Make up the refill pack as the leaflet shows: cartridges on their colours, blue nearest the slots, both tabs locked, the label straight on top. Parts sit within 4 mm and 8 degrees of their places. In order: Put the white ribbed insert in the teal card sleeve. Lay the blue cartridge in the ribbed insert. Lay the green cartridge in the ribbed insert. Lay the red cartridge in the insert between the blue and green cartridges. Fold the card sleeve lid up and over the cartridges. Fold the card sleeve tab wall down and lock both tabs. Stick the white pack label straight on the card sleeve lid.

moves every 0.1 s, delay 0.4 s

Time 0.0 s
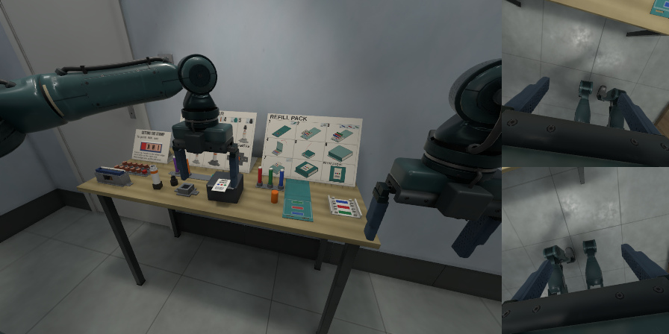C528 R563561305501600500597499474110e620518256 L479559347501600501597500474110e412517312 E515527

hold
B503501500
B511503498
B523506496
B535508494
B545511493
B553513492
B559515491
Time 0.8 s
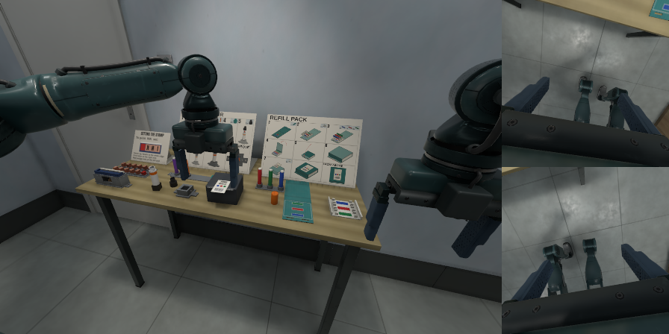C528 R563560305501600500597499474110e620518256 L479559347501600501597500474110e412517311 E515527

B563515490
B565516490
B565516490
B562515491
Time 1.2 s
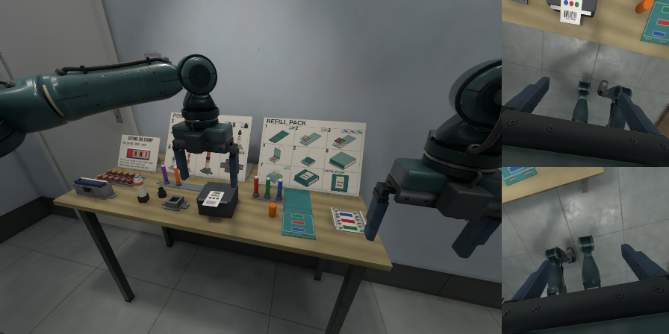C528 R563560305501600500597499474110e620518257 L479559347500600501597500474110e412517312 E515527

B559514491
B552513492
B544511493
B534508495
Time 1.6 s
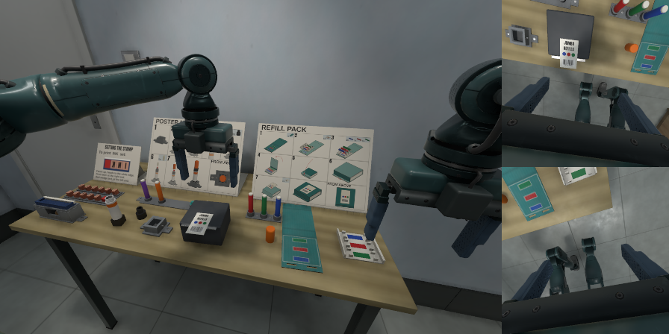C528 R563561305501600500597499474110e620518253 L479559347501600501597500474110e412516308 E515527

B522505496
B510503498
hold
hold
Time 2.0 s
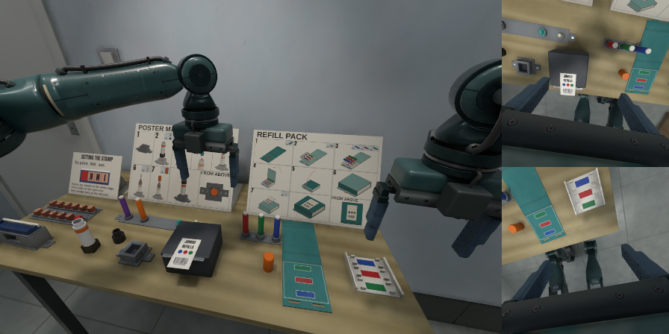C528 R563561305501600500597499474110e620518254 L479559347501600500597500474110e412516310 E515527

hold
hold
hold
hold
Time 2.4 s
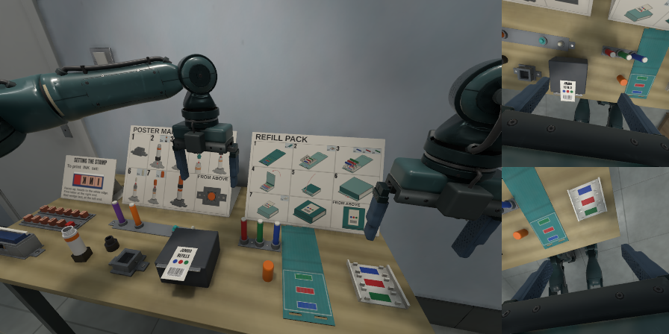C528 R563561305501600500597499474110e620518257 L479559347501600501597500474110e412517312 E515527

E491512
E473536
E453562
E443575
E450565
hold
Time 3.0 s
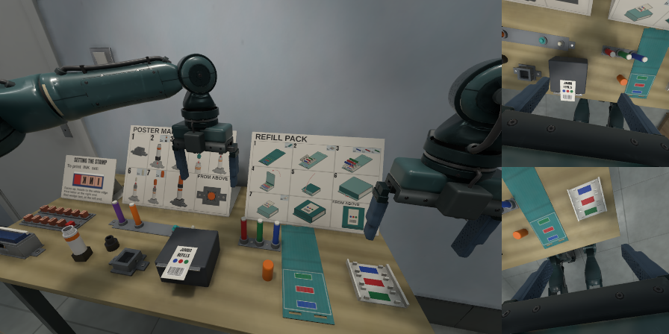C528 R563560306501600500597499475110e620517257 L478559347500600501597500475110e412516312 E514528

hold
hold
hold
hold
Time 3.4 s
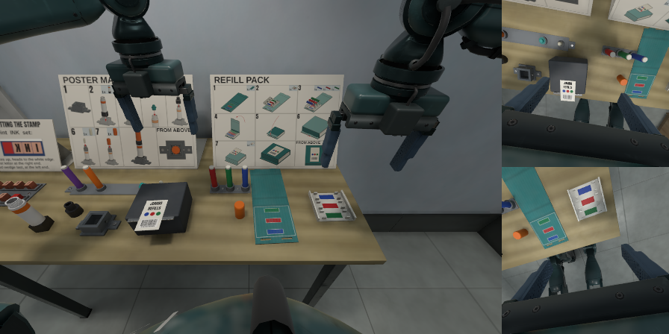C543 R546555318501600500600499495110e612512282 L455554342500600501600500495110e397511294 E503543

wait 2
R500500500500504500500
R500500500500510500500
R500500500500519500500
R500500500500527500500
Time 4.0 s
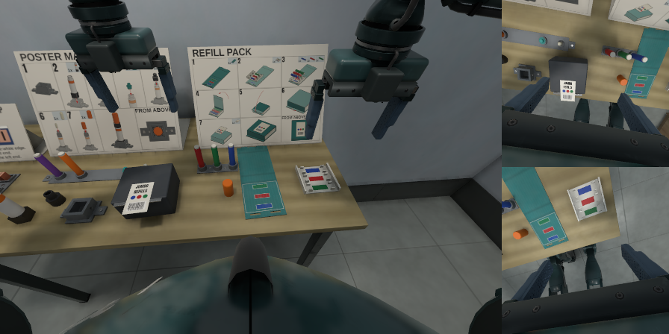C547 R542554321501600500600499500110e609511289 L449553340500600501600500500110e394510289 E500547

R500500500500537500500e499492496
R500500500500545500500
R500500500500550500500
R500500500500552500500e499491495
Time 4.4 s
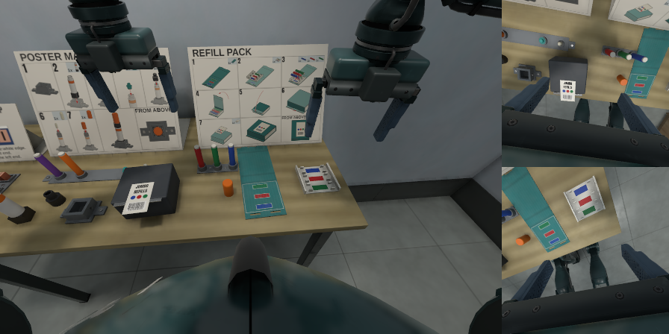C547 R542554321501600500599499486110e609511288 L449553340500600501600500500110e394510289 E500547

R499500500500551500500
R500500500500551500500e498489494
R500500500500551501500
R500500500500549500500
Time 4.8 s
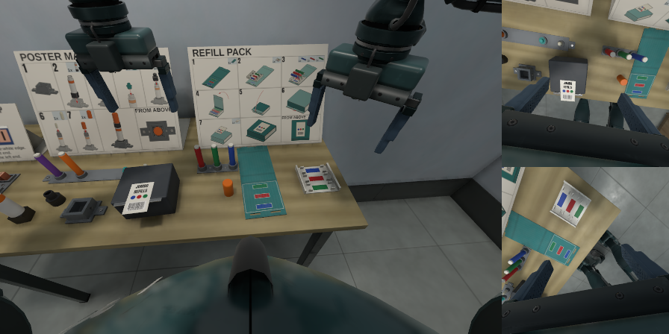C547 R542554321501600500572500431110e609508287 L449553340500600501600500500110e394510289 E500547

R500500499500542500500e498492496
R500500500500534500500
R500500500500523500500
R500501500500515500500
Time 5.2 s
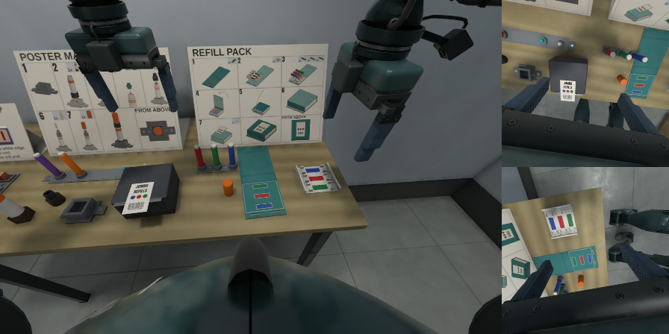C547 R542554321501600501506501400110e608503285 L449553340500600501600500500110e394510289 E500547

R501504502500509500500
R502508505500507500500
R503516509500510500500e499502503
R503523512500513500500e498504505
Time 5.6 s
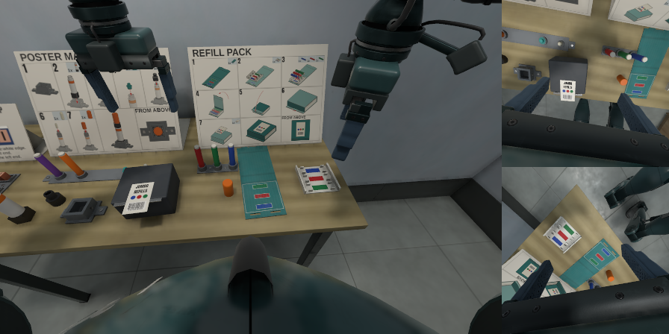C547 R542554321501600501457501410110e607501283 L449553340500600501600500500110e394510289 E500547

R504527514499516500500e498507507
R505529516499517500500e498508508
R506529516500518500500
R505529516501518500500
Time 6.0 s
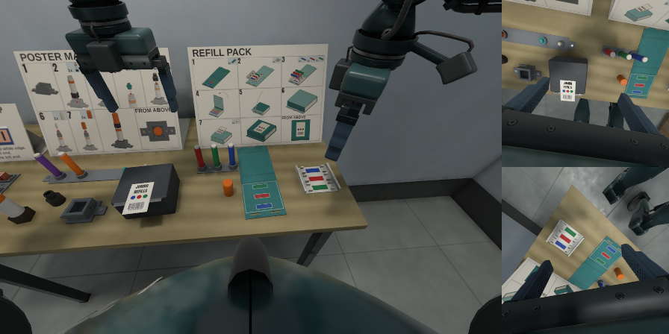C547 R542558323501600501445501417110e607501284 L449553340500600501600500500110e394510289 E500547

R505529516500518500500
R505529516500518500500
R506529515500518500500
R505529515500518500500
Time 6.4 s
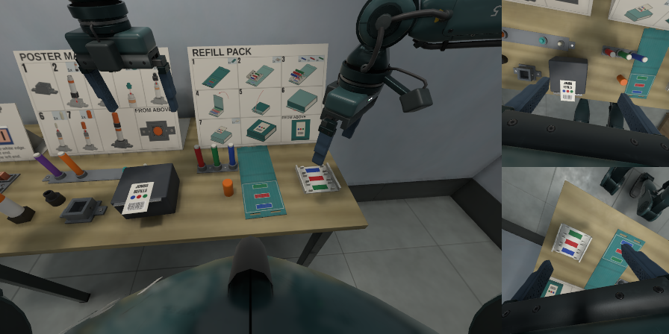C547 R545569330501600500426500433110e606504287 L449553340500600501600500500110e394510289 E500547

R505530514500518500500
R504531512500518500500
R503531508501517500500e499517509
R501530505501515500500e500518508
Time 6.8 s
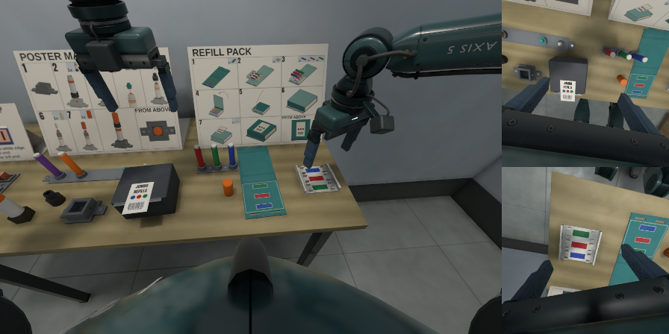C547 R547580336501600500412500452110e605509291 L449553340500600501600500500110e394510289 E500547

R500523502500510500500
R500515500500506500500
R500506500
R500502500500501500500
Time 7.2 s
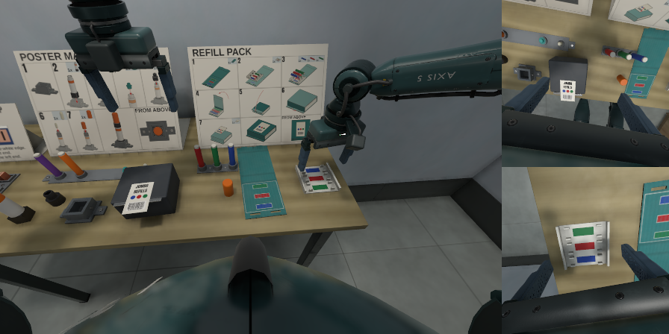C547 R549595342500600500402500479110e603515296 L449553340500600501600500500110e394510289 E500547

R500500500
hold
hold
hold
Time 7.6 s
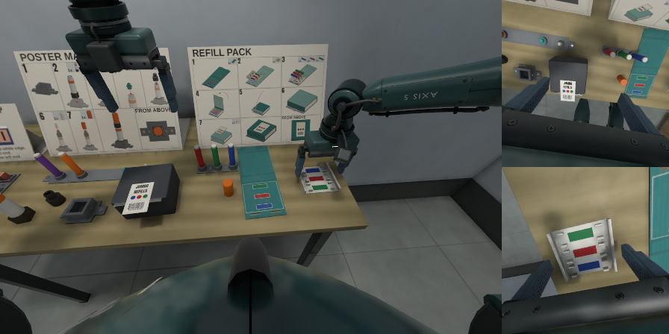C547 R549602342500600500401500490110e603519298 L449553340500600501600500500110e394510289 E500547

R500503500
R500507500
R500511500
R500513500
R500512500
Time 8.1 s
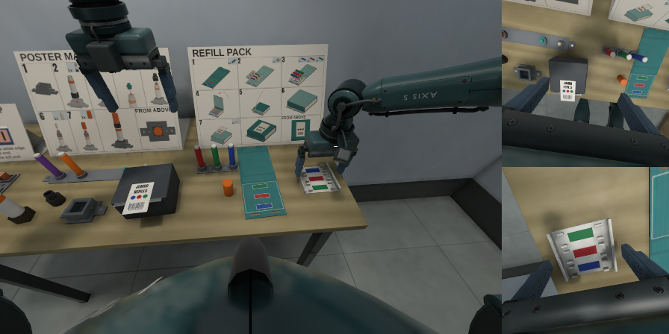C547 R549602342500600500400500490110e603519298 L449553340500600501600500500110e394510289 E500547

R500509500
hold
R500501501
R500500500500499500486
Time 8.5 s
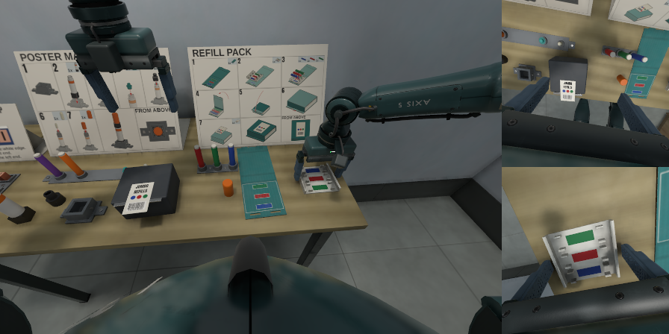C547 R549607342500600500400500490110e602521299 L449553340500600501600500500110e394510289 E500547

hold
R500500500
hold
R500499500
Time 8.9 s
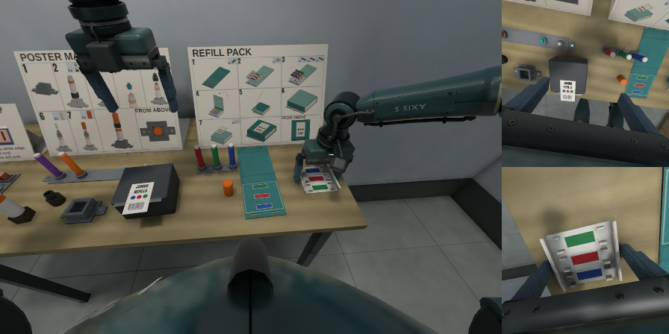C547 R549609342500600500400500490109e602522299 L449553340500600501600500500110e394510289 E500547

R500495500
R499489500
R492485498500496500500
R484485495500491500500
R477490492500486500500
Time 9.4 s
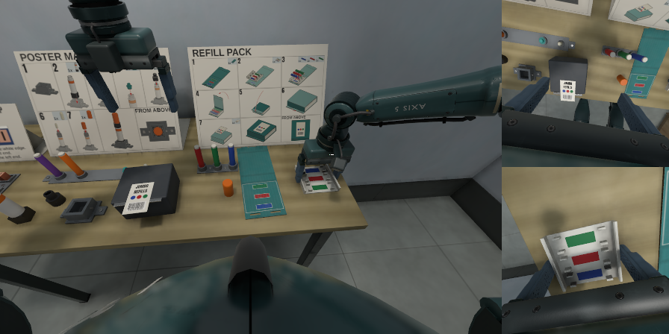C547 R549608342500600500401500489100e602522299 L449553340500600501600500500110e394510289 E500547

R472496491500483501500
R469500490500482501500
R469501490500483500500
R470501490500483500500e479497510
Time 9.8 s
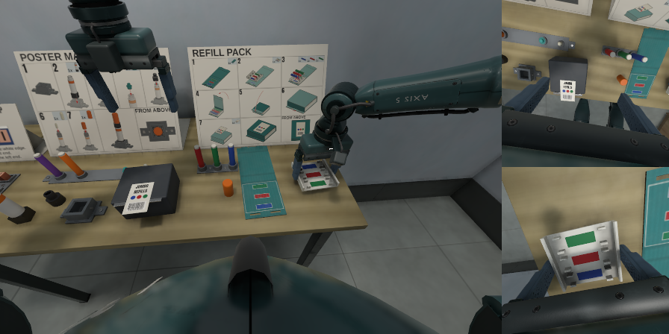C547 R544603341500600500402500481100e601520299 L449553340500600501600500500110e394510289 E500547

R470501490500482501500
R470501490500482501500
R470501490500483500500
R471501491501483500500
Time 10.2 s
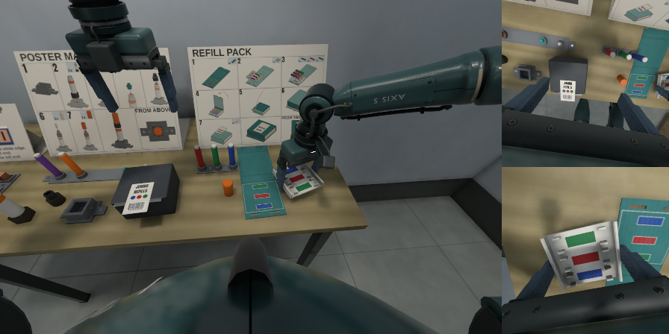C547 R531603337500600500410500457100e594519303 L449553340500600501600500500110e394510289 E500547

R473501491501484501500
R480501493500488501500
R487500496500492500500
R494500499500493500500
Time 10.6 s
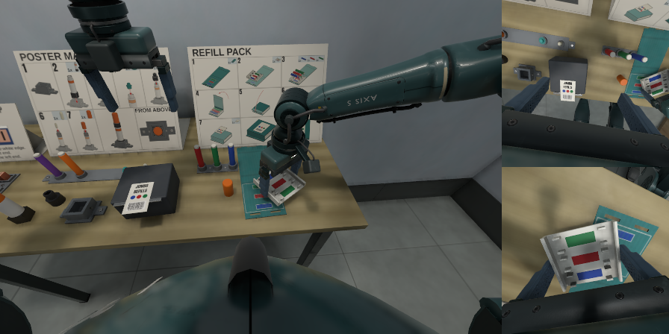C547 R519603333500600500424500435100e585519307 L449553340500600501600500500110e394510289 E500547

R498499500500490500500
R500500500500483500500
R501500500500474500500
R501500500500464501500
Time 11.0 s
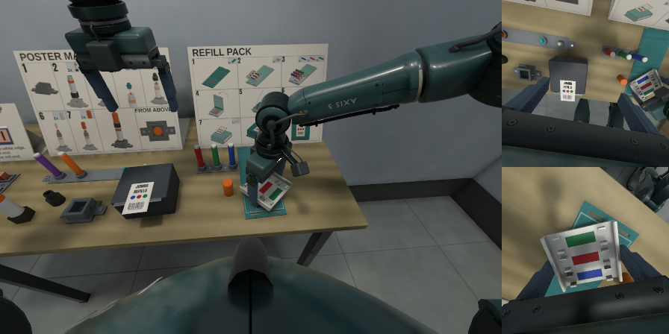C547 R511603330500600500435500424100e579520310 L449553340500600501600500500110e394510289 E500547

R500500500500456501500e503502500
R500500500501452500500
R500499501501450500500
R500500500501449501500
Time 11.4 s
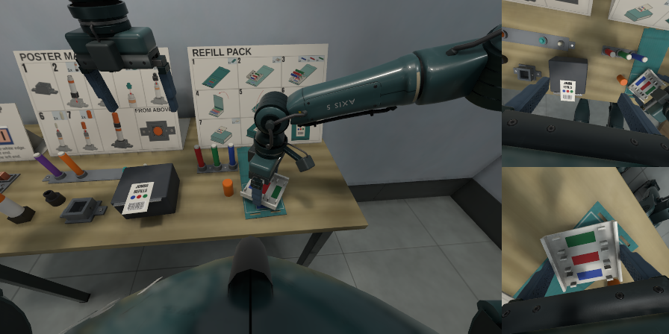C547 R511603330500600500456500410100e579521310 L449553340500600501600500500110e394510289 E500547

R500500500500449501500
R500500500500449500500
R500500501501450500500e501502500
R500500500501450501500
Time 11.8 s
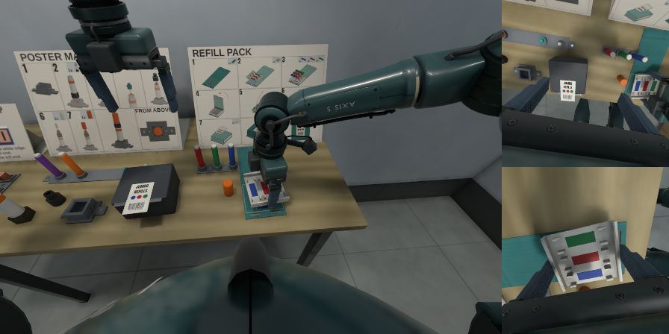C547 R511603330500600500522500402100e580523310 L449553340500600501600500500110e394510289 E500547

R500500500500452500500
R500500500500459500500
R500500500500467500500
R500500500500477500500
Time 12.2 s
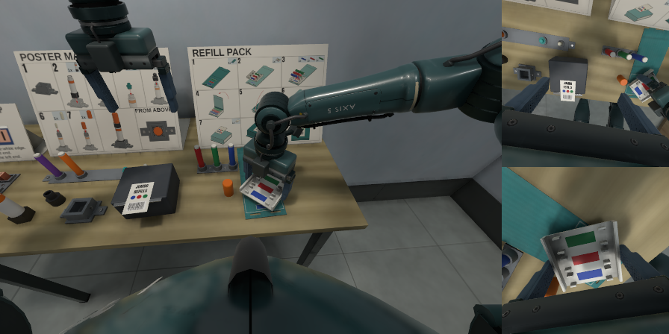C547 R511603330500600500587500451100e581526310 L449553340500600501600500500110e394510289 E500547

R500500500500486500500
hold
R500500500500498500500
R500500500
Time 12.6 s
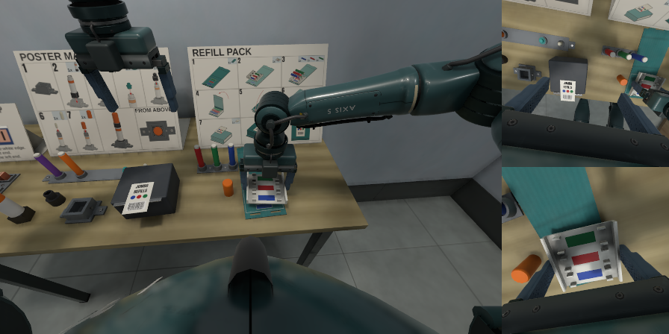C547 R511603330500600500600500504100e581527311 L449553340500600501600500500110e394510289 E500547

hold
hold
hold
R498502498
R496505496501500500500
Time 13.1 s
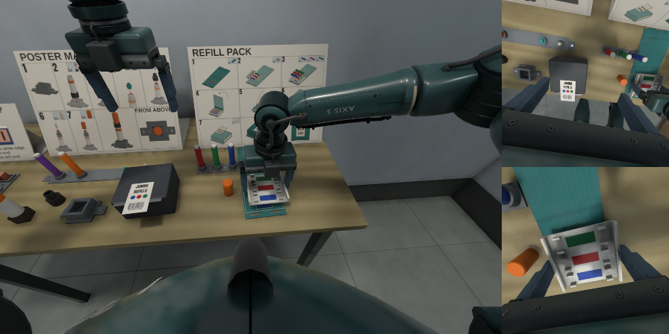C547 R511603330500600500599500513100e581528311 L449553340500600501600500500110e394510289 E500547

R495508494501499500500
R494509493
R496509495
R499508498500500499510
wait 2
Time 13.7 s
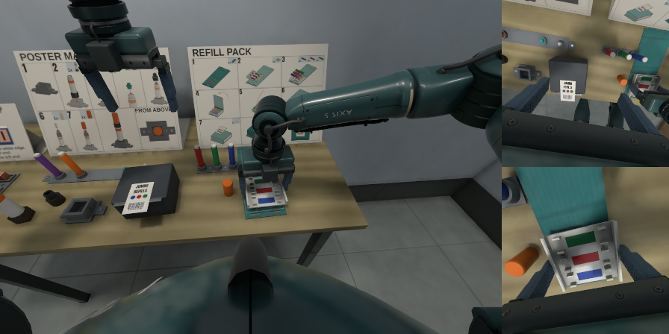C547 R510605329500600500599500513100e580529311 L449553340500600501600500500110e394510289 E500547

R500501500
hold
hold
R500499500
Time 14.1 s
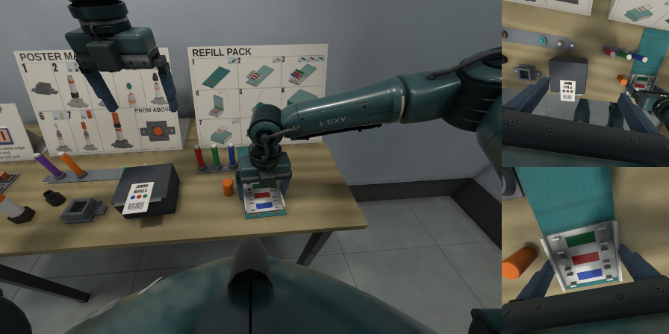C547 R509608327501600501599499513100e578530312 L449553340500600501600500500110e394510289 E500547

R500494500
R500486500500500500460e502489498
R500475501500500500460
R499466501502500500460
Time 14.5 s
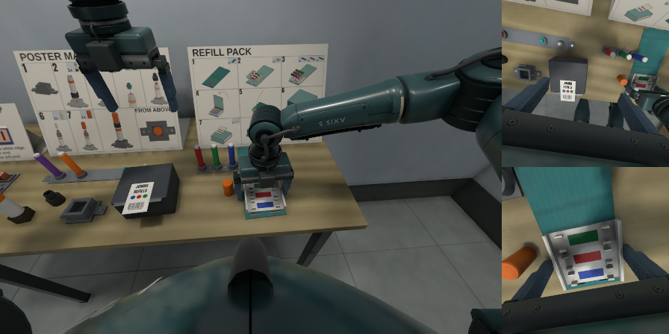C547 R509608327501600501599499513110e578530312 L449553340500600501600500500110e394510289 E500547

R495470503507500501460
R491479506513501502460
R489488508517501502460
R489493509518502501464
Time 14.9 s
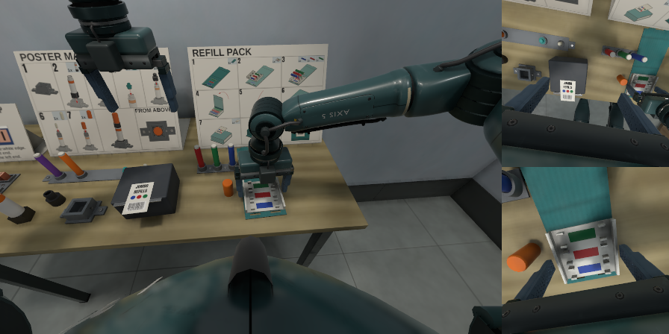C547 R509603328501600501599499513100e579527311 L449553340500600501600500500110e394510289 E500547

R488496510518502502500
R488497510518501502500
R488498511518501502500e484490500
R488498511518501502500
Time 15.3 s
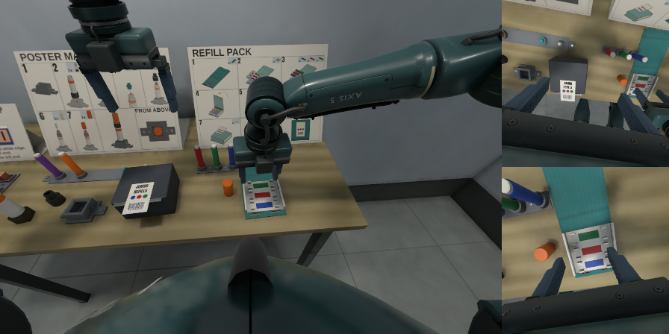C547 R506593329499599514599499512068e579519310 L449553340500600501600500500110e394510289 E500547

R489499512518501501500
R489500512518502501500
R488501513519502502500
R488502513519501502500
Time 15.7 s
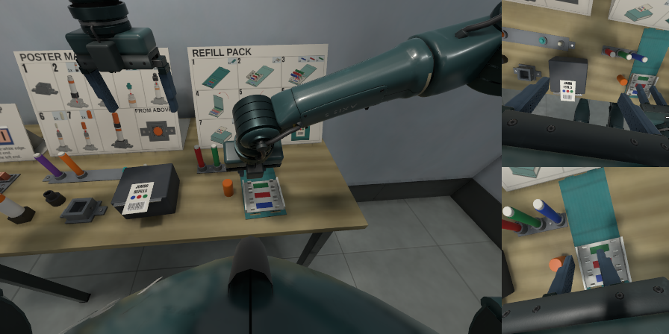C547 R500591334498590543600498510037e573515310 L449553340500600501600500500110e394510289 E500547

R489503514518501502500
R488504515518501502500
R488506516518501502500
R489507516517501501500
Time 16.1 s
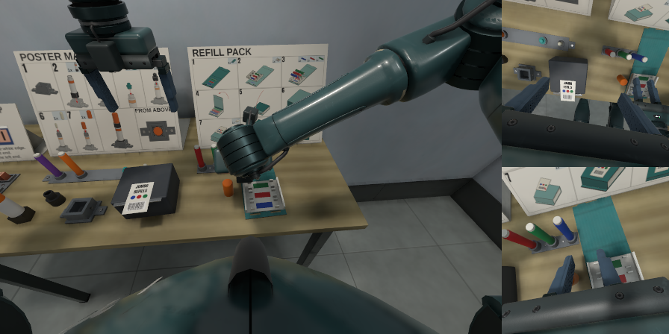C547 R496591339497578563600498507037e564515311 L449553340500600501600500500110e394510289 E500547

R492505513513501501500
R494503508509501501500
hold
R499501501502500500500
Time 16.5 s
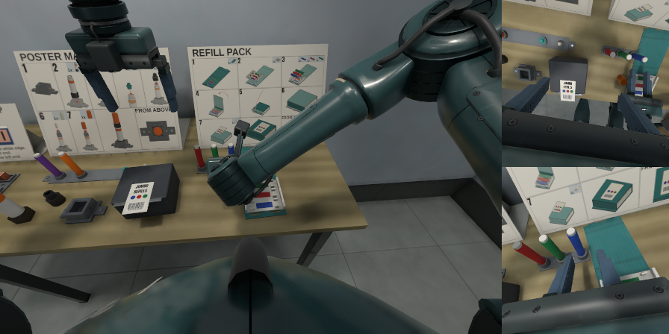C547 R490593346496555583600499505037e554520312 L449553340500600501600500500110e394510289 E500547

hold
hold
R500502505
R499504510
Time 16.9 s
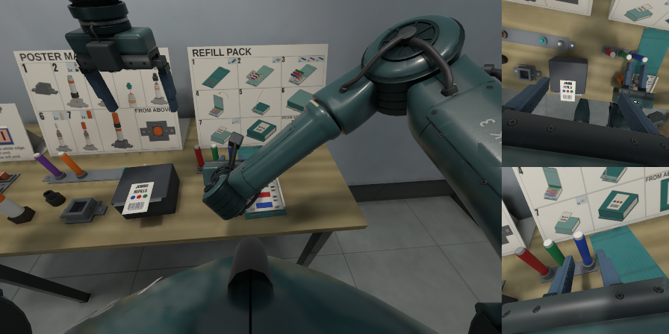C547 R488594349497543590600500504037e548524313 L449553340500600501600500500110e394510289 E500547

R499505513
R499505512
R500503507
hold
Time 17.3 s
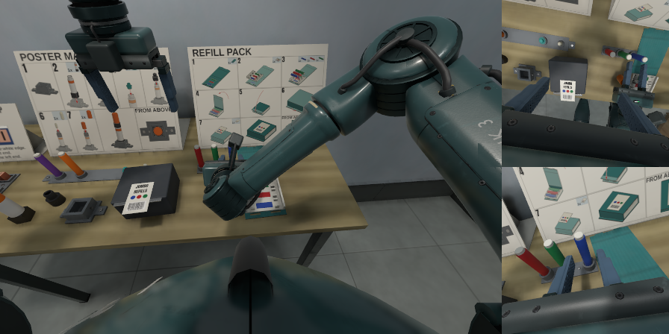C547 R488594350496542591600500504037e548525313 L449553340500600501600500500110e394510289 E500547

R500500500
R500500500500500500474
hold
hold
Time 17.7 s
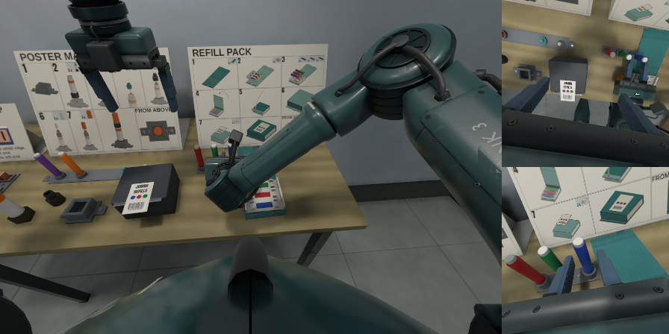C547 R487596355497542591600500504037e548526313 L449553340500600501600500500110e394510289 E500547

hold
hold
hold
R500499500
R500493500
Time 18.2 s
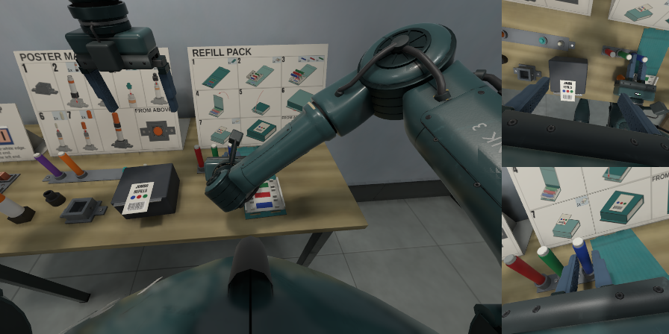C547 R487596355497542591600500504022e548526313 L449553340500600501600500500110e394510289 E500547

R500487500499501501500
R502484496497503503500
R505485492494506505500
R508490489491508508500
R509496487488510510500
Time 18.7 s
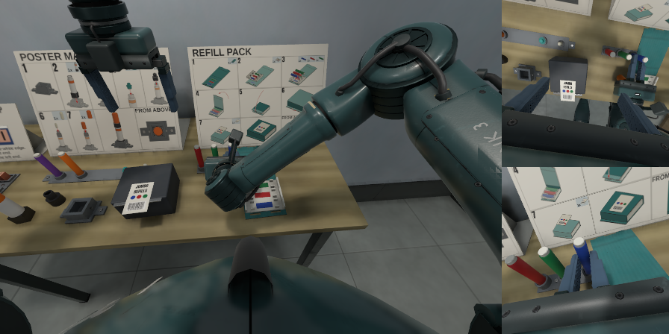C547 R487595355497542591600500504016e548525313 L449553340500600501600500500110e394510289 E500547

R510500486488511510500
R509501485488511510500
R509501486488511510500
R509501486487511510500
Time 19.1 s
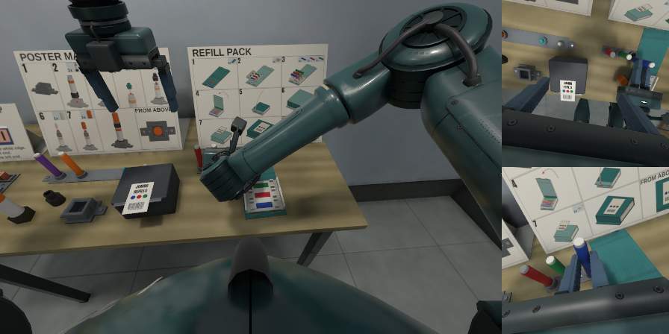C547 R489590352499548588600505498016e552521313 L449553340500600501600500500110e394510289 E500547

R509502487487511510500
R509502487487511510500
R509503487488512511500
R508503487488511511500
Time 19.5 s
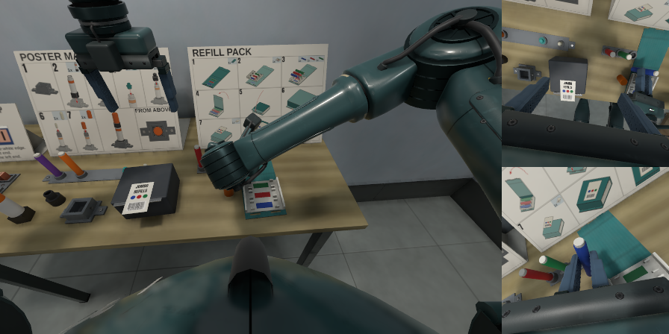C547 R493590346504563578596519480016e559522313 L449553340500600501600500500110e394510289 E500547

R508504487487511510500
R508503488487511510500
R508503488488511510500
R508504488488511510500
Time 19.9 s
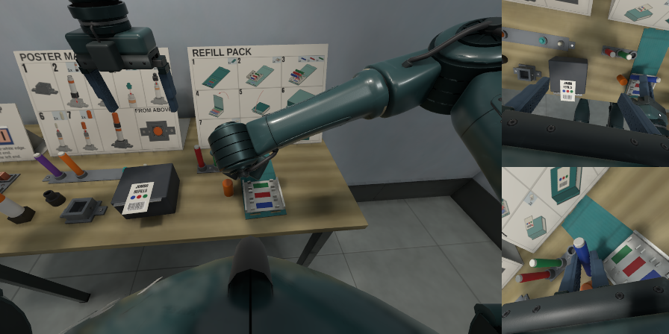C547 R497591340504578562586528458016e567525313 L449553340500600501600500500110e394510289 E500547

R507504488488511510500
R507505489487511511500
R507505489487511511500
R507505489487511510500
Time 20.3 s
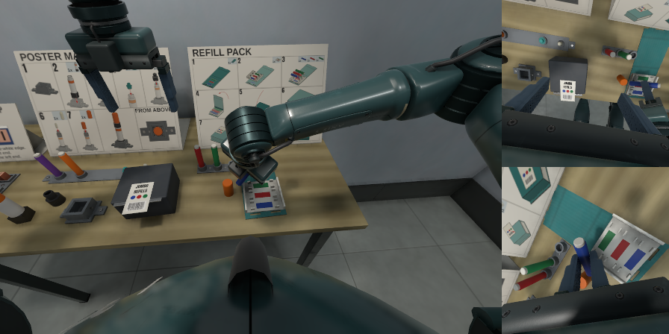C547 R500592335500589546574531440016e575528312 L449553340500600501600500500110e394510289 E500547

R506504490488511510500
R506505490488511510500
R506505491488511510500
R506506491488511510500
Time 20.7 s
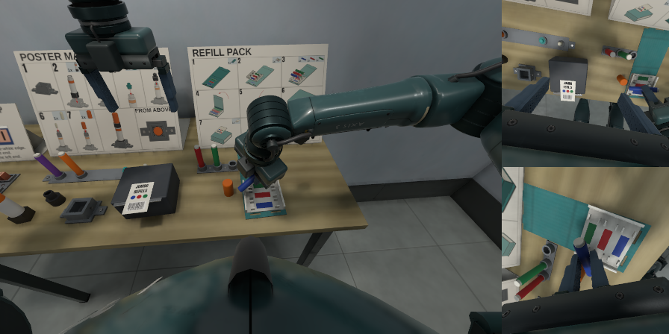C547 R504594330492595530558529424016e584533311 L449553340500600501600500500110e394510289 E500547

R506506491487511511500
R506505491487511511500
R506504492488511510500
R506505492488510510500
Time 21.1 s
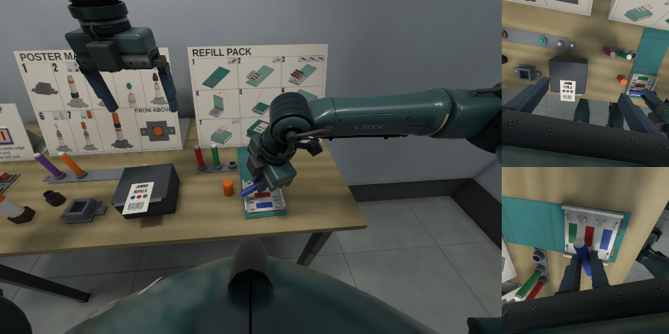C547 R506596326481597515540521411016e592538307 L449553340500600501600500500110e394510289 E500547

R505504493490508508500
R504502495493507506500
R502501497496504503500
hold
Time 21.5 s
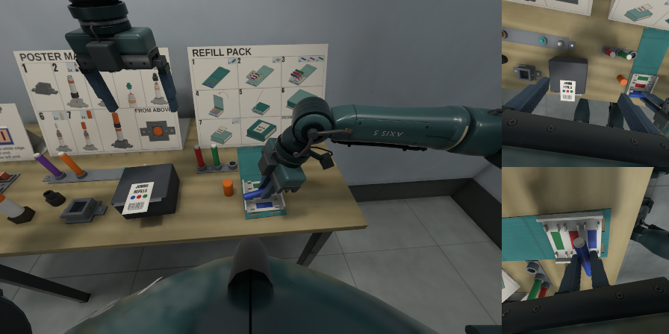C547 R509599322467594501523509403016e600544303 L449553340500600501600500500110e394510289 E500547

hold
hold
R500503500500500501500
R500506500500501502500
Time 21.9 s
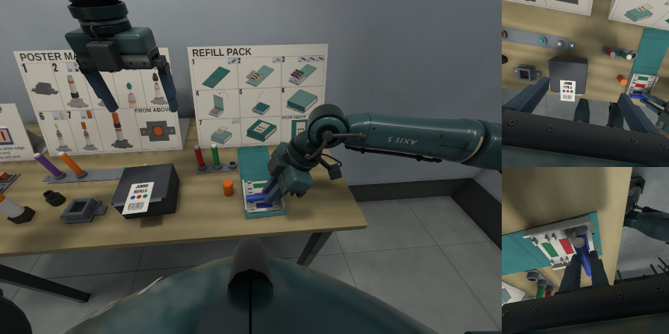C547 R510600320458591495512500401016e606548299 L449553340500600501600500500110e394510289 E500547

R500508500500502503500
R500507500500501503500e503502497
R500508500
R500509500
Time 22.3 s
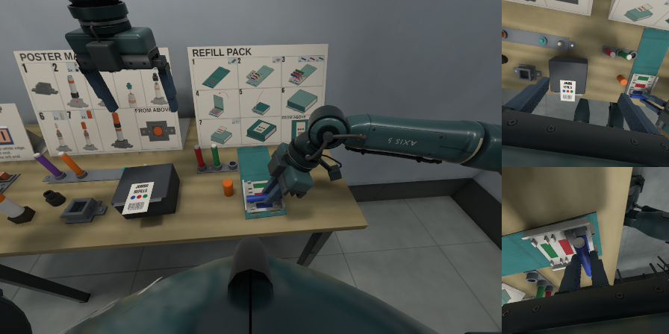C547 R510601320457590494512500401016e606548299 L449553340500600501600500500110e394510289 E500547

R500510500
R500509500
R500505500
R500502500500501500510
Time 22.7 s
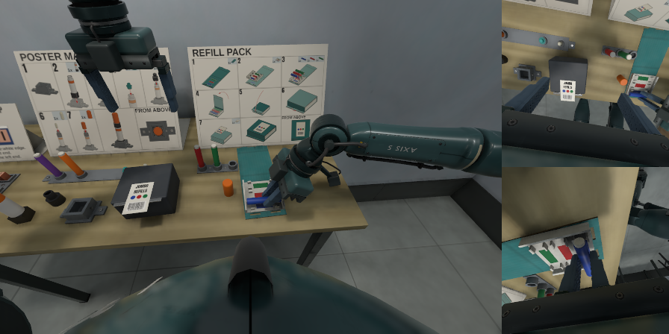C547 R510604320454589495511500401016e607550297 L449553340500600501600500500110e394510289 E500547

R500500500500501500507
hold
hold
R500499500
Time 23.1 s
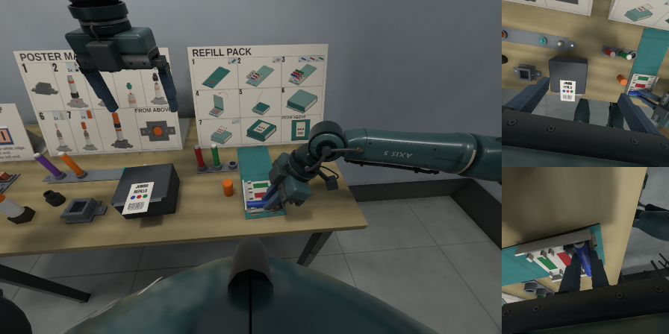C547 R510607320454589495511500401017e607551297 L449553340500600501600500500110e394510289 E500547

R500494500
R500488500501499500513
R498484502503497498500
R495483503506494495500
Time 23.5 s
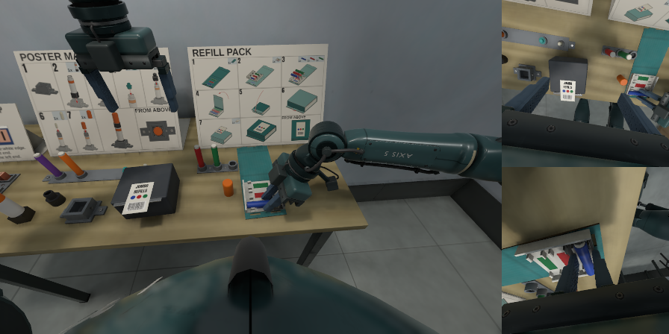C547 R510607320454589495510500401023e607551297 L449553340500600501600500500110e394510289 E500547

R492486504510492492500
R491492504512490491500
R491495504512489490500
R491495505512489490500
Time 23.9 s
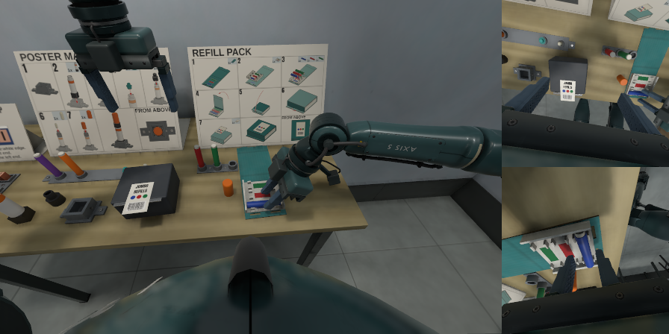C547 R510602320456590497513503401036e606549298 L449553340500600501600500500110e394510289 E500547

R491494506512490490500
R491494506512490490500
R491494505512489490500
R491495505512489490500
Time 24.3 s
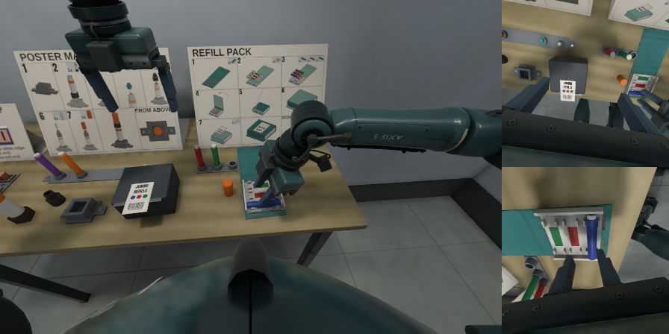C547 R506598322469595507529516406036e599544303 L449553340500600501600500500110e394510289 E500547

R491495506512489490500e478483508
R491495507512489490500
R491495508513489490500
R490496508512490491500
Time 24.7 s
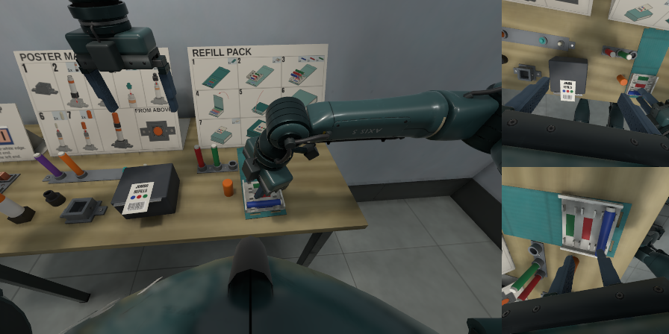C547 R502596324481596520546527415036e590538308 L449553340500600501600500500110e394510289 E500547

R490497508512490491500
R490497508512490490500
R490497509513489490500
R489498509512489490500
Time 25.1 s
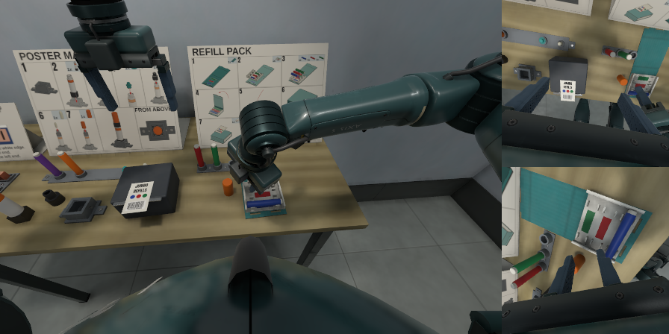C547 R499593327491593535563533429036e580531312 L449552340500600501600500500110e394510289 E500547

R489498510512489490500
R489499510512489490500
R489499511512489491500
R489499511512490491500
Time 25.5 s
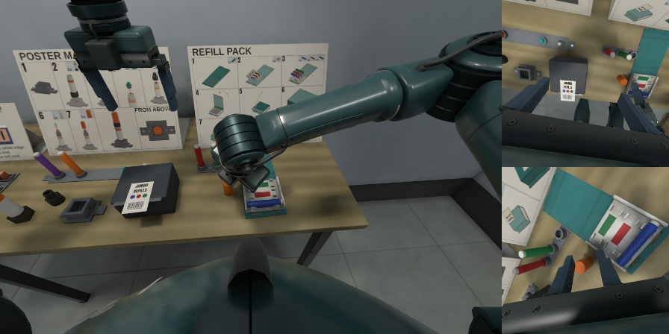C547 R495592330497587548575534444036e570527313 L449552340500600501600500500110e394510289 E500547

R489500511512490490500
R488501511513489490500
R488502512513489490500
R488502513512489491500
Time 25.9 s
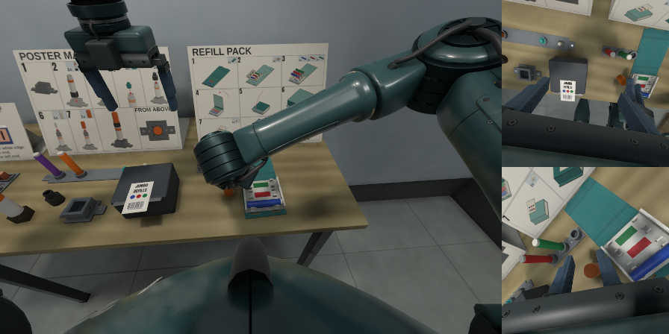C547 R489591335500576564589529465036e561524313 L449552340500600501600500500110e394510289 E500547

R488503513512489491500
R488503513512489490500
R487504513512490490500
R487504513512490491500
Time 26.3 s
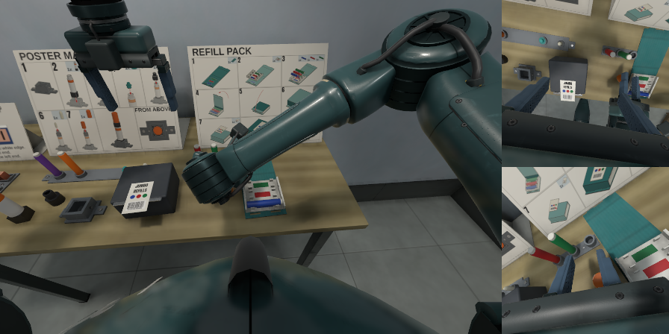C547 R484592340500563577597520484036e552523313 L449552340500600501600500500110e394510289 E500547

R490504510509492493500
R493502507506494495500
R497501504503497497500
R499501501
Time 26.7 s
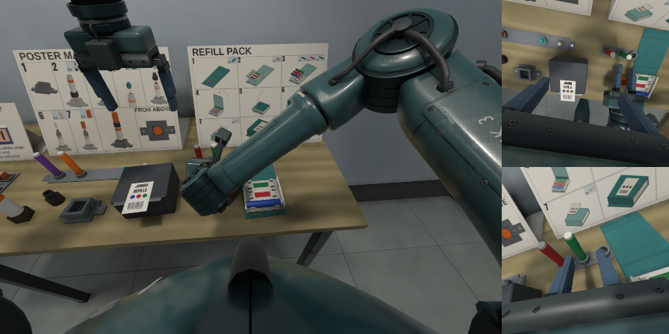C547 R480593345496551586600509500036e543523312 L449552340500600501600500500110e394510289 E500547

hold
hold
hold
hold
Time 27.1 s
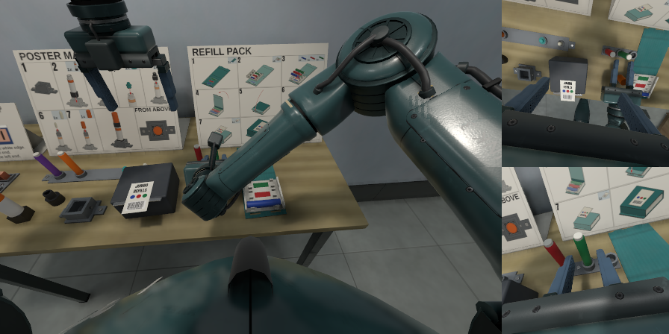C547 R477594349492542590600500509036e539523311 L449552340500600501600500500110e394510289 E500547

R500502505
R499504510
R498505512
R498505510
R499503506
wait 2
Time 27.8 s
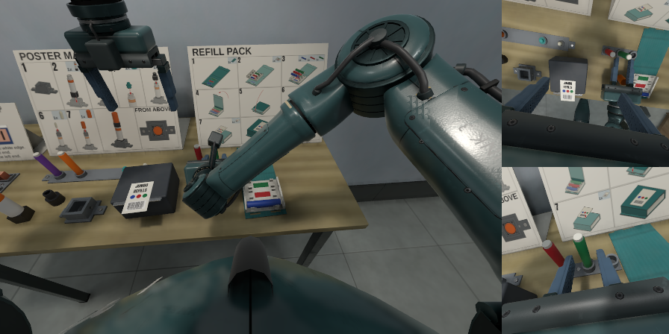C547 R476594351492542590600500509036e539524311 L449552340500600501600500500110e394510289 E500547

R500500500500500500474
hold
hold
hold
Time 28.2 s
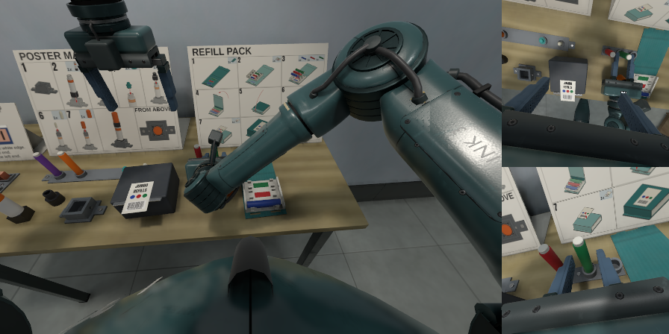C547 R476596353492542590600500509036e539525311 L449552340500600501600500500110e394510289 E500547

hold
hold
R500499500
R500493500
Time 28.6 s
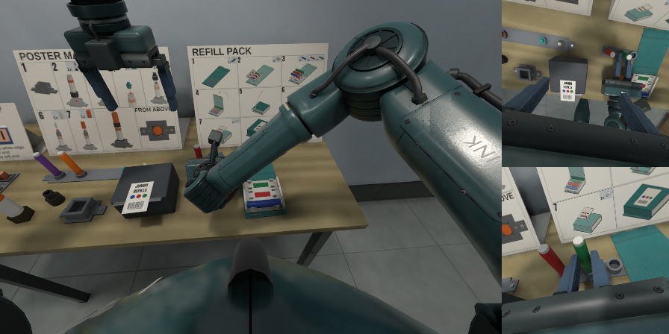C547 R476596353492542590600500509019e539525311 L449552340500600501600500500110e394510289 E500547

R500486500
R501478500499501502500
R503475499496503503500
R507480499493507506500
R511488498490510508500
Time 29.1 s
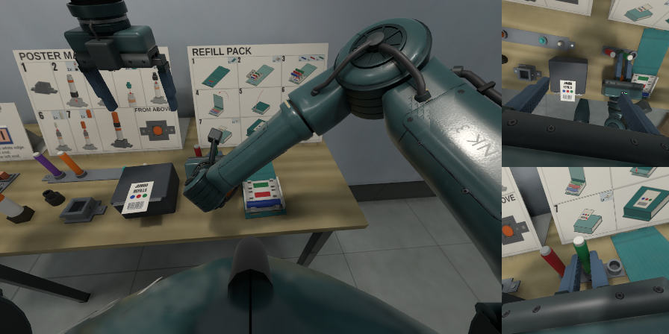C547 R476594353492542590600500509016e539525311 L449552340500600501600500500110e394510289 E500547

R512494497488511509500
R512497497488511510500
R512499497488511510500
R512499496488511510500
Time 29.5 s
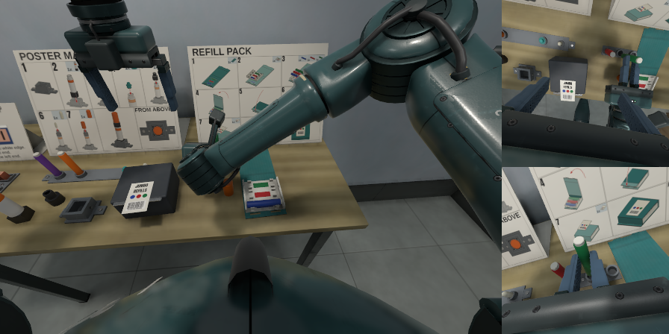C547 R478585353495549587600507502016e544519311 L449552340500600501600500500110e394510289 E500547

R511499496488511510500
R511500496488511510500
R511502496488511509500
R512502495488511509500
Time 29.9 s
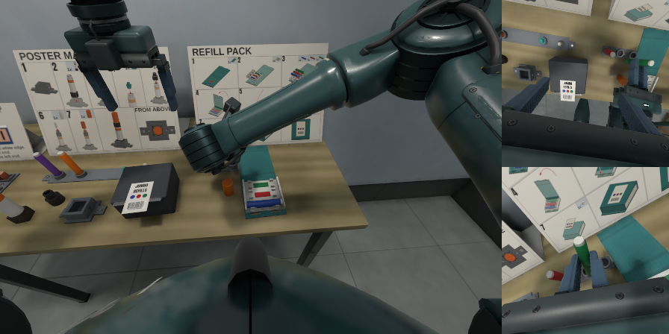C547 R482584352500561579597518486016e551518312 L449552340500600501600500500110e394510289 E500547

R511502494487511510500
R511503494487511510500
R511504495488511510500
R511505494488511510500
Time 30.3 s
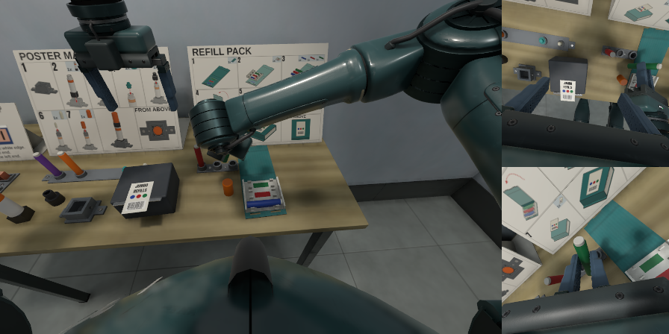C547 R488585350502576565589529464016e558520312 L449552340500600501600500500110e394510289 E500547

R510505494488511509500
R510506494488511509500
R510507494488511510500
R510508493488511510500
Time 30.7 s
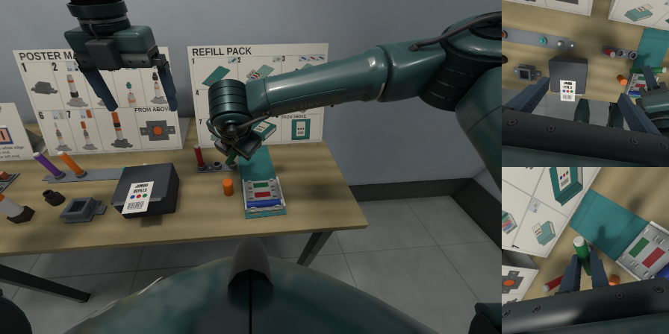C547 R492586348499586552579533447016e567523313 L449552340500600501600500500110e394510289 E500547

R510508492488511510500
R509508493488511509500
R509509493488511510500
R509510493487511510500
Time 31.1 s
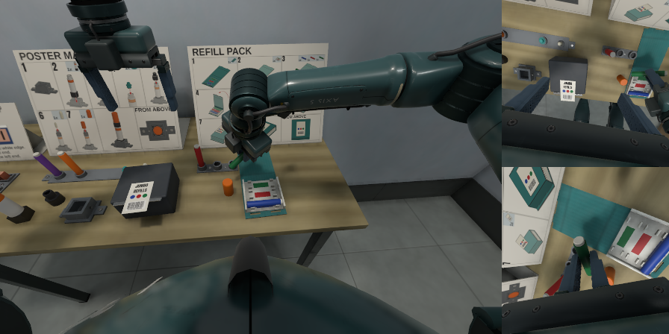C547 R496588345493593537564532430016e574527312 L449552340500600501600500500110e394510289 E500547

R510510493487511510500
R510509493488511509500
R509510493488511509500
R509509493488511510500
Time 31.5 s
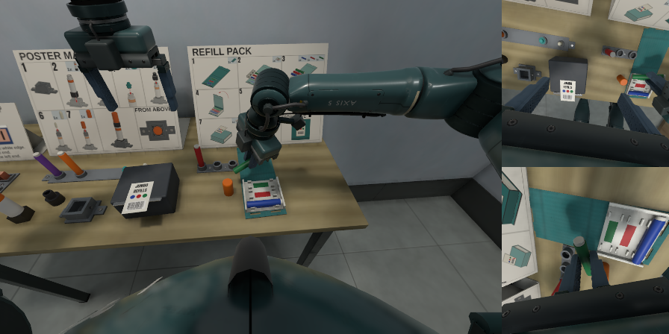C547 R501593341483597520545525414016e582533311 L449552340500600501600500500110e394510289 E500547

R509509493488511510500
R509509493488510510500
R507507495491508508500
R505505497494506505500
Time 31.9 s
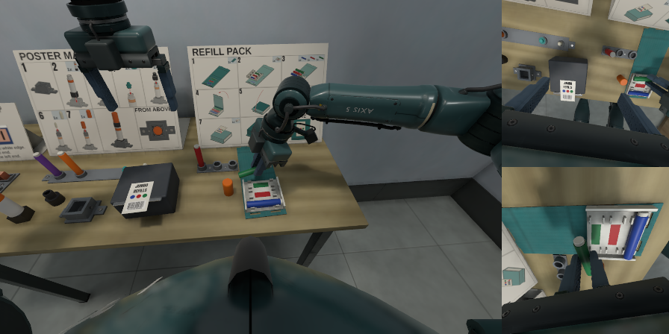C547 R505597338471596506527514405016e590539308 L449552340500600501600500500110e394510289 E500547

R502502498497503502500
hold
hold
R500504499500501500500
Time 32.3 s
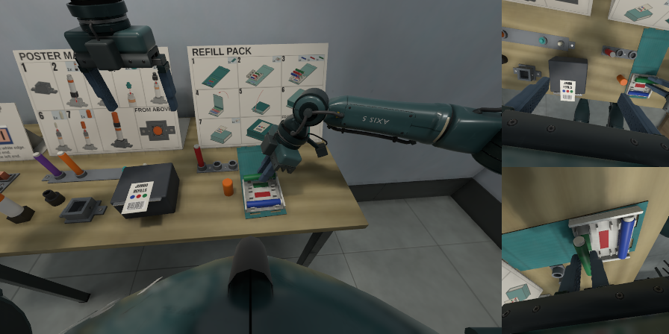C547 R508600336459591496513502401016e598545304 L449552340500600501600500500110e394510289 E500547

R500508499
R501510499
R501510500
R500509500
R500508500
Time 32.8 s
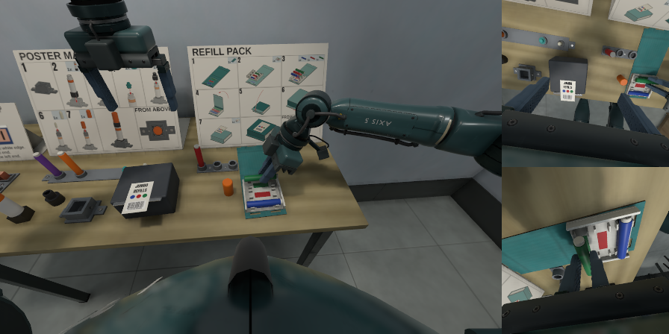C547 R508600336458591496511500401016e599546303 L449552340500600501600500500110e394510289 E500547

hold
R500502500500500500510
R500501500500500500507
hold
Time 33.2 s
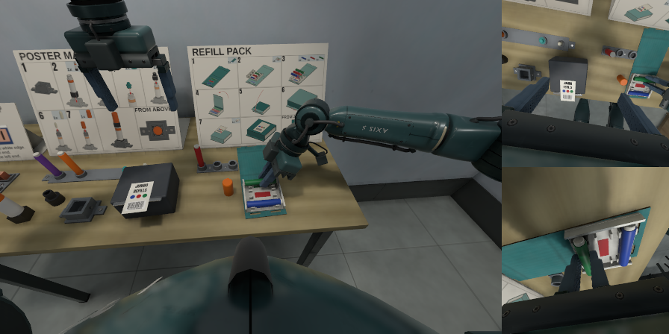C547 R509605335458591496510500401016e599548303 L449552340500600501600500500110e394510289 E500547

hold
R500498500
R500493500
R499487500500499499513e500490501
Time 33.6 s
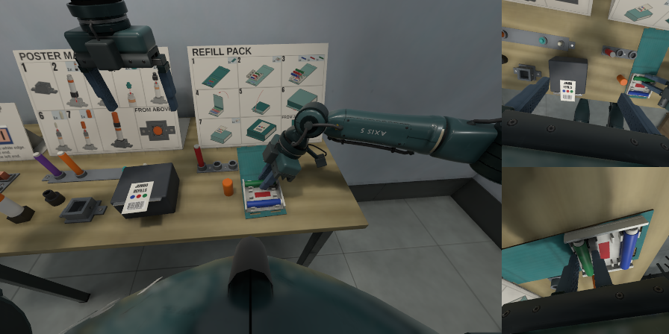C547 R509606335458591496510500401026e599549303 L449552340500600501600500500110e394510289 E500547

R497483500503496497500e496484504
R494483500507493495500e492485506
R490488500511491493500e487488508
R488492500512489492500e485486509
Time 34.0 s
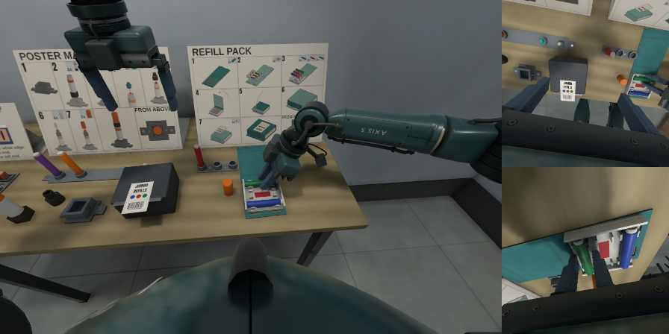C547 R509606335458591496510500401023e599549303 L449552340500600501600500500110e394510289 E500547

R488495499513488492500
R489495500513488492500
R489493500513488491500
R488494501513488491500
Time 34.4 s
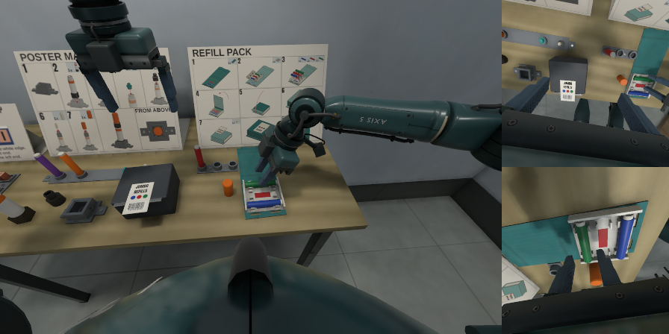C547 R506599335464593501519508402036e596544305 L449553340500600501600500500110e394510289 E500547

R488494501513488491500
R488494501513488492500
R488495501513488492500
R488495501513488491500
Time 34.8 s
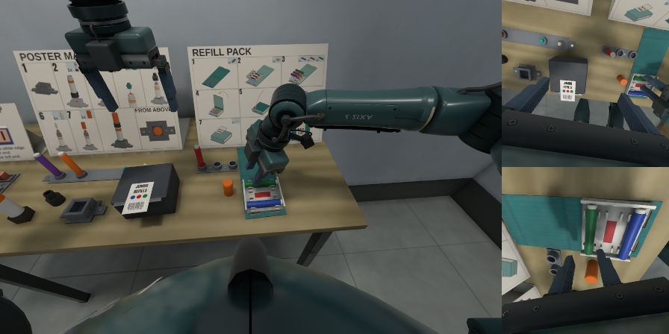C547 R501597335475596514538523410036e589537309 L449553340500600501600500500110e394510289 E500547

R488495502513488491500
R487496502513488491500
R487497503512488492500
R487497503513488492500
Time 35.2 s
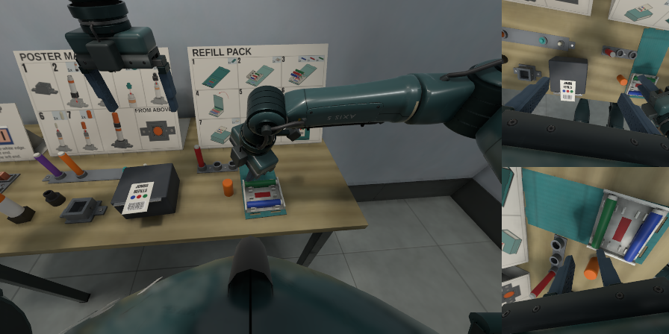C547 R496594336483594528556533424036e580533312 L449553340500600501600500500110e394510289 E500547

R487497504513488492500
R487497504513488491500
R487498505513488491500
R487499505513488492500
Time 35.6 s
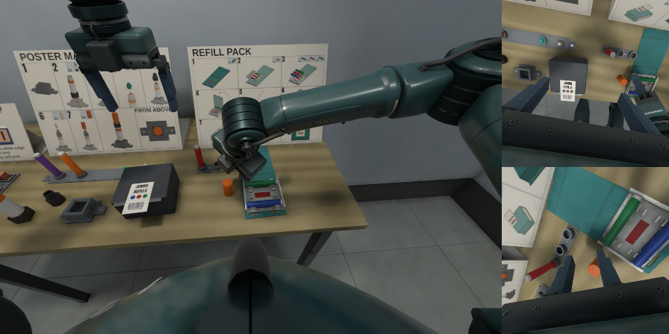C547 R491592337489590543573537442036e571528313 L449553340500600501600500500110e394510289 E500547

R486500506513488492500
R486500506513488492500
R486501506513488491500
R485501506513488491500
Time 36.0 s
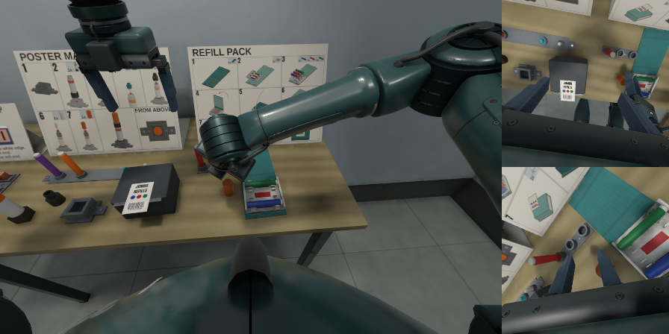C547 R485591339491581558586536463036e563525313 L449553340500600501600500500110e394510289 E500547

R485501507513488492500
R485502508513488492500
R486504508513488492500
R485504507513488491500
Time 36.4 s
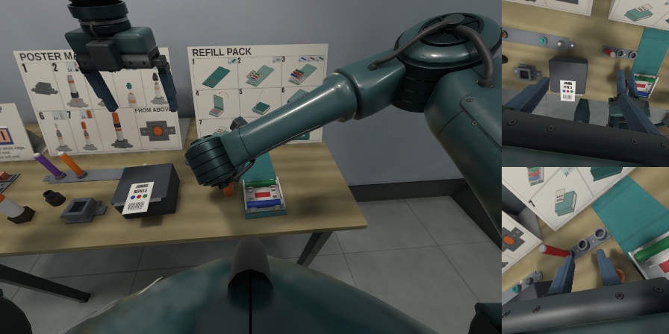C547 R479591341489570571595529485036e554523313 L449553340500600501600500500110e394510289 E500547

R485504508512488491500
R485504508512489492500
R488504507510491494500
R492503504507493495500
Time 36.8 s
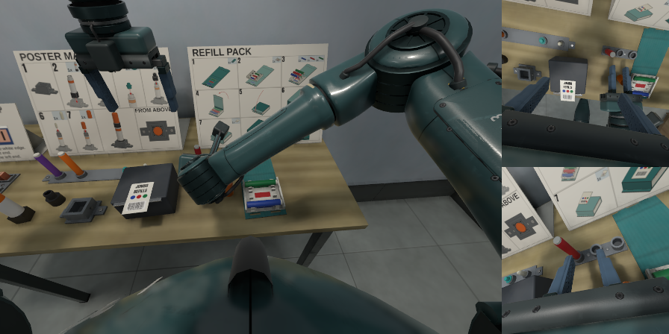C547 R473592344484557581598518507036e546523312 L449553340500600501600500500110e394510289 E500547

R496502502
hold
hold
hold
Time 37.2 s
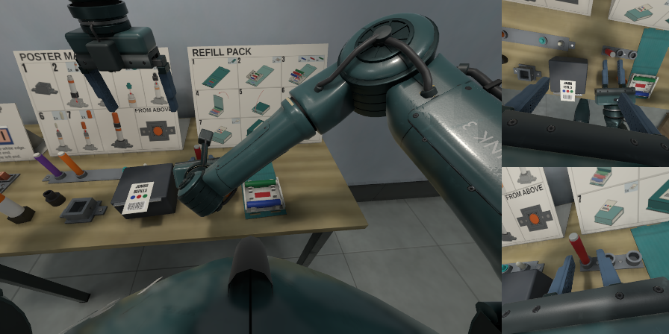C547 R467594348477545586597503524036e539524311 L449553340500600501600500500110e394510289 E500547

hold
R498502504 L498501499500500497460
R496504509 L496501498500500495460
R495505511 L494502497500499492460
R496504510501500500475 L494502496500499491460
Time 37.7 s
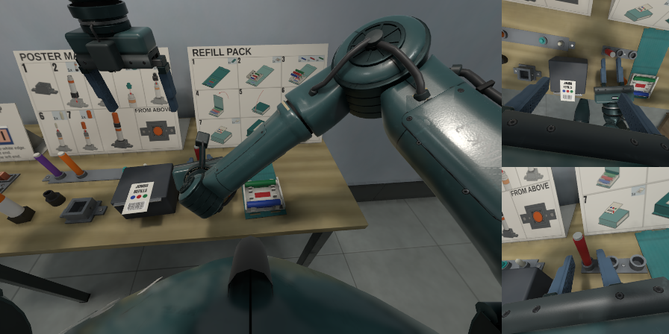C547 R466594348475543587596500527036e538524311 L449553340500600501600500500110e394510289 E500547

R497503506 L493503496501499490460
R499500502 L493502496501500490460
R500494500 L493502496500500490460
R501486500 L493502497500499490460
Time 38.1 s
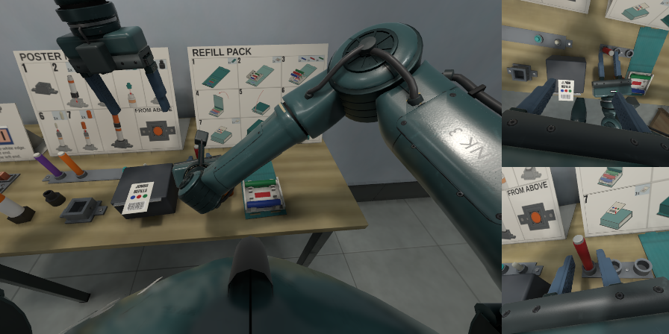C547 R465595351476543587596500527036e537525311 L448553339507600501600493501091e391512286 E500547

R501477500499500501500 L493502496500499490460
R502471500498501502500 L493501496501499490460
R506471498495505503500 L493502496501499490463
R511474496491508505495 L493502496500499490500
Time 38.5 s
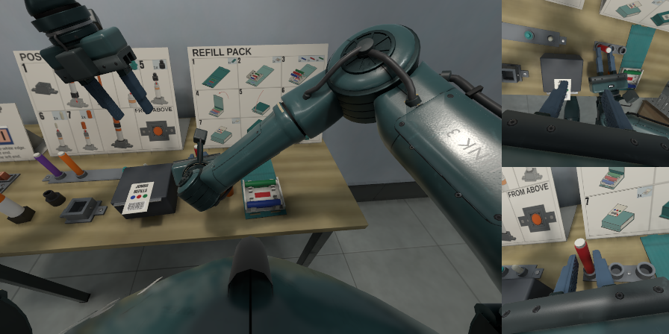C547 R464594352475542587596500527020e537526311 L444554337523597502597477501050e384517281 E500547

R514481494489510507500 L494501497500500491500
R515488494488512508500 L496500498500500493500
R515492493487512509500
R515493494487512509500 L499500499500500499500
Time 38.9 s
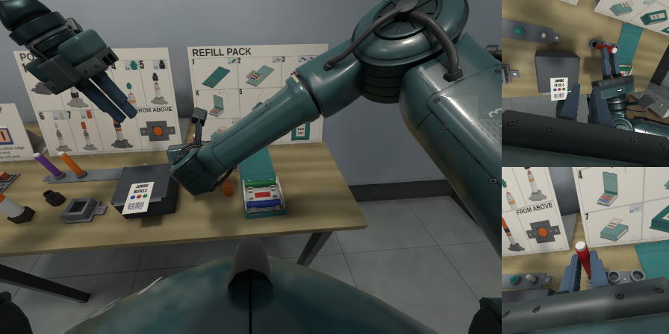C547 R466583352478546586597505523016e541518310 L441555336537593503593463503014e378522275 E500547

R516495494488512508500
R515497493487512508500
R515498492487512508500
R515499493487512508500
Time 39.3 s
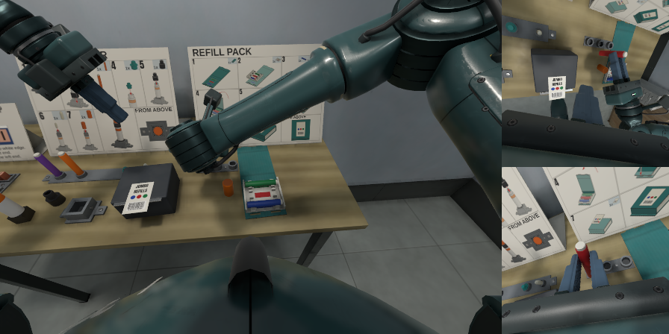C547 R472578349485559579598520504016e549515310 L440555335545589503589455503000e376525271 E500547

R515501493487512508500
R514502492487512509500
R514502492488512509500
R514503492488512508500e517503500
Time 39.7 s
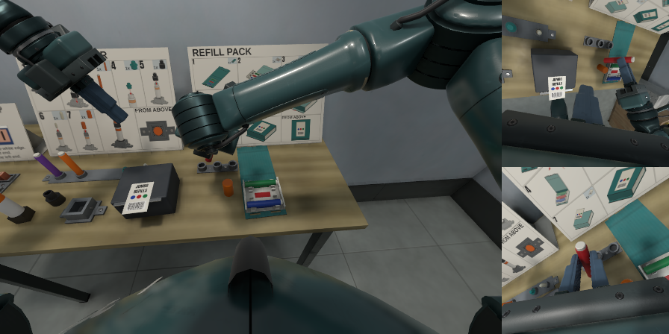C547 R479577346490571569594530483016e556515311 L440555335545589503589455502000e376525271 E500547

R514506492487512508500
R514507492487512508500
R514508492487511508500
R514508492487511508500
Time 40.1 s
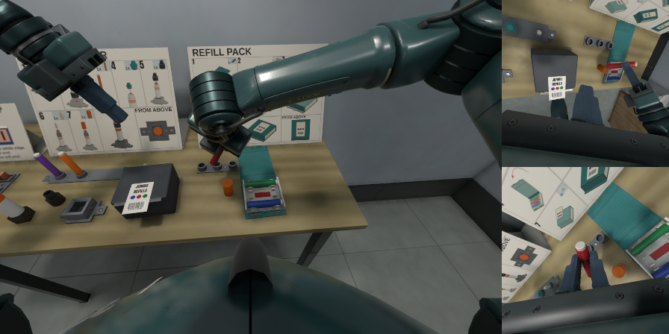C547 R485578343491582557584537461016e563517311 L440555335545589503589455503000e376525271 E500547

R513510492487512509500
R513512492487512509500
R513513492487512508500
R513513492487512508500
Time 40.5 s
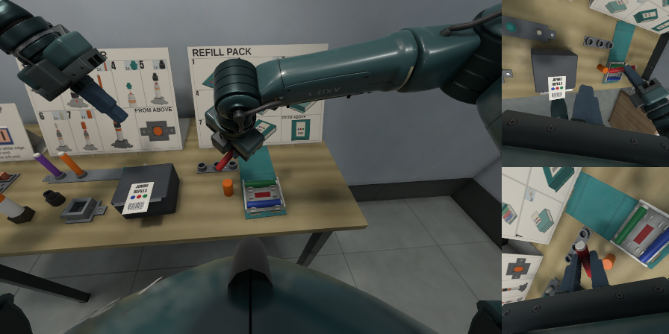C547 R491581339489590542571537440016e571520311 L440555335545589503589455502000e376525271 E500547

R513514491487512508500
R513515491487511508500
R513515492487511509500
R512514492488512509500
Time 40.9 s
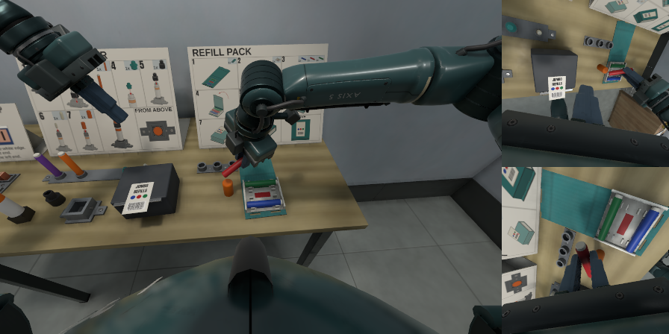C547 R496586336483595527555531422016e580526311 L440555335545589503589455502000e376525271 E500547

R512514492488512508500
R513514492487512508500
R513514492487512509500
R512514493488511508500
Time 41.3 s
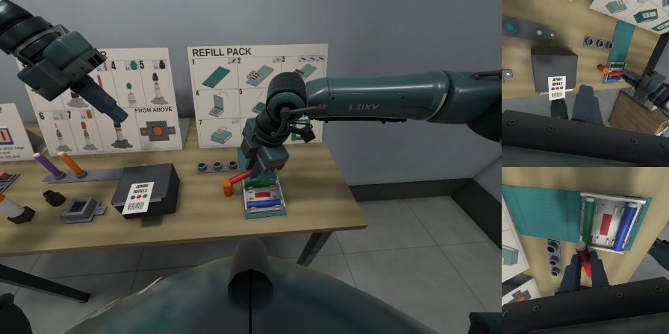C547 R502592332474596512537522410016e589533309 L440555335545589503589455503000e376525271 E500547

R509511494490509506500
R506507497493506504500
R503503498497503502500
R501501499499501501500
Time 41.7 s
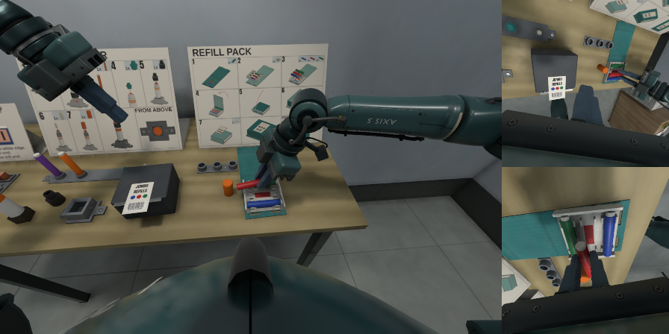C547 R507598329463593500518508402016e598540304 L440555335545589503589455503000e376525271 E500547

hold
hold
R503502501
R505503501
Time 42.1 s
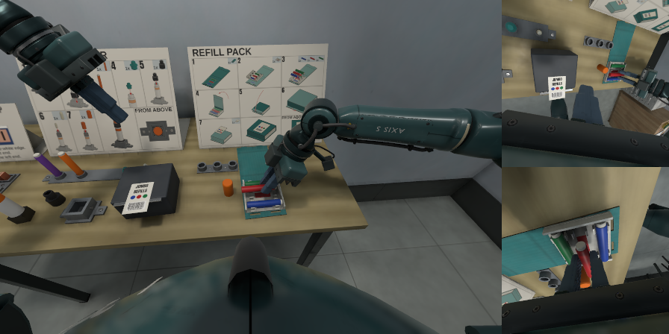C547 R509601327458591496511500401016e602544301 L440555335545589503589455503000e376525271 E500547

R507504501500501501500
R506504501
R504507501
R501509501
R500509500
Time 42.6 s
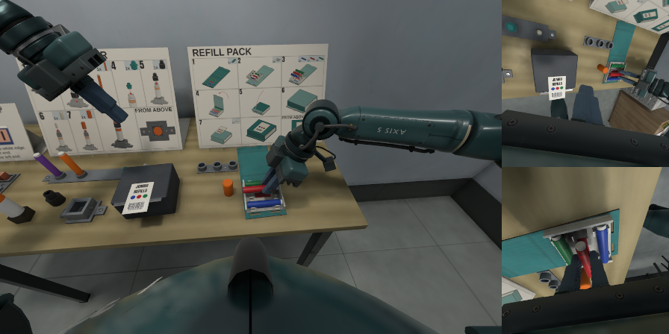C547 R510601328458591495511500401016e603545301 L440555335545589503589455503000e376525271 E500547

R500508500
R500505500
R500502500500500500510
R500500500500500500507
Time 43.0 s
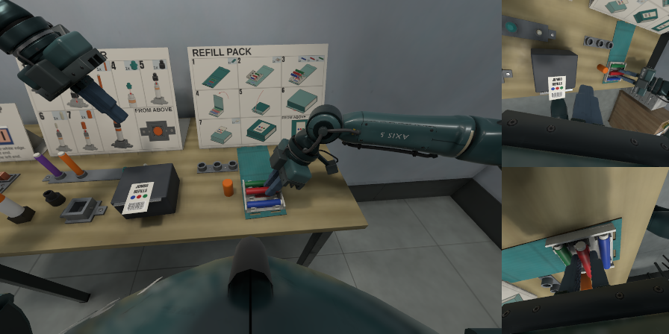C547 R512604328457590496510500400016e605546300 L440555335545589503589455502000e376525271 E500547

hold
hold
hold
hold
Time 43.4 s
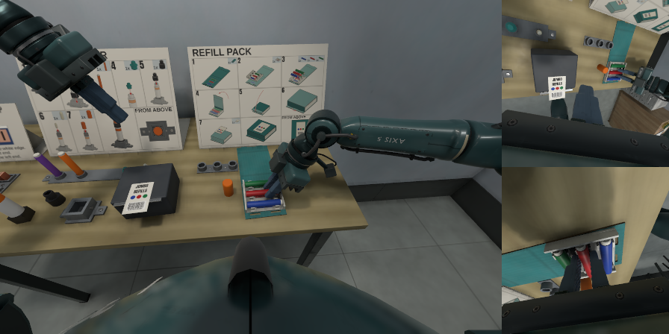C547 R512606328457590496510500400020e604547300 L440555335545589503589455503000e376525271 E500547

R500499500
R500494500e499494501
R500489501500499500540e500490501
R499485504501495499540e497491503
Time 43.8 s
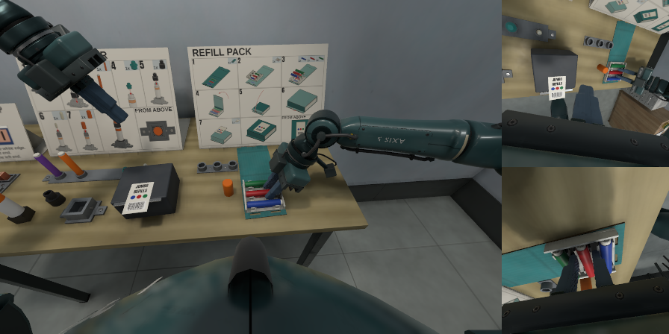C547 R512606328457590496510500400023e604547300 L440555335545589503589455502000e376525271 E500547

R498484507502491498540
R497488511504487497540
R497494514504484497540
R497497515504482497540
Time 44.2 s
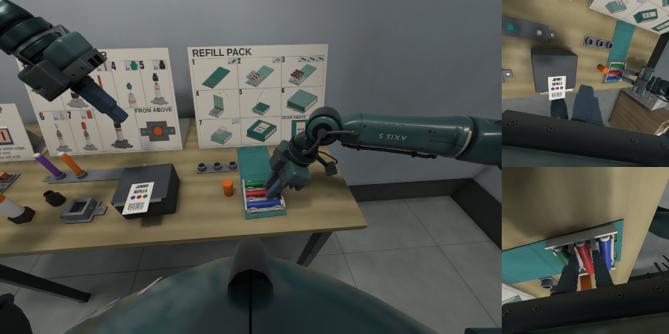C547 R512604328457590496510500401025e604545300 L440555335545589503589455502000e376525271 E500547

R497497516505482497540
R496497516505482496540
R496498515505482496500 L501501500
R497499515505482497500 L504503499500499498500
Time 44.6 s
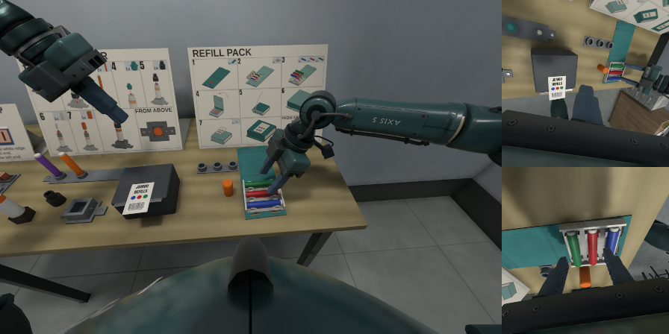C547 R511599332462592492528504404061e600543303 L440555335545589503589455502000e376525271 E500547

R497500516505483497500 L510507497500499497500
R497500516505483496500 L520513493500498494500
R497500515505482496500 L530518491501498491500
R497501515504482497500 L537522489501497489500
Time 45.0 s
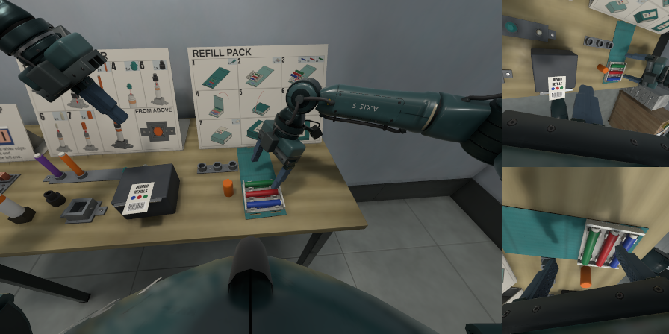C547 R509598339469594489552507415097e592542307 L440556335545589503589455503000e376525271 E500547

R497501516504483497500 L541525488501497488500e497509497
R497502517505483496500 L542526487501496488500e498507498
R497503516505482496500 L542525487502496488500
R497503516505482497500 L542525487502496487500
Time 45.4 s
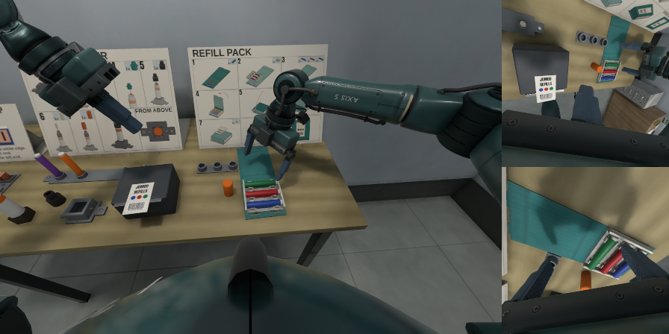C547 R508598345477597488573509432110e585542310 L448561332552585505585448504000e375528270 E500547

R497504516505482497500 L542526487501497487500
R497505517505482496500 L542526487501497487500
R497505517505483496500 L542526488501496488500
R497506516505483497500 L541527489502496488500e512510521
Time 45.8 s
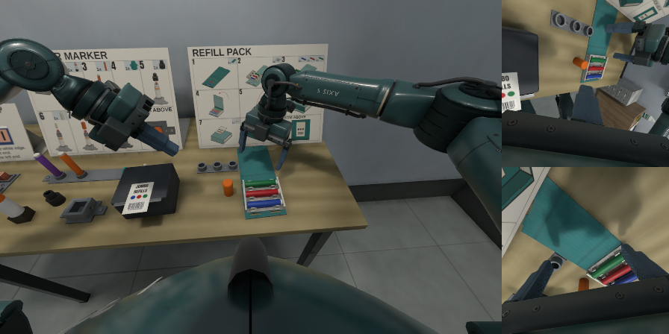C547 R507598352485598489588509454110e576541313 L465571327565575509575434507000e374532270 E500547

R497506516505482497500 L540528491502496490500
R496508516504482497500 L535530495501497492500
R496507516504483496500 L529529498500499495500
R497507513504487497500 L520523501
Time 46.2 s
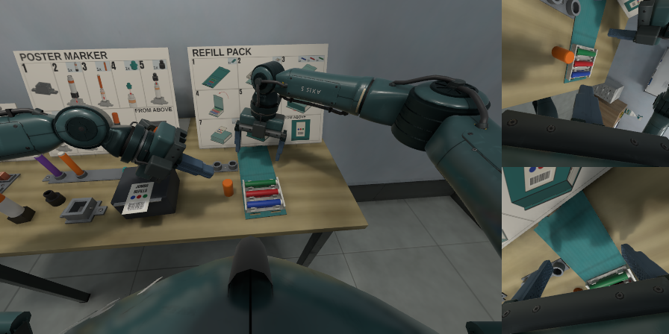C547 R505600359492599493598506479110e568541314 L483582321577562514561422510000e376537275 E500547

R498505509503491498500 L512515501501500499500
L505507501
R499500501501498500500
L500500501
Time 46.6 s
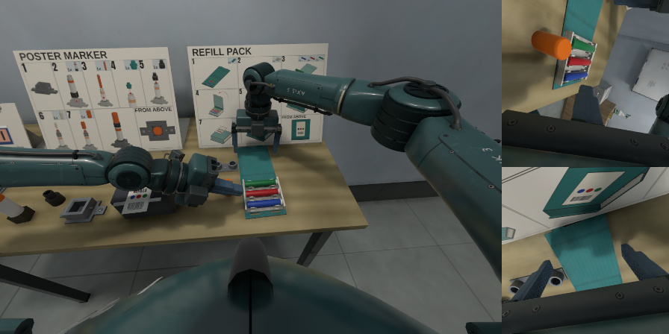C547 R504603365498600497600502505110e560542315 L498594318584552517551415511000e384541286 E500547

R500500501500500500500
R500500500
R500501499
R500505499
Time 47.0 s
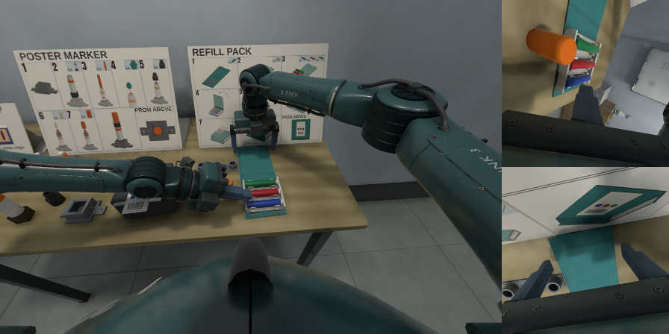C547 R503604368500600500599500513110e557543315 L501597318584551517550414510000e386545289 E500547

R499511498
R498513498
R499511499
R500507500
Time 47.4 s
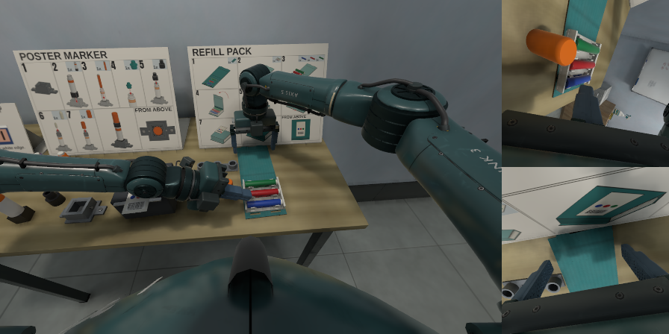C547 R503604368500600500599500513110e557543315 L501598319584551517550414510000e386545289 E500547

hold
hold
R500501500500500500491
hold
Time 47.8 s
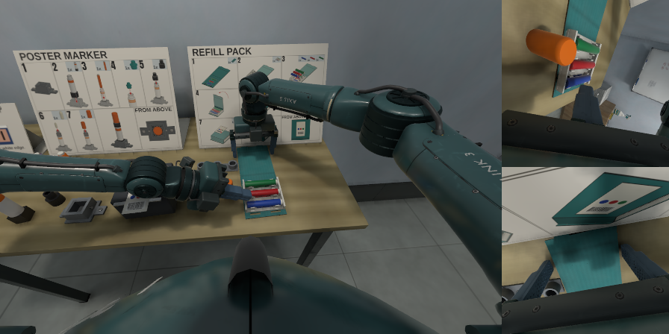C547 R503609367500600500599500513110e557545315 L501598319584551517550414510000e386545289 E500547

hold
hold
L500501500
R502501500 L502503500
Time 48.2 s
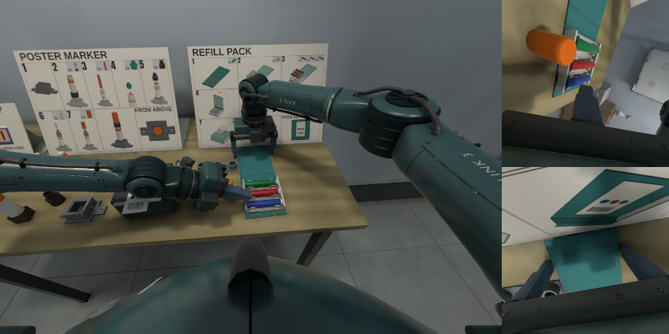C547 R503609367500600500599500513104e557545315 L501598319584551517550414510000e386545289 E500547

R504501500 L505506500500499500500
R506501501 L506508500
R506501501 L505510500
R504500500501500501500 L503510500
R502498500502500501500 L501509500
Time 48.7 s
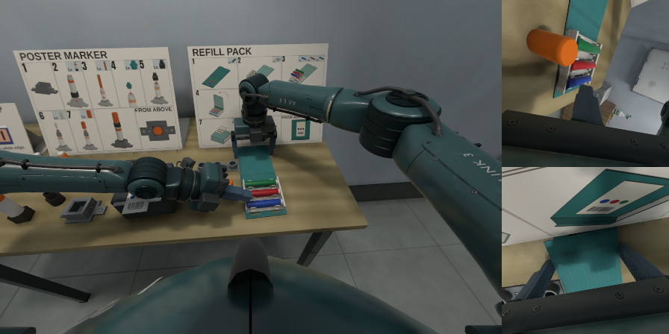C547 R503609367500600500599500513104e557545315 L502598318584551517550414510000e387545289 E500547

R500495500504500501500 L500505500
R499491500507500501500
R499485498511500502500e520484500 L499503500499500501500
R499480497515500503500
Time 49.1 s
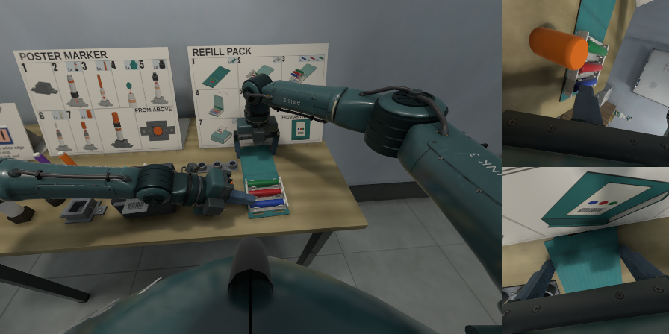C547 R505609367500600501599500513104e559545315 L504602318584551518550414510000e388550290 E500547

R500477494517500503500
R501478492517500503500
R501480491517500502500
R500480489517500502500
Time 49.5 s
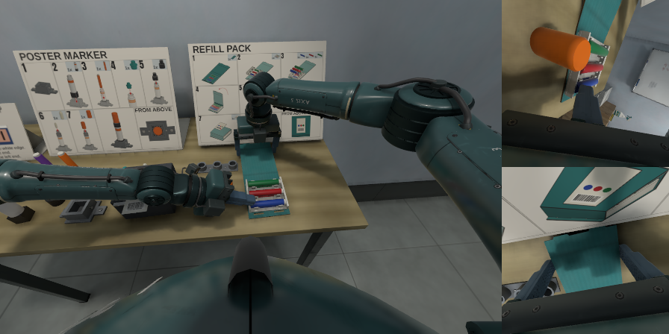C547 R505605367499599514599500513104e565542315 L504603318584551518550414510000e388551290 E500547

R500481487517500502500
R501482486517500503500
R501484485516500503500
R502485483516500502500
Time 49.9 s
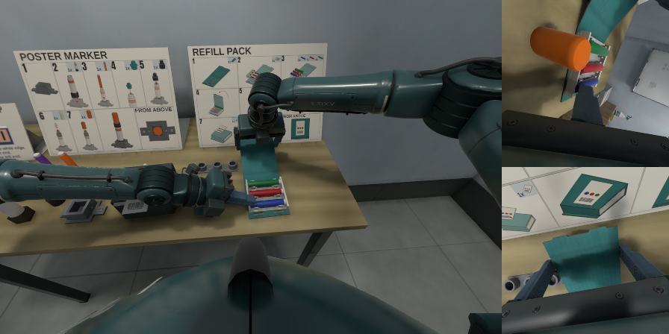C547 R506597365495593537599500513104e576534313 L504603318584551518550414510000e388551290 E500547

R502485480516500502500
R502486476515500502500
R503487472513501502500
R504488468510501502500
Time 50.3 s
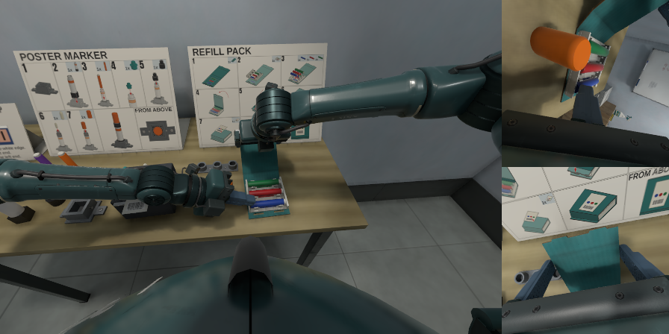C547 R506588359492578562599500513104e583529310 L503603318584551518550414510000e388551290 E500547

R504492466505500501500
R504496467502500500500
R504498474
R503500483499500500506
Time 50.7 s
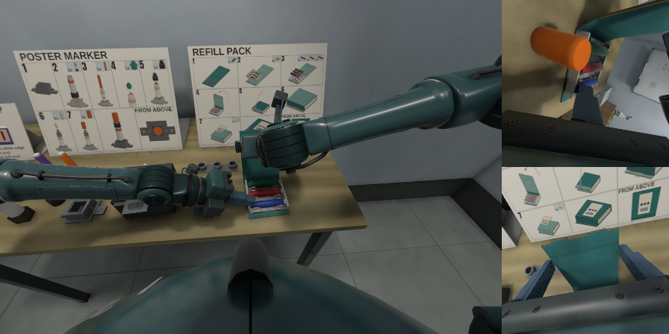C547 R507583350490563577599500513104e586528309 L503603318584551518550414510000e388551290 E500547

R501500492
hold
hold
hold
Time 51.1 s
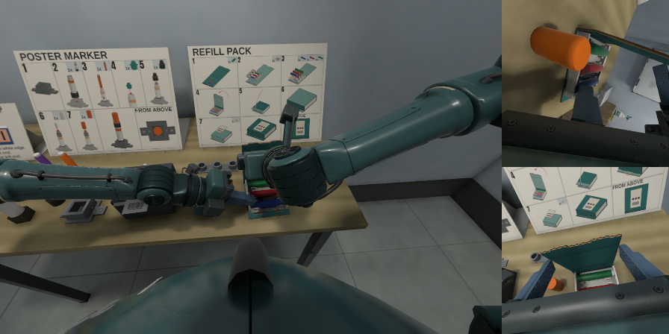C547 R509580336489558580599500513104e586527309 L504603318584551518550414510000e388551290 E500547

R500501504498501499500
R499500508495501499500
R498499515491500499500
R498498520487500498500
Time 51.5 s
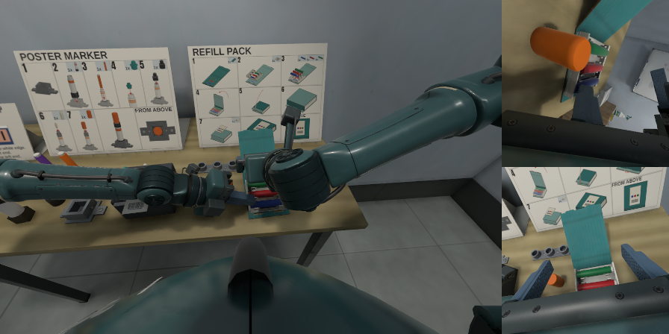C547 R509580335489559580599500514110e586527309 L504603318584551518550414510000e388551290 E500547

R497496524485500498500
R496496525483499498500
R497496526483499498500
R497495526483500498500
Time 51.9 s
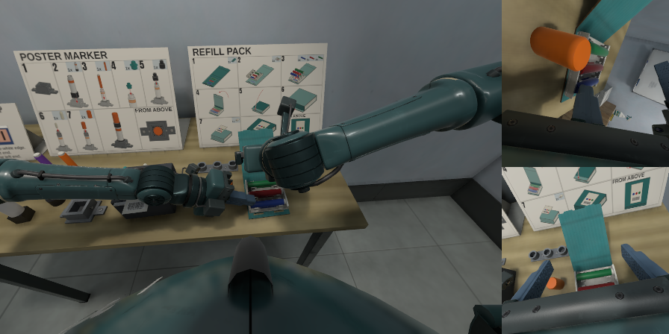C547 R509580338490565576599500513110e587526309 L504603318584551518550414510000e388551290 E500547

R497496524484500498500
R497496522486500498500
R498498517489500498500
R498498510493500499500
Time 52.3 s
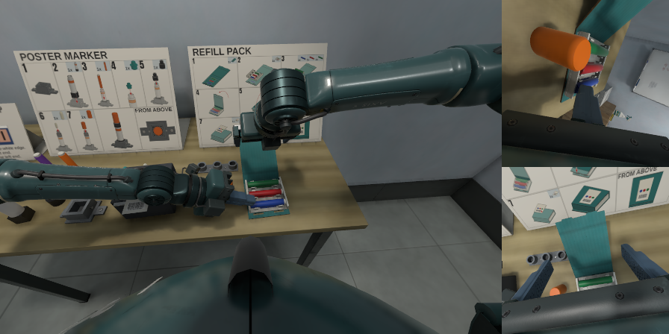C547 R508579348492581558599500513110e587524308 L504603318584551518550414510000e388551290 E500547

R500499505
R500500502499500500500
hold
hold
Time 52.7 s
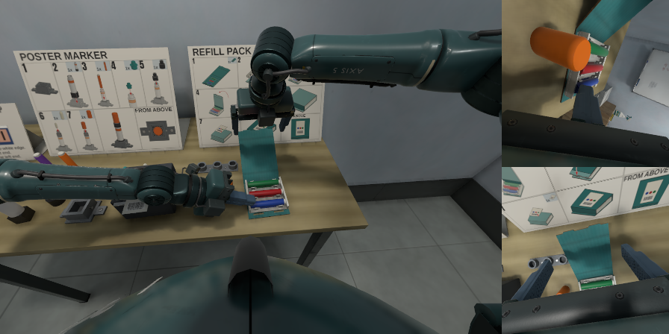C547 R506577357495592538599500513110e581524310 L504603318584551518550414510000e388551290 E500547

R500501503499500500460
R499502508496500499460
R498503515492500498460
R497504522488500498460
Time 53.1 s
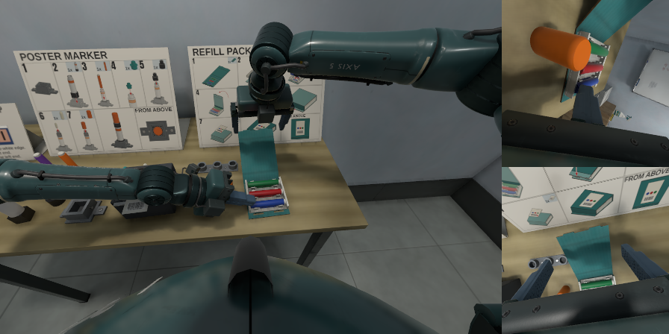C547 R506577358495593537599500513110e580524310 L504603318584551518550414510000e388551290 E500547

R497505526485499498460
R496506527485499498460
R497507524487500498460
R498508520489500498460
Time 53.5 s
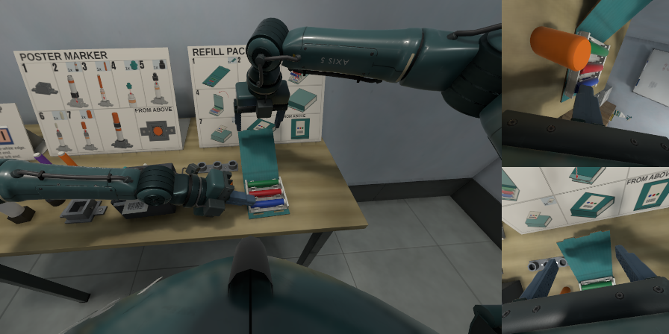C547 R506577362497596529599500513088e576525312 L504603318584551518550414510000e388551290 E500547

R498511517491500498460
R499519510494500499460
R500526504497500499462
R502523501
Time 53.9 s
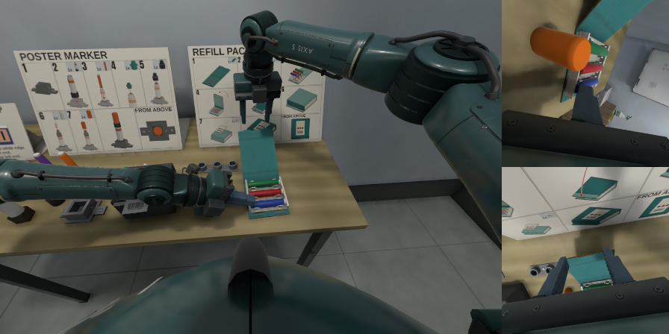C547 R504580372499600508599500514052e560529314 L504603318584551518550414510000e388551290 E500547

R501515499
R501504495
R502495490
R503485482
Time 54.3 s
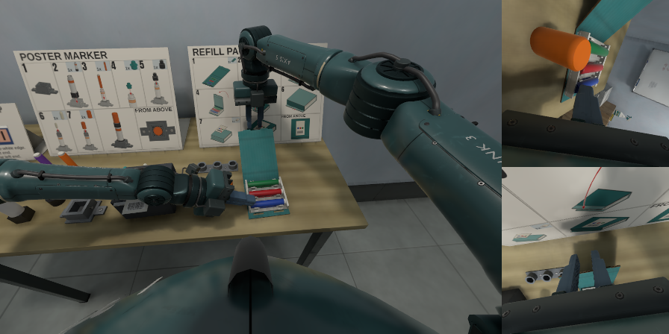C547 R503588375500600499599500515016e547535314 L504603318584551518550414510000e388551290 E500547

R504480474
R504477469
R505477467499500501500
R505479465
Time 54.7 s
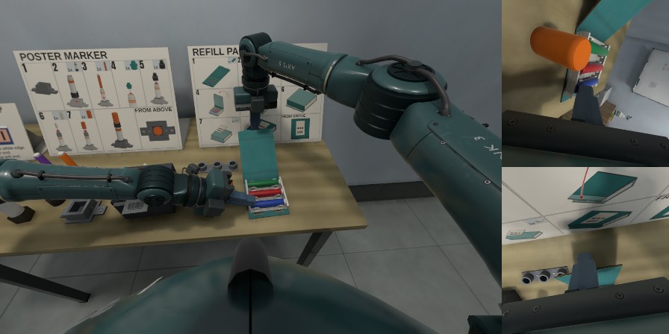C547 R504589372501600500599499515000e551535315 L504603318584551518550414510000e388551290 E500547

R506482463500500500500
R505486461502500500500
R505491461504500501500e527487492
R505497462506500501500
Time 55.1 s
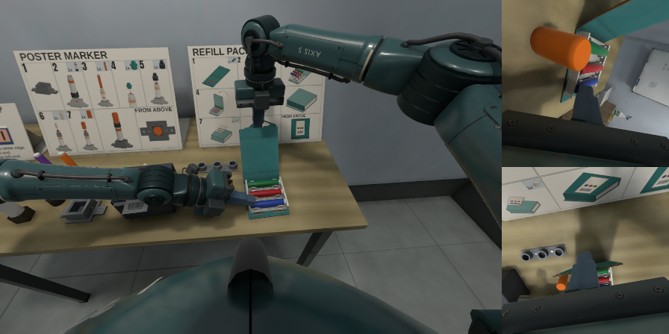C547 R506580361500600500599500515000e565529314 L504603318584551518550414510000e388551290 E500547

R505502461507500501500
R505507462508500502500
R505511463508499502500
R505516466508499501500
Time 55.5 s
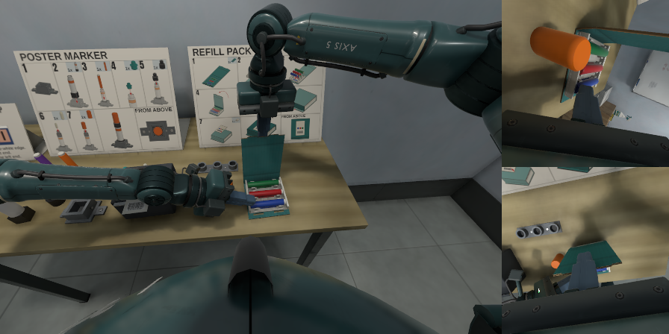C547 R508574344499600505599500514000e577524311 L504603318584551518550414510000e388551290 E500547

R504520469508500501500
R504523474507500501500
R503522479505500501500
R502518485503500501500
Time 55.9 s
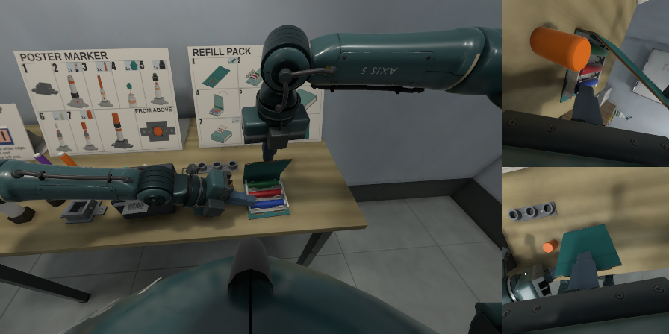C547 R511578328497598518599500515000e587523308 L504603318584551518550414510000e388551290 E500547

R501512490
R500503499
R499494508
R497485518
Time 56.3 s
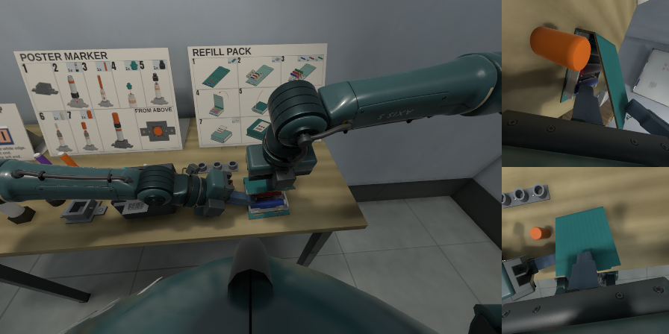C547 R512587318496596528599500514000e590525307 L504603318584551518550414510000e388551290 E500547

R497481523
R497483520 L499500500
R498489514 L499497500
R499494507 L500491501
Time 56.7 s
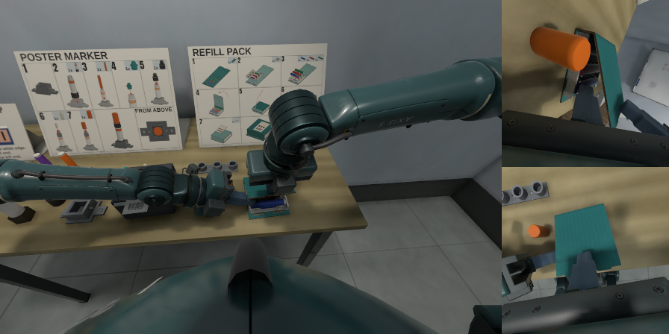C547 R512587319495596529599501514000e590526307 L504603318584551518550414510000e388551290 E500547

L500485500
R500500500 L496480499499500501500e496479499
L490478499498501503500e496470498
Re501500500 L484482501497502505500e493473493
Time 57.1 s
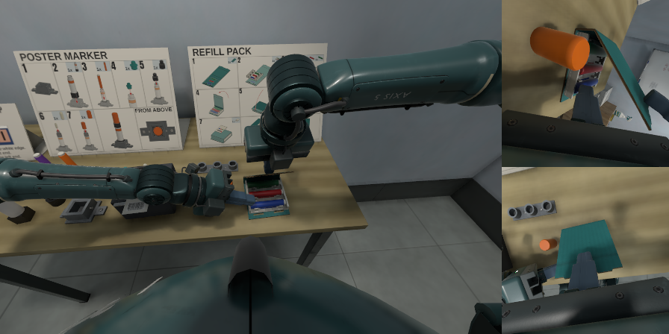C547 R511581326495596528599501514000e589524307 L503602318584552518550414511000e388550290 E500547

R500500500e500500500 L478488502495503507500e489486488
Re499495499 L474490503494504508500e489493485
L474491512492505510500
L474492524490505513540
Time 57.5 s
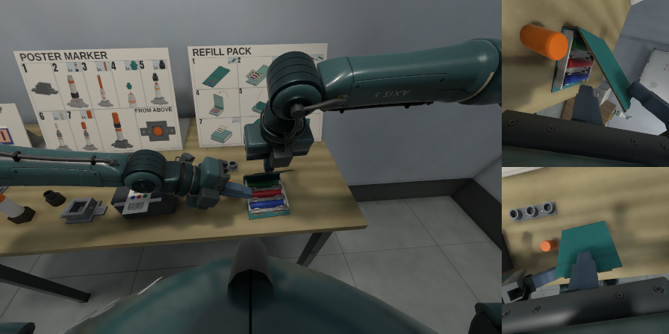C547 R511580326495596528599501514000e589523307 L502595318583553517552415512000e387542290 E500547

L476493531489506515540
L477494532489506515540
L485496529489506515540
L495498527489506516540
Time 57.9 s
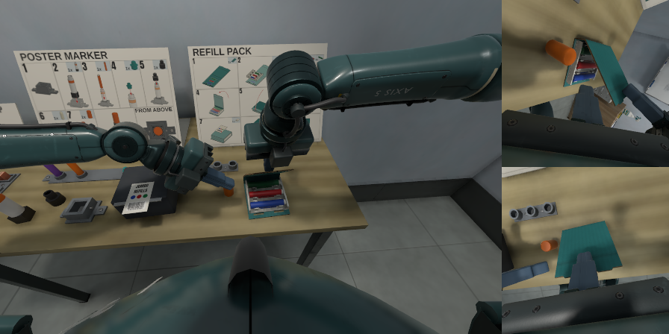C547 R511580326495596529599500514000e589522307 L490590323575566506565425516000e383538285 E500547

L510501524489506516540
L521505521489505516540e555489536
L529507519490505516540e563492534
L532506519490505516540e571497530
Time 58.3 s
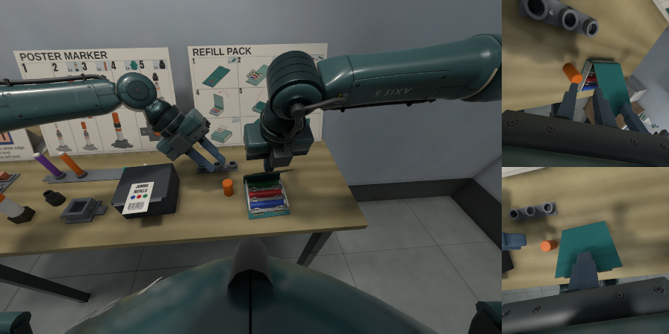C547 R511580326495596528599500514000e589522306 L482588336558580489581444521030e390534293 E500547

L533509514489505515540e575504524
L533513509490505515540
L530518498491505514500
L526522488492505513500
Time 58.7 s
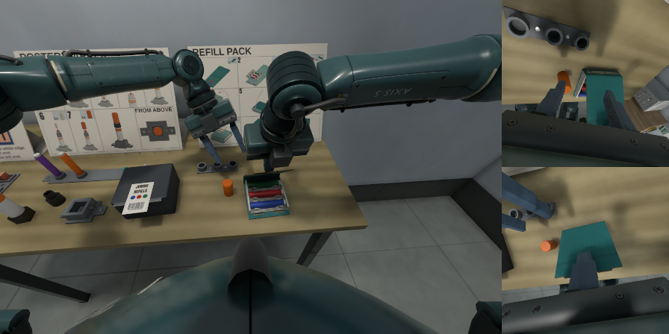C547 R511580326495596528599500514000e589522306 L491589344537588471593468520066e412530308 E500547

L518520486494504510500
L511514490496502506500
L505507495
hold
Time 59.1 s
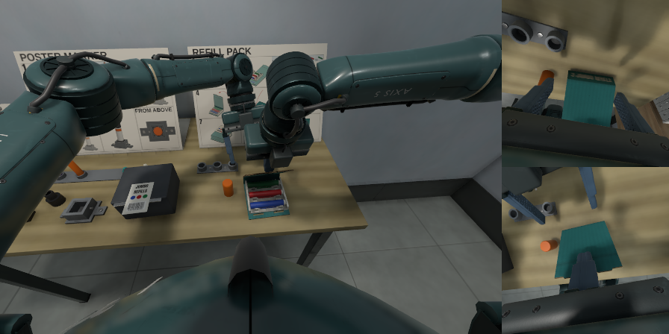C547 R511580326495596528599501514000e589522306 L503594346518589457598489517097e443534315 E500547

L500500500500500500500
L500500500
hold
hold
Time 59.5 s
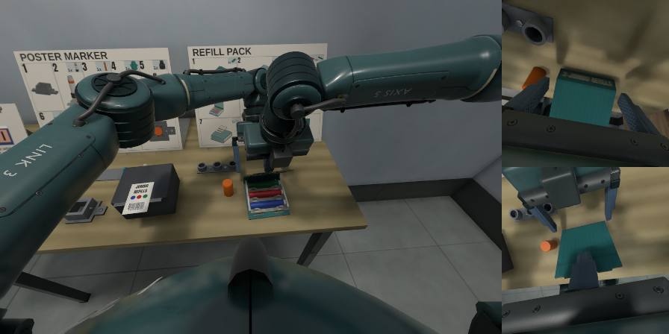C547 R511580326495596528599501514000e589522306 L509600342507587451599500514110e455539314 E500547

hold
hold
hold
hold
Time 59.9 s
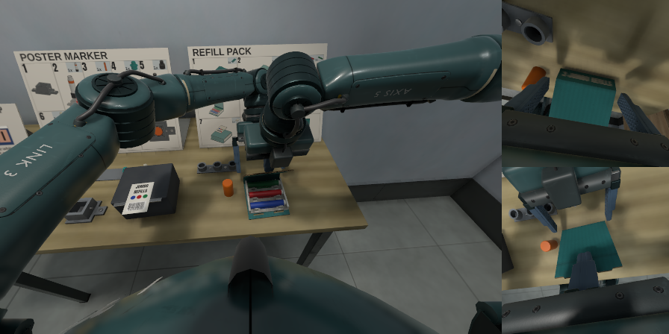C547 R511580326495596528599501514000e589522306 L509601342507587450599500514110e455539314 E500547

hold
hold
hold
hold
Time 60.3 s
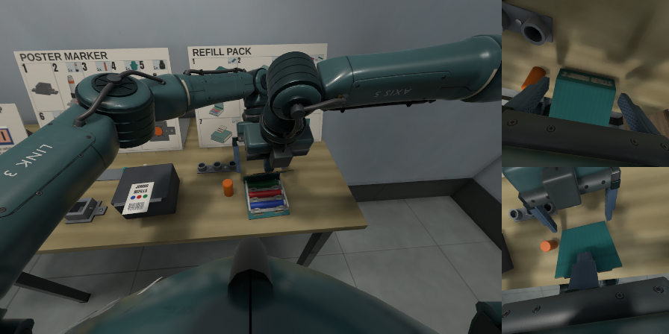C547 R511580326495596528599501514000e589522306 L509601342507587450599500514110e455539314 E500547

hold
hold
hold
hold
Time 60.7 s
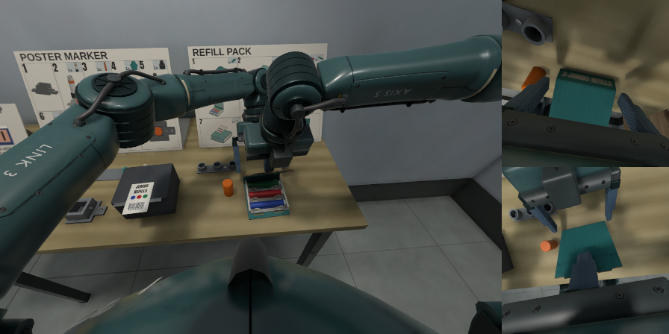C547 R511580326495596528599501514000e589522306 L509601342507587451599500514110e455539314 E500547

hold
hold
hold
hold
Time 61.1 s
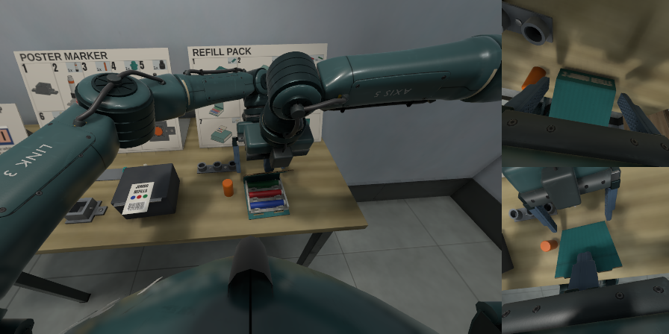C547 R511580326495596528599501514000e589522306 L509601342507587451599500514110e455539314 E500547

hold
hold
hold
hold
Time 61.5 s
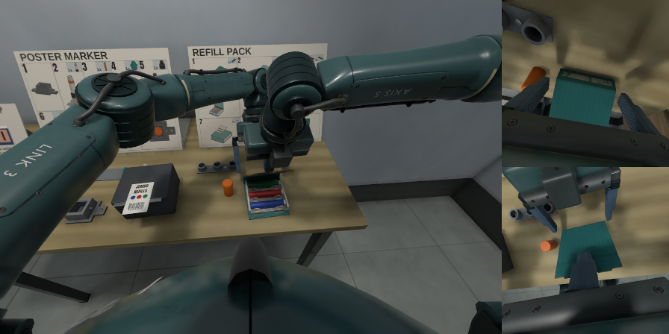C547 R511580326495596528599501514000e589522306 L509601342507587451599500514110e455539314 E500547

hold
hold
hold
hold
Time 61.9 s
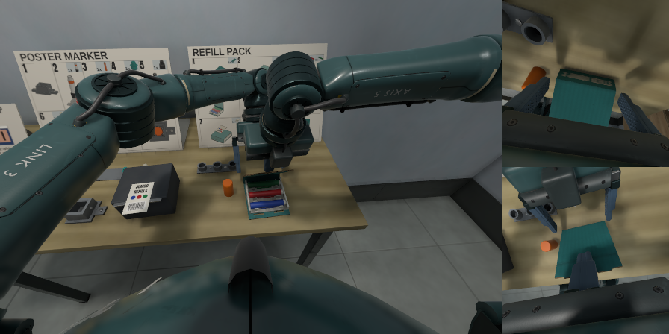C547 R511580326495596528599501514000e589522306 L509601342507587451599500514110e455539314 E500547

hold
hold
hold
hold
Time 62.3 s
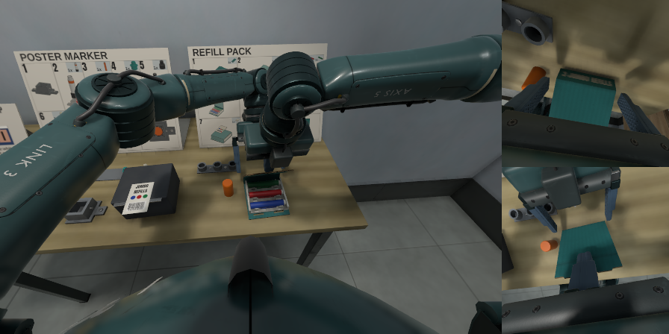C547 R511580326495596528599501514000e589522306 L509601342507587451599500514110e455539314 E500547

hold
hold
hold
hold
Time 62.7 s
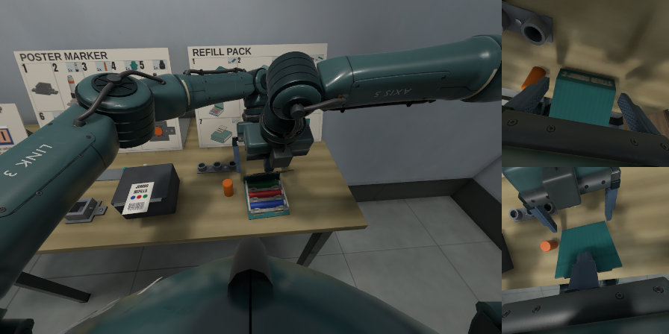C547 R511580326495596528599501514000e589522306 L509601342507587451599500514110e455539314 E500547

hold
hold
hold
hold
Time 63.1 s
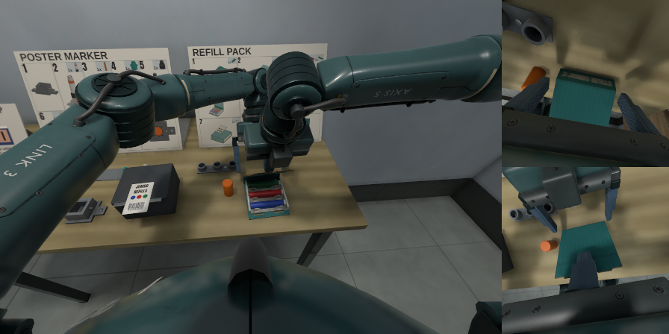C547 R511580326495596528599501514000e589522306 L509601342507587451599500514110e455539314 E500547

hold
hold
hold
hold
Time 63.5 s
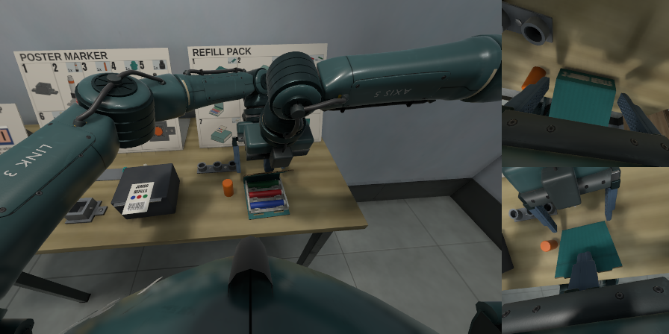C547 R511580326495596528599501514000e589522306 L509601342507587451599500514110e455539314 E500547

hold
L501506499
L503512497
L503516495502500501500
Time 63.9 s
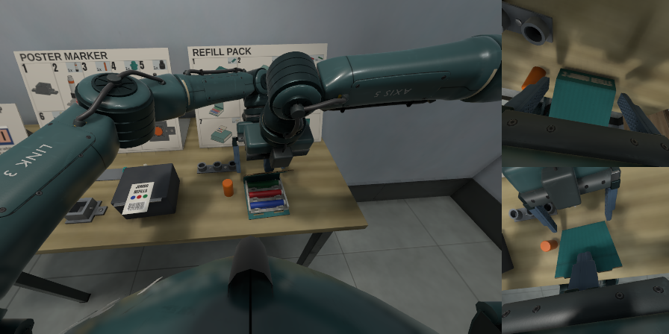C547 R511580326495596528599501514000e589522306 L509601342507587451599500514110e455539314 E500547

L502517493503500501500
L500515494504499500500
L500512496503500500500e495498501
L500506499
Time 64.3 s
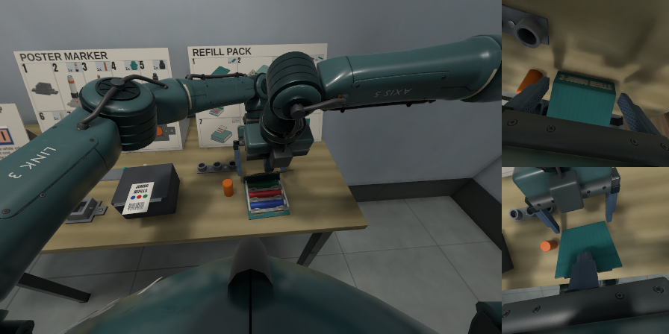C547 R511580326495596528599501514000e589522306 L510604341507587451599500514110e455540314 E500547

hold
hold
L500500500500500500486
hold
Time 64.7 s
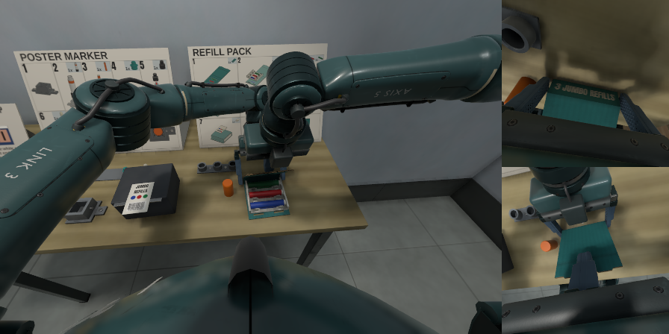C547 R511580326495596528599501514000e589522306 L510610339506589455599500514110e452541315 E500547

hold
hold
R500501499
R501503496499500499500 L500501499502500500500
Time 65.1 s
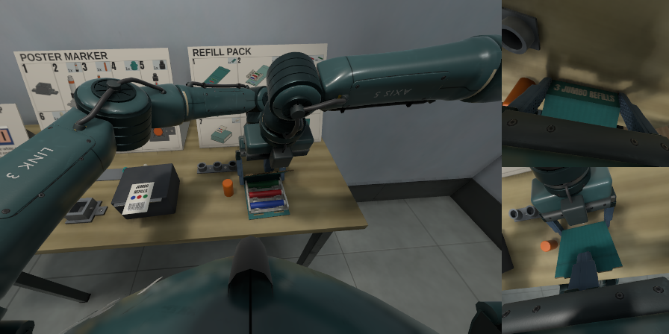C547 R511581326495596528599501514000e589522306 L510610339506589455599500514103e453541315 E500547

R501506492497500499500 L500501499504500501500
R502512486493500499500 L500501500505499501500
R503517480489500499500 L500501500505499501500
R504520478487500498500 L500501500505500501500
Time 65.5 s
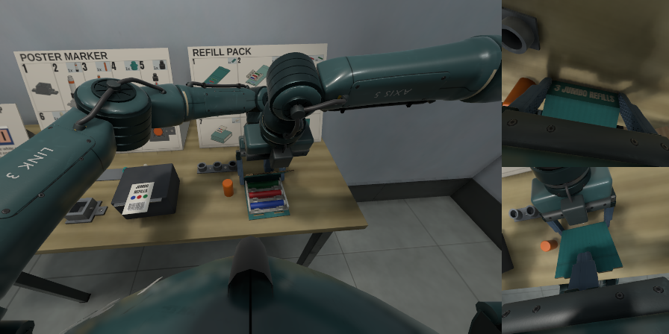C547 R511581326495596528599501514000e589522307 L510610339506589455599500513103e453541315 E500547

R503519479487500498500 L500501500505500501500
R502515483491500498500
R502510489494500499500
R501505495
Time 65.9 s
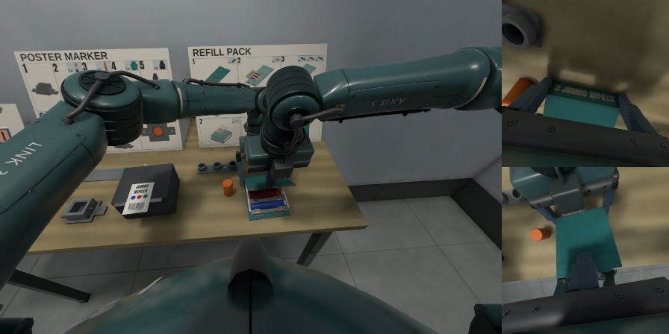C547 R512586320497598517599500514000e589525307 L510610339505592462599500514103e450538315 E500547

hold
hold
R501504497
R501509494
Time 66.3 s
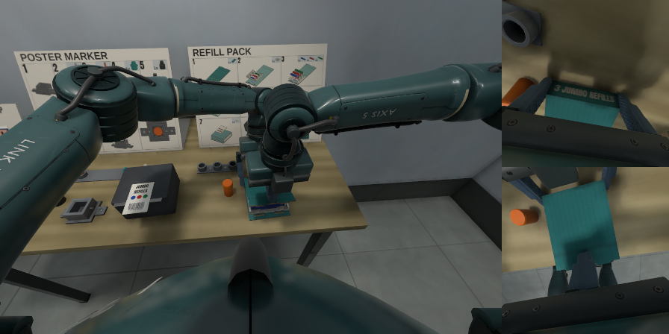C547 R513591314499600506599500515000e589529308 L510610338505594465599500514103e449537315 E500547

R502515491
R501518490
R501519491
R501518493
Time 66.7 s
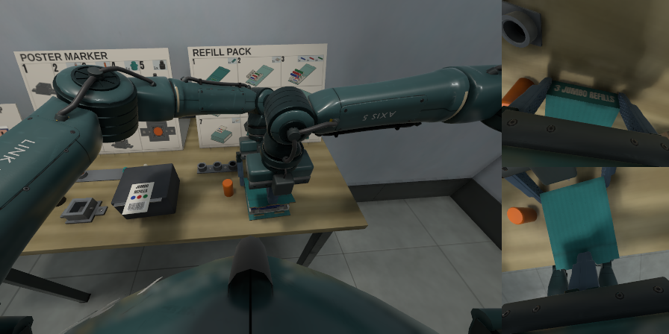C547 R513593313499600505599500514000e589529308 L510610338505594465599500514103e449537315 E500547

R501515495
R500513497
R500511498
R500510498
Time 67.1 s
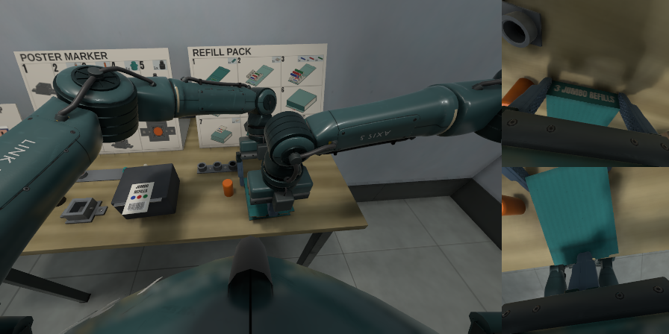C547 R513599310499600505599500514000e589533309 L510610338505594465599500514103e449537315 E500547

R501510498
R501511497
R501511497
R500510499
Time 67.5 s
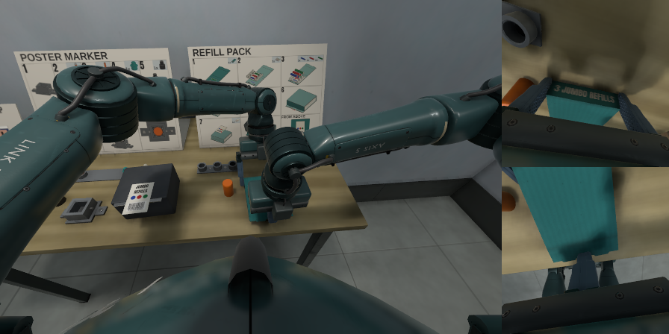C547 R514605308499600506599500514000e588536309 L510610339505594465599500514103e449537315 E500547

R500506502499500500500
R499500506
R499498508
R499497510
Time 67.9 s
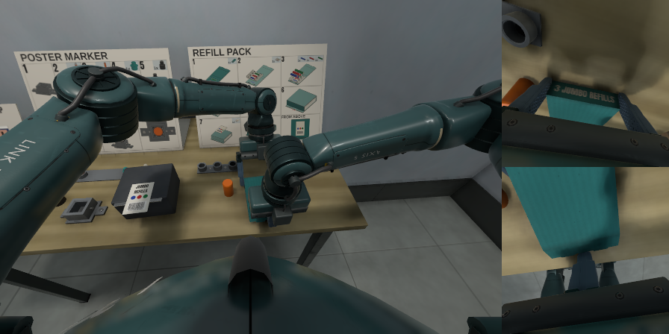C547 R514608307499600506599500514000e588538309 L510610339505594465599500514103e449537315 E500547

R499497512
R499497513
R498497514
R499498513
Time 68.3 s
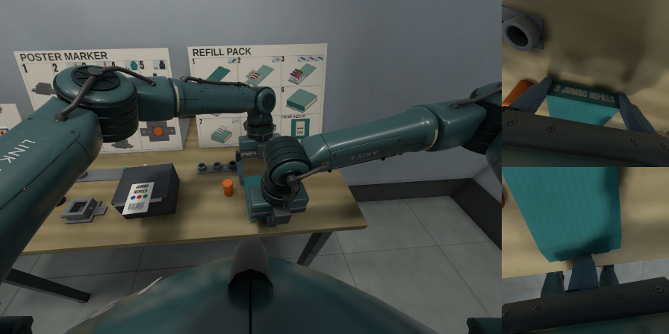C547 R513609308499600504599500515000e588539309 L510610340505594466599500514103e449537315 E500547

R499498509
hold
hold
hold
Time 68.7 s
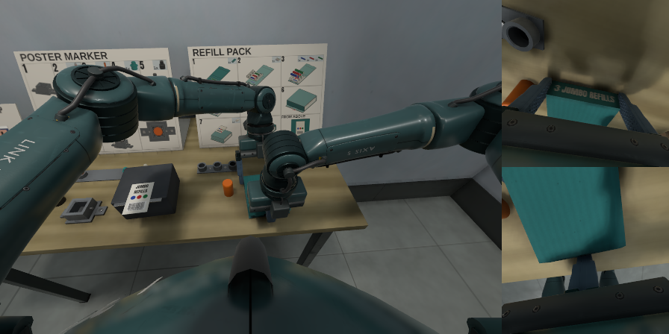C547 R513609311499600504599500515000e588539309 L510610339505594466599500514103e449537315 E500547

hold
hold
R500499501502500500500
R500499501504500501500
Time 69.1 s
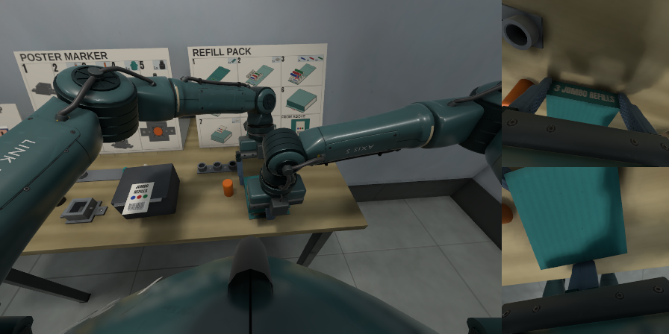C547 R513609312499600504599500515000e588539309 L510610339505594465599500514103e449537315 E500547

R500499500504500501500
R500499500504500501500
R500501501
R500503502
R500505502501501500500
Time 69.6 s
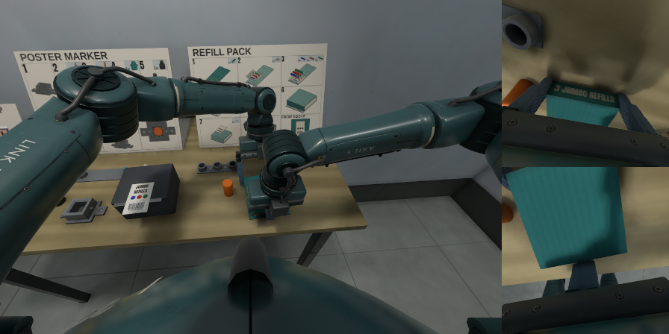C547 R513609312499600506599500515000e588538309 L510610339505594465599500514103e449537315 E500547

R500505501 L500500498499500500510
hold
hold
hold
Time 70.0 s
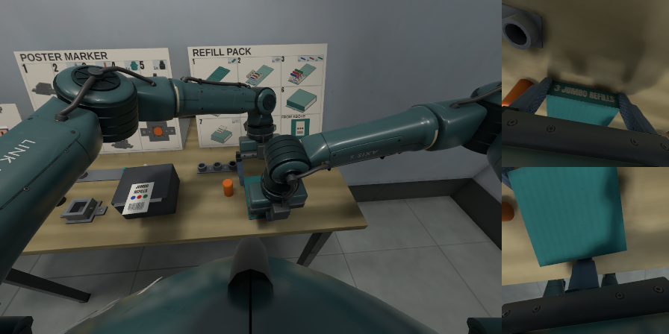C547 R513609312498600510599500515000e588539309 L510610339505594466599500514103e449537315 E500547

L501500500
L501499497498500499500
L501498492495500499500
L502496485490500499500
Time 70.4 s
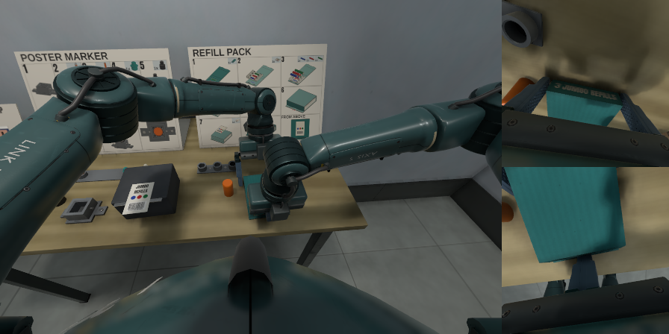C547 R513610312498599511599500514000e588539309 L510610339505594465599500514110e449537315 E500547

L503494480485500498500
L503493477483500497500
L503494478484500498500
L502495482488500498500
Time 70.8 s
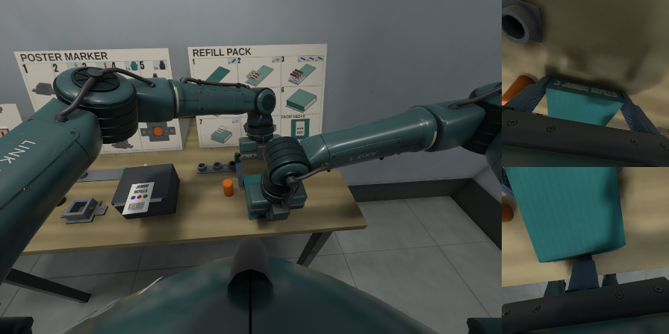C547 R513610312498599511599500514000e588539309 L510609337506592462599500514110e448538315 E500547

L502496488492500499500
L500498495496500500500
L501500498498500500500
hold
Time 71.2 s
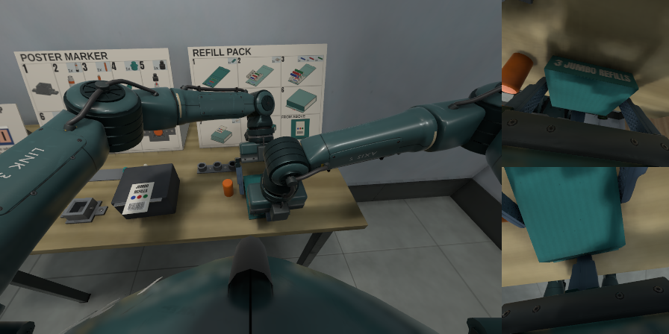C547 R513610312498599511599500514000e588539309 L511607328508582443599500514110e449542315 E500547

L500500501500500500482
hold
hold
hold
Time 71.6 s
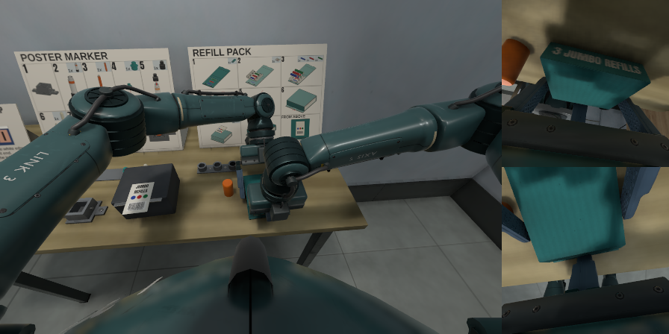C547 R513610312498599511599500514000e588539309 L512606324509577437599500514110e449544315 E500547

hold
hold
L500500498e501496501
L500500496
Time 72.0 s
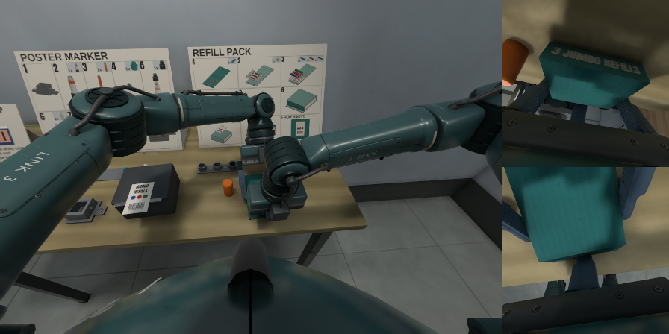C547 R513610312498599511599500514000e588539309 L512606324509577437599500514103e449544315 E500547

L501502495501500500500
L501504495503500500500
R500502501 L501507495505500501500
R500500501 L500508496505500501500
R500498501 L500507497503500500500
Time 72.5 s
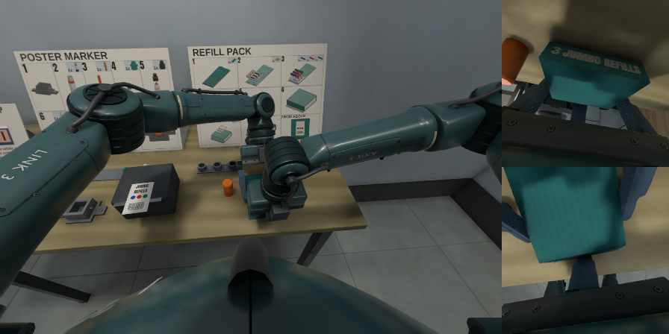C547 R513609312498599511599500514000e588539309 L512606324509577437599500514103e449543315 E500547

R500497502
R500497502
hold
R500499503
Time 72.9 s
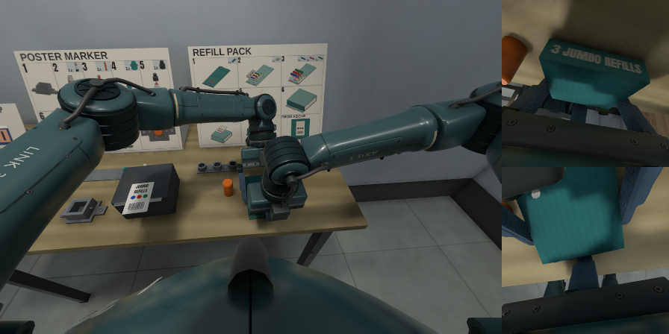C547 R513609312498599510599500514000e588539309 L512606323509581442599500515103e447541315 E500547

R500499504
R500499505
hold
R500500506
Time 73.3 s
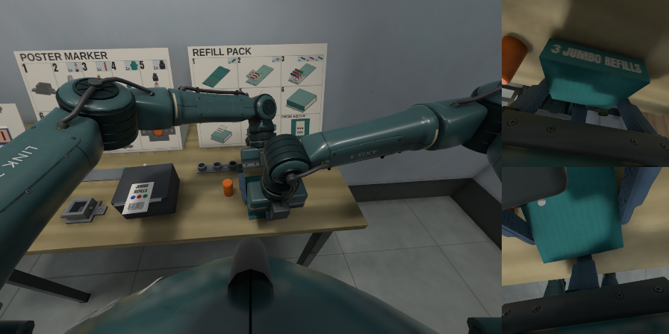C547 R513609312498599510599500514000e588538309 L512607323509581442599500515103e447541315 E500547

hold
R499500506 L500507497
L500508497
L500510497
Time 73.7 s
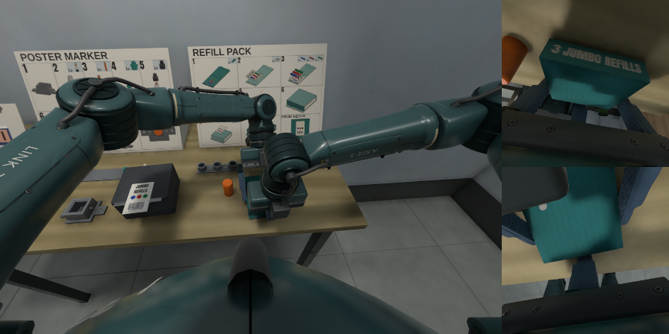C547 R513609312498600509599500514000e588538309 L512607323509581442599500515103e447541315 E500547

L500511497
hold
R500500506 L500511496
hold
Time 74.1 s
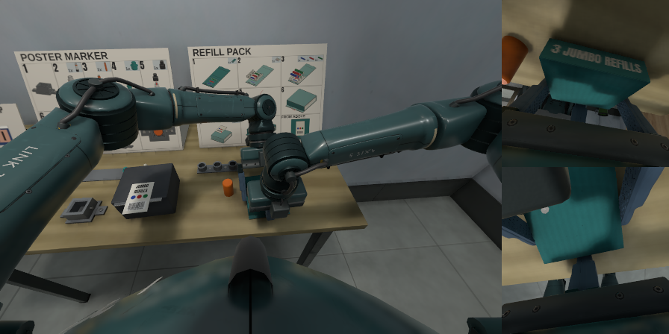C547 R513609312498600509599500514000e588538310 L512607323509581442599500515103e447541315 E500547

hold
L500509496
L500507496
L500504497
L500502497
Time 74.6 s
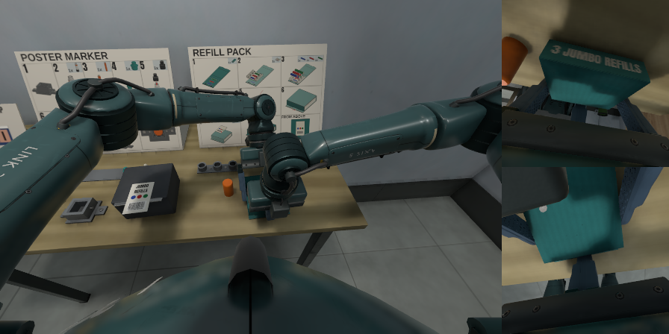C547 R513609312498600509599500514000e588538310 L512607324509581442599499515103e447541315 E500547

hold
L500502496
hold
R500499504
R500499505
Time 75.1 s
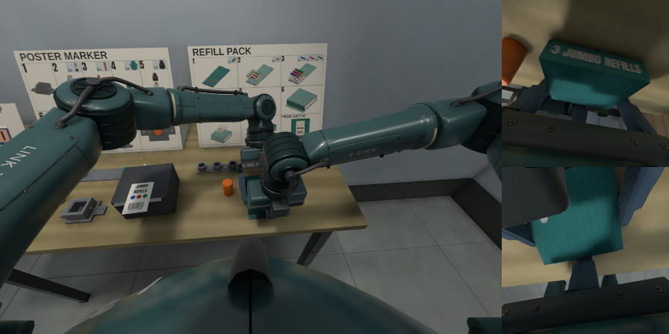C547 R513609312498600509599500514000e588538309 L512607323509582443599499515103e446541315 E500547

R499499506
hold
L501503496
L501505495
L501507494
L501509494
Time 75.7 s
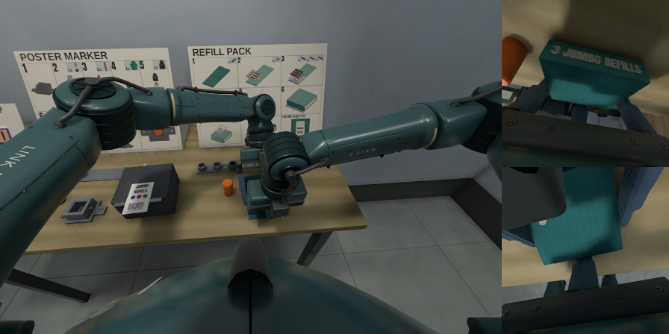C547 R513609313498600509599500514000e588538309 L512607323509582443599499515103e446541315 E500547

R500500506 L501510493500501501500
L501511493
hold
hold
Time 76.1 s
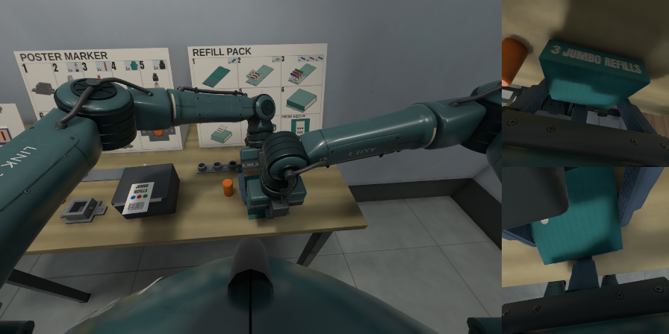C547 R513609313498600509599500514000e588538309 L512607324509582443599499515103e446541315 E500547

R500499503
R500498501
R501496498
R502493495
R502488491
R502484489
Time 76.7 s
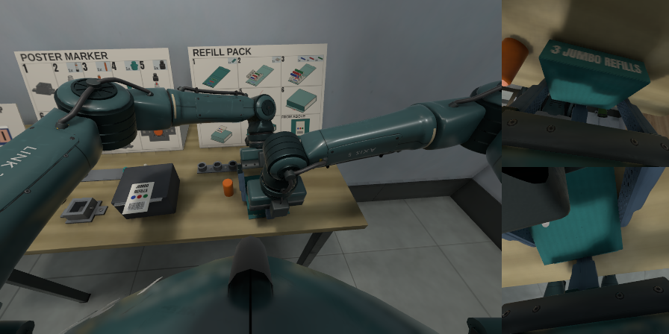C547 R513609313498600509599500514000e588539309 L512607324509582443599500515103e446541315 E500547

R501485491
R501489493e500489499
Re498493500
hold
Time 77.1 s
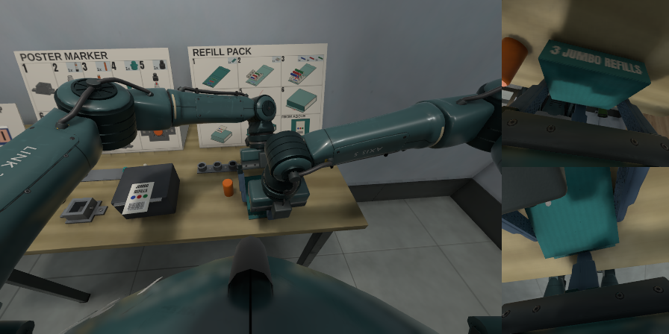C547 R513606311498599510599500514000e589537309 L512607323509582443599500515103e446541315 E500547

hold
hold
L500507497
L500505499
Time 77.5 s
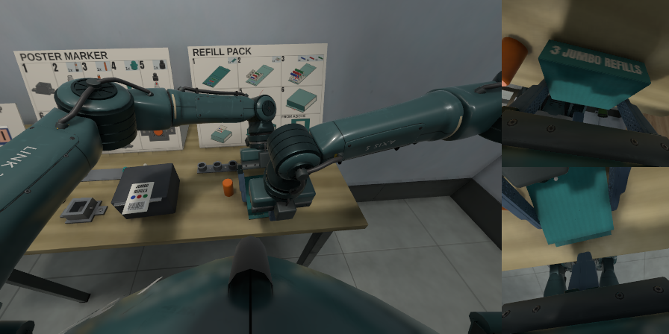C547 R514601307498599511599500514000e589534309 L512608323509582443599500515103e446541315 E500547

L500503499
L500501500499500500510
hold
hold
hold
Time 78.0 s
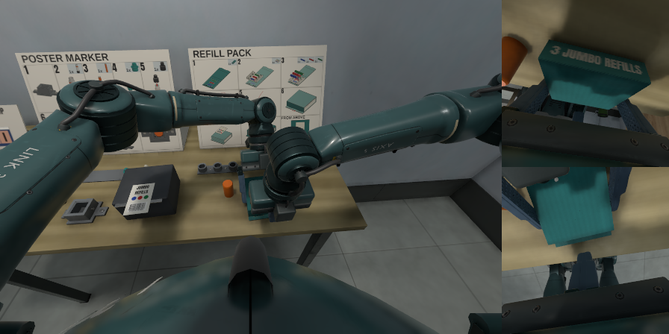C547 R514602308498599510599500514000e589534309 L512608323509582443599500515103e446542315 E500547

L500499500
L499494502
L499486504
L499474506
L499466508
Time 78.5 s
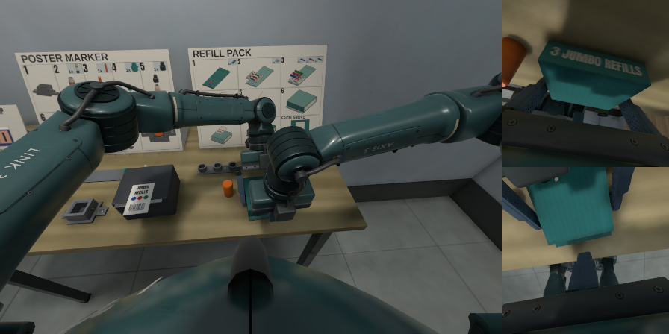C547 R514602307498599510599500514000e589534308 L512608323509581442599500515110e446542315 E500547

L499470507
L499480505e501487499
R500500500 L499491502
L500497501
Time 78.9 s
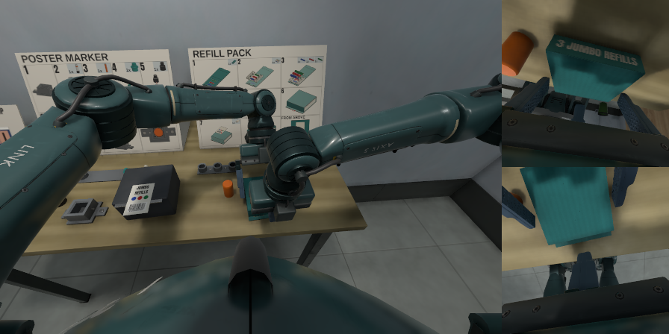C547 R514602307498599510599500514000e589534308 L512603324509581442599500515110e446539315 E500547

L500501500500501500500
hold
hold
hold
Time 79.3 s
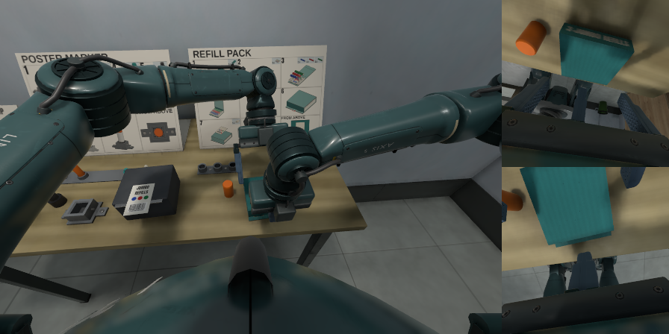C547 R514602307498599510599500514000e589534309 L511593327509581443599500515110e446534315 E500547

hold
B495500504
B483500515
L500499499 B467499530
B455498540
B453498542
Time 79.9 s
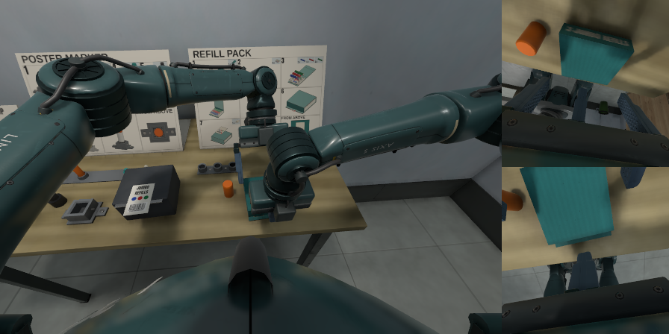C547 R514602307498599510599500514000e589534308 L511593327508581443599500514110e446534315 E500547

B461499534
B477500521
hold
hold
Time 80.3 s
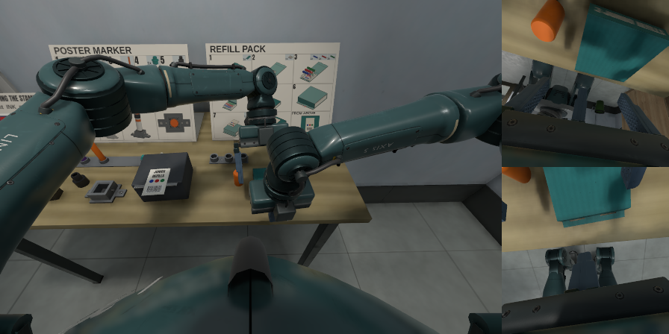C547 R514602307498599510599500514000e588534307 L511594326508581442599500514110e445534311 E500547

hold
hold
L500500499
hold
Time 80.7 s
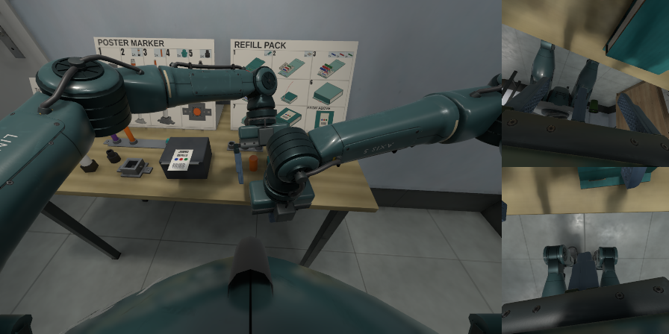C547 R514602308498599511599500514000e589534309 L511593327508582443599500514110e447534315 E500547

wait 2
L497500500502498498460
L493500500505495496460
L488500501509492494460
L484501501512490492460
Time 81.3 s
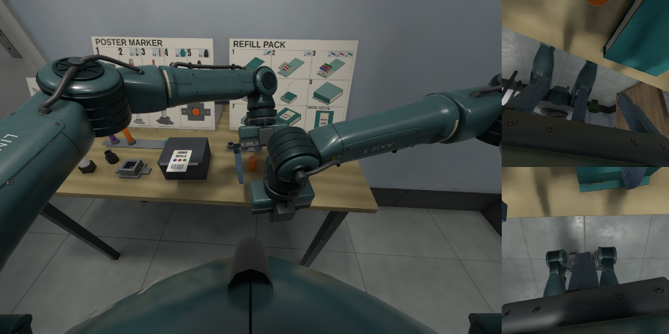C547 R514602307498599510599500514000e589534308 L511593326508581442599500514110e446534315 E500547

L482500500513489491460
R500499501 L482500500513489490460
R501497506499500500500 L482499501512489490460
R503494513498501500500 L482499501512489491461
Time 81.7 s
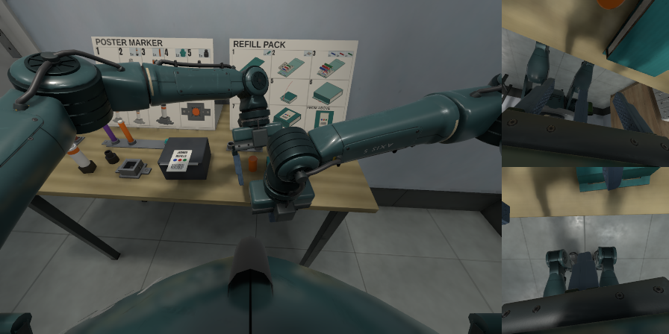C547 R514602307498599510599500514000e589534308 L509594327516585449598494520090e438532314 E500547

R506489524496502499500 L482499501513488491500e459492479
R508485534495502499500 L482499501513488491500
R510485543494503499500 L481499502513489490500
R511488548493503499500 L481499502512489490500
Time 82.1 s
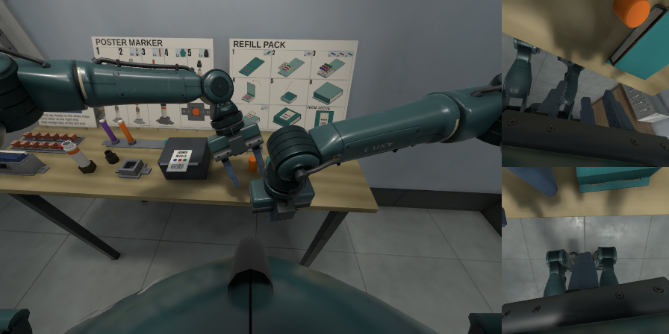C547 R514602308498599510599500514000e590534308 L502594327533589467592477531058e416529309 E500547

R511493550492504499500 L481499502512489491500
R511498551492503499500 L481498502513488491500
R512502551492503499500 L481498502513488491500
R512503551492504499500 L481498502513489491500
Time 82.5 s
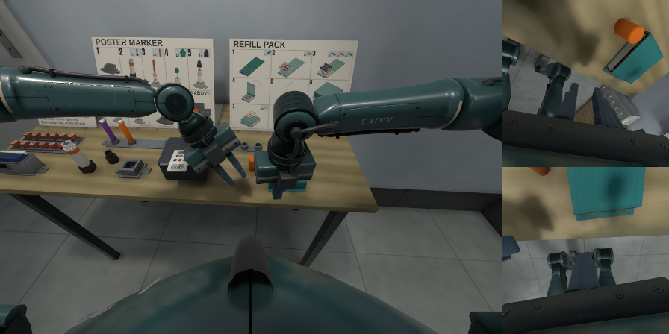C547 R517596322499600503599500511000e592533307 L493593328550586494580456540024e399527300 E500547

R511503548493504499500 L482498502513489491500
R510502543494503499500 L483497502513488490500
R508502532496502499500 L483497501513488490500
R505501521498501499500 L482497502513488491500
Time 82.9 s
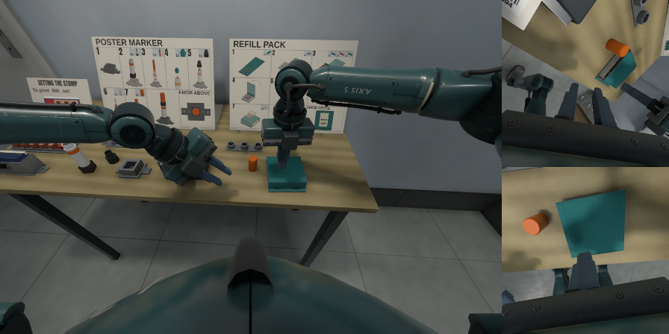C547 R522594343500599490600501506000e587535309 L485592328561577519566438543024e386529288 E500547

R502501510 L482497502513488491500
L483497502513489491500
L484497502513489491500
L485497502513489491500
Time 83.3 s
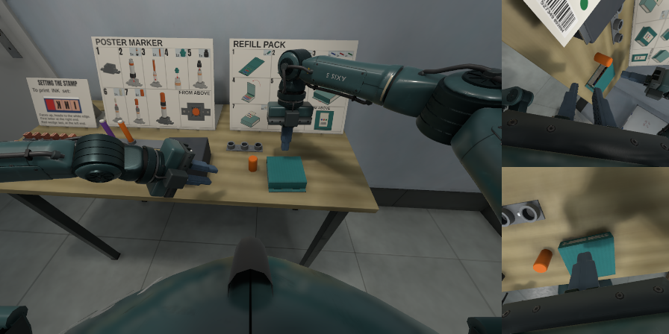C547 R526595359500598480600501502000e575537313 L479591329566565539551424540024e376536274 E500547

L488497501510492493500
L492498500507495496500
L495499500505496497500
L496500500504497497500
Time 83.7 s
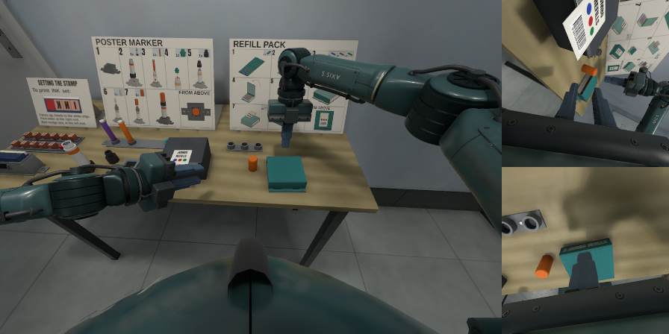C547 R526595362500598479600500501000e572538314 L471590329565547560534412532024e370546261 E500547

L496500500504497497500
L496500500504497497500
L495500500504497497500
L494499500504496497500
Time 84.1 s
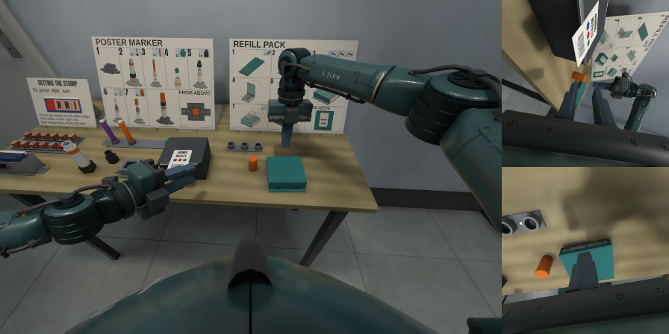C547 R526595362500598479600500501000e572538314 L467589329561532572522405523024e369550255 E500547

L492500500504496497500
L491500500505496497500
L490501500505496497500
L490500500505496496500
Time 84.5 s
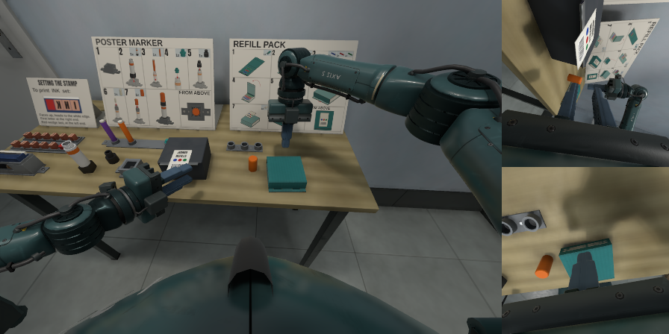C547 R526595362500598479600500501000e573538314 L465589329559525576517403519024e369558249 E500547

L487500501506495495500
L479502501508493494500
L473503500508492494500e536547443
L475504500506493495500e536537453
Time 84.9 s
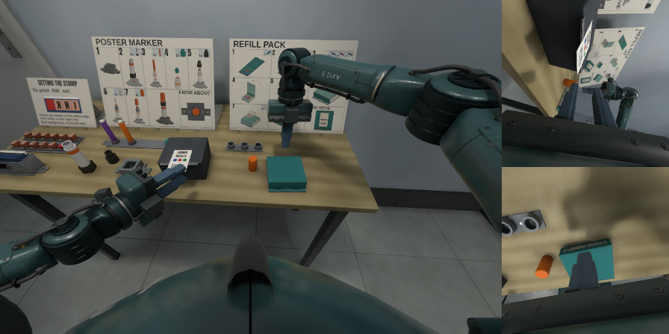C547 R526595362500598479600500501000e573538314 L462589329556518581512402514024e371566240 E500547

L483502500505496497500e525522472
L492501501503498499500e512510488
L497501501e504504497
Le501501500
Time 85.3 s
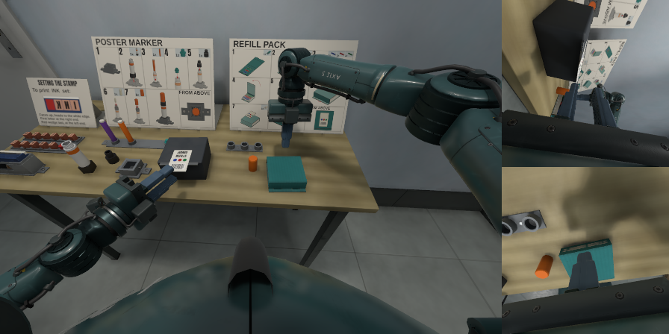C547 R526595362500598479600500501000e573538314 L453590329549505587503400504024e380582222 E500547

hold
hold
L502503503
L505506507
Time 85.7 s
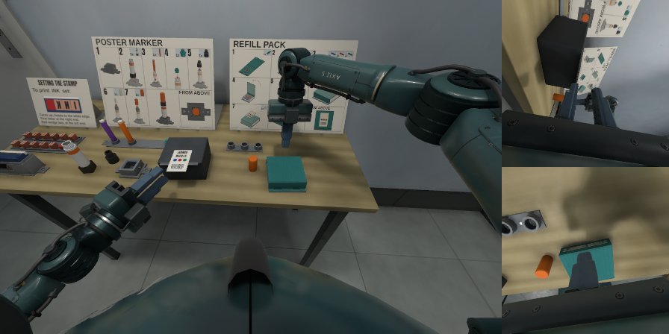C547 R526595362500598479600500501000e573538314 L448591329545500589501400500024e387588214 E500547

L508508512
L509507515e504511518
L508504514e502509517
L505502511499500500500e500505514
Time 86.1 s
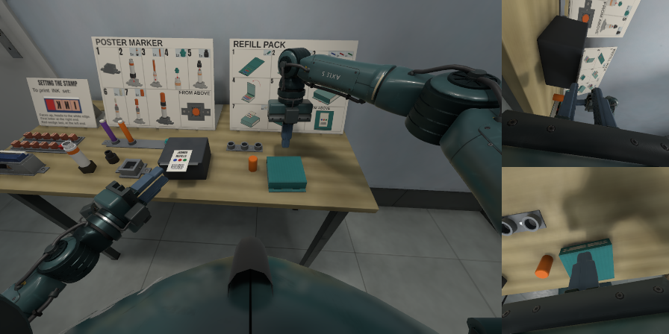C547 R526595362500598479600500501000e573538314 L449591329545500589500400500024e387588215 E500547

L503501506e499501509
hold
L500500500
R500500500 L499500500500500500476
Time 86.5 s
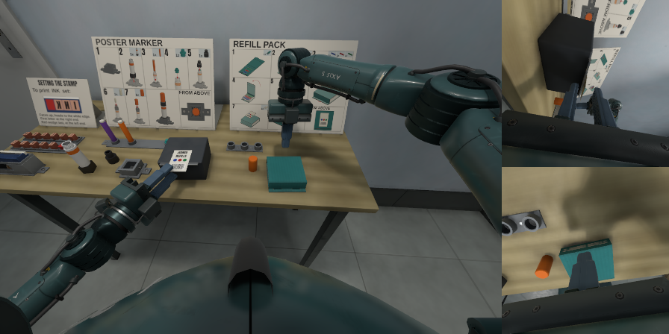C547 R526595362501598479600500501000e573538314 L452593335545499589500400499024e389592221 E500547

hold
L500500500
hold
hold
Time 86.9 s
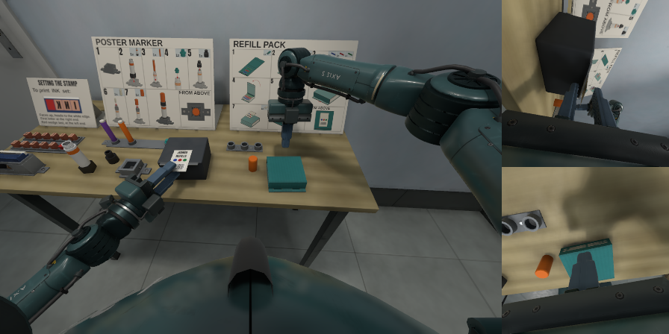C547 R526595362500598479600500501000e573538314 L453594337545500589500400500024e389593224 E500547

hold
L500499500
L500495499
L502491498
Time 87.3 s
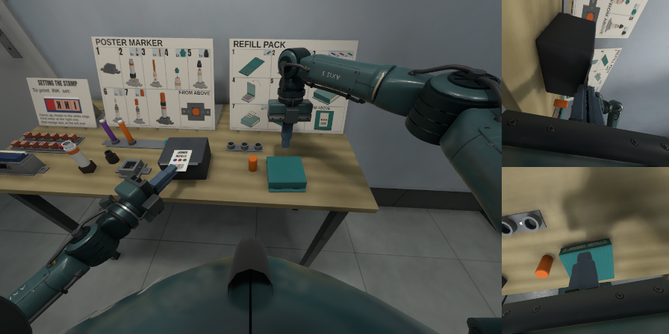C547 R526595362500598479600500501000e573538314 L453594337545500589500400500000e389593224 E500547

L506488498
L514489498e500502508
L527494499499500500500e509513514
L540498500e518522520
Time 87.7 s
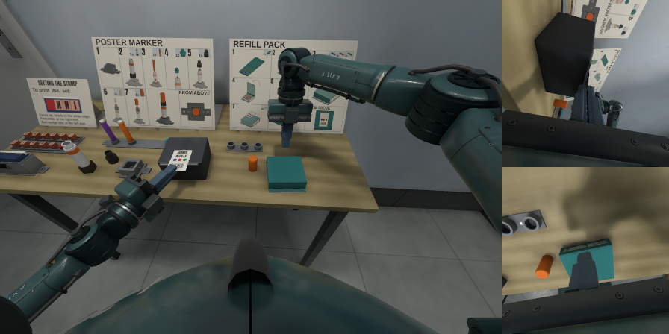C547 R526595362500598479600500501000e573538314 L453593337545500589500400500000e388592224 E500547

L548500501498500500500
L550501500
L551501500498501500500
L552501500e539525523
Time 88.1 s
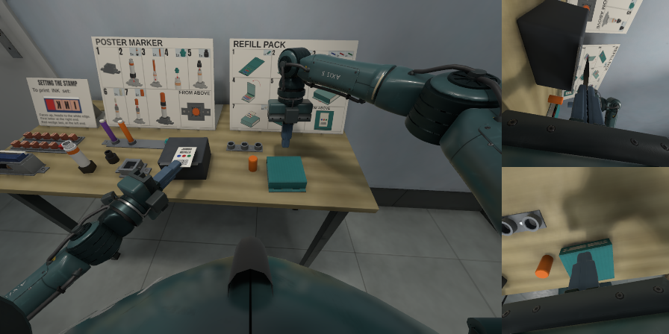C547 R526595362501598479600500501000e573538314 L459589336545500589500400500000e388593227 E500547

L551501501e542522522
L551502501498500500500e545520519
L550503501496500500500
L548504502495501500500
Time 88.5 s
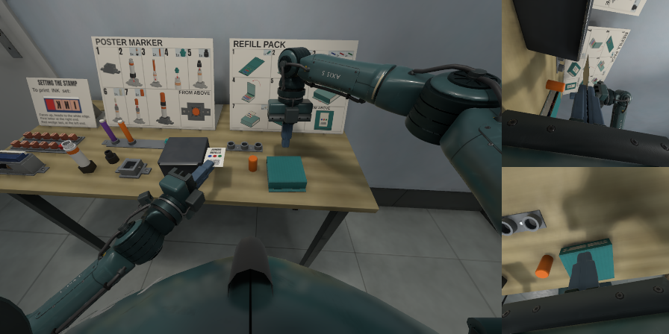C547 R526595362501598479600500501000e573538314 L480589336545502589500400502000e401605238 E500547

L542506504493501500500
L537508505491500500500e535503518
L533510506489500500500e531501519
L530511506488500500500e530499517
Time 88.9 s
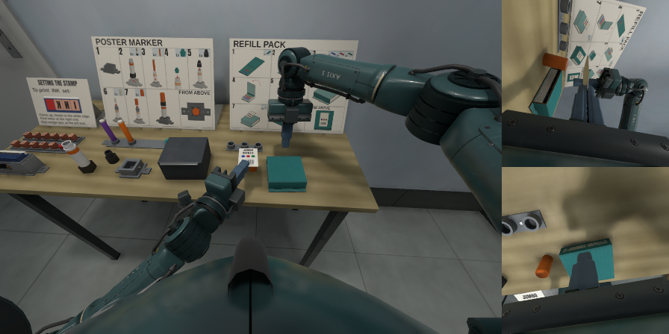C547 R526595362501598479600500501000e572538314 L502589337545505589500400505000e420614246 E500547

L523510505490500500500
L515506503494501500500
L507503501497501500500
hold
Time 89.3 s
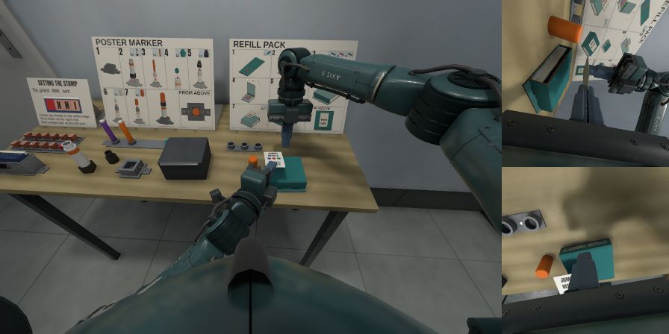C547 R526595362501598479600500501000e572538314 L518592339545515588500401517000e436616253 E500547

hold
hold
hold
hold
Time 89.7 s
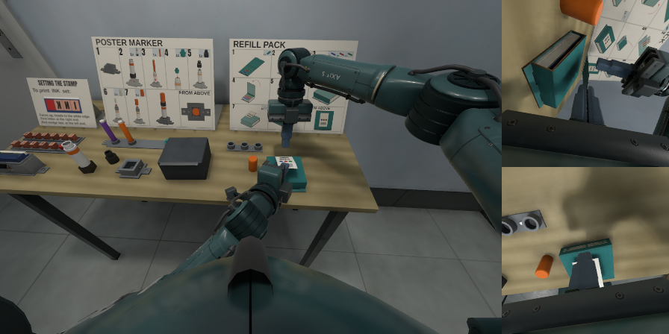C547 R526595362501598479600500501000e573538314 L526595340546524585500404527000e444615256 E500547

L499501501
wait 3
R500503496 L502502501500499500500
R500506492 L503505501
R499510487 L503508500500499500500
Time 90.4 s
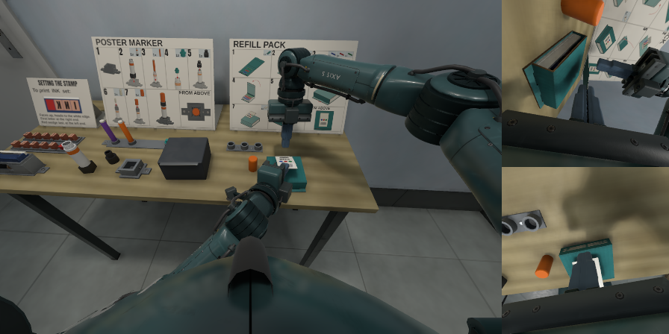C547 R526595362500598479600500501000e572538314 L526595340546524585500404527000e443615256 E500547

R499513484 L502509499
R499514486 L501508499
R500513492 L500506499
R500511496
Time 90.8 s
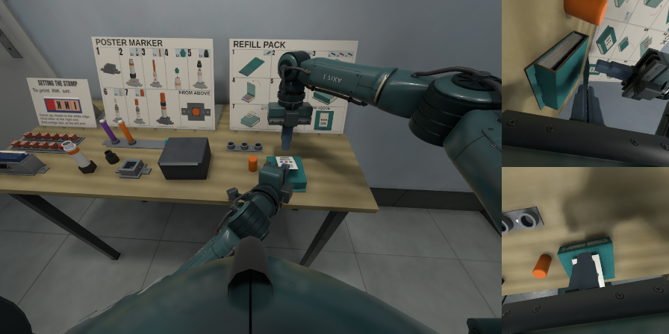C547 R526597360501598479600500501000e574538313 L526597341545524586500404527000e444616256 E500547

R500509498 L500501499500500500510
R500506499
hold
hold
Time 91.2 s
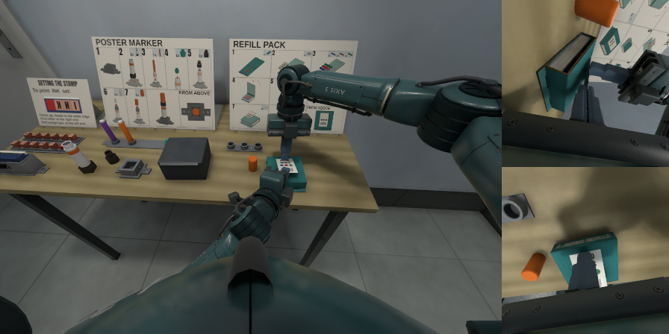C547 R526602356501598480600500501000e578541313 L527600340545524586500404527000e445616254 E500547

hold
L497499496
L494496491e493501496
L491493483e489502493
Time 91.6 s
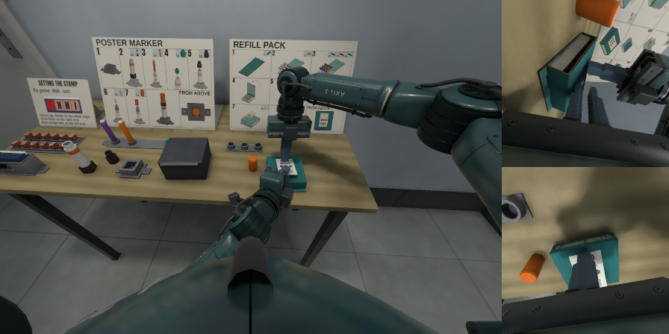C547 R526603355500598480600500501000e578541313 L527600340545524586500404527010e445616254 E500547

L488491479500501500520e485502490
R500502499 L479489480500503500500
R500498497 L470488484500505500500
R500494489e509493498 L465488489500506500500
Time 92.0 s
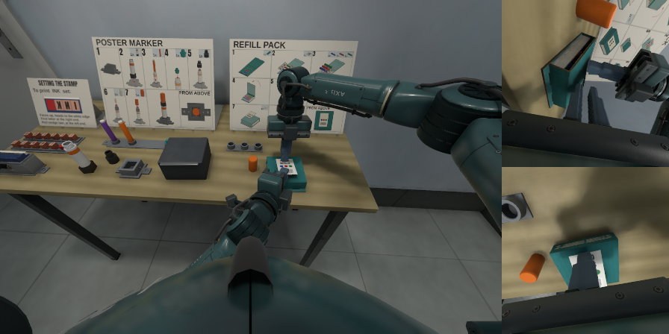C547 R526603355500598480600500501000e578541313 L525599337545524586500404527010e443616252 E500547

R500493482e514492496 L466489492500506500500e472491499
R501498482e513496496 L473491495500504500500e464490503
R500505487499501501500e509502497 L483496497500502500500
R500507494 L492497499
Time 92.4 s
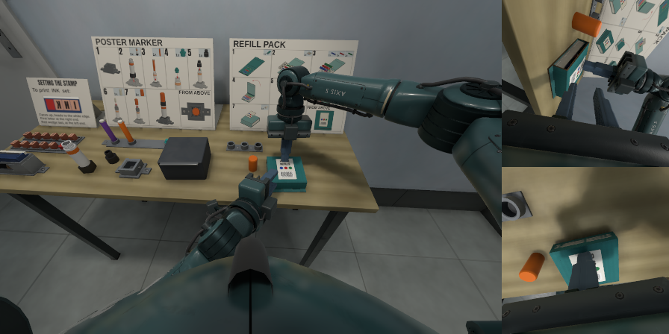C547 R526603355501598480600500501000e579541312 L517595330548524584501404527028e433616249 E500547

R500509497
hold
hold
R500502499
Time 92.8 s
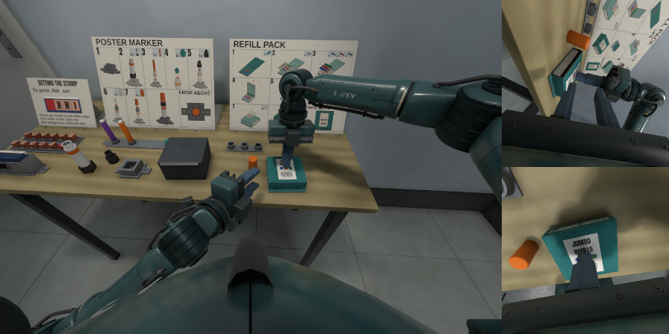C547 R526602348500598479600500500000e584539311 L505591327553524581502404527030e418612249 E500547

R500498497
R500494489
R500493483
R500498483
R500504487
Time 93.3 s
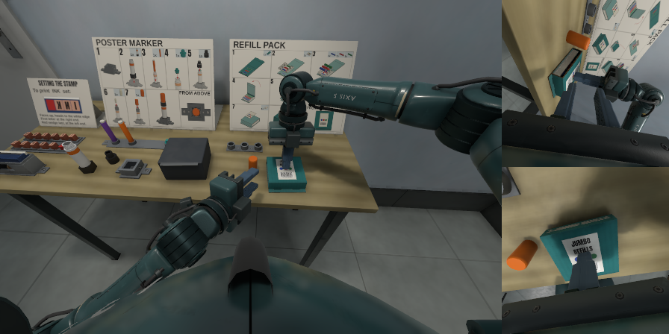C547 R526603348500598480600500500000e584540311 L505591327553524581502404527030e417612249 E500547

R500508492
R500509497
R500506500
R500505500
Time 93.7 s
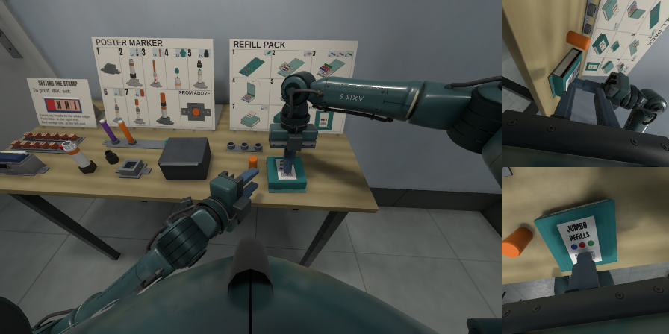C547 R526601342500598479600500500000e588539309 L505591327553524581502404527030e417612249 E500547

R500500500 L500501501
R501494501500500500540
R504483503
R509473505
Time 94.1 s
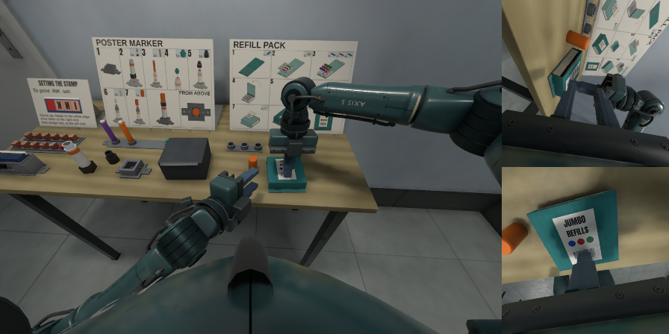C547 R526603340500598479600500500000e589540309 L505591327553524581502404527030e417612249 E500547

R518470510
R527470515
R531470518
R531471517
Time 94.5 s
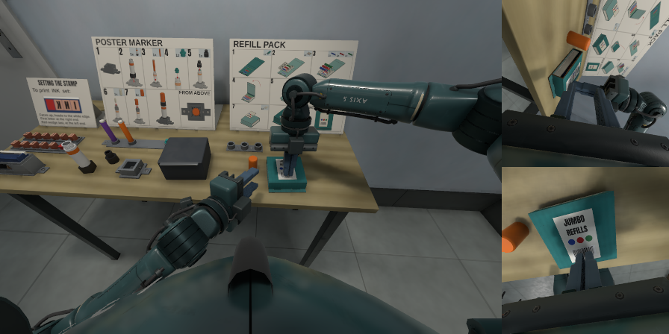C547 R527600340500598479600500500008e589538309 L505591327553525581502404527030e417612249 E500547

R529474516500499499500
R525476514
R518483510
R512490506
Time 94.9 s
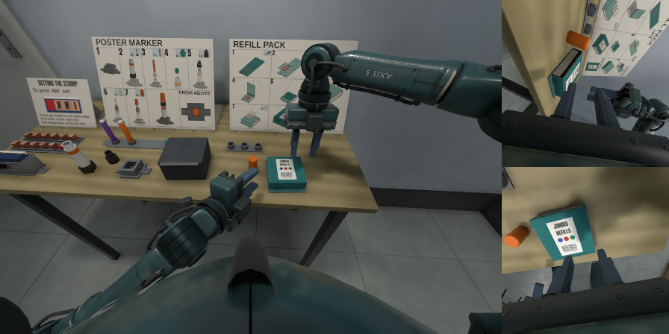C547 R537587346499598479600501500040e593533306 L505591327553524581502404527030e417612249 E500547

R506496503
hold
hold
hold
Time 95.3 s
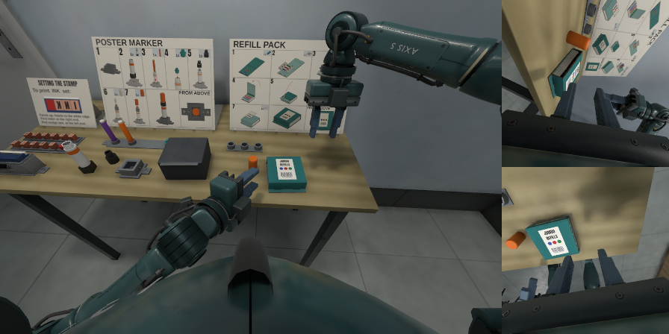C547 R547577352500598479600500501040e596529305 L505591327553524581502404527030e417612249 E500547

hold
hold
hold
hold
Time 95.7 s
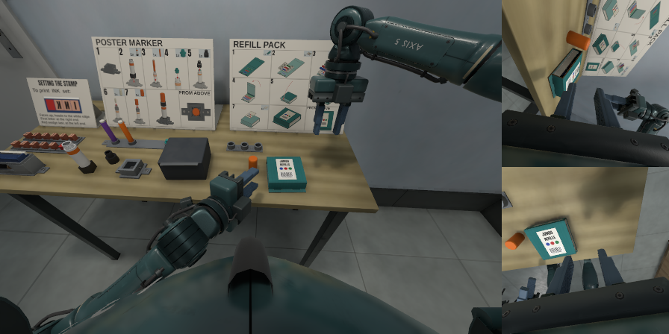C547 R549576352500598479600500501040e596529304 L505591327553524581502404527030e417612249 E500547

hold
hold
hold
hold
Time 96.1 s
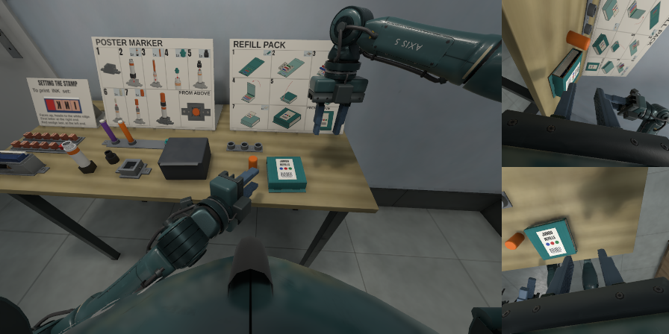C547 R549576352500598479600500501040e596529305 L505591327553524581502404527030e417612249 E500547

hold
hold
hold
hold
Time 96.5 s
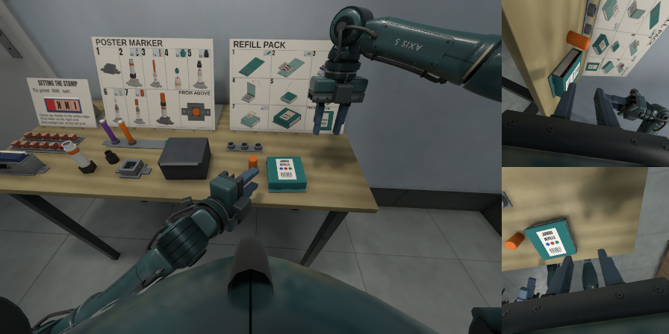C547 R549576352500598479600500501040e596529305 L505591327553524581502404527030e417612249 E500547

done
